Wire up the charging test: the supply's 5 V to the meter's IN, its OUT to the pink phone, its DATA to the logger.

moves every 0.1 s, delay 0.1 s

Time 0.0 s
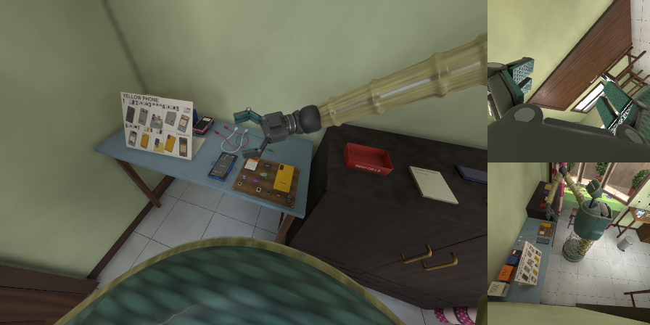C548 R495581353402515484521545413112e622496300 E517548

hold
R500498500
R500493500e500494500
R499487500e500487501
R499482500e500481501
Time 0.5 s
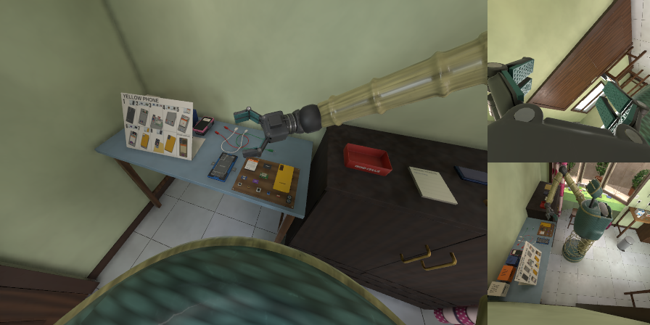C548 R495580353402515484521545413112e622495299 E517548

R499478499e500478499
R500474500e500476497
R500474500e500476497
R500477500e500478499
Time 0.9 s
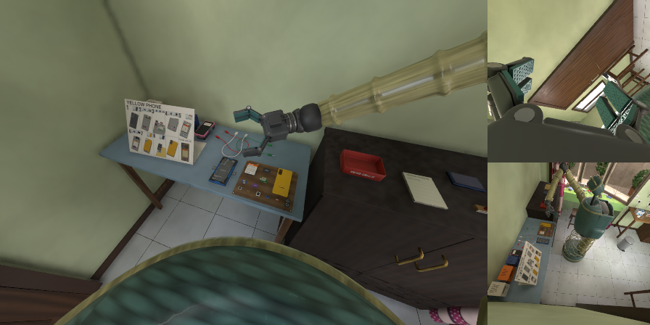C548 R495579353402515484521545413112e622495299 E517548

R499480500e500479500
R499481500e500481501
R500481500e500481501
R500480500e500480500
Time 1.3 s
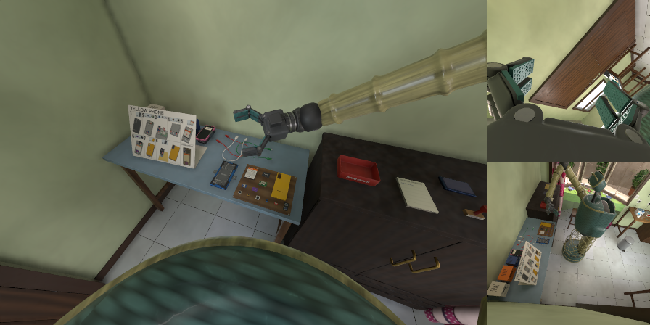C548 R495579353402515484521545413112e621496299 E517548

R500481500e500480501
R499480500e500479501
R499478500e500478500
R499478499e500479500
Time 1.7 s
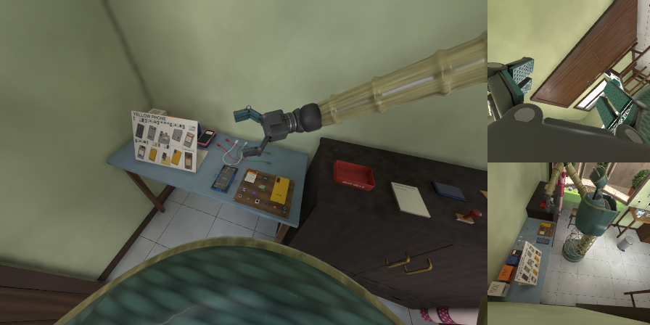C548 R495579353402515484521545413112e621496299 E517548

R500479499e500479500
R500480500e500480501
R500484500e500482503
R499490500e500488503
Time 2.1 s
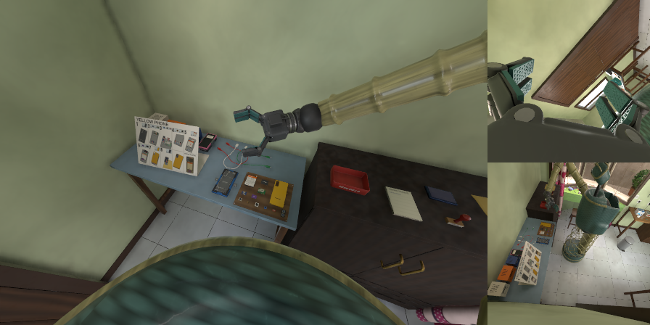C548 R495579353402515484521545413112e621495299 E517548

Re500495502
hold
hold
hold
hold
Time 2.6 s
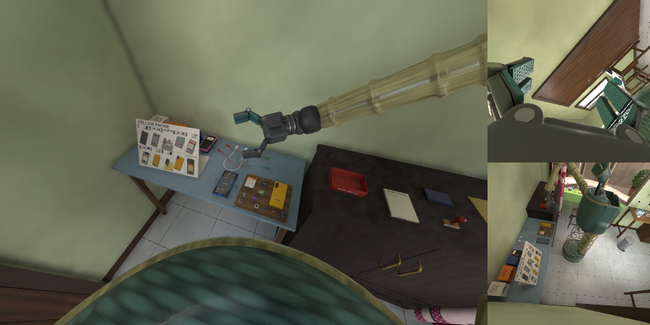C548 R495581353402515484521544413112e621496300 E517548

R500499500
B500500504
B500500511
B500500519
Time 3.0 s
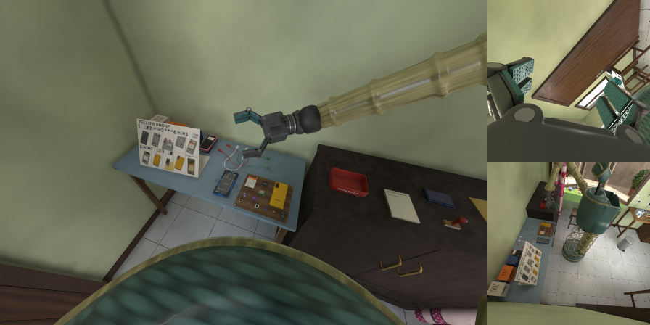C548 R495580353402515484521545413112e622496299 E517548

B500500526
R498500500 B500500533
R498500500 B500500540
B500500546
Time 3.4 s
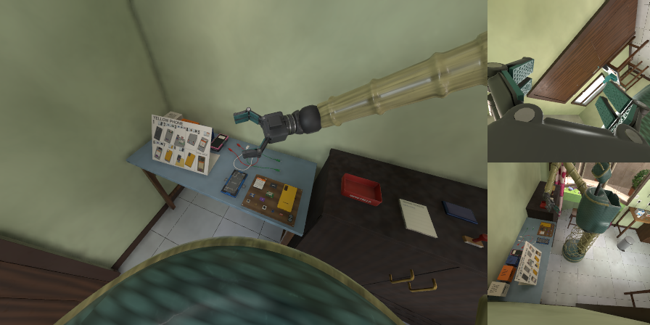C548 R495581353402515484521545413112e623496298 E517548

B500500552
B500500558
B500500563
B500500568
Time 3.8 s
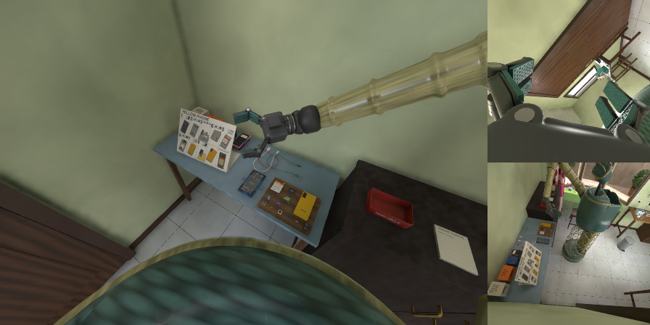C548 R495581353402515484521545413112e623496297 E517548

B500500572
R498500500 B500500576
B500500579
B500500581
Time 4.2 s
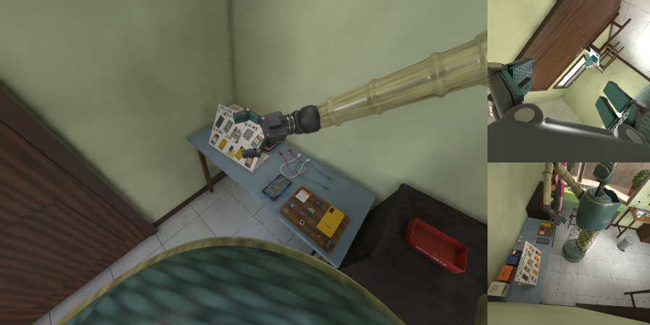C548 R495581353402515484521545413112e623496296 E517548

B500500583
B500500584
B500500585
B500500585
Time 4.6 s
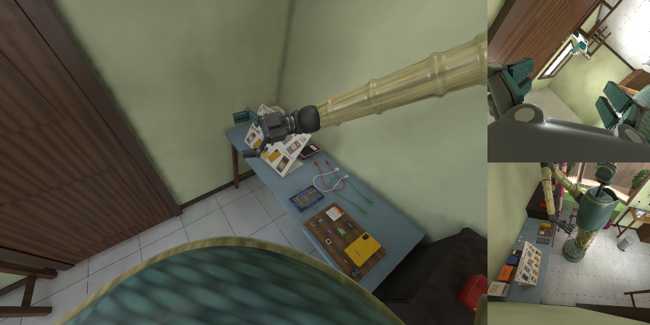C548 R495581353402515484521545413112e621496300 E517548

B500500584
B500500582
B500500580
B500500577
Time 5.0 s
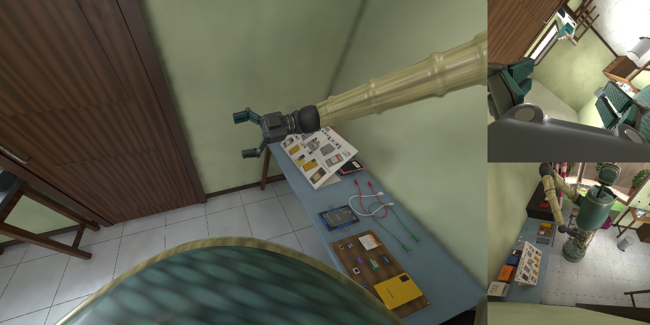C548 R495581353402515484521545413112e624496296 E517548

B500500573
B500500570
B500500565
B500500560
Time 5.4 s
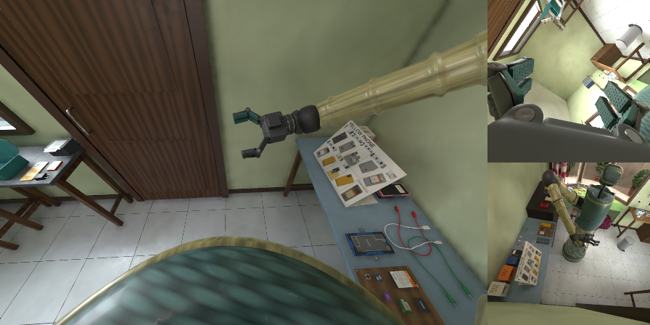C548 R495581353402515484521545413112e623496297 E517548

B500500555
B500500549
R501499500 B500500542
B500500536
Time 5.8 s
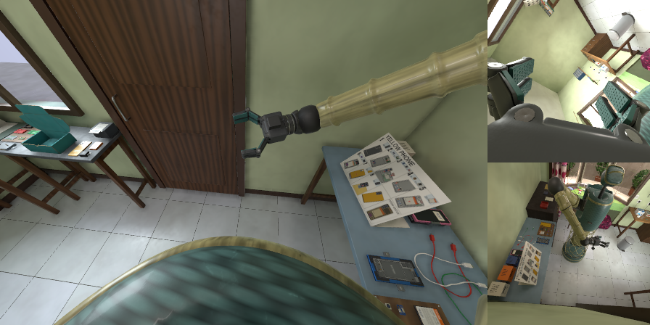C548 R495581353402515484521544413112e623496298 E517548

B500500529
R500500499 B500500522
B500500514
R501500499 B500500507
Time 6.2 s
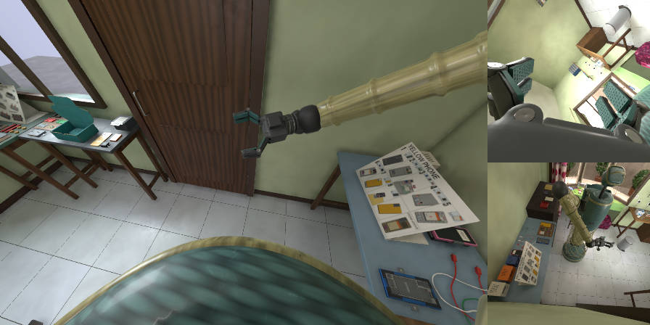C548 R495581353402515484521545413112e622496299 E517548

B503500500
B508500494
B516500489
B523500485
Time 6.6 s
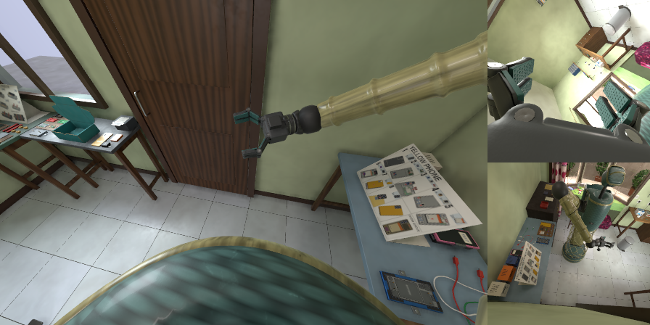C548 R495580353402515484521545413112e622496300 E517548

B531500480
R501500501 B538499475
R501500501 B544499470
B549499469
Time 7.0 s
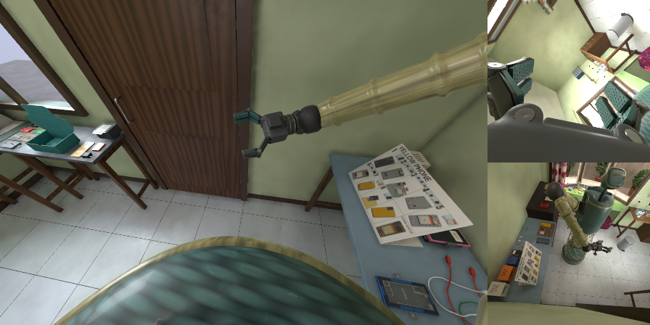C548 R495580353402515484521545413112e620496299 E517548

B554498466
B558498462
B562498462
B564498460
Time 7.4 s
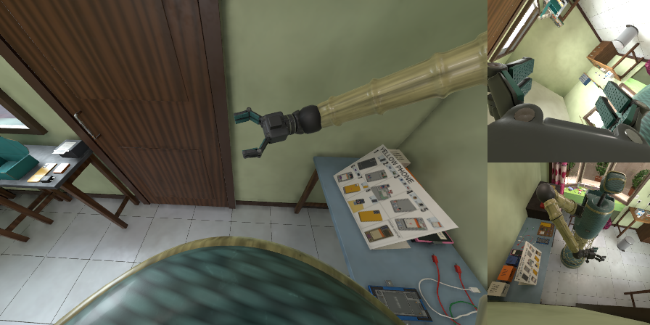C548 R495581353402515484521545413112e620496298 E517548

B565497458
B566497458
R501499499 B566497460
B564498461
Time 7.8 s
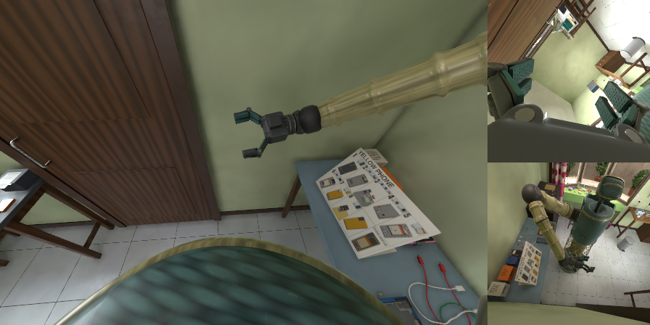C548 R495581353402515484521545413112e620496298 E517548

B562498462
B559498463
B554498465
B549498469
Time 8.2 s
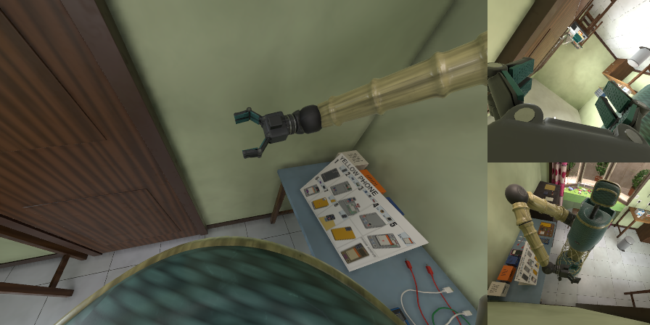C548 R496581353402515484521544413112e620496298 E517548

B544498473
B538499477
R498500499 B532499482
B525499485
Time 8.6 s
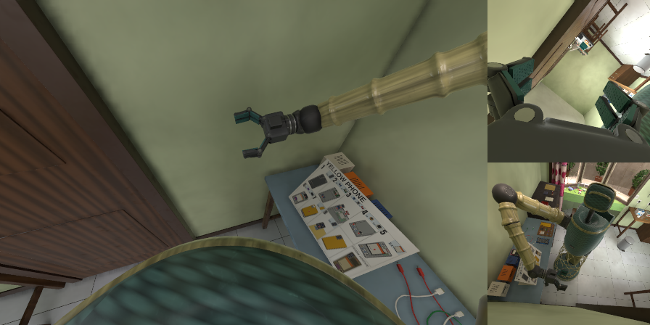C548 R496581353402515484521544413112e622496299 E517548

B516499490
B508499495
B503500495
B500500487
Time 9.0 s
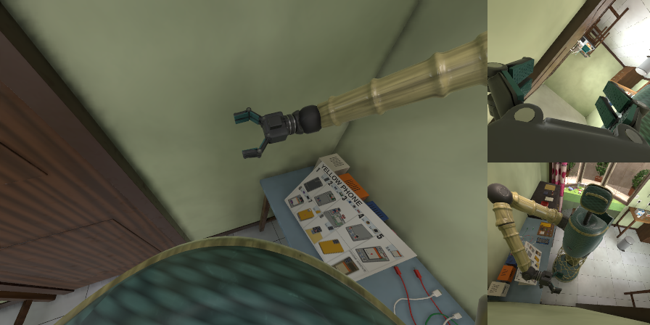C548 R495581353402515484521545413112e621496300 E517548

B499500474
B500500461
R502499499 B500499449
B500499440
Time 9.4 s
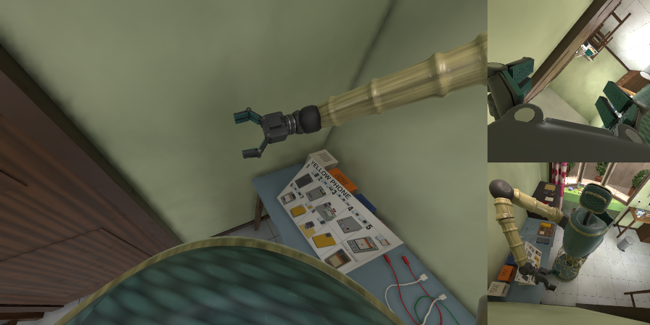C548 R495581353402515484521545413112e620496302 E517548

R500499499 B500499433
B500499428
R501500500 B499499425
B499499424
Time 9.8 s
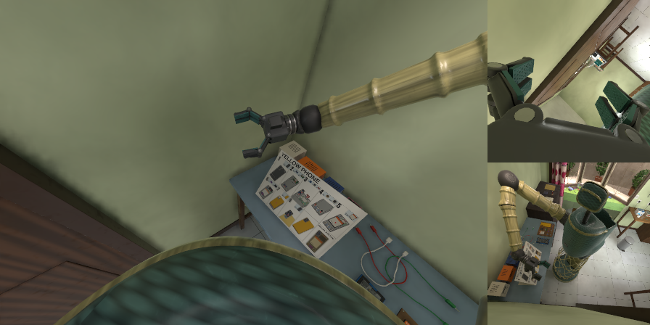C548 R496580353402515484521545413112e620496303 E517548

B500499425
B500499429
B499499437
B499499446
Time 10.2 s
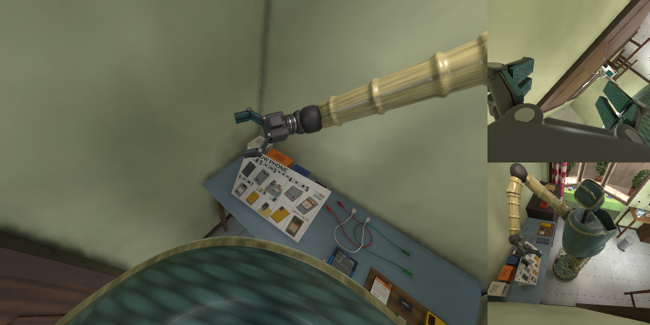C548 R496581353402515484521545413112e620496303 E517548

R498500499 B500499455
R498500500 B500499467
R498500501 B499499481
hold
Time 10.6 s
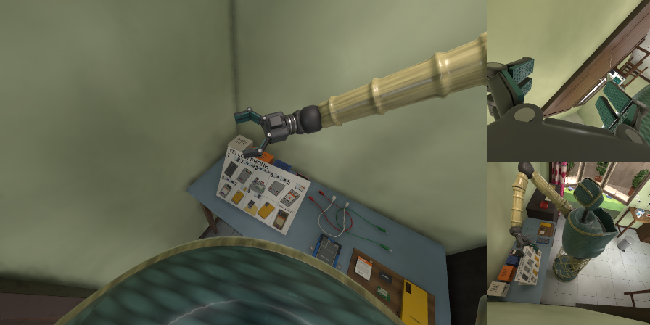C548 R496580353402515484521545413112e621496301 E517548

R497500500
hold
hold
hold
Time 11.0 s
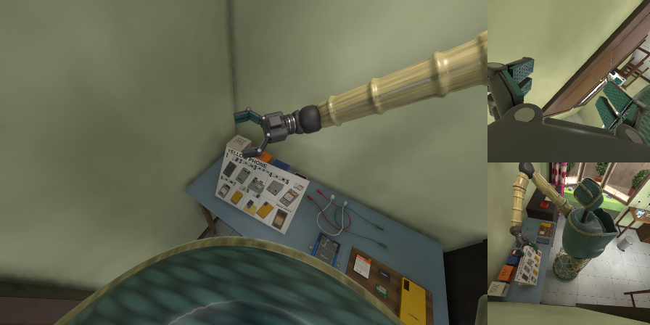C548 R495580353402515484521545413112e622496300 E517548

hold
hold
B500500500 E496500
E476499
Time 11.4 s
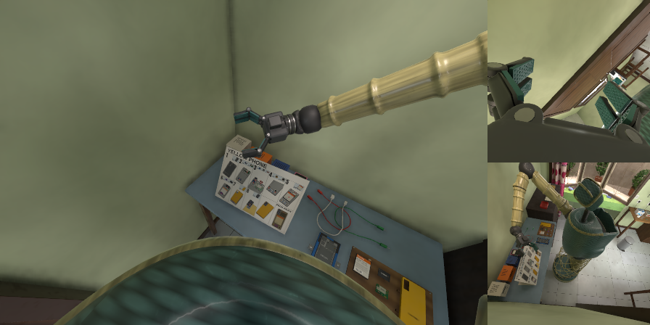C548 R495580353402515484521545413112e622496300 E517548

E445497
E415495
E401494
E408494
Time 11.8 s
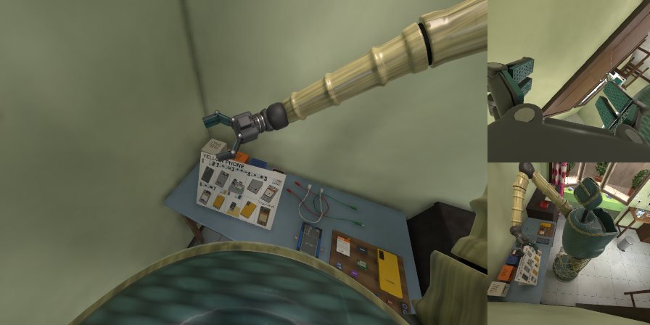C547 R474581350407515467536545418112e607496321 E506548

E436496
hold
hold
hold
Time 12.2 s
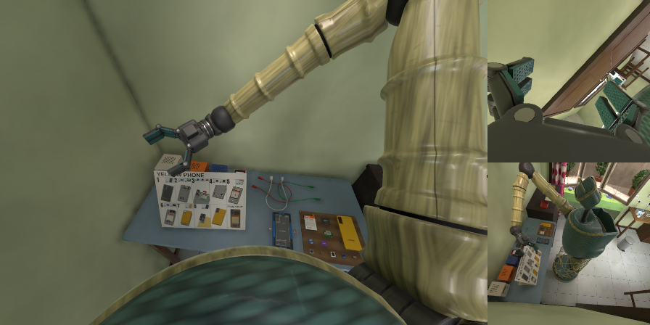C546 R437581335422515439561545434112e573496350 E487546

hold
hold
hold
R500503501505497502460
R501507502510493504460
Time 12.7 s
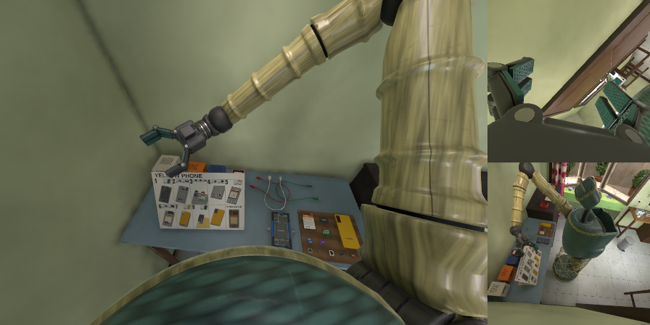C546 R436581335423515438561545435112e572496351 E487546

R501512504516488506460
R501516506521484508461
R502519509524481510500
R504521511525480510500
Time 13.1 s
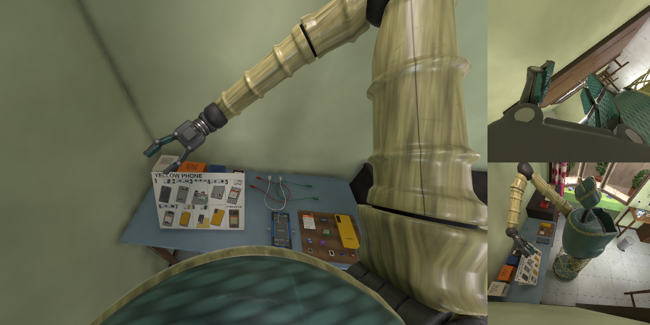C546 R437587337434525429565566463060e567497352 E487546

R506522515526479510500
R506523518526478509500e475498500
R507525521525476508500e473498500
R507527524524475507500e474501501
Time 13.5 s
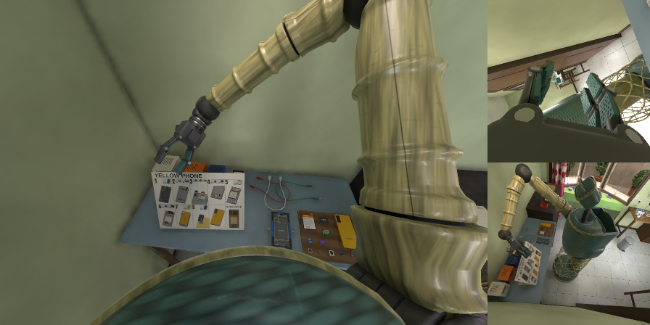C546 R439595343450543424560580505060e558498354 E487546

R508529529523475507500e474503502
R509531532523475506500e474504502
R510533536522474505500e473506503
R510534539522473504500
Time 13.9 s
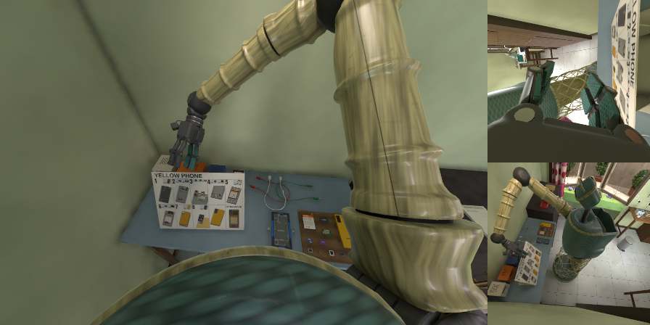C546 R443610357475567430537573557060e547499355 E487546

R508533539520474502500
R507531536517477501500
R506523528513483501500
R504515518509489500500
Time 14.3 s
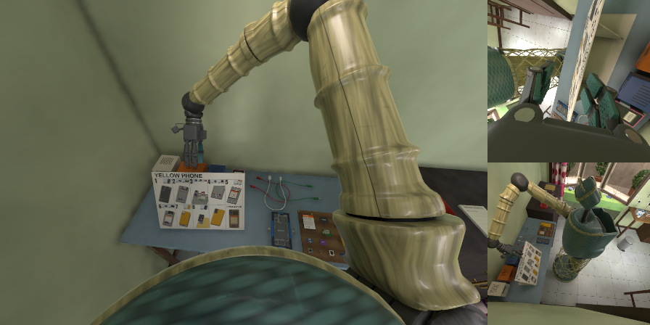C546 R447622371494582443511557581060e536503357 E487546

R502507509505495500500
hold
R500500500
hold
hold
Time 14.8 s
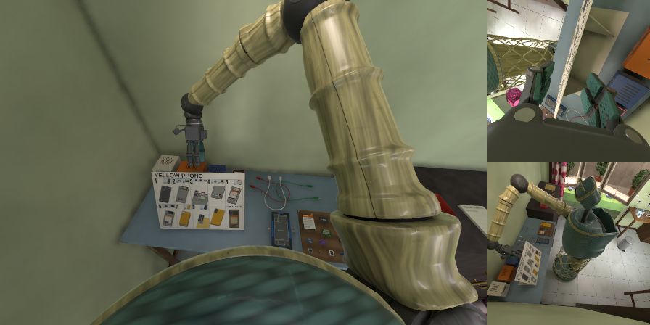C546 R448626377499587450502550586060e533504357 E487546

hold
R500509494500500500476
R500519489500500500464
R500525487
R499524487
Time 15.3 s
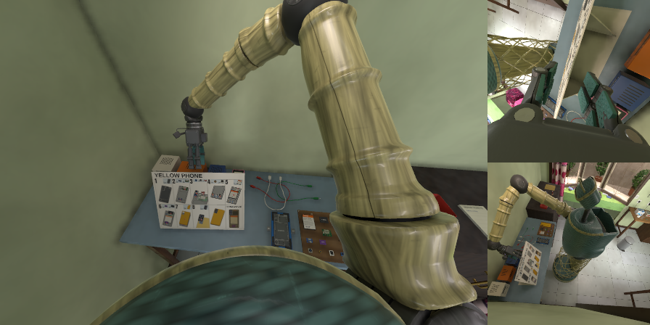C546 R448630374499587450502550587039e532506358 E487546

R500521488
R500516490
R500509494
hold
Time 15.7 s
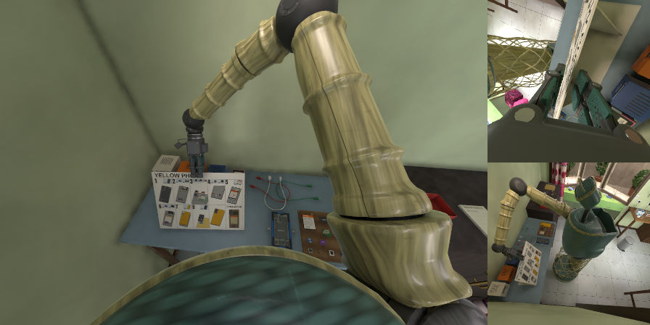C546 R448639369499587450502550587024e530509359 E487546

hold
hold
R500499500500500500476
hold
hold
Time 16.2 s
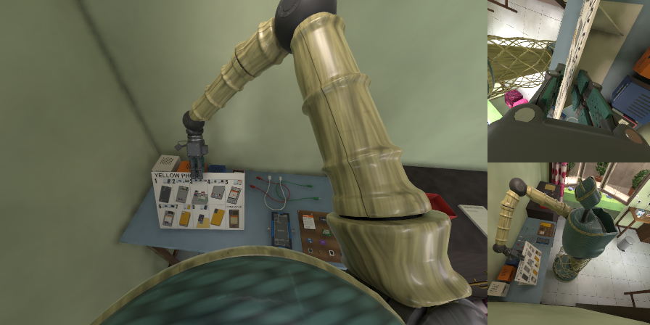C546 R448640369498587450502550587022e530509359 E487546

hold
hold
hold
R499498499
R499496498
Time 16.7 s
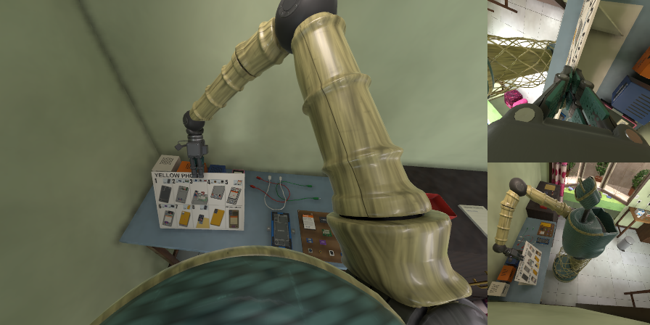C546 R448640369498587450502550587002e530509359 E487546

R498495493500502499500
R497495486500504500500
R497497482500505500500
R497499481499505500500
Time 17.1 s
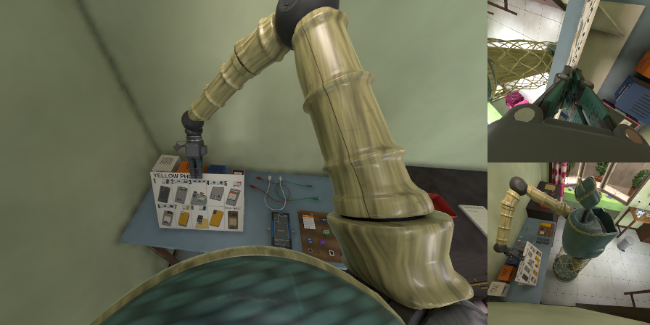C546 R447639367498587450504550587002e530507358 E487546

R497501485499504499500
R497503491
R499504495499501500530
hold
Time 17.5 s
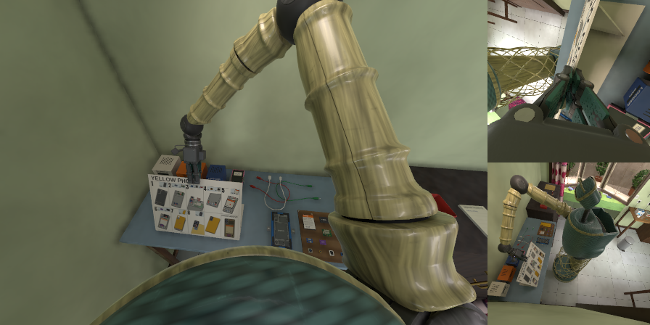C546 R446639360494587451510549586002e530505357 E487546

hold
hold
hold
hold
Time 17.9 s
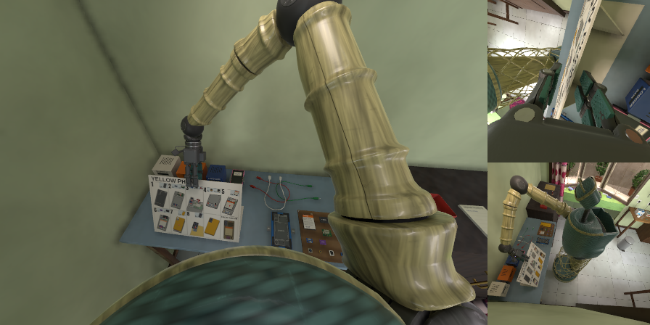C546 R446640359494586450510550586036e530505357 E487546

hold
R500500500
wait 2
R500490505
R502480512501500500492
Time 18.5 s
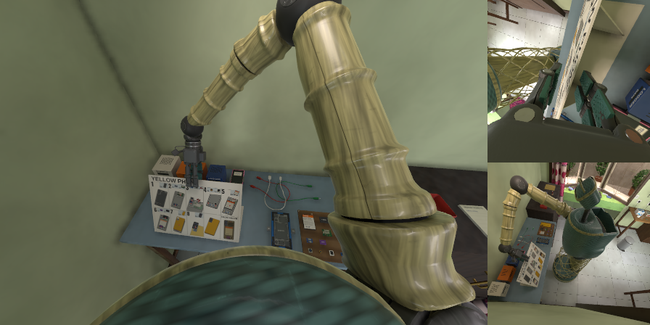C546 R446640359494586450510550586036e530505357 E487546

R509471519507501501500
R516470522515503502500
R525481520524504503500
R531496515532505503500
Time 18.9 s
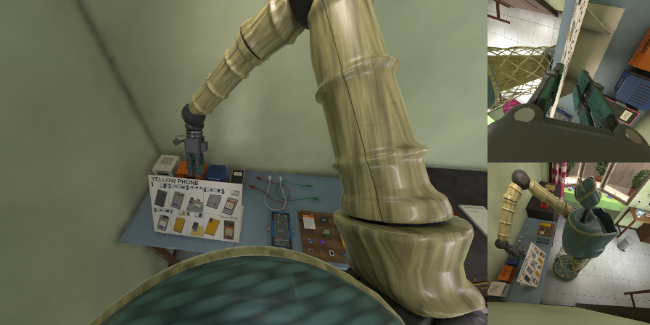C546 R449630366492591460512541591028e535495350 E487546

R536505513535506504500
R538507513534507504500e465454439
R545512515528507503500e455471448
R552519518521507502500
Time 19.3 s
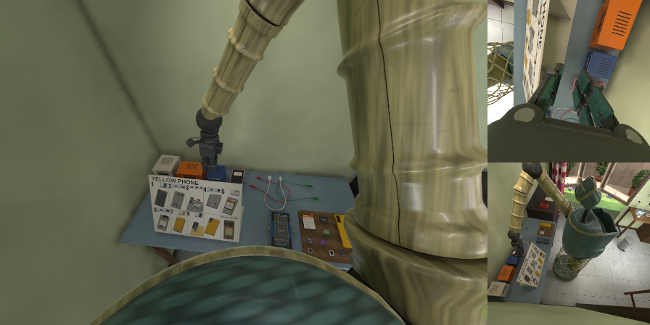C546 R464630373485599507519496598028e529474329 E487546

R552529520513507501500
R547537520506507500500
R543544519501507498500
R541548518499507498500
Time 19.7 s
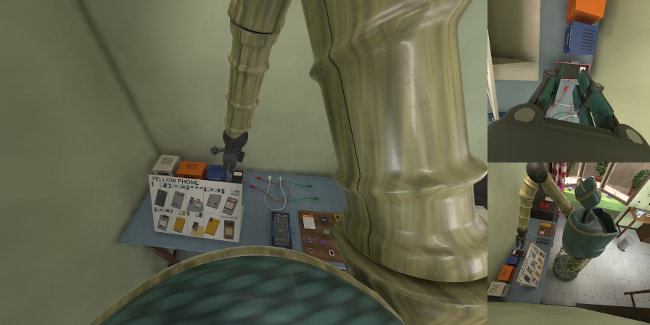C546 R485641381484594529529476593028e514475324 E487546

R539549517496506497500
R538549517492506496500
R539549517487506494500
R538548516484506494500
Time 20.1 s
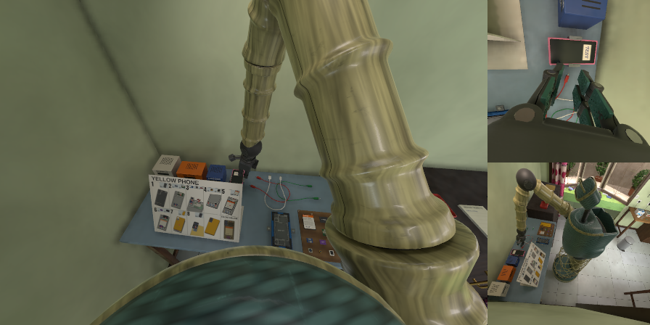C546 R502662389490597524537481591028e518490342 E487546

R532541513486506495500
R524533509489504496500
R513525505493502497500
R506520502496501498500
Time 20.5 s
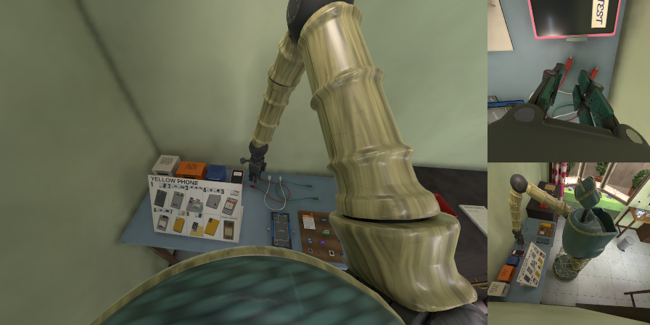C546 R515680394498600504543497590028e537507359 E487546

R502518501
R501516500
R500511499
R499503500
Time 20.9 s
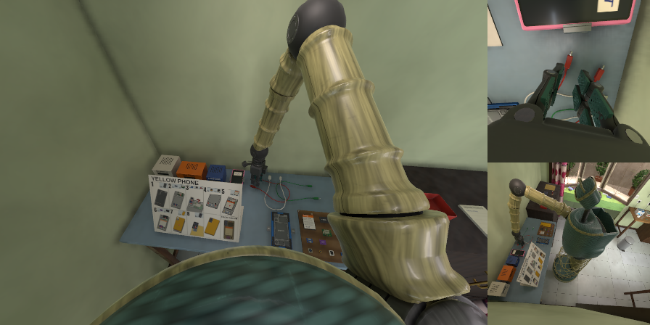C546 R518688395500600500544500590028e538515364 E487546

hold
hold
hold
R499507497
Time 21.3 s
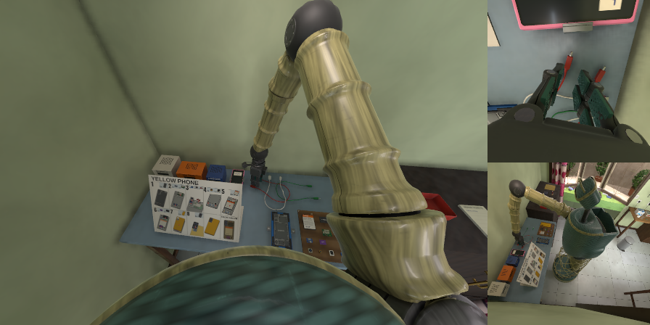C546 R518689395500600500544500590028e537516365 E487546

R499514495
R499517496
R499515499
R500512500
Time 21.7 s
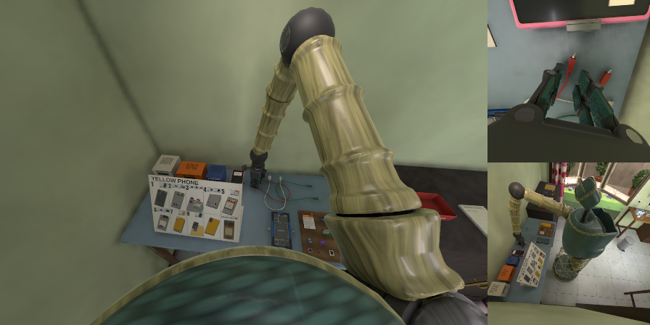C546 R517694394500600500544500590028e535520366 E487546

R500508500
R500504500
hold
hold
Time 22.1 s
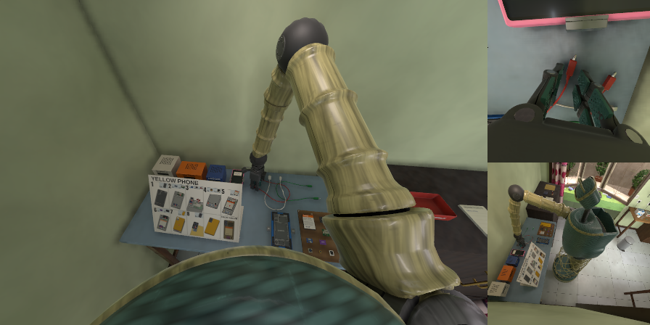C546 R517698394500600500544500590028e534523367 E487546

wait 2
R500502499
R500503499
R500504500
R500504500
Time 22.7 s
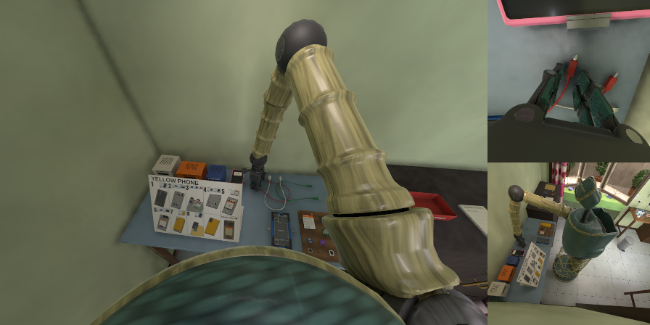C546 R517699394500600500544500590028e534524368 E487546

R500503500
R499503500
R499503500
R500503500
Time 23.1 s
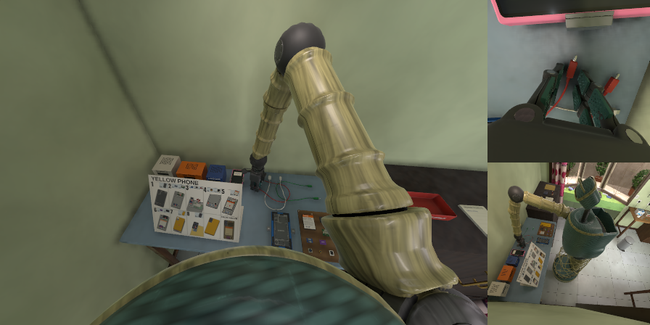C546 R517700394500600500544500590028e533525368 E487546

R500503500
R500500500
hold
hold
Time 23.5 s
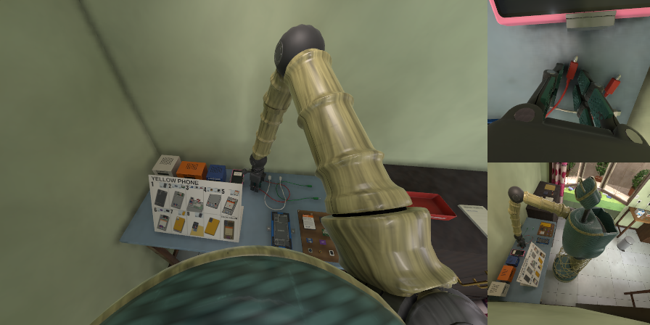C546 R517701394500600500544500590028e534526369 E487546

hold
hold
hold
R500500500500500500472
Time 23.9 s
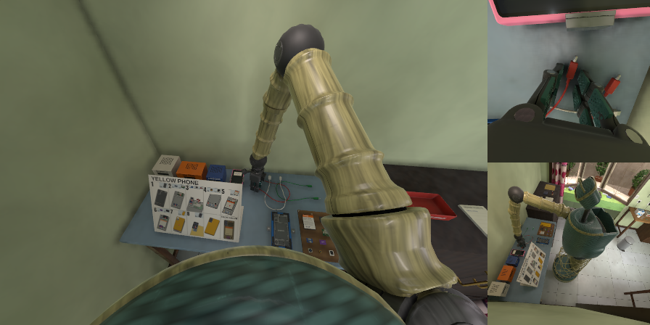C546 R517701394500600500544500590028e533526368 E487546

hold
hold
hold
hold
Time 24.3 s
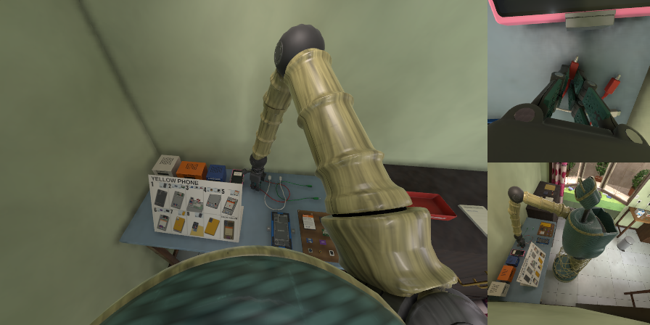C546 R517701394500600500544500590011e533526368 E487546

hold
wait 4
R500488500
R500476499
R501462497501500500500
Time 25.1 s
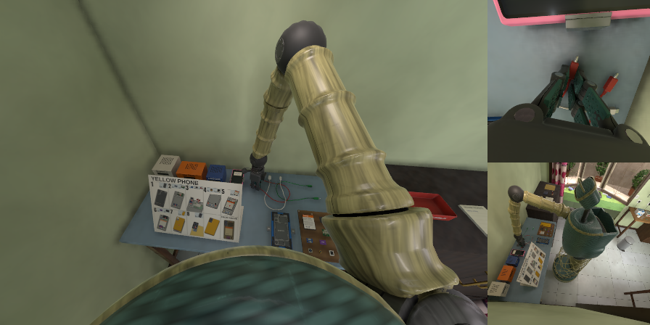C546 R517698394500600500544500590011e534524367 E487546

R503453494502499500500
R505447493504498500500
R507446491505498501500
R508446490505498501500
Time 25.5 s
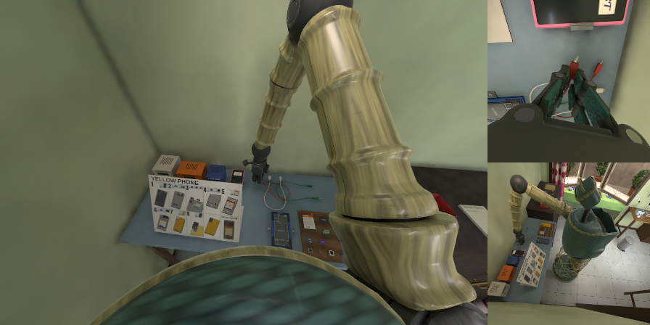C546 R519677392499600505542496591011e536507359 E487546

R508447490505497501500
R507447490505497500500
R507447490505497500500
R507447490505497500500
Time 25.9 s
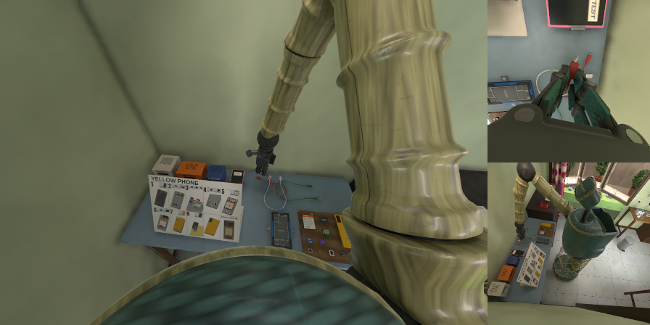C546 R522654387498599513539488592011e540486343 E487546

R508447490504497500500
R508447490504498500500
R508447490504497500500
R507447489503497500500
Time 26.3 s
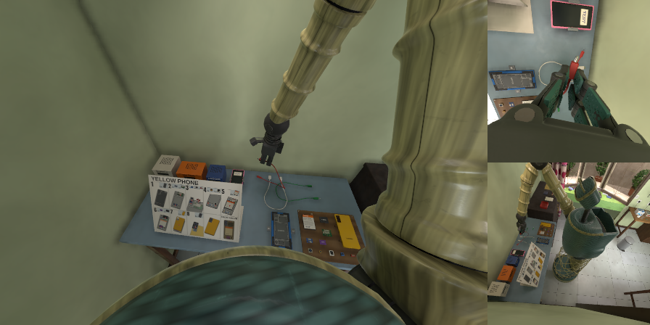C546 R526631383497598520535482592011e547468324 E487546

R507447489502497500500
R508447490502497499500
R507451491502497499500
R504467494502498499500
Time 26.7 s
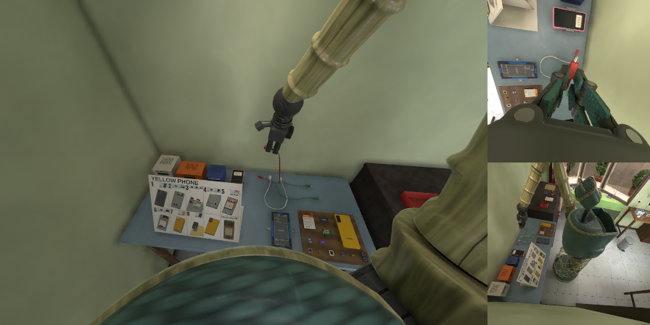C546 R529608379496597525530478593011e561456302 E487546

R501485498
R499495501
R499496501500499500500
R501494499
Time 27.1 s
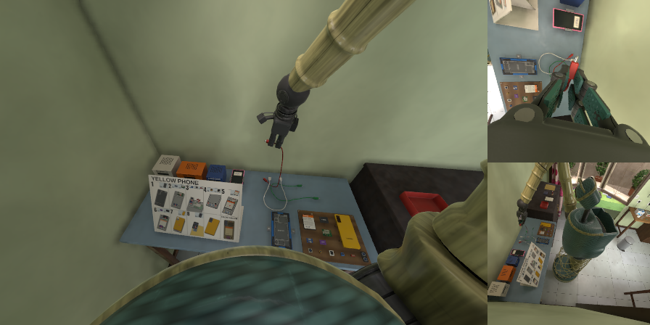C546 R530601377497597526529476593011e567453292 E487546

R502493497
R501493498
R499495499
R499495500
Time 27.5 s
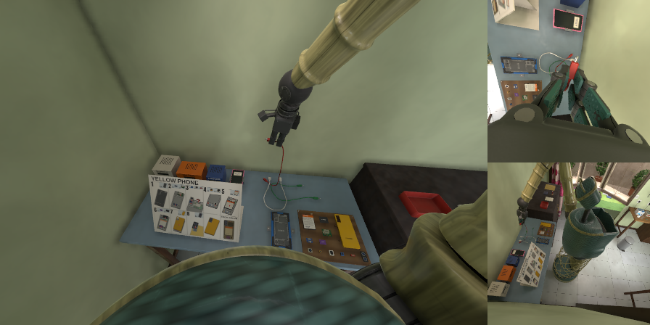C546 R531598377496596526528476593011e569452290 E487546

R501494499
R501493498501499500500
R501494498
R500494499
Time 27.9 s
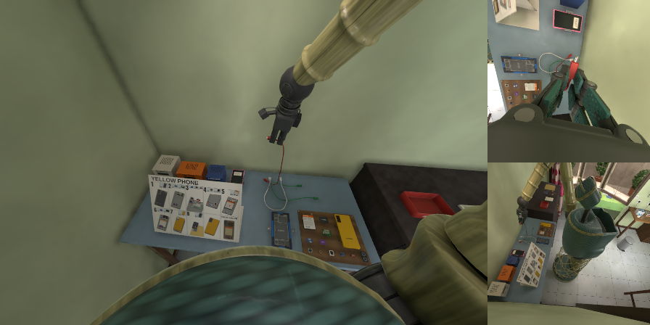C546 R531596376496596527527475593011e571452288 E487546

R499496498499500500500e514502499
R497499493497498500500e541511509
R498500492496498500500e565522517
R501497497499499500500e576531520
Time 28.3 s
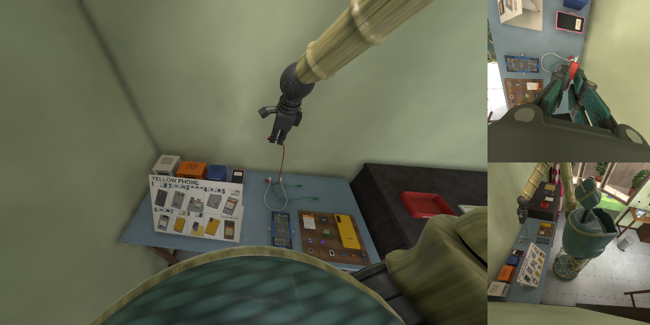C546 R531594374496597524526478594011e580453288 E487546

R504492504502500500500e578537518
R504483505504501500500e569536510
R504474500504500500500e551526497
R503469495503498499500e546525493
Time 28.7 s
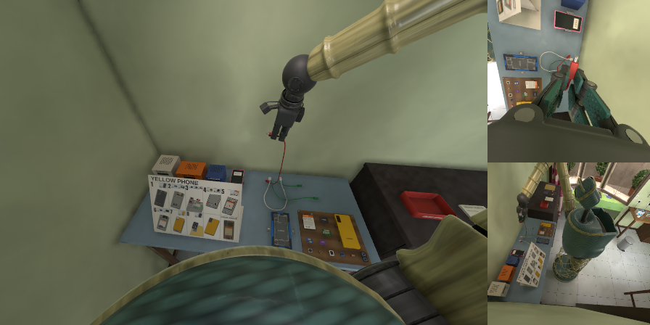C546 R532590375496596526526476593011e610468294 E487546

R502470493502498499500e544529498
R503476495501499499500e537529502
R503484498e524519502
hold
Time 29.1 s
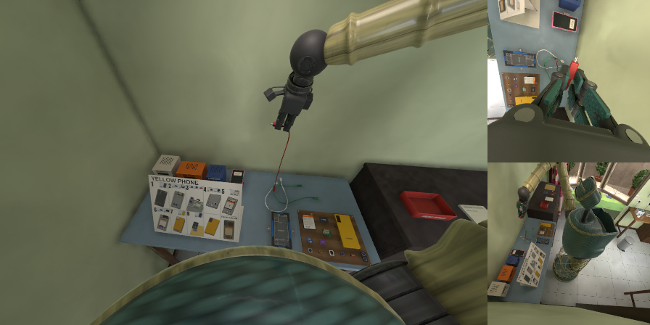C546 R534577373496595530524472593011e629479293 E487546

R498498499500499500500
hold
hold
hold
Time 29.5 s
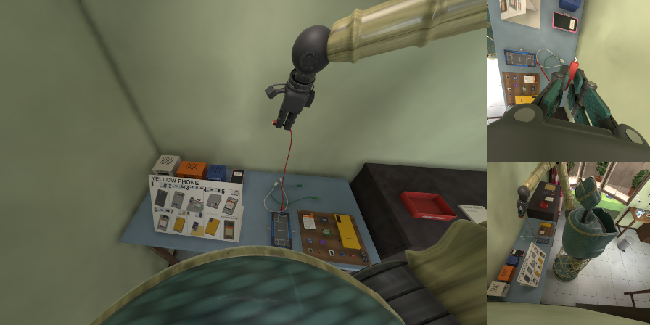C546 R534576373496595530523472593011e632482293 E487546

hold
hold
hold
hold
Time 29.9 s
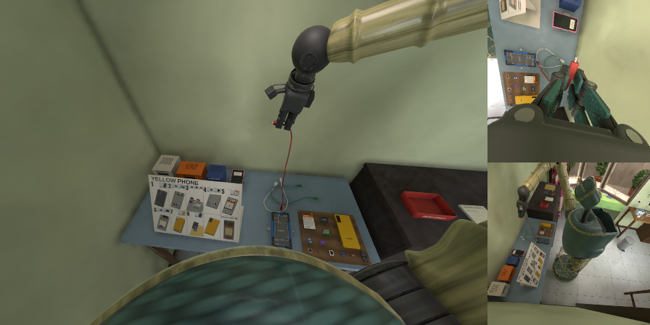C546 R534576373496595530523472593011e632482293 E487546

hold
hold
hold
hold
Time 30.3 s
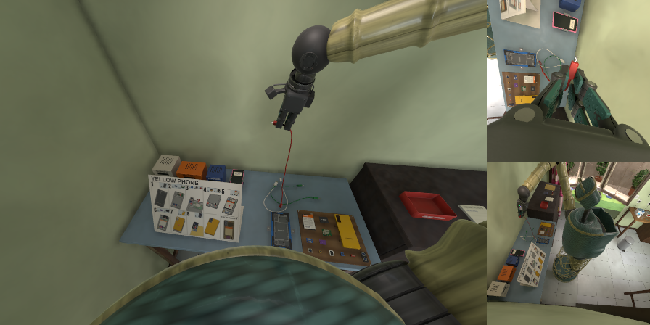C546 R534576373496595530523472593011e632482293 E487546

hold
hold
hold
hold
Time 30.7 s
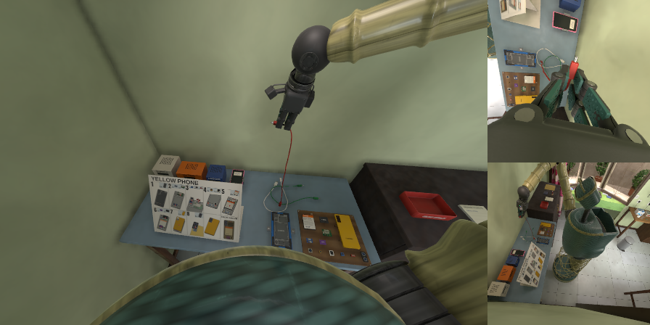C546 R534576373496595530523472593011e632482293 E487546

hold
hold
hold
hold
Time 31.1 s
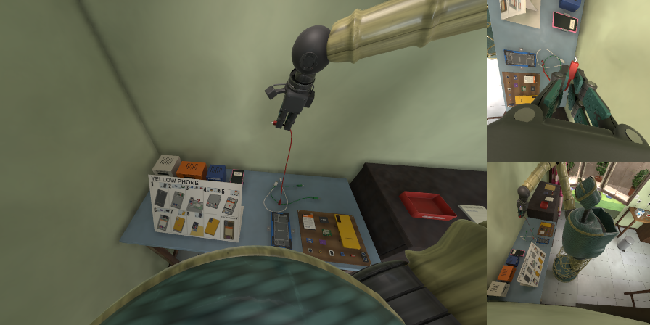C546 R534576373496595530523472593011e632482293 E487546

hold
hold
hold
hold
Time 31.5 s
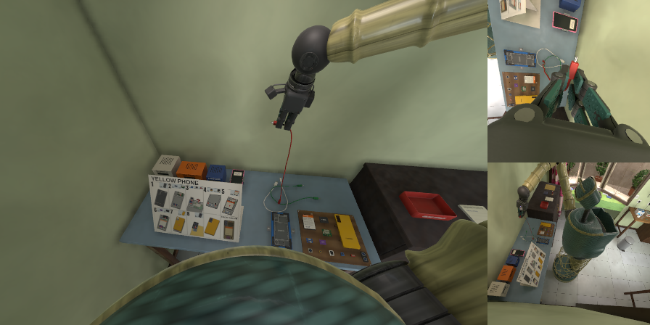C546 R534576373496595530523472593011e632482293 E487546

hold
hold
hold
hold
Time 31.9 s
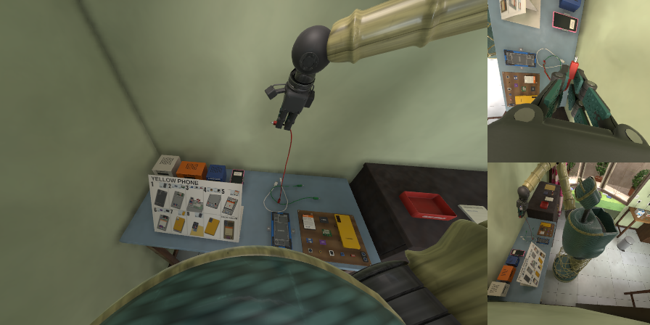C546 R534576373496595530523472593011e632482293 E487546

hold
hold
hold
hold
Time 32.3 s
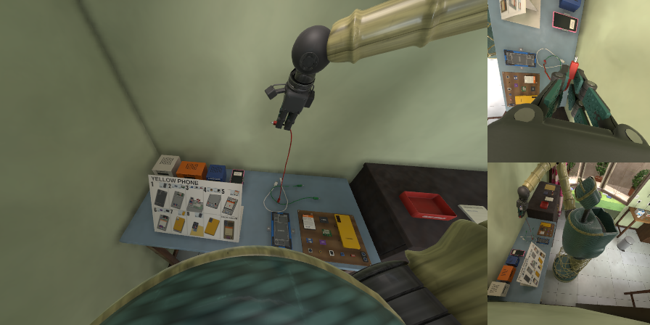C546 R534576373496595530523472593011e632482293 E487546

hold
hold
hold
hold
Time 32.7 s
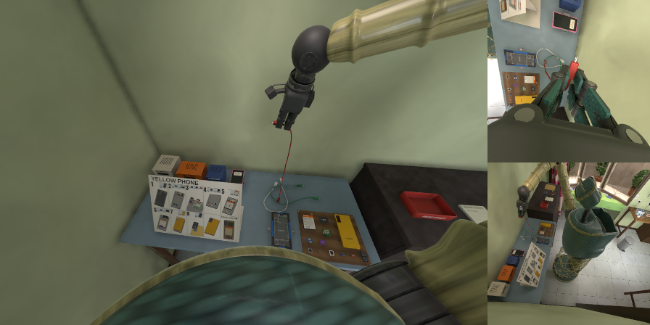C546 R534576373496595530523472593011e632482293 E487546

hold
R488501500e496502512
R475502501e492506525
R460503504500500501500e488512539
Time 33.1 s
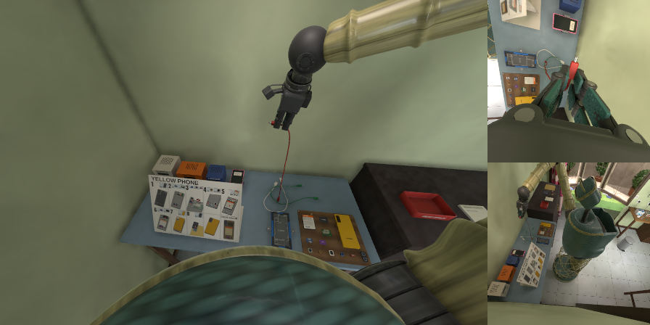C546 R531577373496595530523472593011e631482295 E487546

R449503506500499504500e484515546
R442504506500498505500e470504543
R439504505500498505500e457492535
R436503504500499505500e450487529
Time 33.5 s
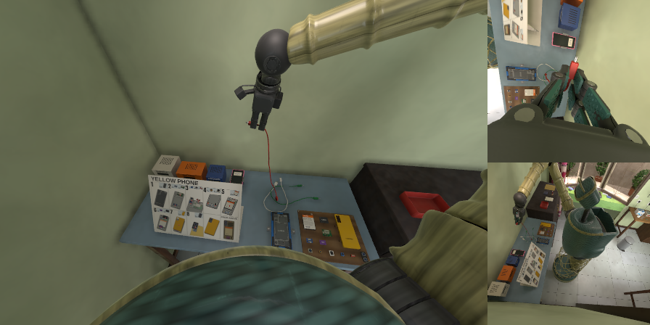C546 R512578375492595529523473593011e621485312 E487546

R435503504500499505500e448488526
R436504505500499505500e447491525
R438505506500499505500e447494524
R438505506500499505500e446496522
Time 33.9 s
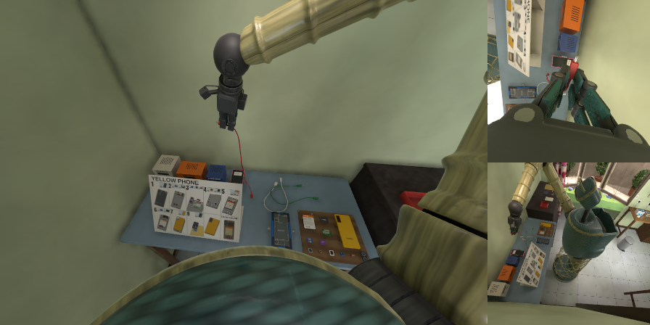C546 R485580377486595529524475594011e599480325 E487546

R437507506499500504500e446499521
R437511506499501504500e444502521
R438515506499501504500e444505520
R441520507499502504500e444507518
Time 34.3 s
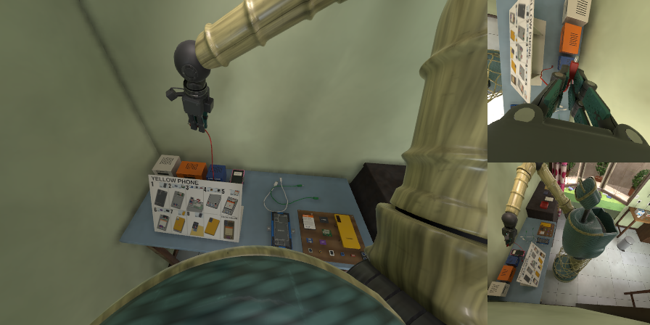C546 R455584380481594527525478594011e575479335 E487546

R442523507499504505500e444510517
R443525507498507506500e444512514
R443526507497510506500e443514511
R444527507496515507500e442515508
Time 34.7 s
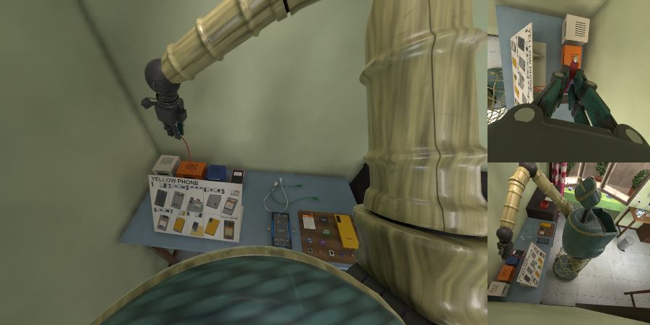C546 R430594383477594525534484593011e551484342 E487546

R444527507495520508500e441516505
R444528508494523509500e441517502
R445529508493526509500e441519500
R447532508493527510500e442522498
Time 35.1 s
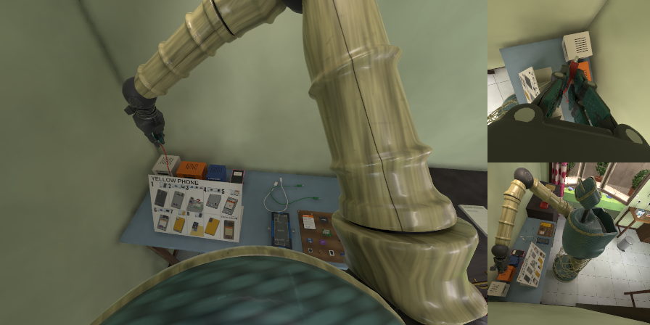C546 R406606386474594524561497579011e525491345 E487546

R449535508493528510500e444525497
R452539509493528509500
R456542510493527509500
R462548508492526508500
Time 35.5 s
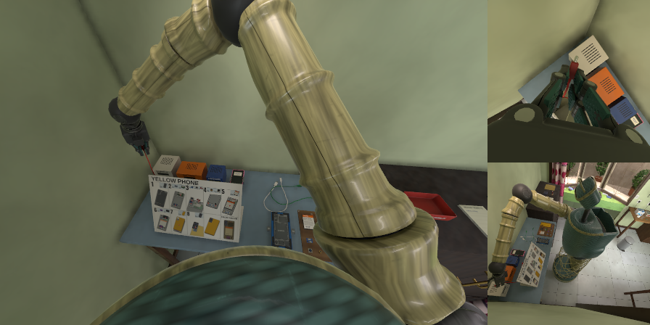C546 R384623389472593523587514547011e501503345 E487546

R469552506492525506500e457540498
R478557504493522503500e469548507
R486560502493519501500e483557518
R495562501493516499500e487556517
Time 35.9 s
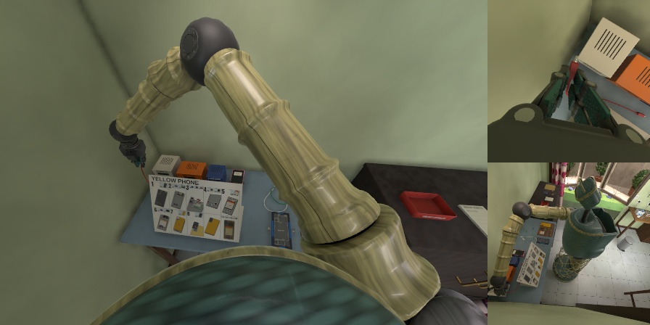C546 R372646390474594521596524513011e484521346 E487546

R501562499492514496500e484553510
R505560496491511492500e485554507
R509557494490507489500e487556506
R511548493490504488500e494556507
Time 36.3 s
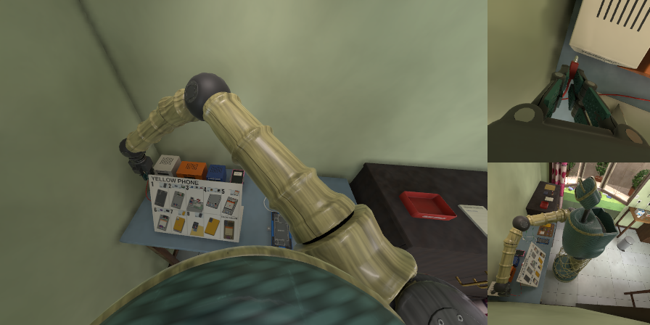C546 R373672389486598512598515492011e478546352 E487546

R512537494491502489500e499553508
R510527497494500493500e503541507
R505521498497500496500e501530503
R501518499
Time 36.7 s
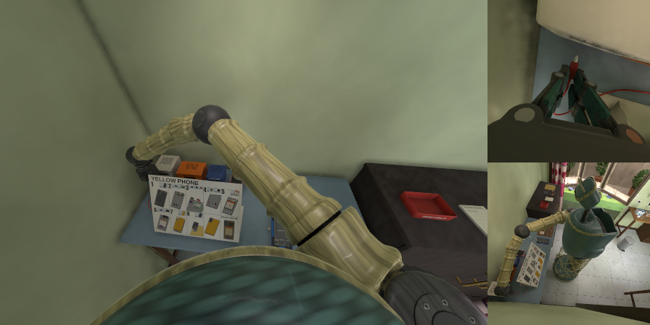C546 R377687387499600500599501489011e477568355 E487546

R500516500
R500509500
hold
hold
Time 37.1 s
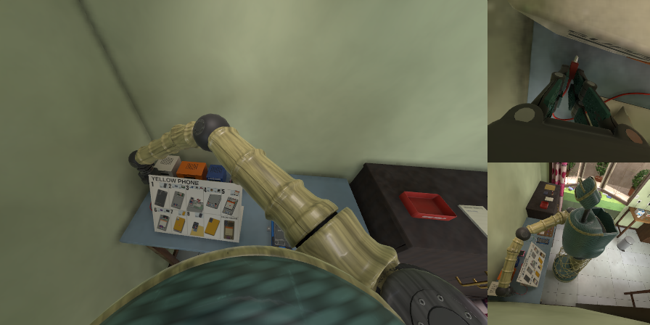C546 R377693387500600500599500489011e476574355 E487546

hold
hold
R499500501
R498499502
R498499503
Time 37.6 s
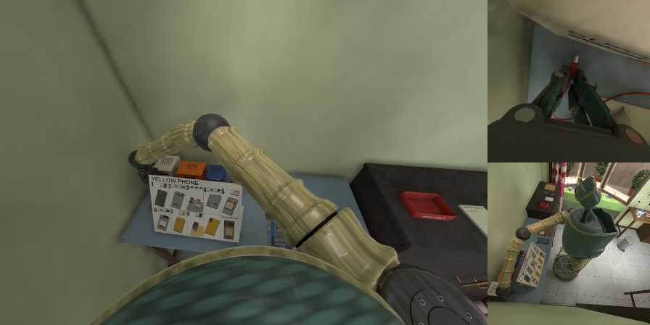C546 R377693387500600500599500489011e476574355 E487546

R498499504
R498499505
R498499505
R498499504
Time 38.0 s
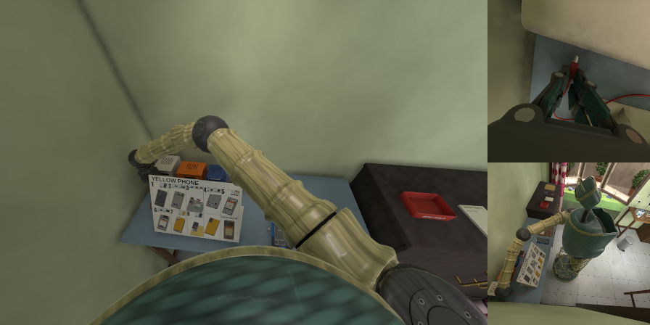C546 R376693389500600500599500489011e475576354 E487546

R498499504
R498500504
R497500504
R498499504
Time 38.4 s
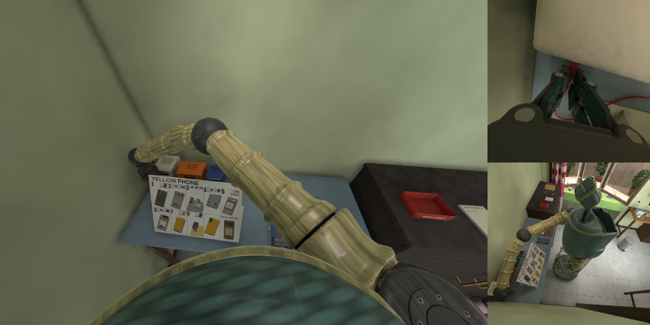C546 R375693391500600500599500489011e474577354 E487546

R499499504
R500500504
R501500504
R501499505
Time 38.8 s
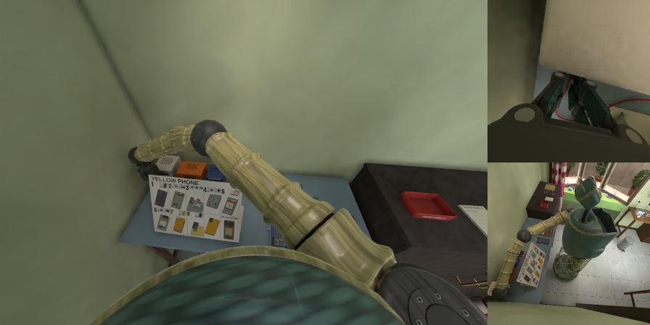C546 R375693393500600500599500489011e473578353 E487546

R500500507
R500500507
R500500508
R500500510
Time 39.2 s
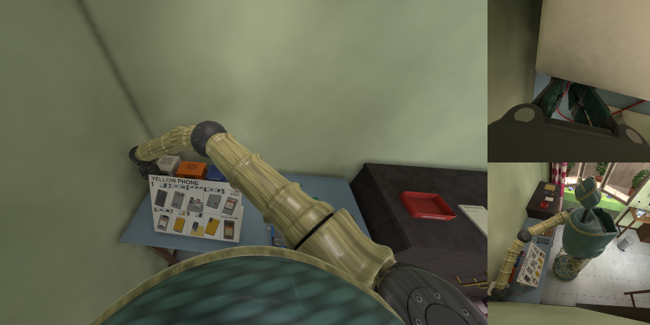C546 R375692394500600499599499488011e473579353 E487546

R500500511
R500500511
R500500511
R500500513
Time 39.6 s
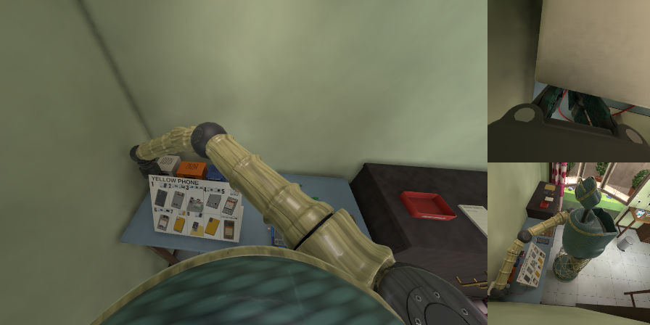C546 R375692395501600498599499488011e473580353 E487546

R499501501500500500500
R499501501501500500500
hold
hold
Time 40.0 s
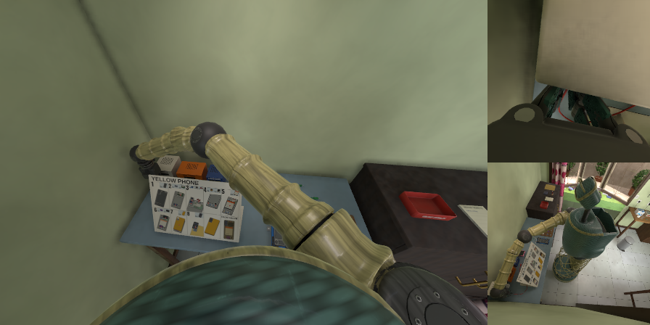C546 R375692395501600499599499488011e473580352 E487546

hold
hold
R500500500501499501500
R499500499
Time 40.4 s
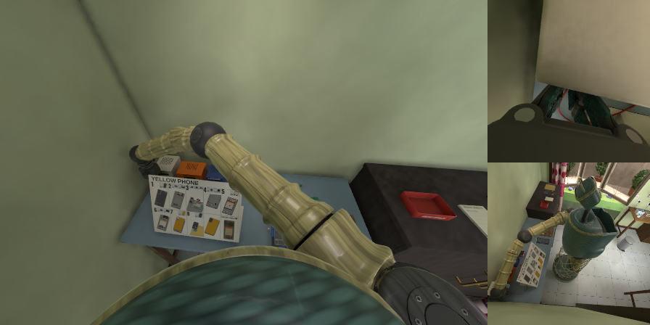C546 R375692395501600499599499488011e473580353 E487546

R499500499
hold
hold
R499500498
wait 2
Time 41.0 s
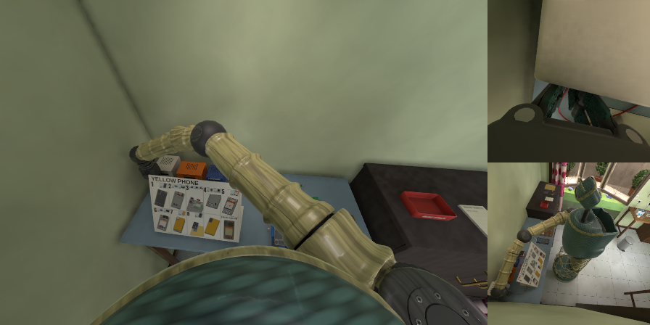C546 R375692395500600500599500488011e473579353 E487546

R500500500500500500500
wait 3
R500500499500500500517
hold
hold
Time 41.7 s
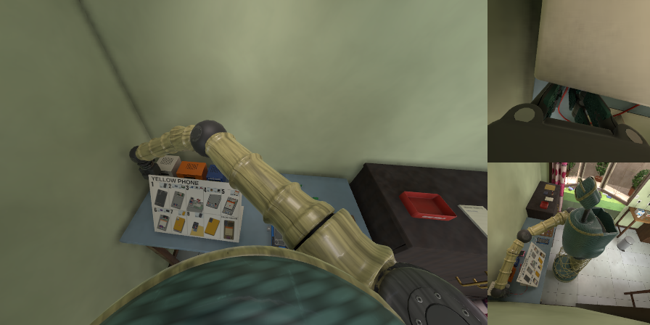C546 R375692395500600500599500488020e473579353 E487546

hold
hold
hold
R499488496
R499476492
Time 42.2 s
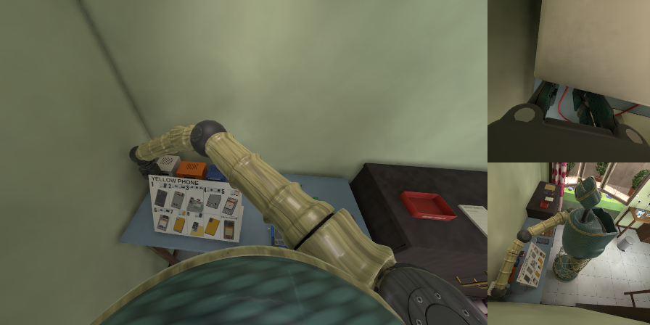C546 R375692394500600500599500488028e473578353 E487546

R506463493500505500500
R516456495500510500500e520454511
R524452499500515501500
R529454501499518500500
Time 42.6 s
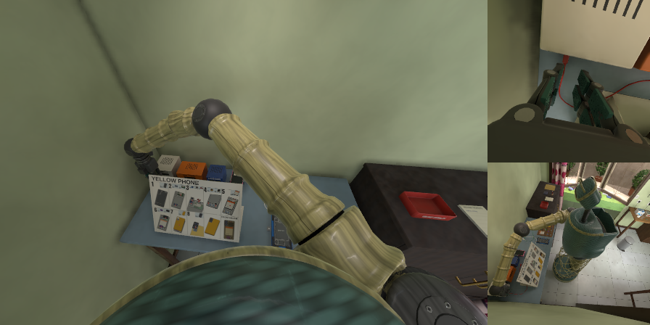C546 R379676392500600501598500479028e478563356 E487546

R531455502499520500500
R531457501499520500500e529453505
R532459501499520500500e530457504
R535464501500520501500e531457501
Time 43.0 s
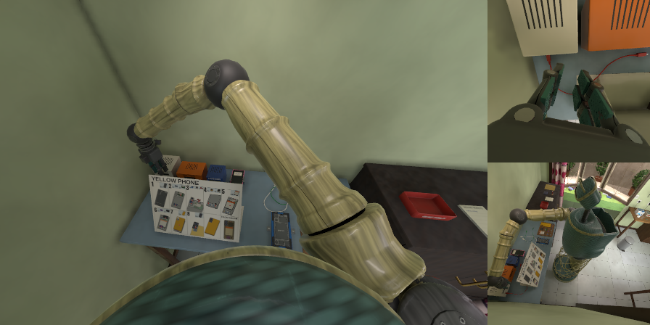C546 R392657392499600501588501452028e490541358 E487546

R538470500501520502500e532457499
R541476497501520502500
R544486495501519503500
R546496495502519503500e528466494
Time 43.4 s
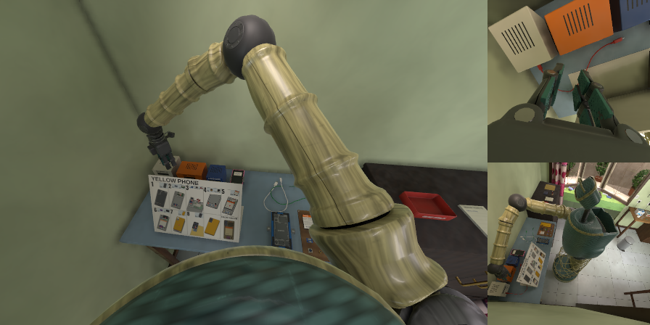C546 R408645391496600503570505429028e503521357 E487546

R545508493501519502500
R542518492500519501500
R537527491499519500500
R533532491499519500500e497498498
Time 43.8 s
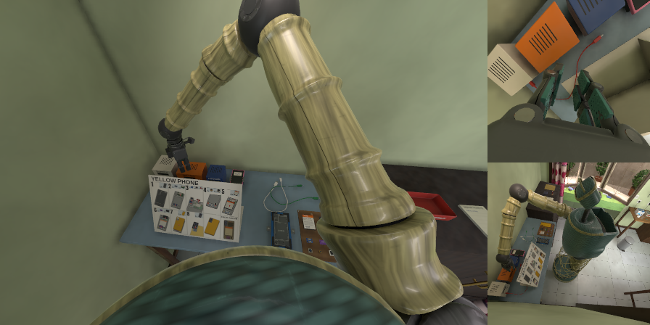C546 R427650388494600506547508412028e511509354 E487546

R531537491498519499500e493506501
R530541490497519498500e489511502
R528543490497519498500e486515503
R526542490497519498500e485516503
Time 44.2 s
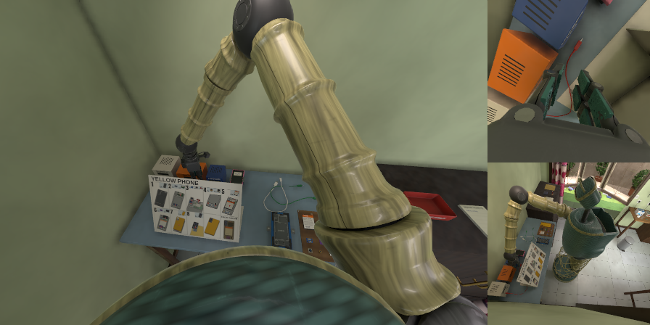C546 R440667384497600504520504402028e509511354 E487546

R523538491497516499500e480514499
R518532493498513499500e480513498
R512526496499508499500e485514500
R506522497499504499500e490514502
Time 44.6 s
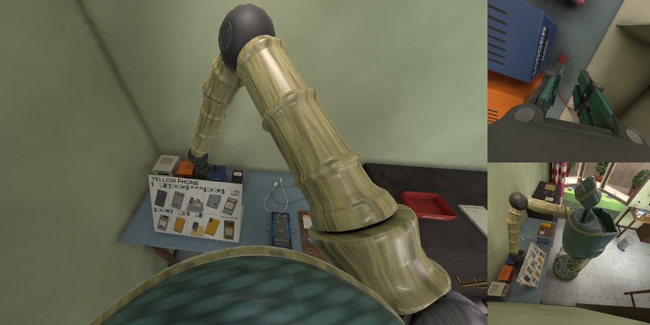C546 R449681381499600500499500400028e502517355 E487546

R502518499e492513503
R500516500e493512503
R500510500e497507502
hold
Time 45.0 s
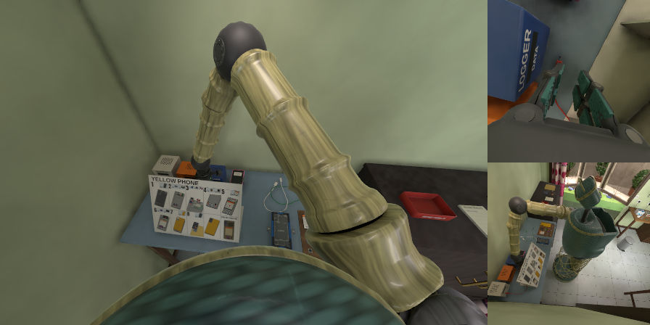C546 R450690380500600499495499400028e498524356 E487546

hold
hold
hold
R497502505504500500496
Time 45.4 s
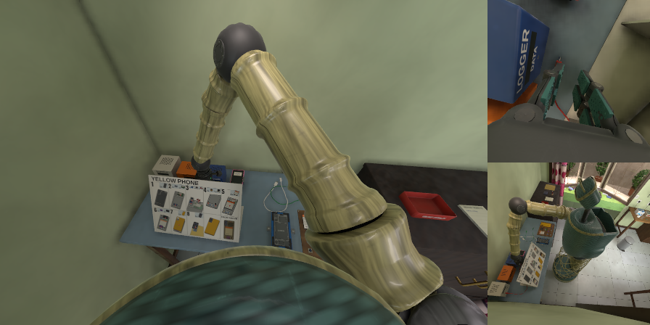C546 R450691380500600500495500400028e498524356 E487546

R495505509507500500500
R492508512510500499500
R493511514510500499500e459507477
R495516509507500500500e472513487
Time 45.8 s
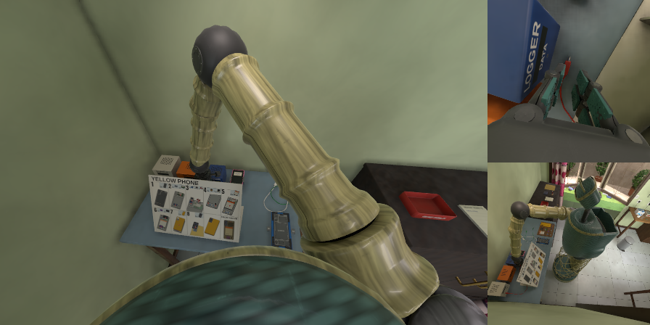C546 R448694384501599510495510401024e488524351 E487546

R498519503e486516498
R500517500e493514501
R500511500e495510501
R500505499e497505500
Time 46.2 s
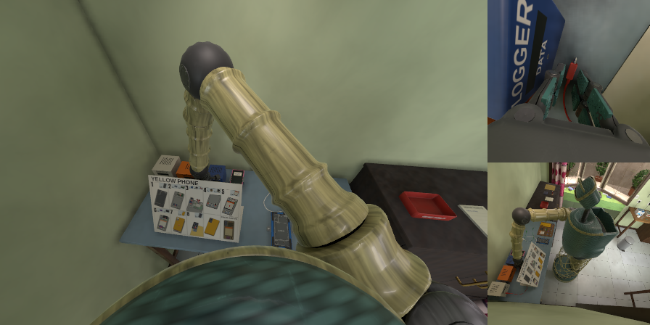C546 R447700386500599514495514401024e480530348 E487546

Re496504499
R500504500500500500476
hold
hold
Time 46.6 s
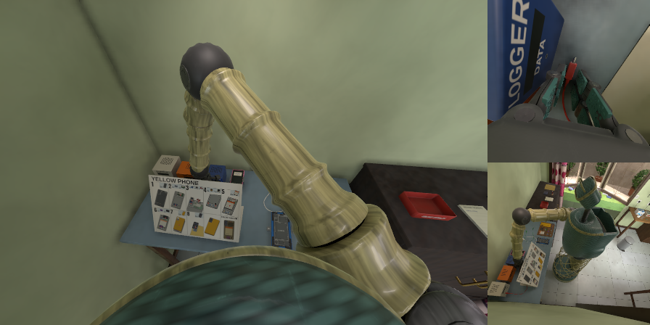C546 R447701386500599514495514401013e480531349 E487546

hold
hold
hold
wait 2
R500492500
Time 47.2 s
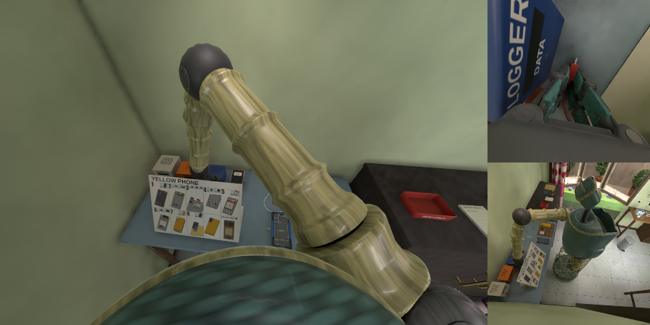C546 R447701386500599514495514401011e480531349 E487546

R499480500500499500500e502482493
R493467499499492499500e510475495
R485464498499483498500e522476503
R477475499498474498500e527490513
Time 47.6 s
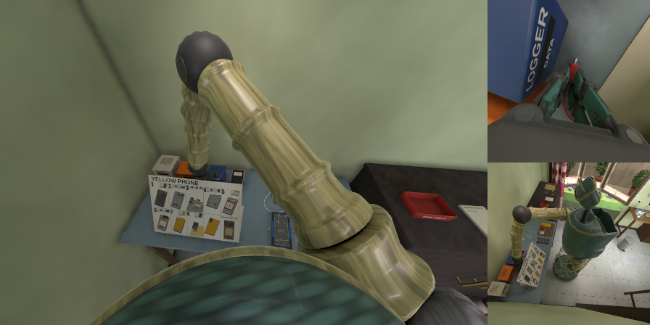C546 R446693385500599514500514401011e481525346 E487546

R471490499496468498500e531507524
R468497499496465498500e530518528
R468498498497464498500e525523525
R468498497497464498500
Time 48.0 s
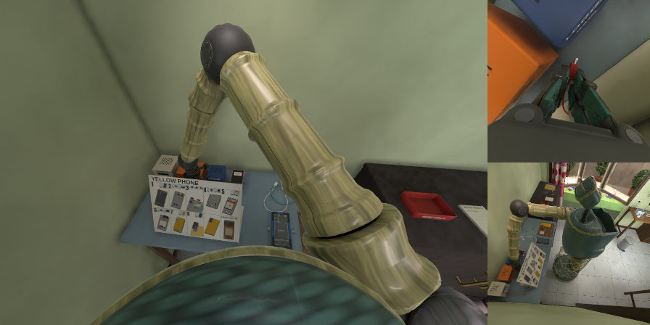C546 R435686385498600510543510410011e493525354 E487546

R467498497497464498500
R467498498497464498500e511529516
R469499499497464498500
R472500501497467498500
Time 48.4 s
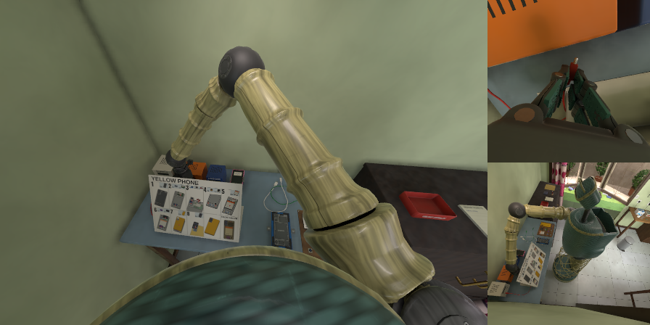C546 R421685384498600504584504446011e499537362 E487546

R476502502498472498500
R482507502499480499500
R489513502499488499500e496522503
R495517501500494500500e498519503
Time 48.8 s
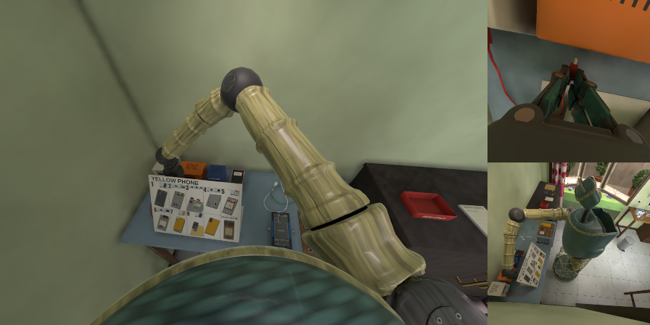C546 R411686385500600500599500484011e499548365 E487546

R499516500
R500509500
hold
hold
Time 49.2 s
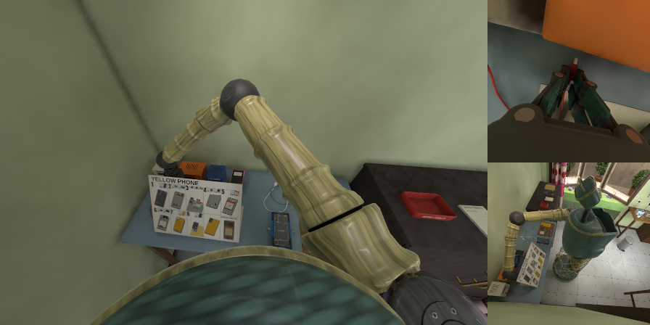C546 R409692385500600500599500489011e497554365 E487546

hold
hold
R499500501
R498500502
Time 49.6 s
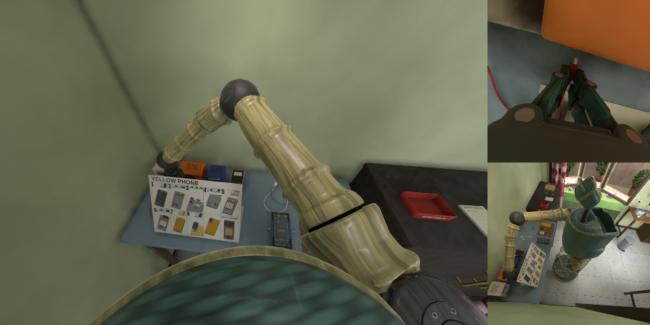C546 R409692385500600500599500489011e497554365 E487546

R497499503
R497499504
R497499505
R496500505
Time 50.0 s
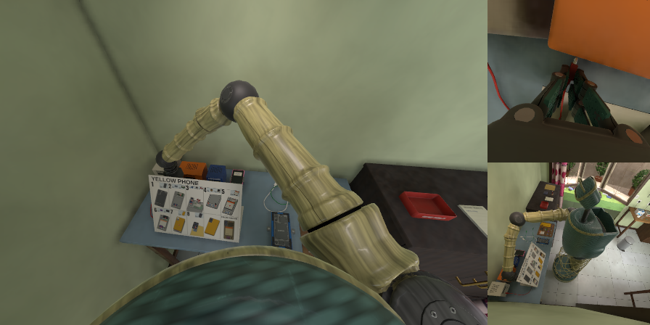C546 R408692387500600500599500489011e497555365 E487546

R497500505
R499500504
R500499504
R501499505
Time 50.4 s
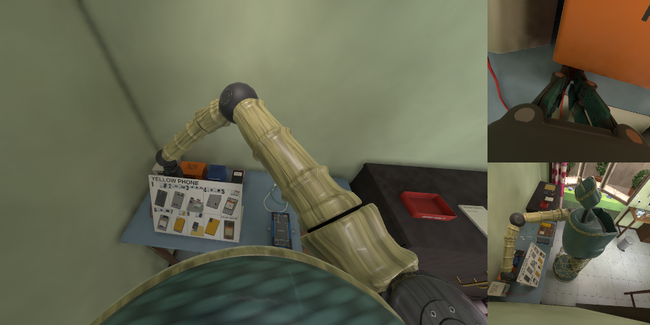C546 R407692389500600500599500489011e497556365 E487546

R501500505
R500500505
R500500506
R500500507
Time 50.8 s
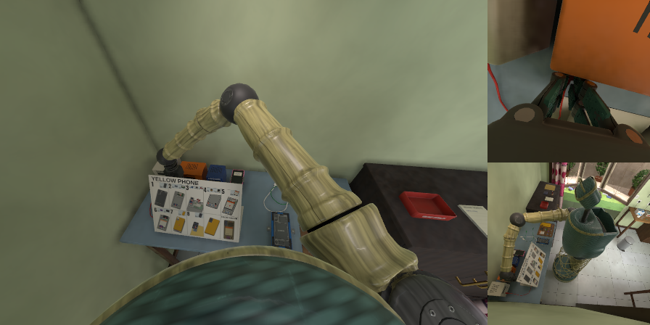C546 R408692391500600500599500488011e497557366 E487546

R500500508
R500500508
R500500508
R500500510501500500500
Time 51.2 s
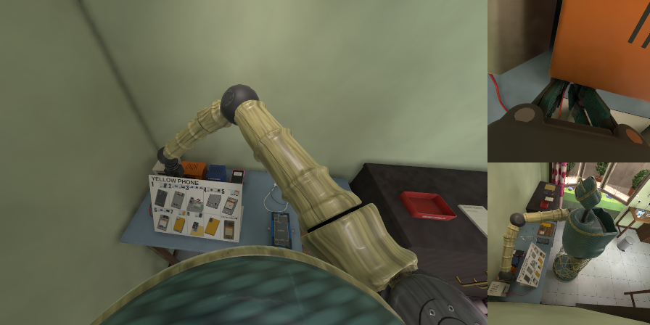C546 R408692392500600499599500489011e497558367 E487546

R500500512
R500500514
R500501501501500500500
hold
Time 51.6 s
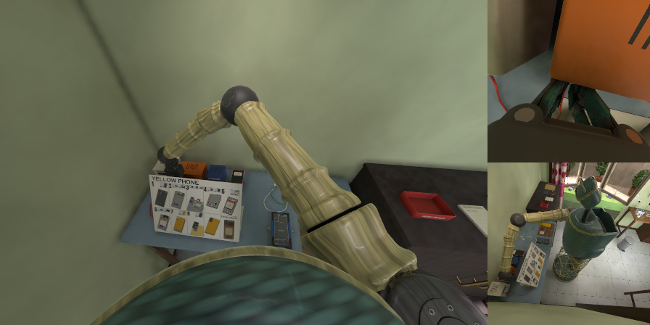C546 R408692393500600498599499489011e497559367 E487546

hold
hold
hold
hold
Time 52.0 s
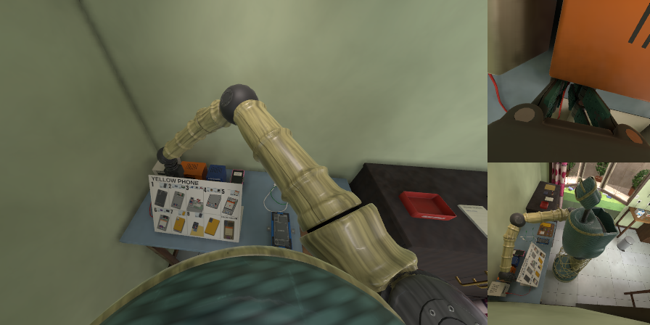C546 R408692392500600499599500489011e497558366 E487546

R500500500501500500500
R500500499
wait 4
R499499498
hold
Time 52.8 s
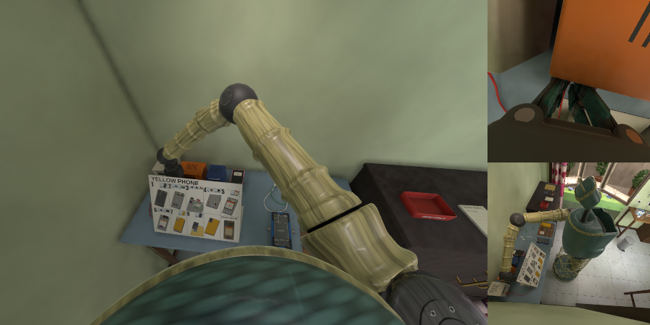C546 R408692392500600500599500489011e496557365 E487546

hold
R500499500
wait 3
R500500499500500500517
hold
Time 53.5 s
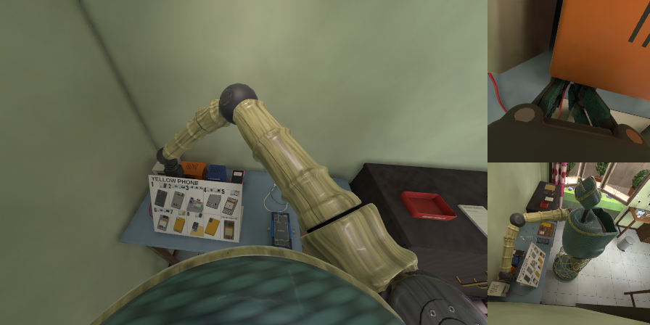C546 R408692392500600500599500489011e496557365 E487546

hold
hold
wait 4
R500499501
hold
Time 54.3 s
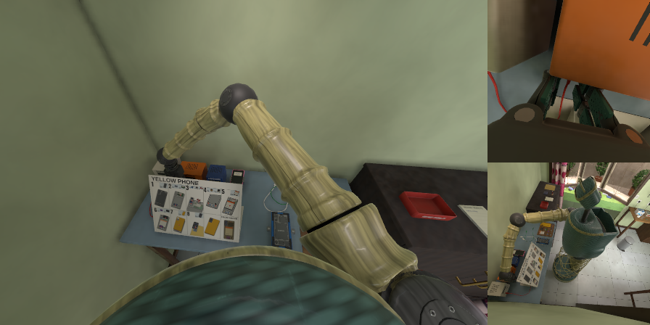C546 R408692392500600500599500489028e496557366 E487546

R501500501
hold
R500500500
hold
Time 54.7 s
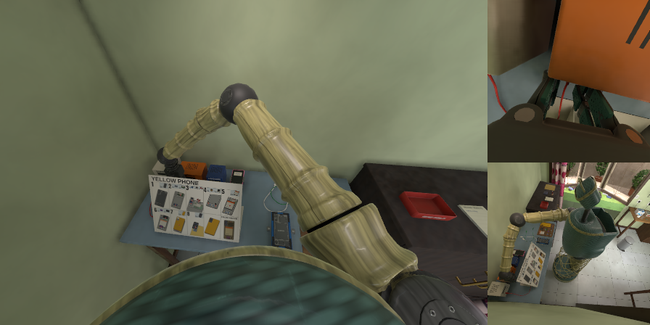C546 R408692392500600500599500489028e497557366 E487546

R499491496
R499480493500500500496
R506467493500501501500e511471500
R516459494500503500500e521463501
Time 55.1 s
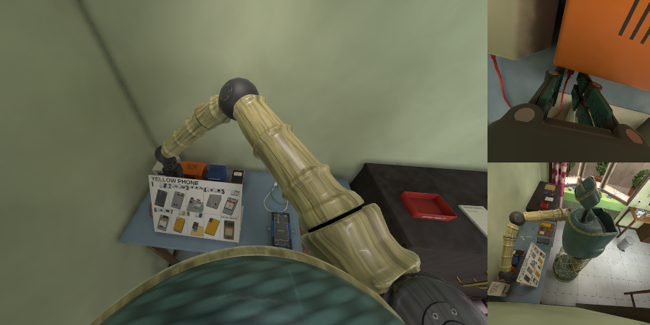C546 R408687390500600500599500489024e497553365 E487546

R526455497500504500500e527458501
R532457500500505500500e532457500
R536458501500506500500e535458499
R538460501499506500500
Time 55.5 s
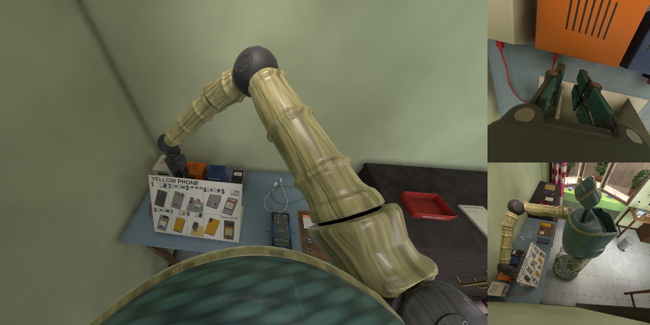C546 R419668389499600501598501482024e508535365 E487546

R541463500499507500500
R545468499500507500500e540464495
R549477498501507501500e541468494
R552487497501507501500e539472493
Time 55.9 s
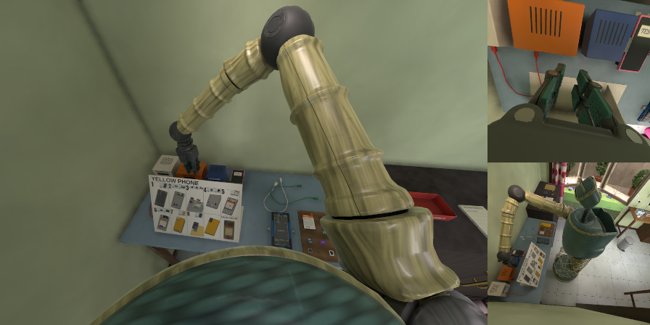C546 R438653389499600502596502472024e524518363 E487546

R554496495501506501500e536477493
R554503495502506501500e533480494
R554507494501506500500e531484494
R553507494500506500500e530487495
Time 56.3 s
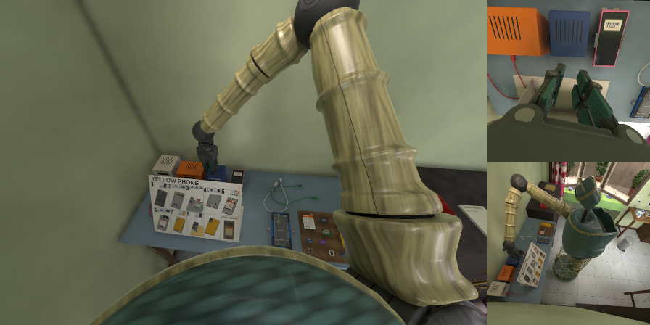C546 R458652388497600504593505465024e540507360 E487546

R553507494499506499500e531491496
R554507493498506499500e532494497
R553511493497506499500e534499498
R551514493496506499500e535504501
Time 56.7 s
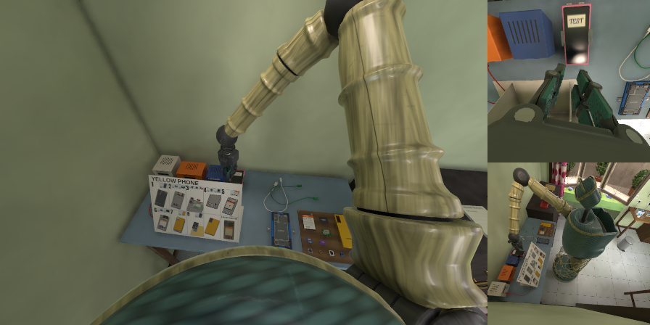C546 R484656385497600503589504455024e553503358 E487546

R550520492495506500500e537511504
R548524492494506501500e539516505
R545528492494506502500e540521506
R543531492494506503500e541526507
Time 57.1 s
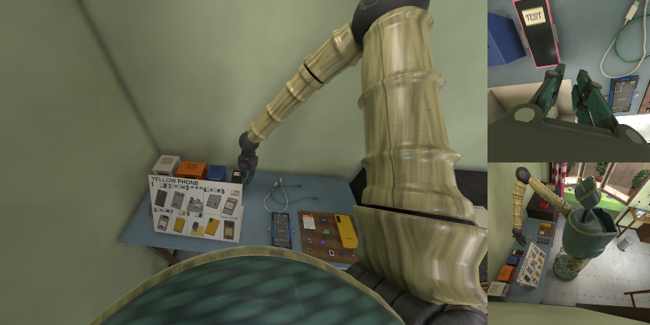C546 R505665381496600496585501447024e570507359 E487546

R541533492494506504500e543529506
R540534491494506504500e543534505
R535531492494505503500e540531503
R528527494495504503500e533527501
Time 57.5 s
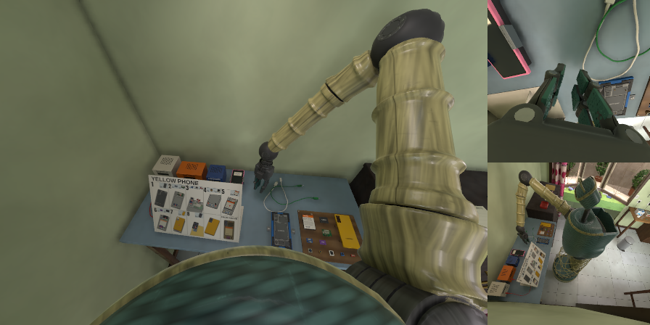C546 R523680378489599487580501440024e589520361 E487546

R518523496e519522502
R509520498499501500500
R503517499
R501516499
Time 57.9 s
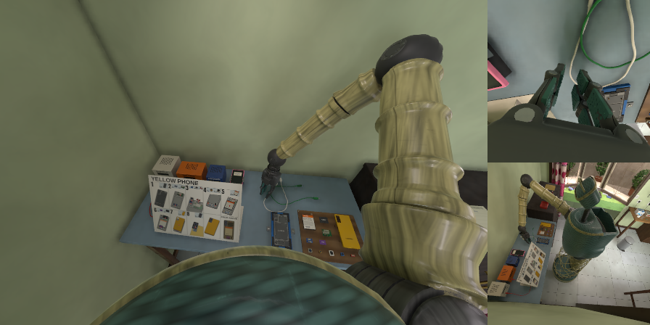C546 R530688376487598484578500437024e598530362 E487546

R500510500500500500500
hold
hold
hold
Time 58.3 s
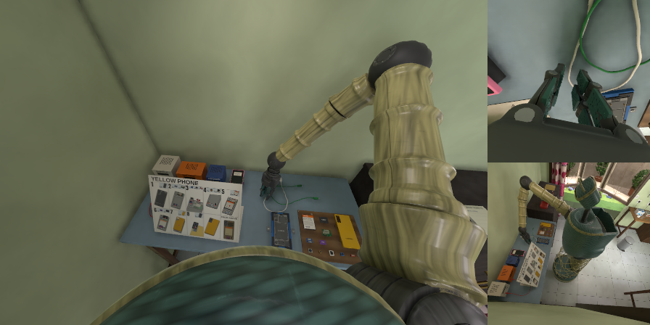C546 R530693376487598484578500437024e596533364 E487546

hold
hold
R500505503500501500493
R501510505500502500500
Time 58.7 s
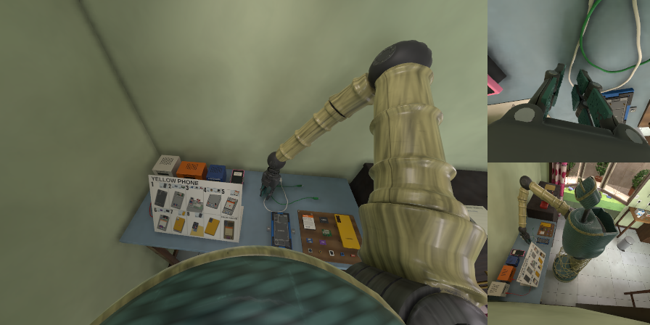C546 R530693377487598484578500437024e596533364 E487546

R501512504500502500500
R500512501e498510504
R500511500
R500509500
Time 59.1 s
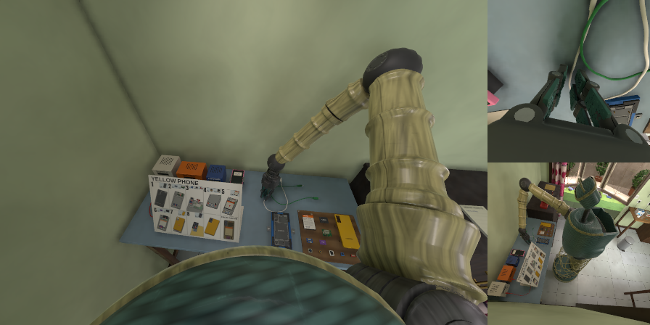C546 R531698378486598484576500435017e595537366 E487546

R499505500
hold
R499503499500500500492
R500503499500500500492
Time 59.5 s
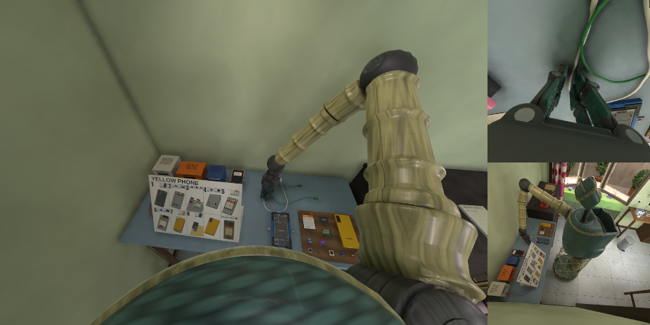C546 R531700378486598485576500435017e594538367 E487546

R500503499499500500492
R500502500499500500495
R500502499499500500493
hold
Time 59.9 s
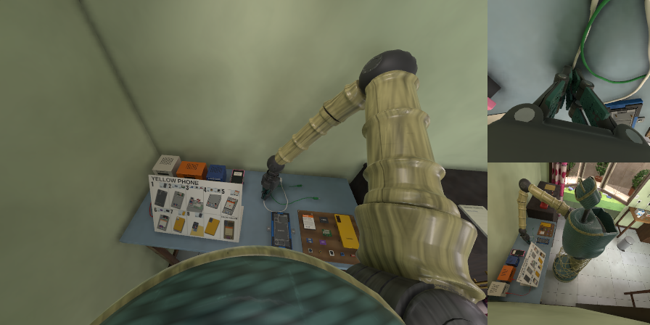C546 R531700378487598485576500435003e594538367 E487546

hold
hold
R499490500
R497477501e511486492
R494461502e516475486
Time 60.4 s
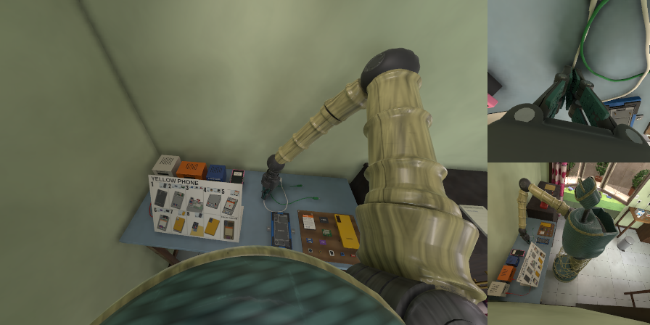C546 R531697378487598484576500435002e594537366 E487546

R493453502500499500500e515471483
R491458503500493500500e512478486
R490471503500487500500
R492486504499483500500
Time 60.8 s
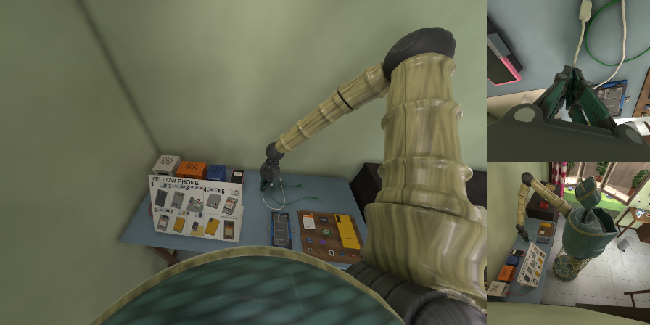C546 R528680380488598484581500441002e600526361 E487546

R492495504499481500500
R493500503500480500500
R493502502500480500500e495509506
R493503502500481500500e496511506
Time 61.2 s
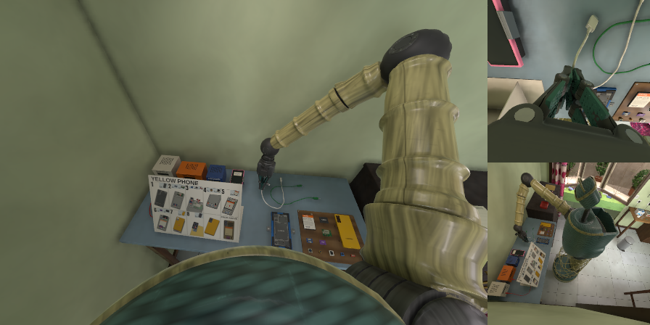C546 R524678381493598480594500466002e599527361 E487546

R493505502500481500500e493510507
R494509500500482500500e489510508
R494511498501483500500e488510508
R495515494501487500500
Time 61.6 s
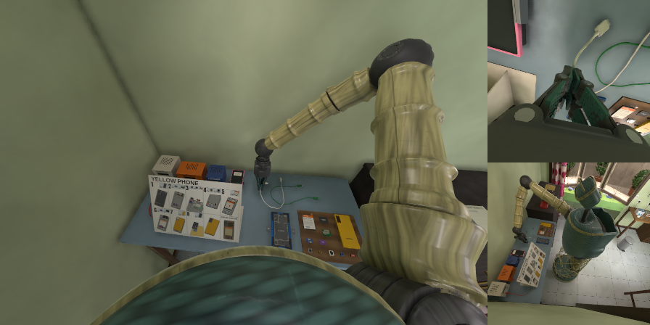C546 R522680381498598479599500490002e596532364 E487546

R497518491500493500500
R499521489500497500500
R500521488
R501521487e495511505
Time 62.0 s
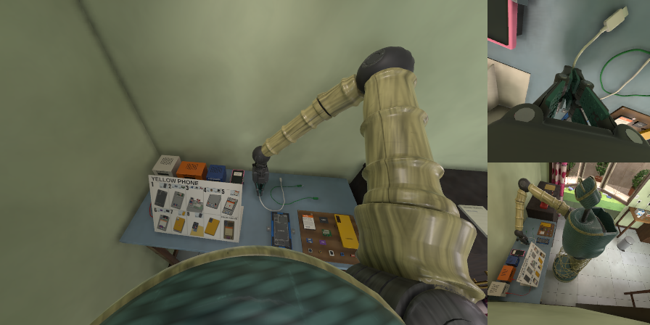C546 R521689378501598479600500503002e591536367 E487546

R501521487e496512505
R500519489e491511506
R500516491500500500531
R499509494
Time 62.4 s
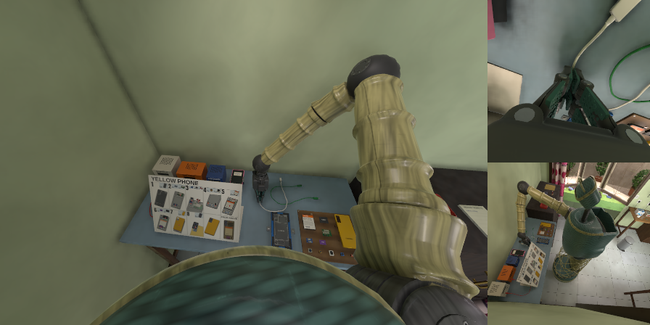C546 R521697373501598479600500503002e587541370 E487546

hold
hold
R501500500
hold
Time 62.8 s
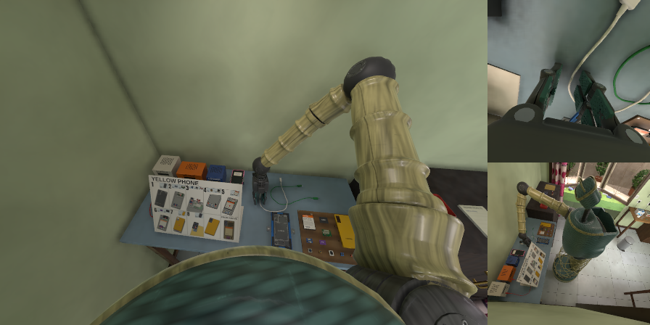C546 R521699372501598479600500503033e586542371 E487546

hold
hold
hold
R499491502
R499483507502500500500
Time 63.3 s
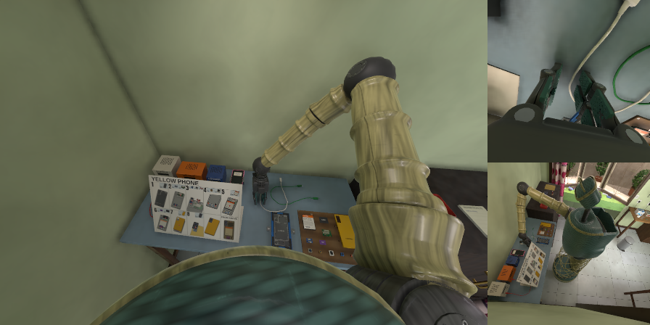C546 R521700372501598479600500503033e586542371 E487546

R499486522506500500500e501487496
R499495537509500500500e496493499
R498500546510500501500e490496501
R498501545510500501500e487496502
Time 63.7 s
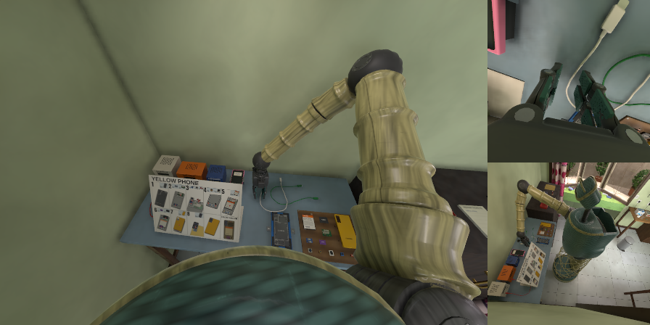C546 R521695381500599487600500503033e586538370 E487546

R498500534509500500500e489497502
R498499522507500500500
R499500510
hold
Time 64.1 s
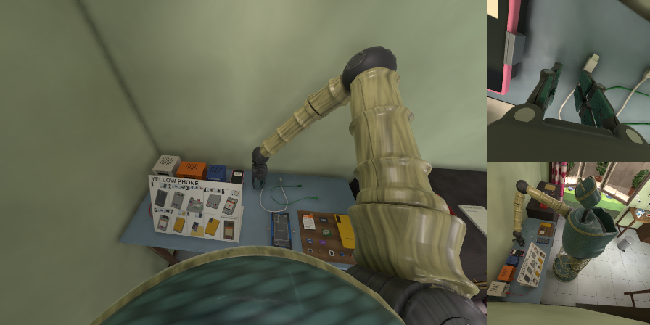C546 R520695396500600499600500503033e582537370 E487546

hold
hold
hold
hold
R509500499500506500500
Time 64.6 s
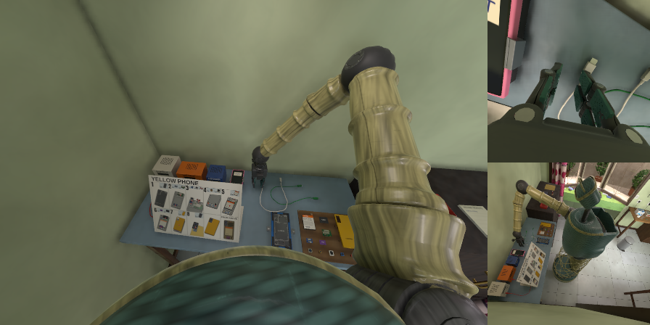C546 R520695396500600500600500503033e582536370 E487546

R519500498500512500500
R522500498500514500500
R518501498500513500500e510497496
R510500499e506499498
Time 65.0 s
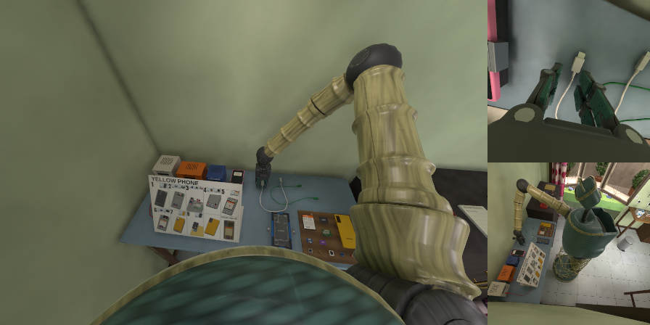C546 R526695396500600500599501489033e584535369 E487546

R503500499500502499500e503499499
Re500499500
hold
hold
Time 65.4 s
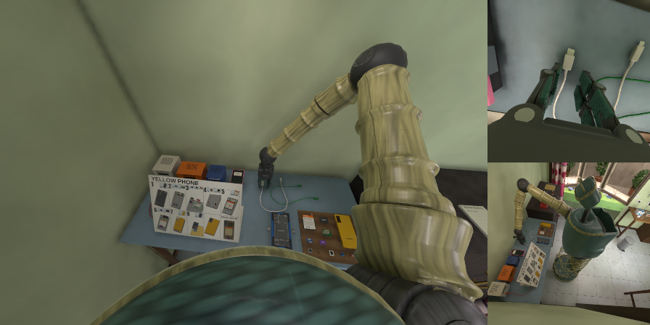C546 R529695395500600500598500482033e586534368 E487546

hold
R497504504500499500500
R494508507500497500500
R494511506500497500500
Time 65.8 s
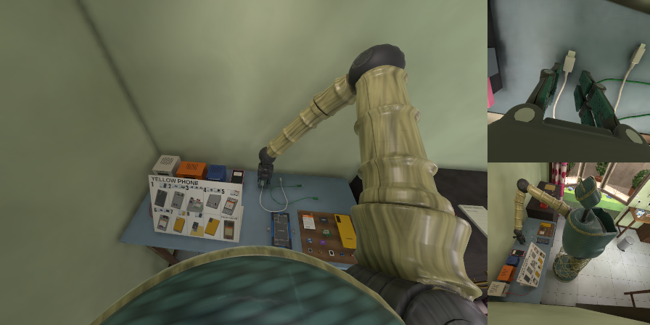C546 R528696397500600500599500484033e586535369 E487546

R496512504
R499509502
R500506500
R500504499
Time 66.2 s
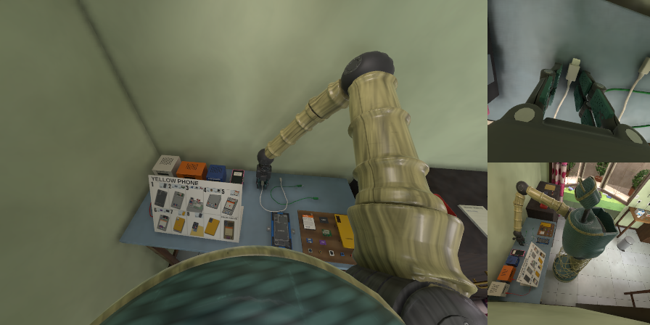C546 R527701398500600500599500486033e583539371 E487546

R500503499500500500467
hold
hold
hold
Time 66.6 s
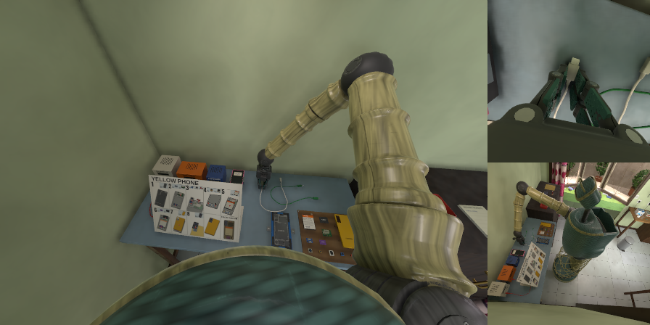C546 R527701398500600500599500486016e583540371 E487546

hold
hold
R500502500
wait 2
R500492500e506495497
R499480499e508487494
R495467494e508475490
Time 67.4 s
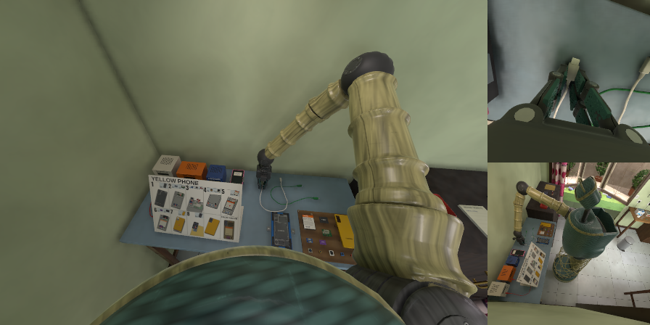C546 R527700398500600500599500486016e584539370 E487546

R489462487501500500500e502470489
R478471476501499500500
R468485466502499500500
R463493463502500500500e459481501
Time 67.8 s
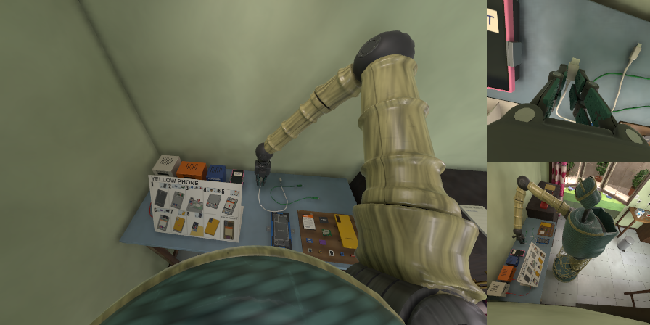C546 R522686393499600502599501486016e583527367 E487546

R461493465501500501500
R458493470
R454493478500499501500e461495502
R449493490499499500500e466502503
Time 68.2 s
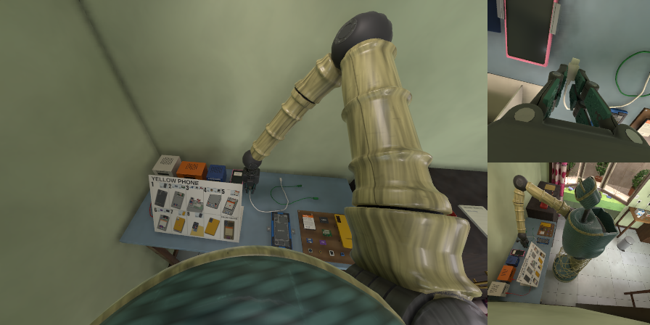C546 R505683378499600504599502487016e565520367 E487546

R448494500498500499500e470507504
R448495506498500499500e473512505
R448496508e473514506
R447497508500499501500
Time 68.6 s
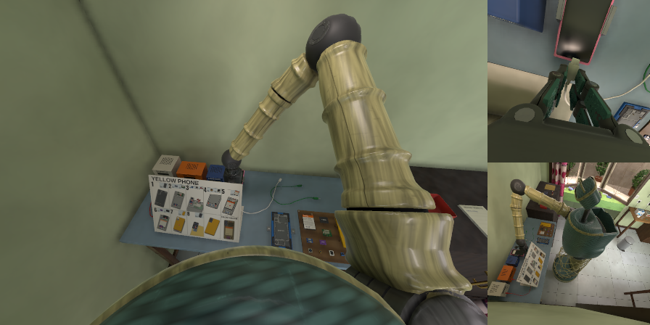C546 R486681376500600502599500487016e551523368 E487546

R447499508
R447500508e467515502
R447502507501500502500e468516501
R448505507e467519501
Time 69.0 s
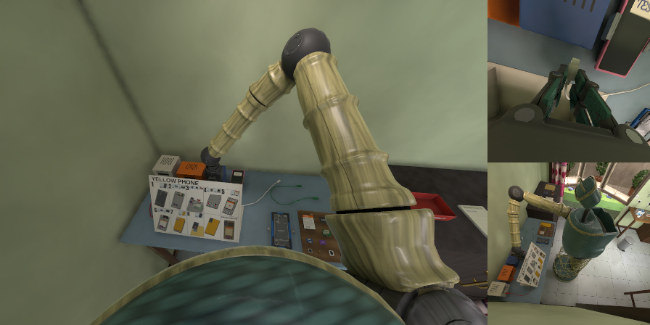C546 R461680380500600501599500488016e537529370 E487546

R450508506500499500500e466523501
R456510506e469524501
R465513505499500499500e475523501
R478514503e482520501
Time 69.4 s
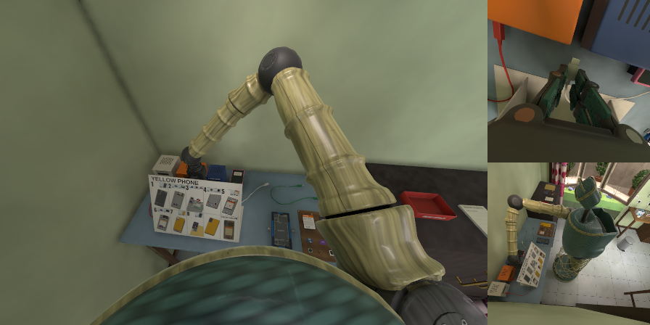C546 R439683383500600501599500489016e523538371 E487546

R489516501e489516501
R496516501
R499515500
R500509500
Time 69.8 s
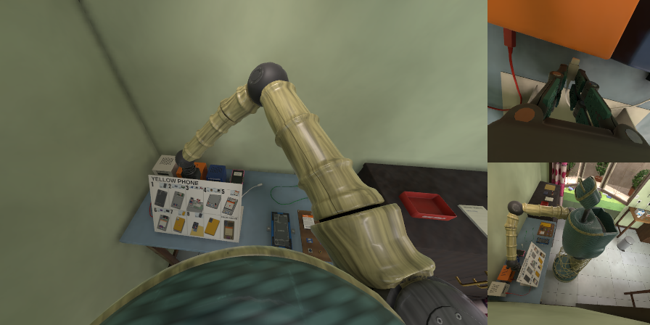C546 R433690383500600500599500488016e517546371 E487546

R501503500
hold
hold
hold
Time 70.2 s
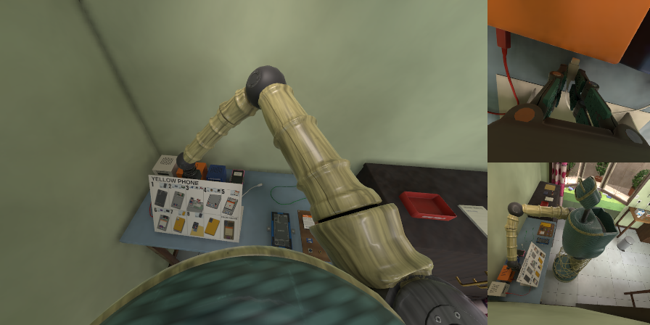C546 R433692384500600500599500488016e516548371 E487546

hold
R499499502
R498499503
R497500504
R498500504500499500500
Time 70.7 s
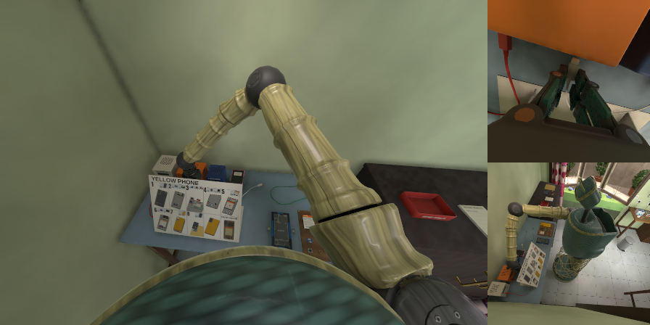C546 R432692384500600500599500488016e516548371 E487546

R498500504
R498499505
R499500505
R500500504
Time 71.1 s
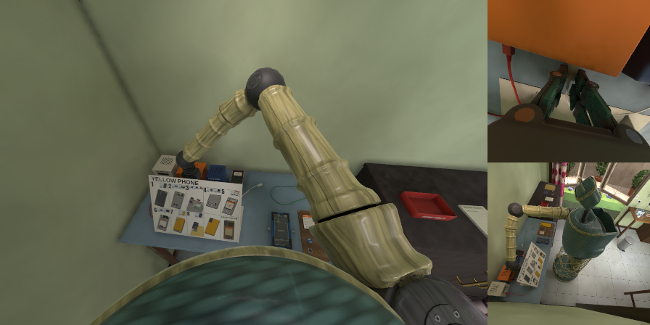C546 R431692386500600500599500489016e516549372 E487546

R500500504
R500500505
R501500506
R501500506
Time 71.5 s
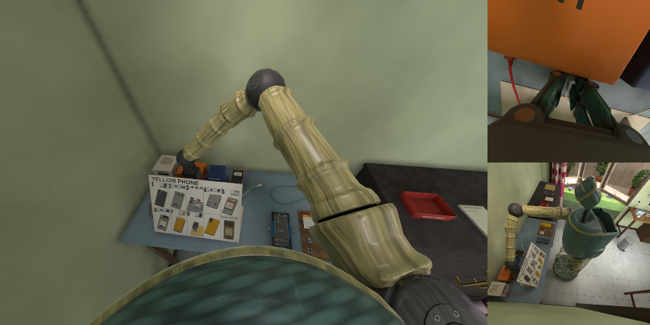C546 R431692388500600500599500489016e516550372 E487546

R501500507
R501500508
R501500509e504504502
R501500509
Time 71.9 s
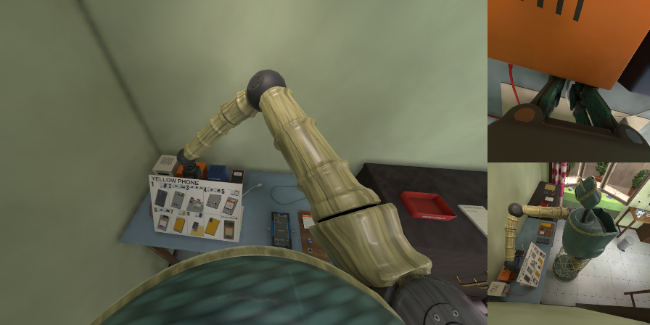C546 R432692389500600499599500489016e517550372 E487546

R501500510
R501500512
R501500514
R500501501501500500500
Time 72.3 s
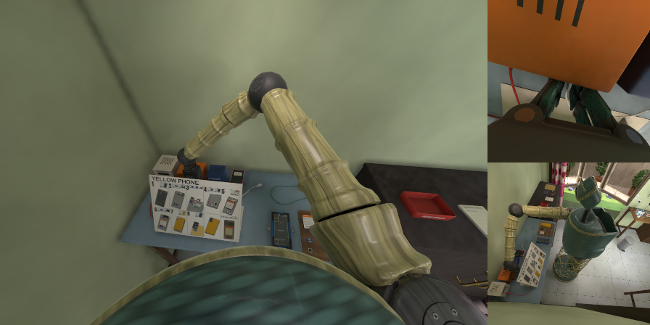C546 R432692390500600498599500489016e518552374 E487546

hold
hold
hold
hold
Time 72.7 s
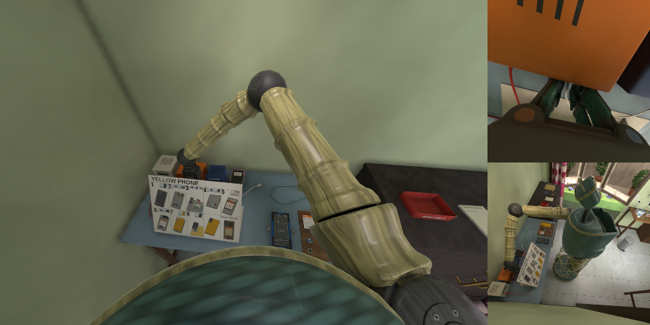C546 R432692390500600499599500489016e517551372 E487546

hold
R500500500501500500500
R500500499
hold
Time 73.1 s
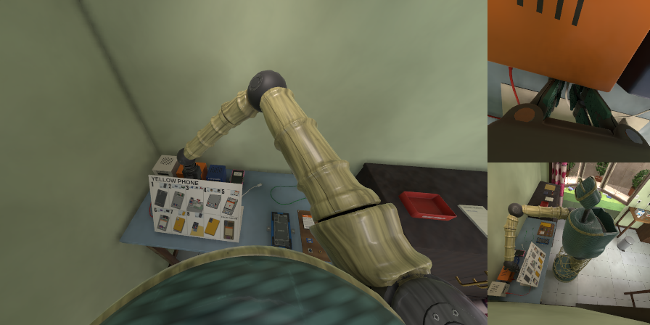C546 R432692390500600500599500489016e517550372 E487546

R501500499
hold
hold
R500500500
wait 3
R500500500500500500517
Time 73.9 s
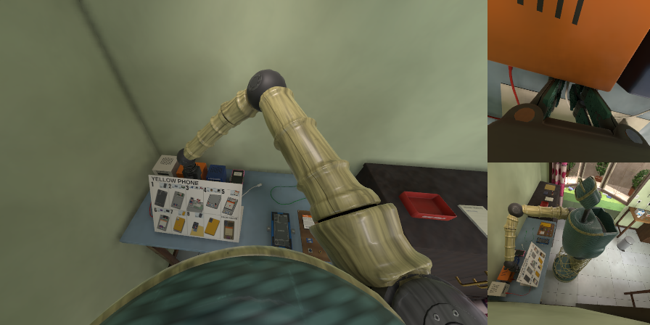C546 R432692390500600500599500489016e517550372 E487546

hold
hold
hold
hold
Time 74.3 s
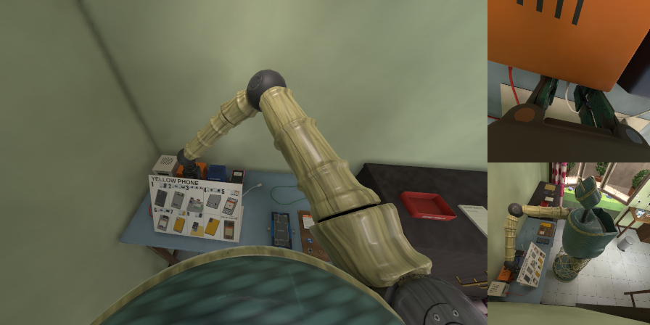C546 R432692390500600500599500489033e517550372 E487546

hold
R500489496
R500477493500501500496
R504464493500503500500e510471496
R511456495500506500500e518465495
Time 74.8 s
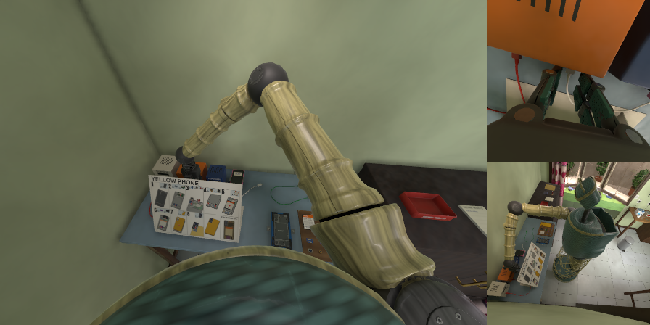C546 R432686388500600500599500488029e517546371 E487546

R518452499501510501500e524458493
R525454501501513501500e528458492
R533461503502514502500e532459491
R541470504504515503500e535461489
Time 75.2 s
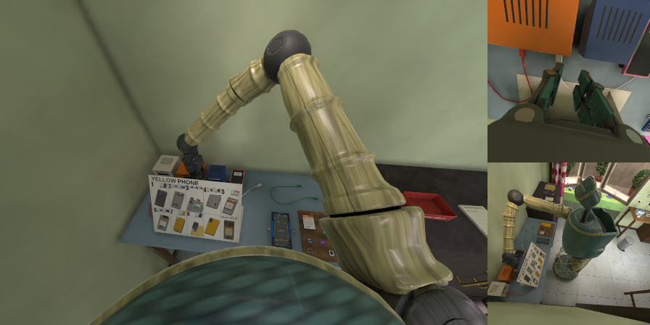C546 R441666387498600502596502473029e527528368 E487546

R548481506505515504500
R552490506505514505500
R553496506506514505500e523468485
R553498505507514504500e516470484
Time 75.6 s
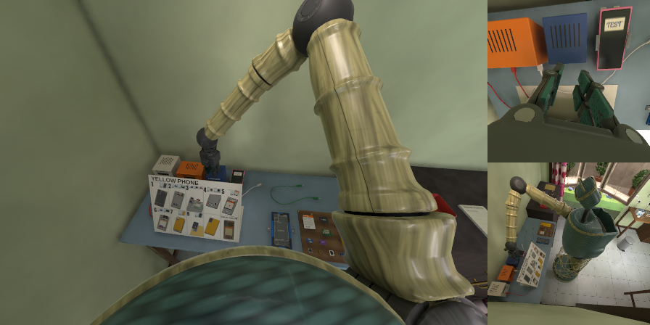C546 R462659390493599511588512453029e540512363 E487546

R553499505506513504500
R553499506506513504500
R553500506506513503500e496475481
R552501505505514502500e508485489
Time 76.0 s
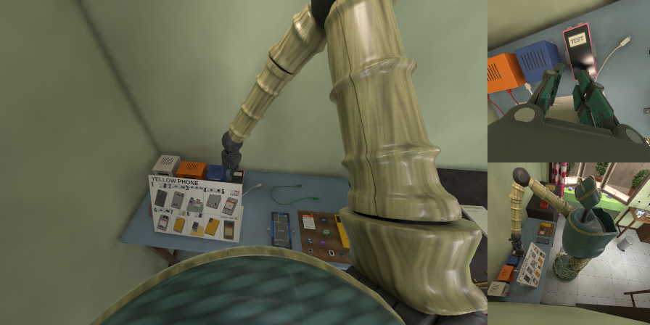C546 R485659392489597522576523439029e544499355 E487546

R552508505502515501500e527500501
R550517505499515501500e537512510
R543528505494515500500e530522516
R533535503490514498500e517528519
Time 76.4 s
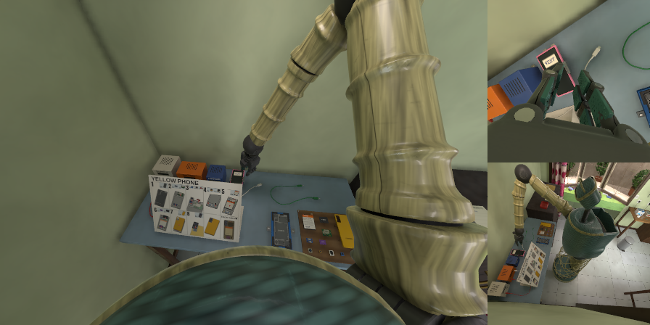C546 R506664395492596525560525424029e554498354 E487546

R524539501487513497500e519537522
R517540500487511497500e529546524
R514536500488509498500
R512531500491507499500
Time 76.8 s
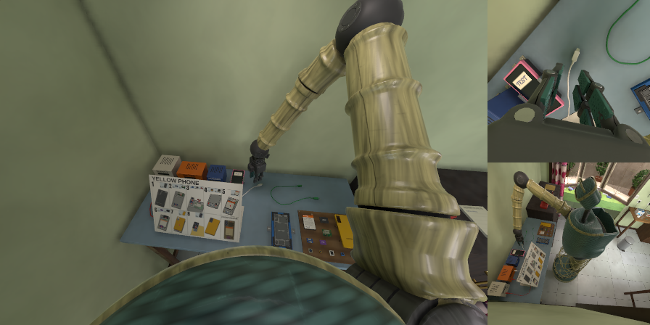C546 R517681395499600508546507411029e566513363 E487546

R507525500494504499500
R501520499497502499500
R499517499e496514506
R500515500e495511505
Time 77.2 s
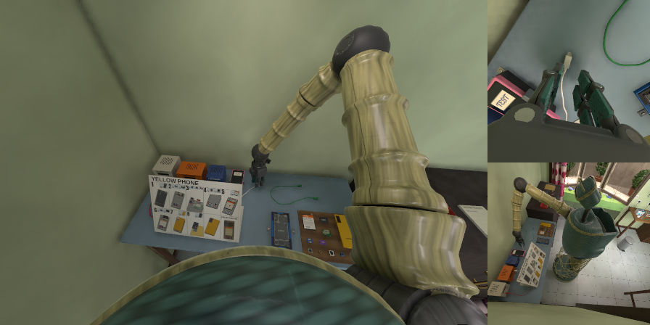C546 R520691395500600499540499409029e571527369 E487546

R501509500
hold
hold
hold
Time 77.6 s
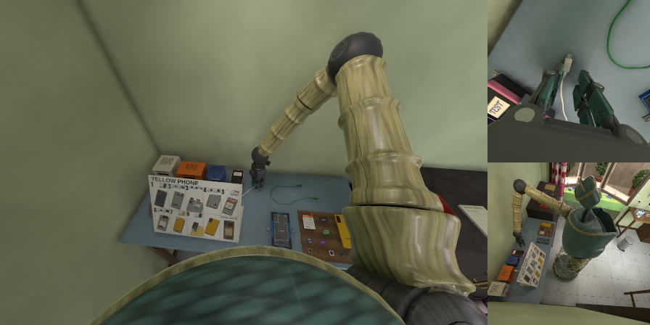C546 R519694395500600500540500409029e570530370 E487546

R500500500
hold
R500501501
R498505503
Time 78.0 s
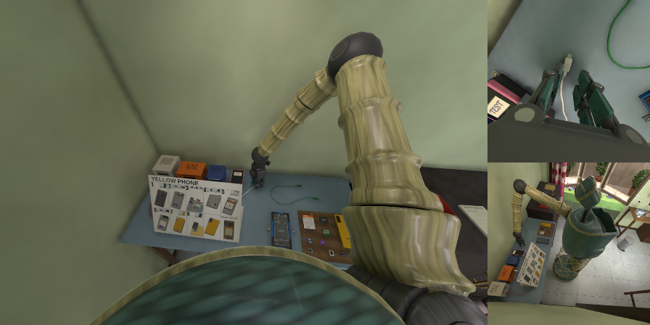C546 R520695395500600500541500409029e569530370 E487546

R498509506
R498512506
R499513504
R500511501
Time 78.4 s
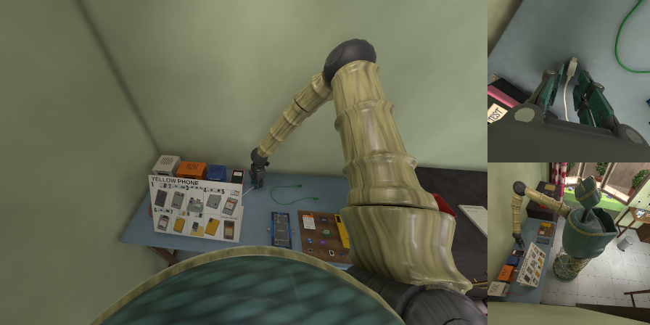C546 R519699397500600500541500409029e568533371 E487546

R500507500e499506502
Re500503501
hold
R499502500
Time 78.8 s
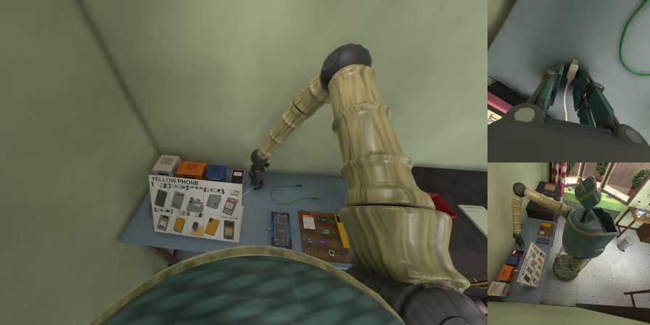C546 R519701398500600500540500409029e568536373 E487546

hold
R499502499500500500490
R499502499500500500490
R499502500500500499490
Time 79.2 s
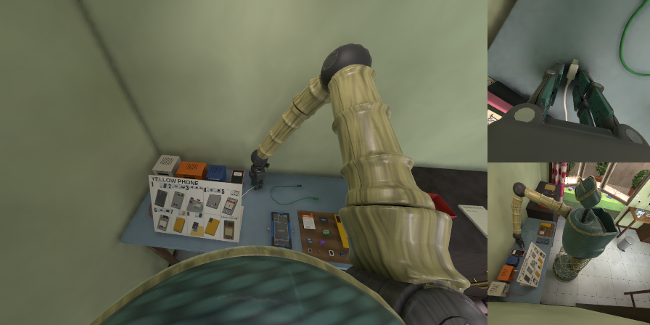C546 R519701398500600500540500409022e568536373 E487546

R500502500500500499491
R500502500500500500491
R500501499500499500494
R500501499500499500494
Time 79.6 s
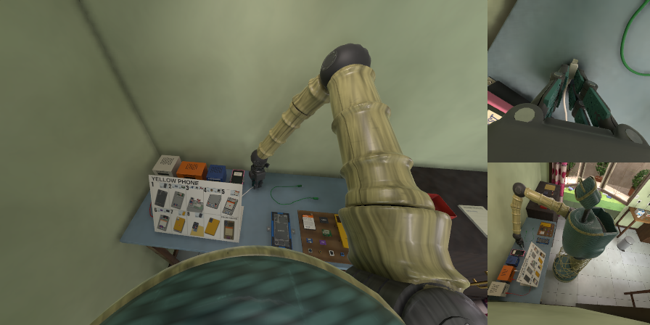C546 R519701398500600500540500408012e567536372 E487546

R500501499500500500494
hold
hold
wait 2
R500492499
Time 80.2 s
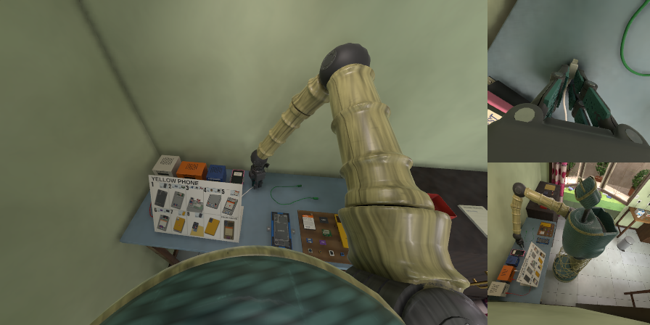C546 R519701398500600500541500409012e567535372 E487546

R500481498e509487494
R497468495502496500500e505472489
R495464488505492500500e493462486
R493474485506490500500e475464488
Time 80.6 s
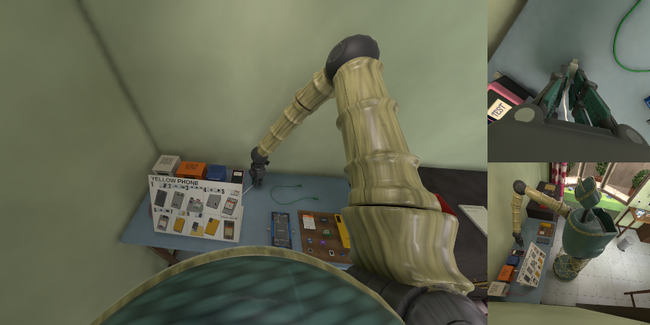C546 R518694396500600501543501410012e568529370 E487546

R491489484506489500500e459473491
R492498484506489500500e461482493
R493499483506489500500e484492496
R493498480506487500500e515503501
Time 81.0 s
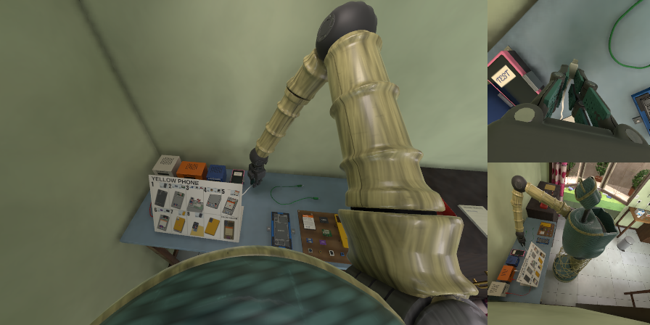C546 R516687390498599511557510418012e555516365 E487546

R485498473506480500500e536514506
R477500467503473499500e535521508
R473502471497473497500e506513506
R473503478491475495500e473501502
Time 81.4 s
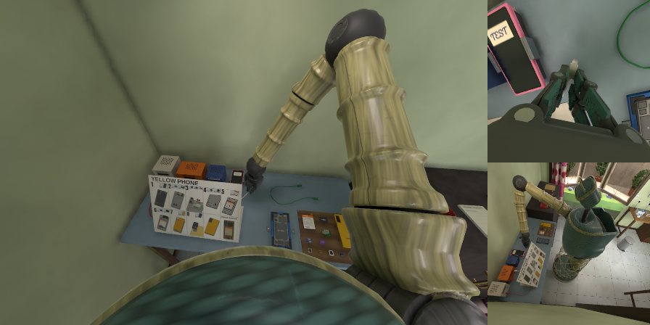C546 R509686379495598517578515439012e564521367 E487546

R470503482489476494500e452494499
R465502488491475495500e454498500
R466502492494478496500e469506502
R473505496496482498500
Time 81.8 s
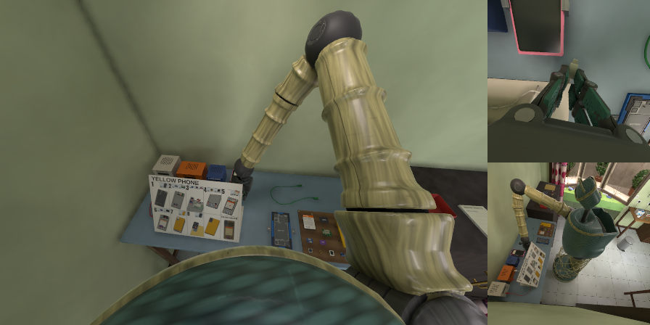C546 R496687371499600504595502470012e550521368 E487546

R482508499498488500500
R491511500
R497510500500498500500
R499505500
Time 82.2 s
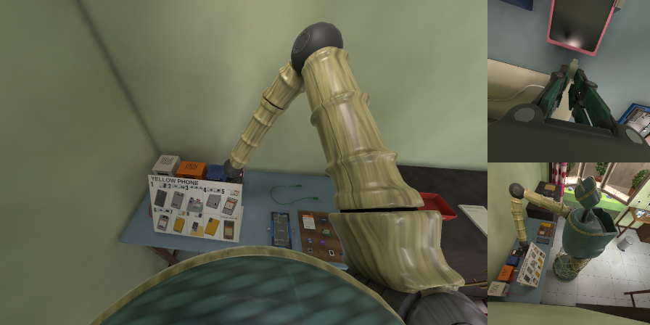C546 R487691370500600500599500488012e543526369 E487546

hold
hold
hold
hold
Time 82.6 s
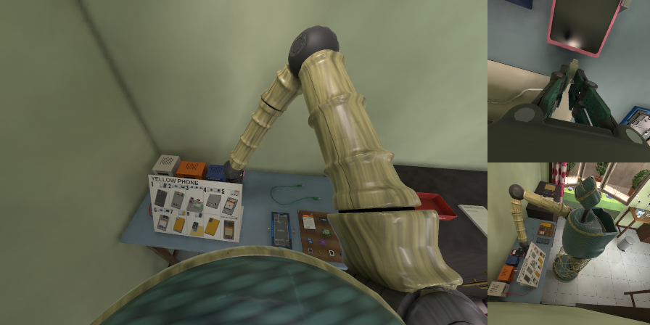C546 R487692370500600500599500489012e543527370 E487546

hold
R498500501
R497500503
R496500503
R496499503
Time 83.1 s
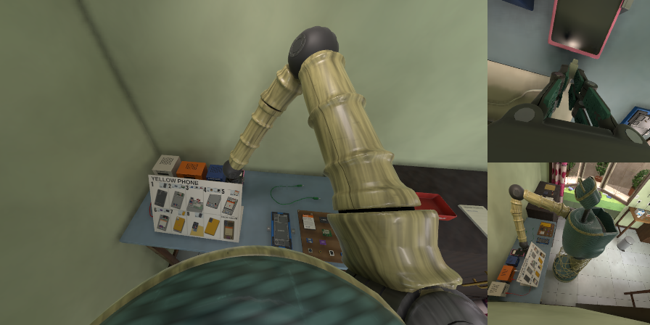C546 R487692371500600500599500489012e543527370 E487546

R497499503
R498500504
R499500504
R500500505
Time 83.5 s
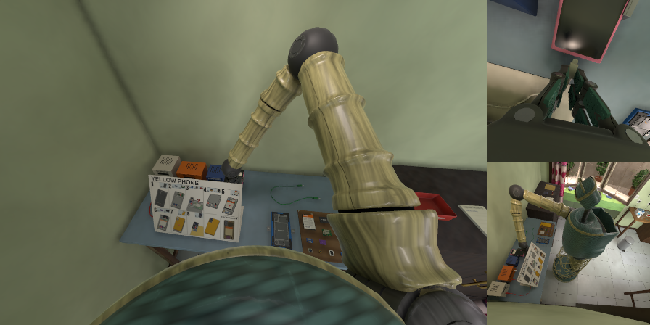C546 R486692372500600500599500489012e543528370 E487546

R500499505
R500500506
R501500507
R501500508e504502501
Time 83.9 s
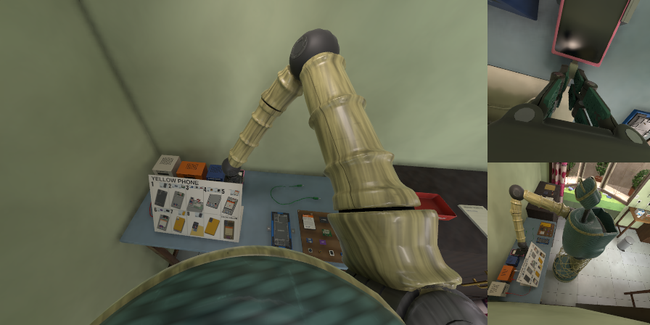C546 R486692374500600499599500489012e544528371 E487546

R501501510e503501501
R501501511e501501501
R501501513e501500500
R501501512e501500500
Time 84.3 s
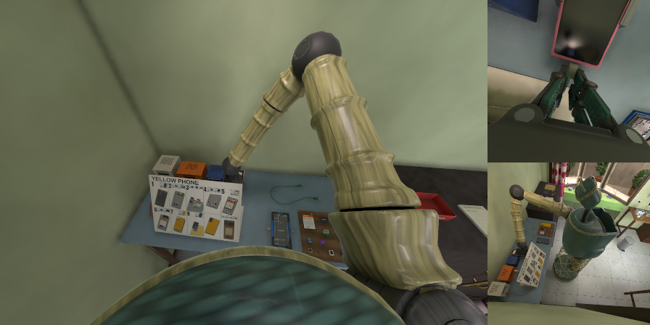C546 R486692375500600498599500489012e546530372 E487546

R500501501501500500500e498499500
Re493497499
hold
hold
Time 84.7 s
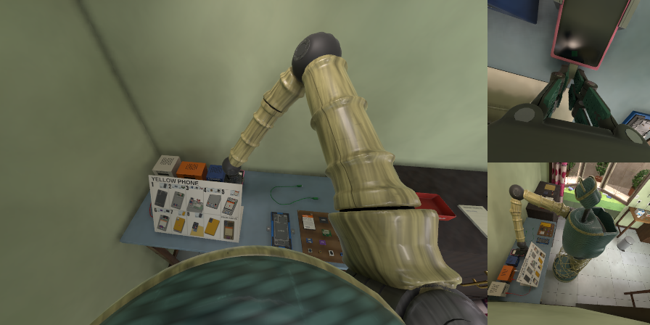C546 R486692374500600499599500489012e545529371 E487546

hold
hold
R500500500501501500500
R500500499
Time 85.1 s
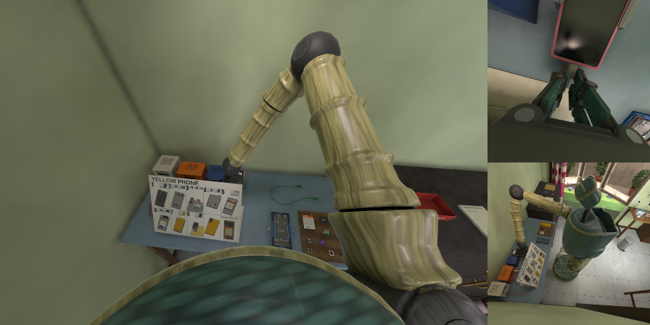C546 R486692375500600499599500489012e545529371 E487546

R500500498501500500500
hold
hold
R500500498499500500517
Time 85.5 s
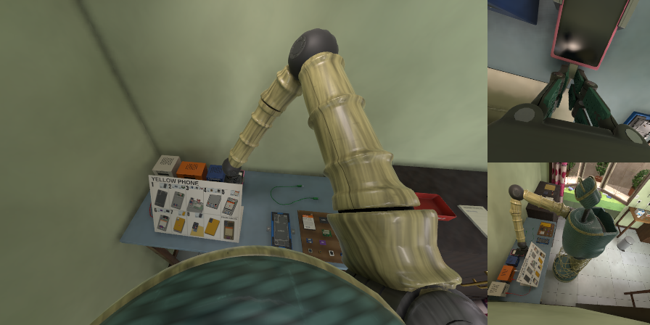C546 R486692374500600501599500489012e543528370 E487546

hold
hold
hold
hold
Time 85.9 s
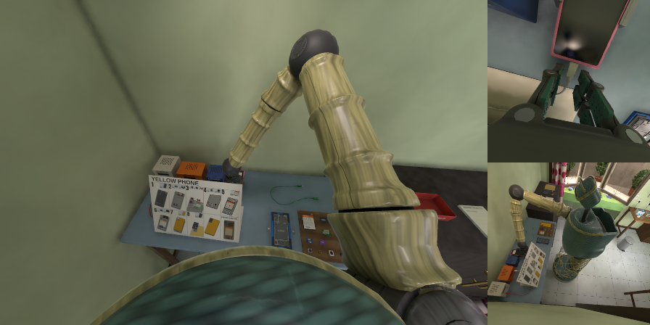C546 R486692374500600500599500489029e544529371 E487546

hold
R500489497
R502478496501501500497
R516473498502507501500e515473489
R533475503504514502497e523470487
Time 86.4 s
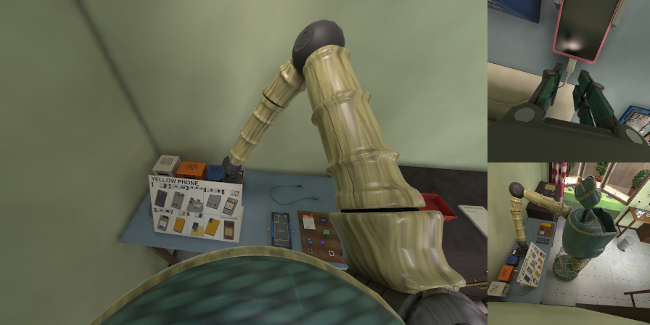C546 R487686373500600501599501487026e544524369 E487546

R548483509505520503500e525471486
R556490513506524503500e528478488
R558495514506524503500e542489492
R556497515507524503500
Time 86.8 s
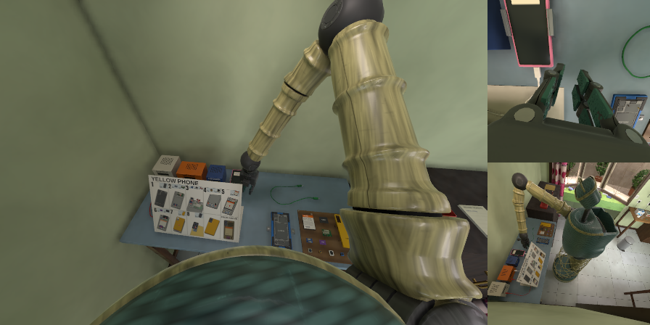C546 R508680378497600509590507458026e555512363 E487546

R555499515508523503500e567507494
R553499513508522503500e574513491
R554500514507523503500e578517487
R556501514506524503500e577519482
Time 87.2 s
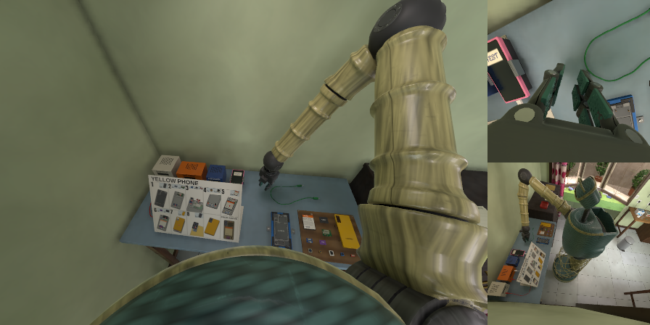C546 R532679384497598521571517431026e584514360 E487546

R558503515504524503500e566516479
R559505515500525503500e550510480
R555508513495524503500e527502486
R549510512491522502500e520504490
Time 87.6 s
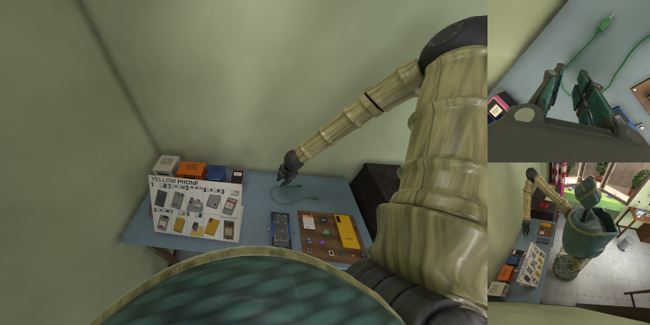C546 R557681390500597524540522411026e611521352 E487546

R544511511488519502500e522511491
R540513509487517502500e523517493
R533515507488514502500e523522495
R520515505492509502500
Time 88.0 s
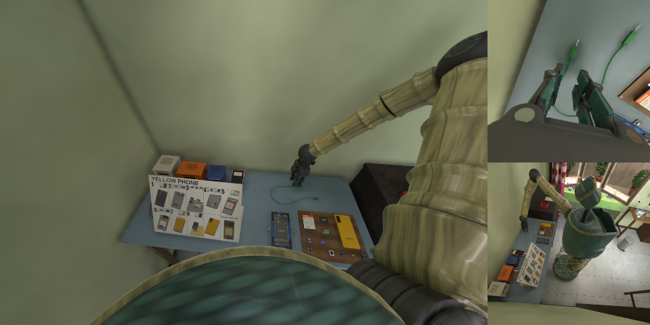C546 R576686395501600506513506401026e622525347 E487546

R510516503496505501500
R503516501
R499514499
R499507500500500499500
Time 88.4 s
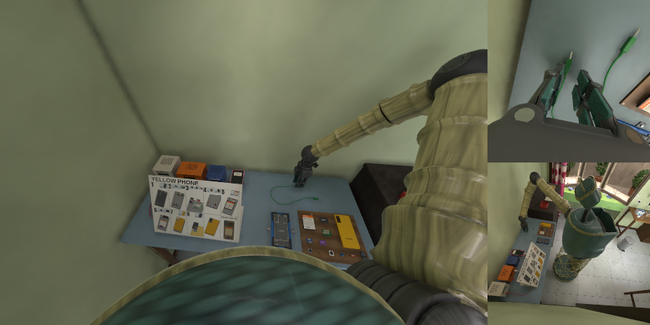C546 R581694396500600500506500400026e626533348 E487546

R500502500
hold
hold
hold
hold
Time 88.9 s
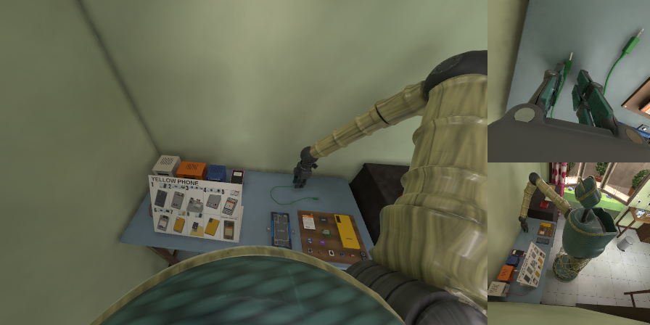C546 R581695396500600500506500400026e624534350 E487546

hold
R498499499
hold
hold
hold
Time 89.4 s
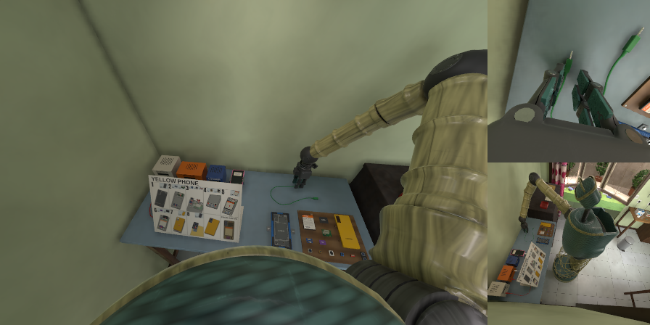C546 R580695395500600500506500400026e624534350 E487546

R500505503e503508501
R499511506e501513504
R500514505e498512506
R499512503500499501500e496509506
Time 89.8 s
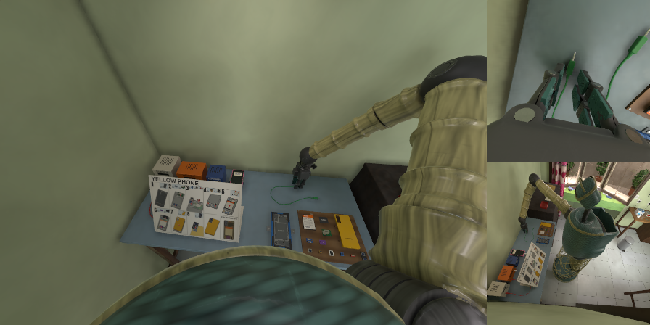C546 R580698397500600500506500400026e624537351 E487546

R499509500e497506504
R500507499e498505503
R500503500e498502502
Re500503501
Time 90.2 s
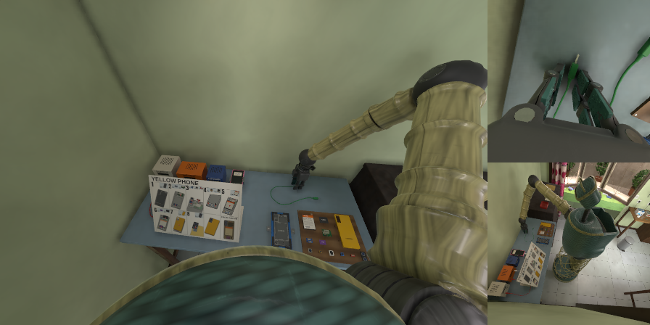C546 R580701398500600500507500400026e623540353 E487546

R500503500500500500490
R500503500500500500490
R500503500500501500490
R500502500500501500484
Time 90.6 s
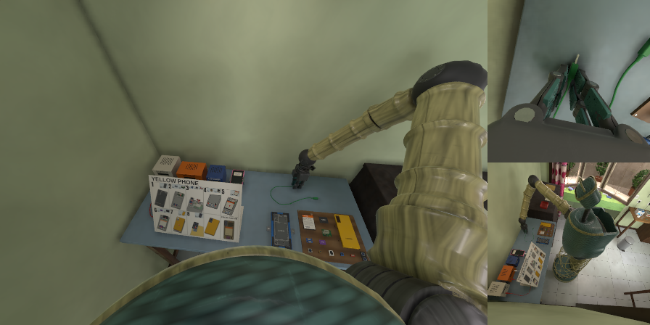C546 R580701398500600500507500400015e623540353 E487546

R500502500500500500500
hold
hold
hold
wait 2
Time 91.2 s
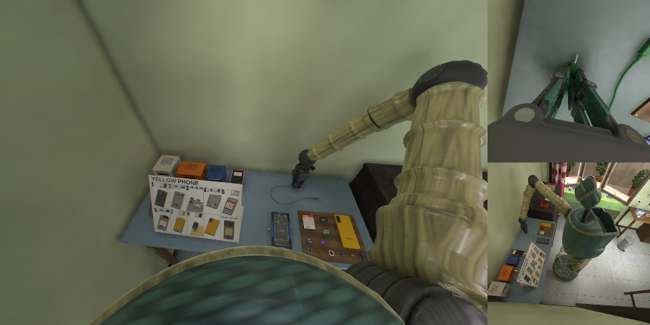C546 R580701398500600500507500400010e623540353 E487546

R500491499
R499478499e507485490
R491464497502496499500e504474487
R481458492505491498500e494465489
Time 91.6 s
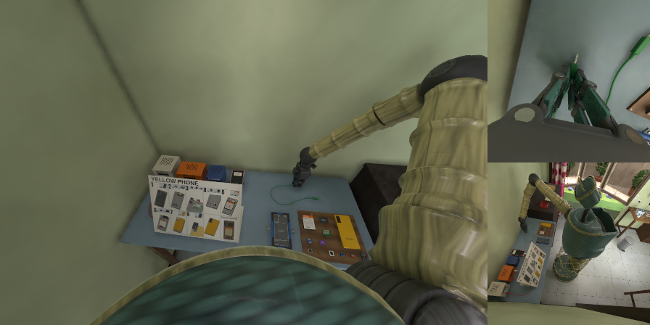C546 R580695397500600501507501400010e624537350 E487546

R468465488508486498500e475461499
R457477485510482497500e465467507
R450484483511478497500e469480509
R446485481511476497500e492499504
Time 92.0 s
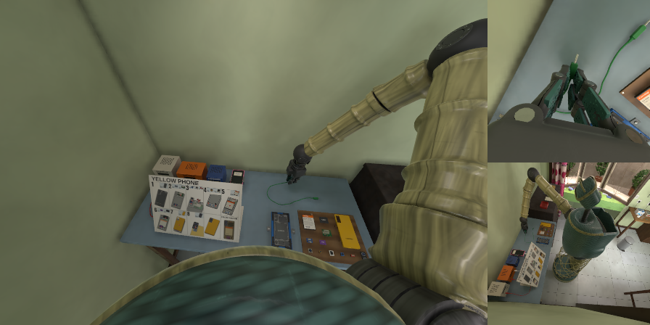C546 R568683393502599512526511404010e616522350 E487546

R444487481509475498500e497508506
R442490483505474498500e479503513
R438493486500474497500e452491520
R436497488495474497500e431483522
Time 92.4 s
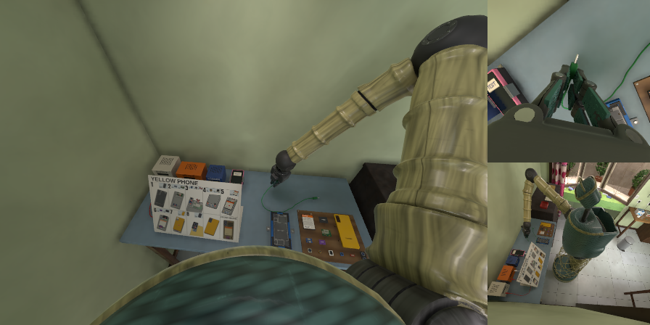C546 R540677385498597524564520425010e608521353 E487546

R438499489492475496500e428485520
R442501490490477496500e430490516
R444503491490479497500e435496513
R441504494491479497500e446506512
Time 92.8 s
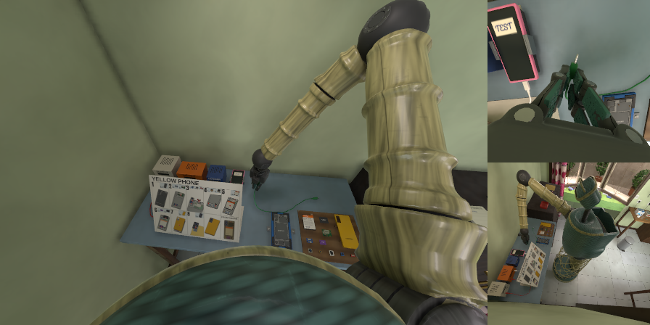C546 R517677380497599514585509448010e579516362 E487546

R438505495494480498500e456514512
R438506496496483499500e460519512
R439506499499486500500e460519510
R438506502501489501500e457516507
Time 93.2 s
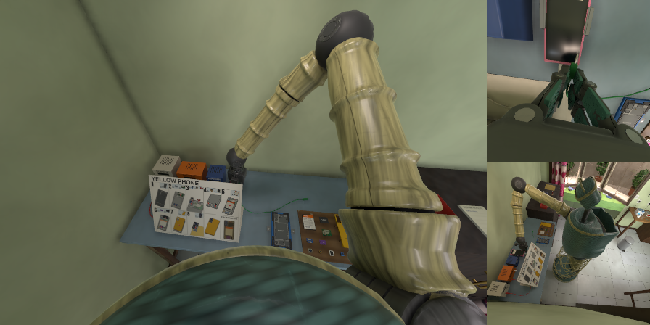C546 R488679378499600503597502476010e557520367 E487546

R437506503502492501500e457516505
R437504504501494501500e459518504
R438502505500496500500e462519503
R439500507499498500500e463521502
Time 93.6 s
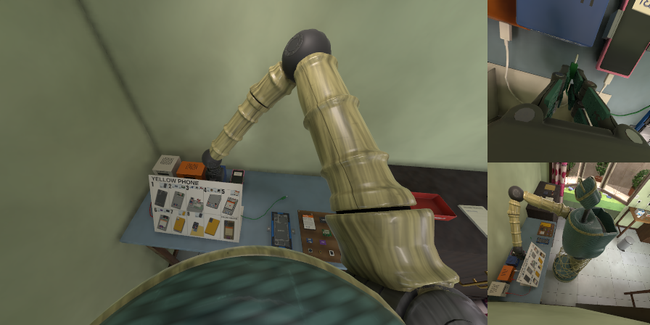C546 R461682379498600504599502488010e539528370 E487546

R439501507498500499500e463523501
R438501507498500499500e462526500
R443504507499500499500e463528499
R453508506e468526498
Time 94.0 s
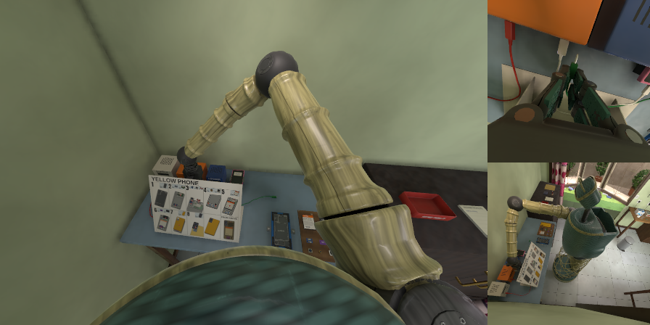C546 R434682382500600500599500489010e522539371 E487546

R467513504e474521497
R481516503e483517498
R492517502
R498517501
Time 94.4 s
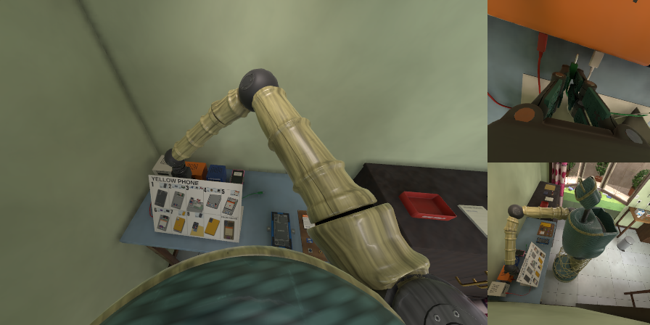C546 R421688384500600500599500489010e511549370 E487546

R500513500
hold
hold
R501500500
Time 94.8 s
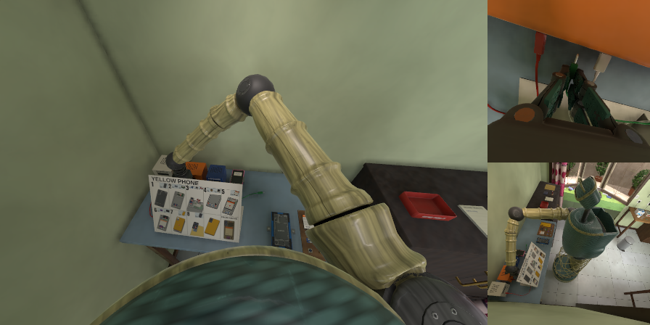C546 R421692384500600500599500489010e509553370 E487546

hold
hold
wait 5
R500500500
R499500502
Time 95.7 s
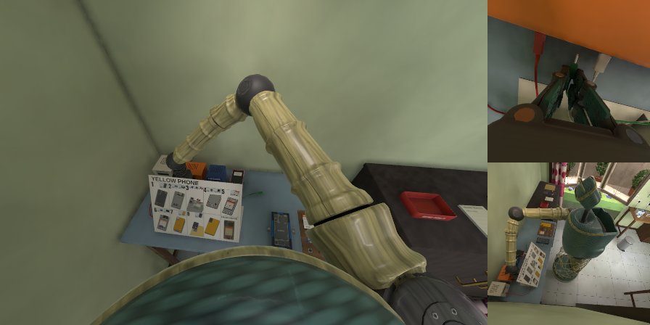C546 R421692384500600500599500489010e509553370 E487546

R497500503
R496500503
R497500503
R497500504
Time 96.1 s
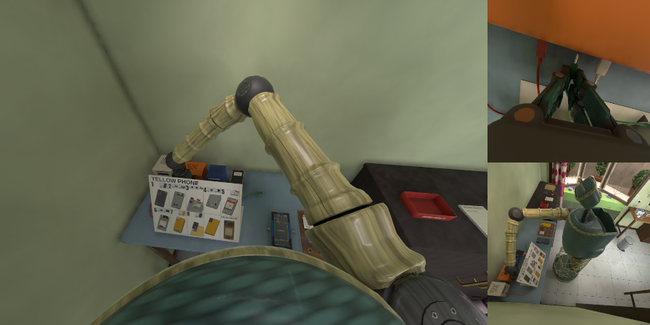C546 R420692385500600500599500489010e508553370 E487546

R498500504
R499500504
R500499504
R500499505
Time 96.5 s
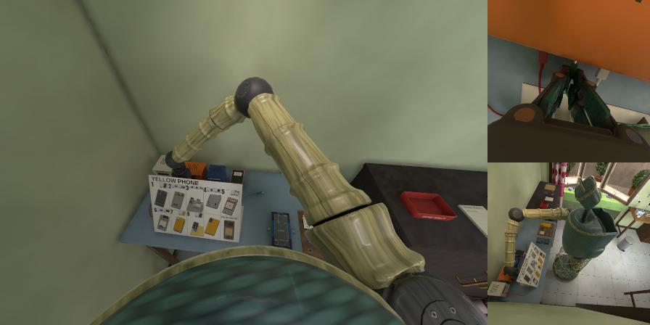C546 R419693387500600500599500489010e508554370 E487546

R500500505
R500500505
R500500506e505506503
R500500507e505506503
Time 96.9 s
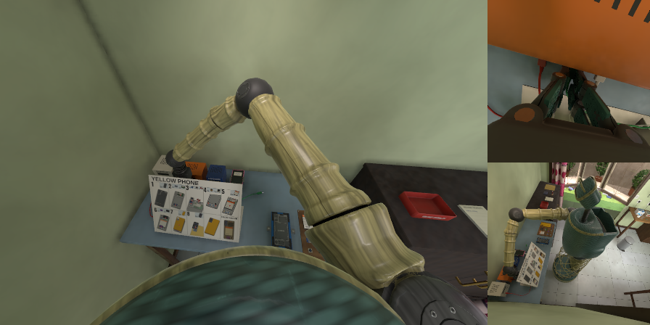C546 R419692388500600500599500489010e508555370 E487546

R501500508e502502501
R500500507
R500500509
R501500510
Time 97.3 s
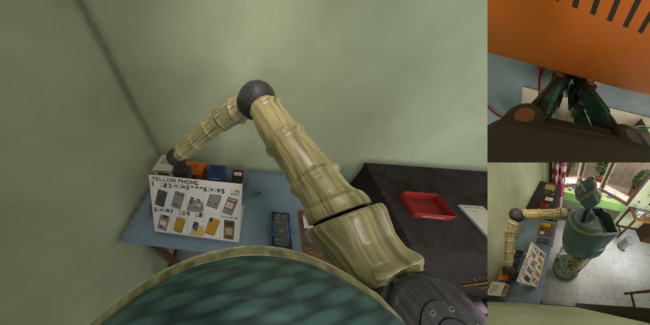C546 R420692390500600499599500488010e509556371 E487546

R501500512
R501500513
R501500512
R501500514
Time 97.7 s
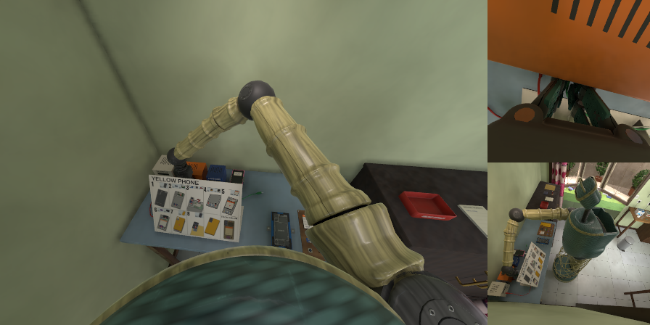C546 R420692391500600499599500489010e510557372 E487546

R500501501500500500500
R500501501501500500500
hold
hold
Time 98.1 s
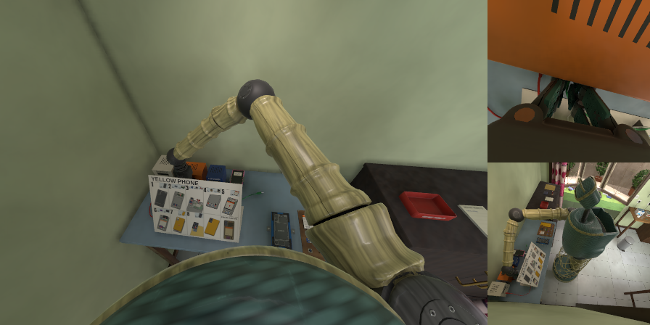C546 R420692390500600499599500489010e509556371 E487546

hold
hold
R500500500501500500500
R500500499
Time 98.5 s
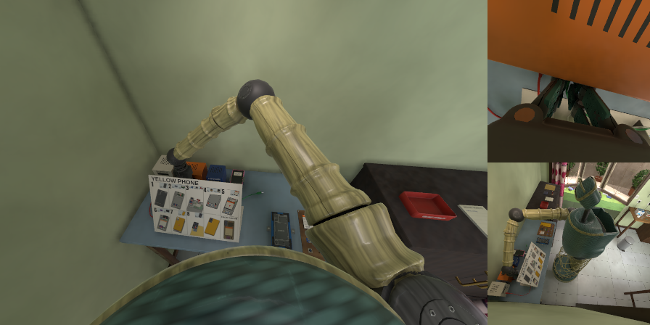C546 R420692390500600499599500489010e509556371 E487546

R499500498
hold
hold
R500500500
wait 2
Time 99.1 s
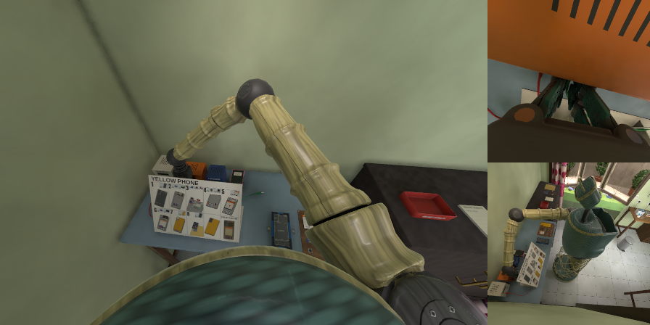C546 R420692390500600500599500489010e509556371 E487546

hold
R500500499500500500517
hold
hold
hold
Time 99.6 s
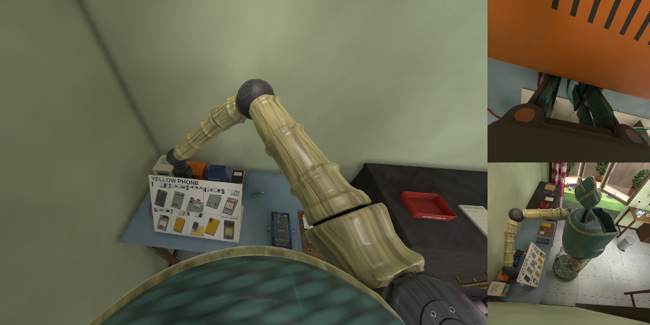C546 R420692390500600500599500489027e509556371 E487546

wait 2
R499489497
R499476494
R504462495500504501500e512469498
R510454497500507501500e520463498
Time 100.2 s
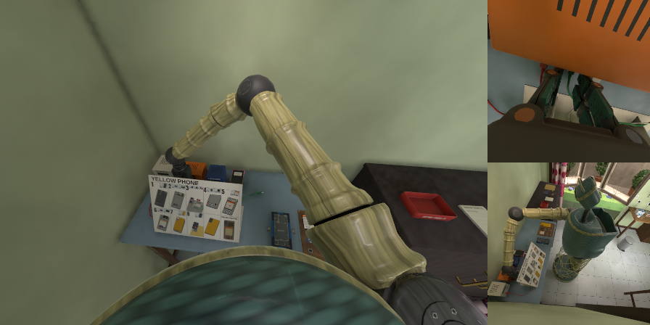C546 R420688389500600500599500489027e509551370 E487546

R516450503501511501500e526459497
R522451507501513502500
R529455507502515503500
R537461505503516503500e535456491
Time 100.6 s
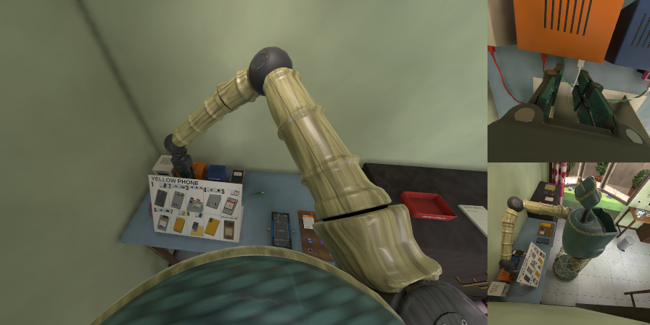C546 R426667390498600502597503475027e519534368 E487546

R545472503503516503500e538460491
R551482501504516504500e537462489
R555492500504515504500e532464486
R555497498504514504500e526466484
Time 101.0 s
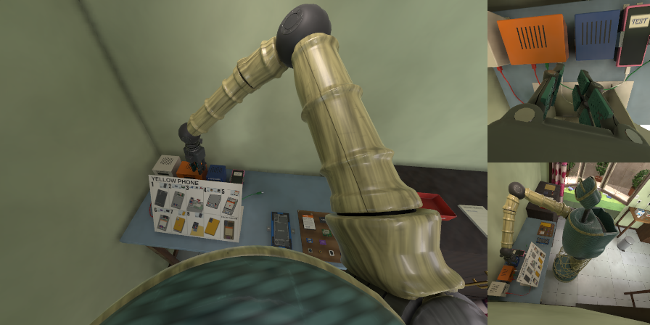C546 R444655391493599509588510453027e534516364 E487546

R554499497505514504500e520468483
R555499497505514504500e514468481
R555500497505514504500e506468479
R555500498504514503500e498470477
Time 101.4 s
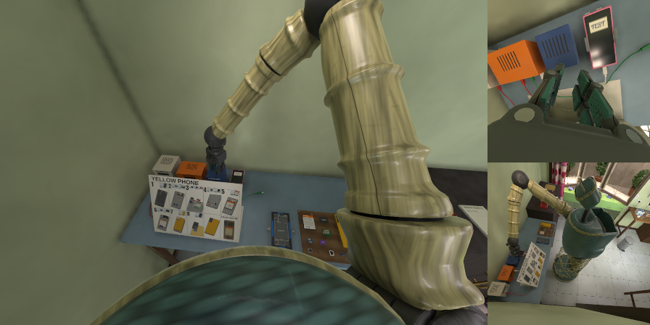C546 R468654390489598518575520437027e544501356 E487546

R554501497504514502500e499476481
R552503497503514502500e522490493
R544508497501513502500e541506507
R537514497499512501500e540514511
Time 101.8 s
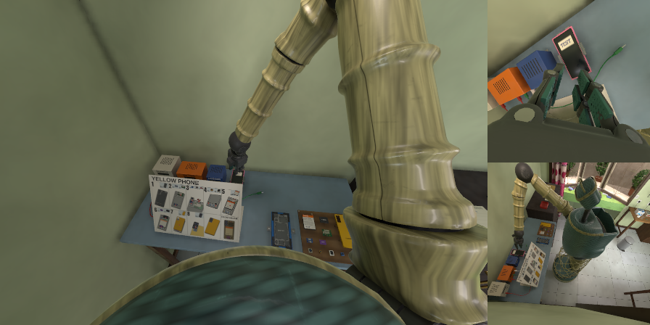C546 R492654389489596526559527424027e548492350 E487546

R532517496497511500500e543521514
R527525494495512499500e536527517
R527535492491513498500e518530519
R524544491488514497500e503534521
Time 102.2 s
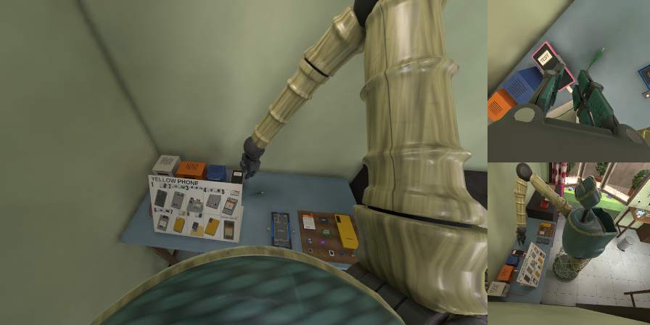C546 R506662387492597523544524414027e566500355 E487546

R518546492487513497500
R513543492488511498500
R510536493490509499500
R507528495494506499500e506529513
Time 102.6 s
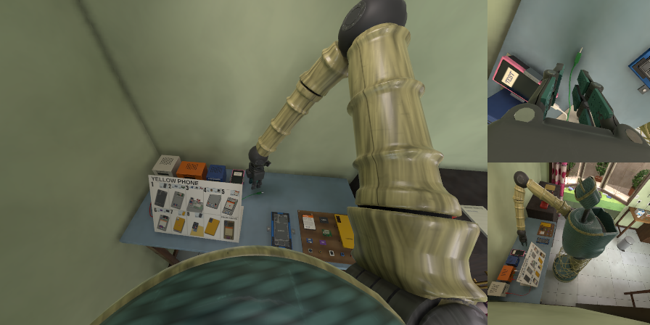C546 R515681383499600506528506404027e568516364 E487546

R504522498497503499500
R501518500
R499516499
R499510499
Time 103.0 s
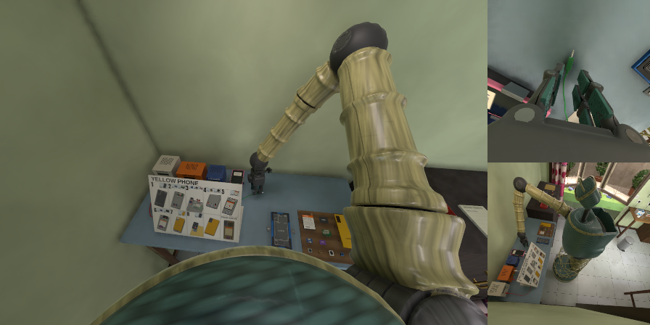C546 R517692382500600500522500402027e568526369 E487546

R500504500
hold
hold
hold
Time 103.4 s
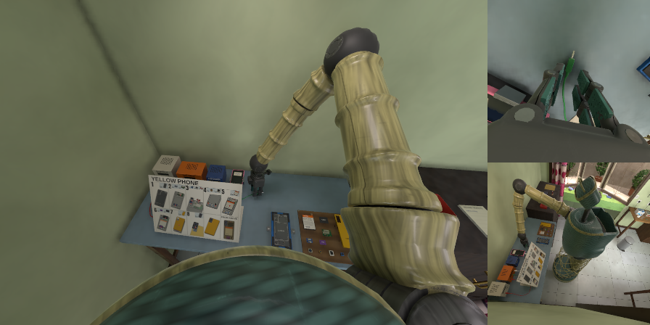C546 R517695382500600500522500402027e566528370 E487546

hold
R501508502e502508503
R501516504500499500500
R501516503
R500511501
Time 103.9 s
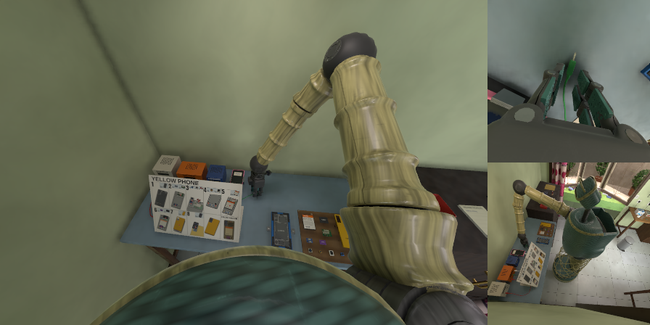C546 R517698383500600500523500403027e566531371 E487546

R499505500
hold
R500501500500500500473
hold
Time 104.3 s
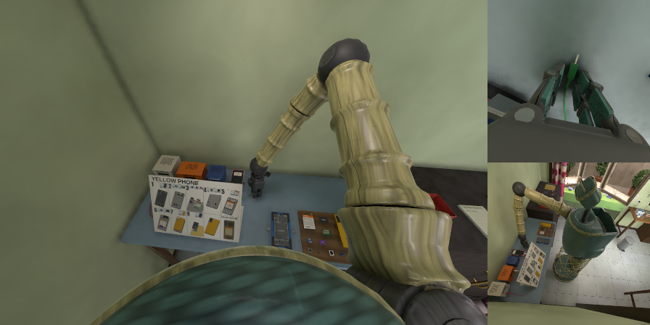C546 R517701384500600500523500403027e565533372 E487546

hold
R500501499
hold
hold
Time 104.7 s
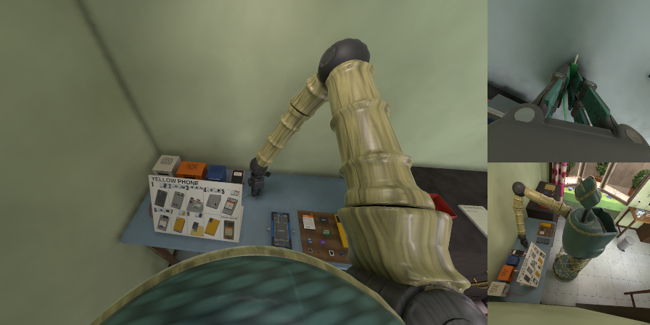C546 R517701384500600500523500403010e565533372 E487546

hold
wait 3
R500490499
R499477499500499500500e512485493
R491464498500493500500e514476489
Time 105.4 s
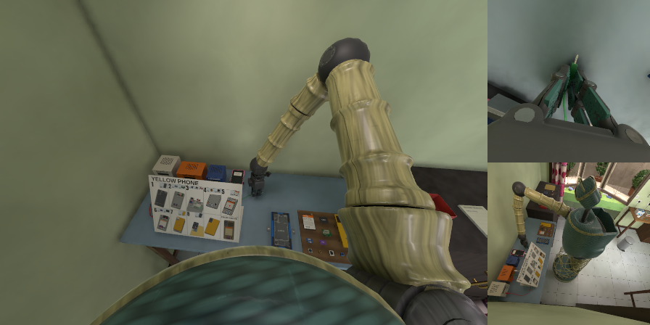C546 R517700383500600500523500403010e565532371 E487546

R481459495499485500500e510475488
R468466493500476499500e499483493
R458477491500468499500
R452488492500464500500
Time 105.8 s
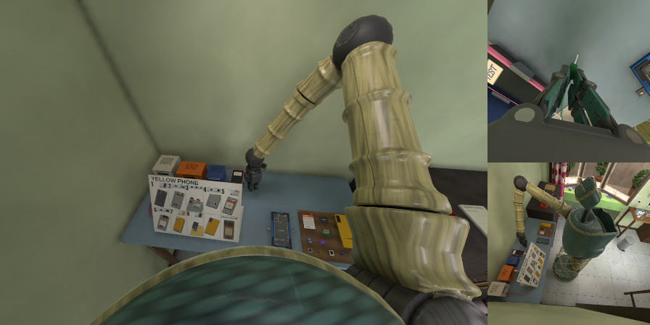C546 R509684382500600500543500410010e568522367 E487546

R450493494500463501500e476507505
R449497495501464501500e476513507
R448500497501464501500e471515507
R444504499501465500500e465517507
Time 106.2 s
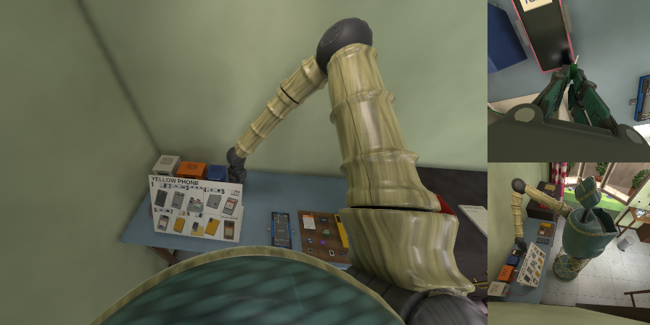C546 R488680379500600501583501445010e558524369 E487546

R442506499501469500500e464521507
R449509500500479500500e468523507
R460511502499490500500e473523506
R474515503499496500500
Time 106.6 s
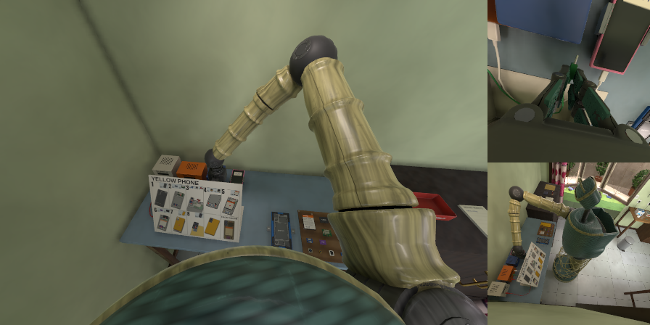C546 R465683379500600501599500486010e543533372 E487546

R486517502
R494517500
R499515500
R501509500
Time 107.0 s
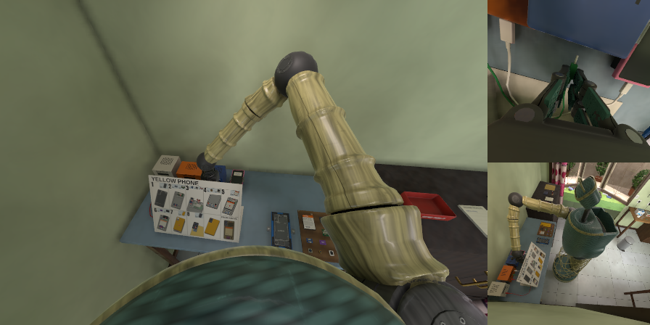C546 R457690379500600500599500489010e536540374 E487546

R501503500
hold
hold
hold
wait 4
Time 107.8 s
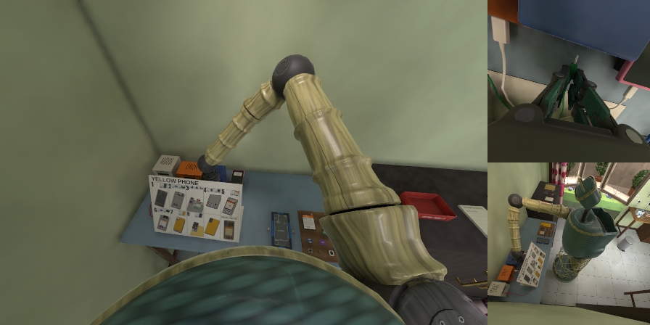C546 R457692380500600500599500489010e535542374 E487546

R499500501
R498500503
R498500504
R498500504
R497500504
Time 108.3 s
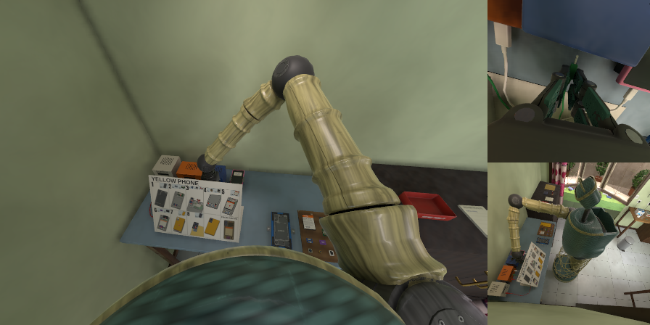C546 R457692381500600500599500489010e534542374 E487546

R497500504
R498500504e504507502
R499500504e505506502
R500500505e502503501
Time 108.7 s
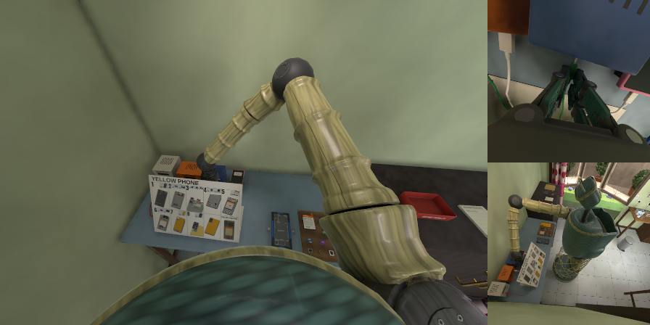C546 R456692383500600500599500489010e535544375 E487546

R500499505e500500500
R500500504
R500500505499500500500
R500500506
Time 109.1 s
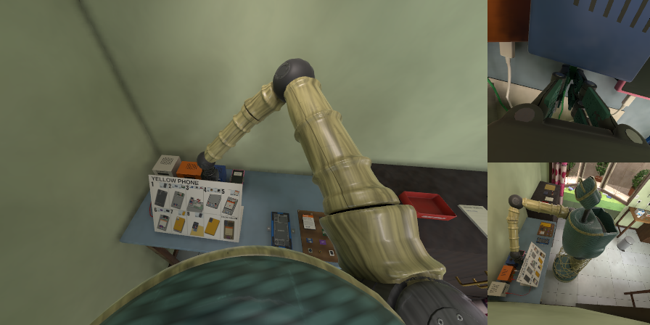C546 R456692385500600500599500489010e536544375 E487546

R500500506
R500501506
R500501508
R501501509
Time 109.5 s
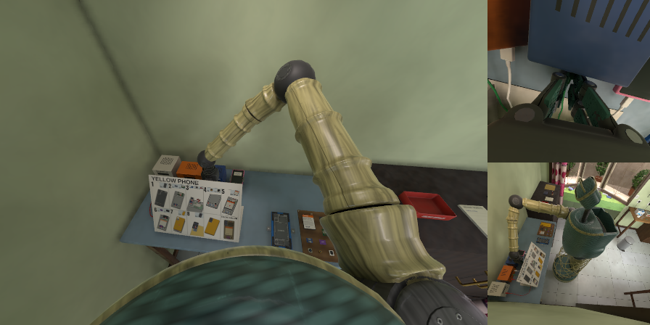C546 R456692386500600499599500489010e536545375 E487546

R501501510
R501501509
R500501510
R501501512
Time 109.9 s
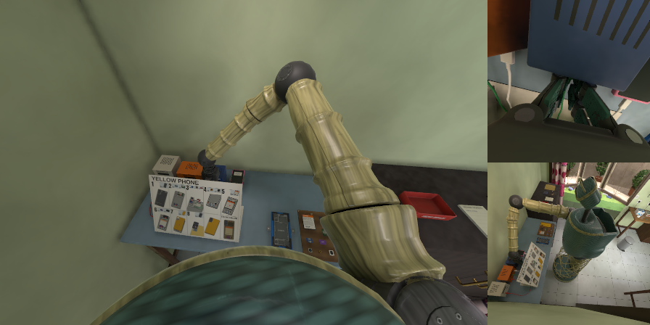C546 R456692387500600498599500489010e537546376 E487546

R500501501500500500500
R500501501501500500500
hold
hold
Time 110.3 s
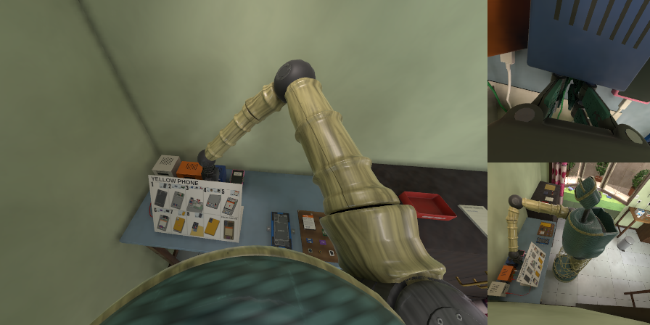C546 R456692386500600499599500489010e536545375 E487546

hold
hold
R500501500501500500500
R500501499
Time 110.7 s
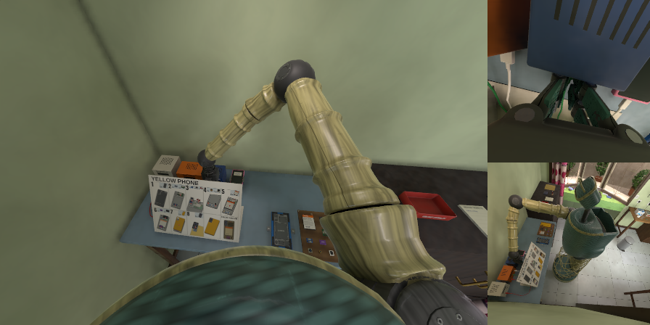C546 R456692387500600499599500489010e536545375 E487546

hold
R500500499
hold
hold
R500500499500500500517
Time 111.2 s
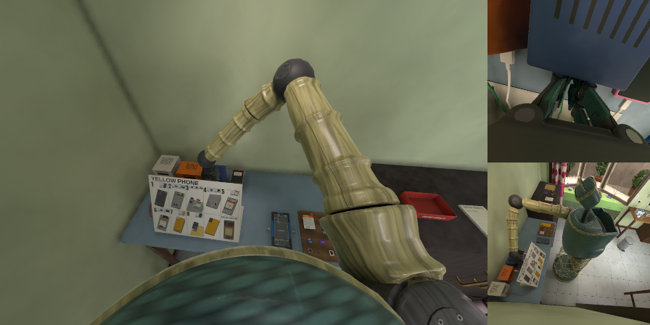C546 R456692387500600500599500489010e536544375 E487546

hold
hold
hold
hold
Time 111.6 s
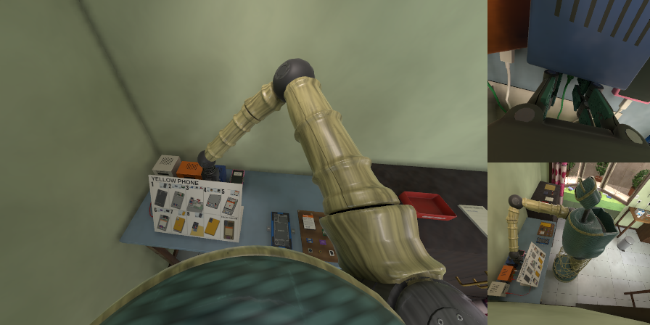C546 R456692386500600500599500489027e536544375 E487546

hold
R499489497
R499476494e509484497
R499460494
R500451494
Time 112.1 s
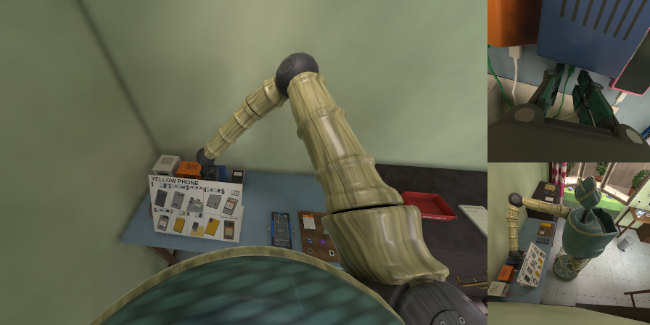C546 R456685385500600500599500489027e537541374 E487546

R500445499e518465490
R500445504500501501500e522468490
R501446511502500502500e524469489
R501446514505500503540e523468487
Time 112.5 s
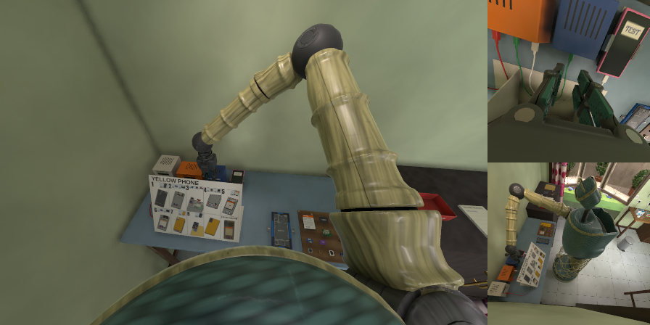C546 R456662386499600501599501489027e545526370 E487546

R500446505506500505540e522464483
R498446493507500506540e519459478
R497448482508500506539e516457474
R496450476508500506500e514457472
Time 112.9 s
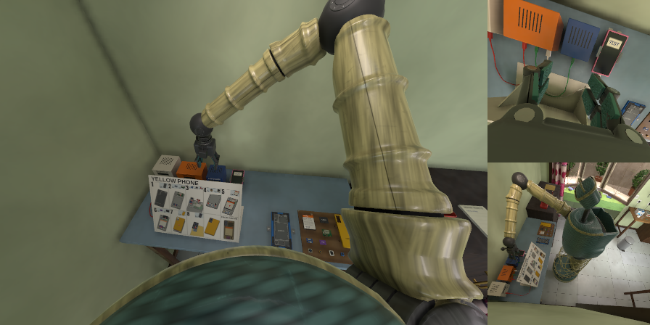C546 R456639386491599511599510489075e554510362 E487546

R497453475507500506500e513460471
R497456477506500505500e512464472
R498466481505500504500e510473478
R498478487503500503500
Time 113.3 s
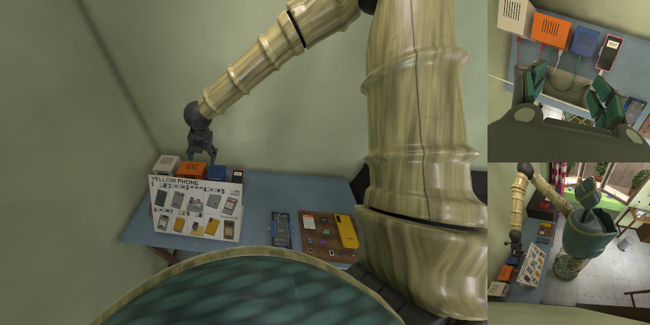C546 R455619376483596522598519491080e559492350 E487546

R498490494
R499497499500500500500
hold
hold
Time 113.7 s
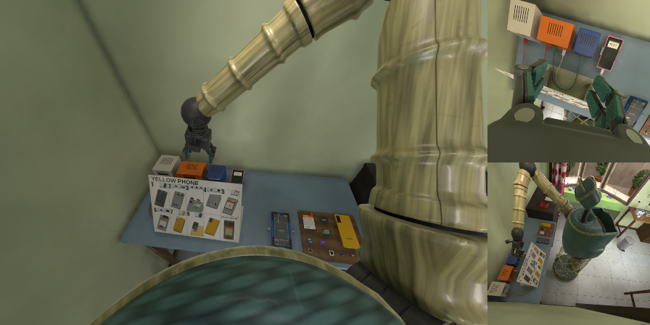C546 R454615373481595524597521491080e561488345 E487546

R500500500
hold
hold
hold
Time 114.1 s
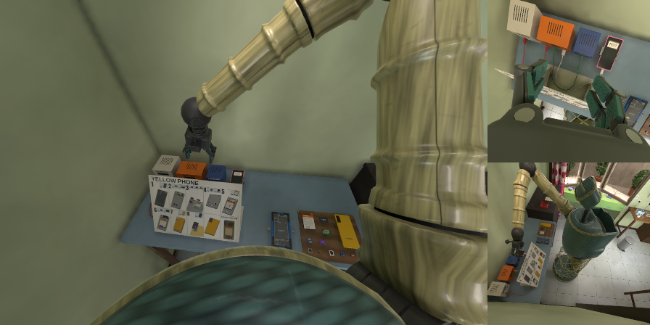C546 R454615373481595524597521491079e561488346 E487546

hold
hold
hold
hold
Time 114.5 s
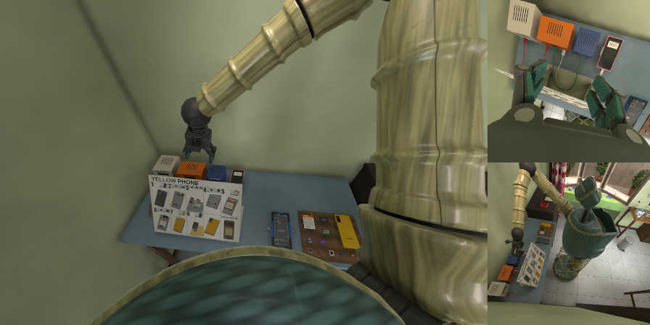C546 R454615373481595524597521491080e561488346 E487546

hold
hold
hold
hold
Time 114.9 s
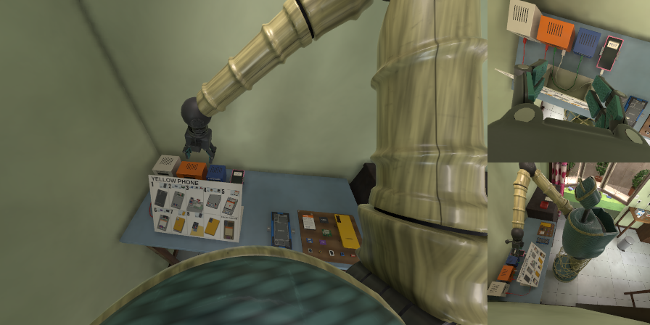C546 R454615373481595524597521491080e561488346 E487546

done
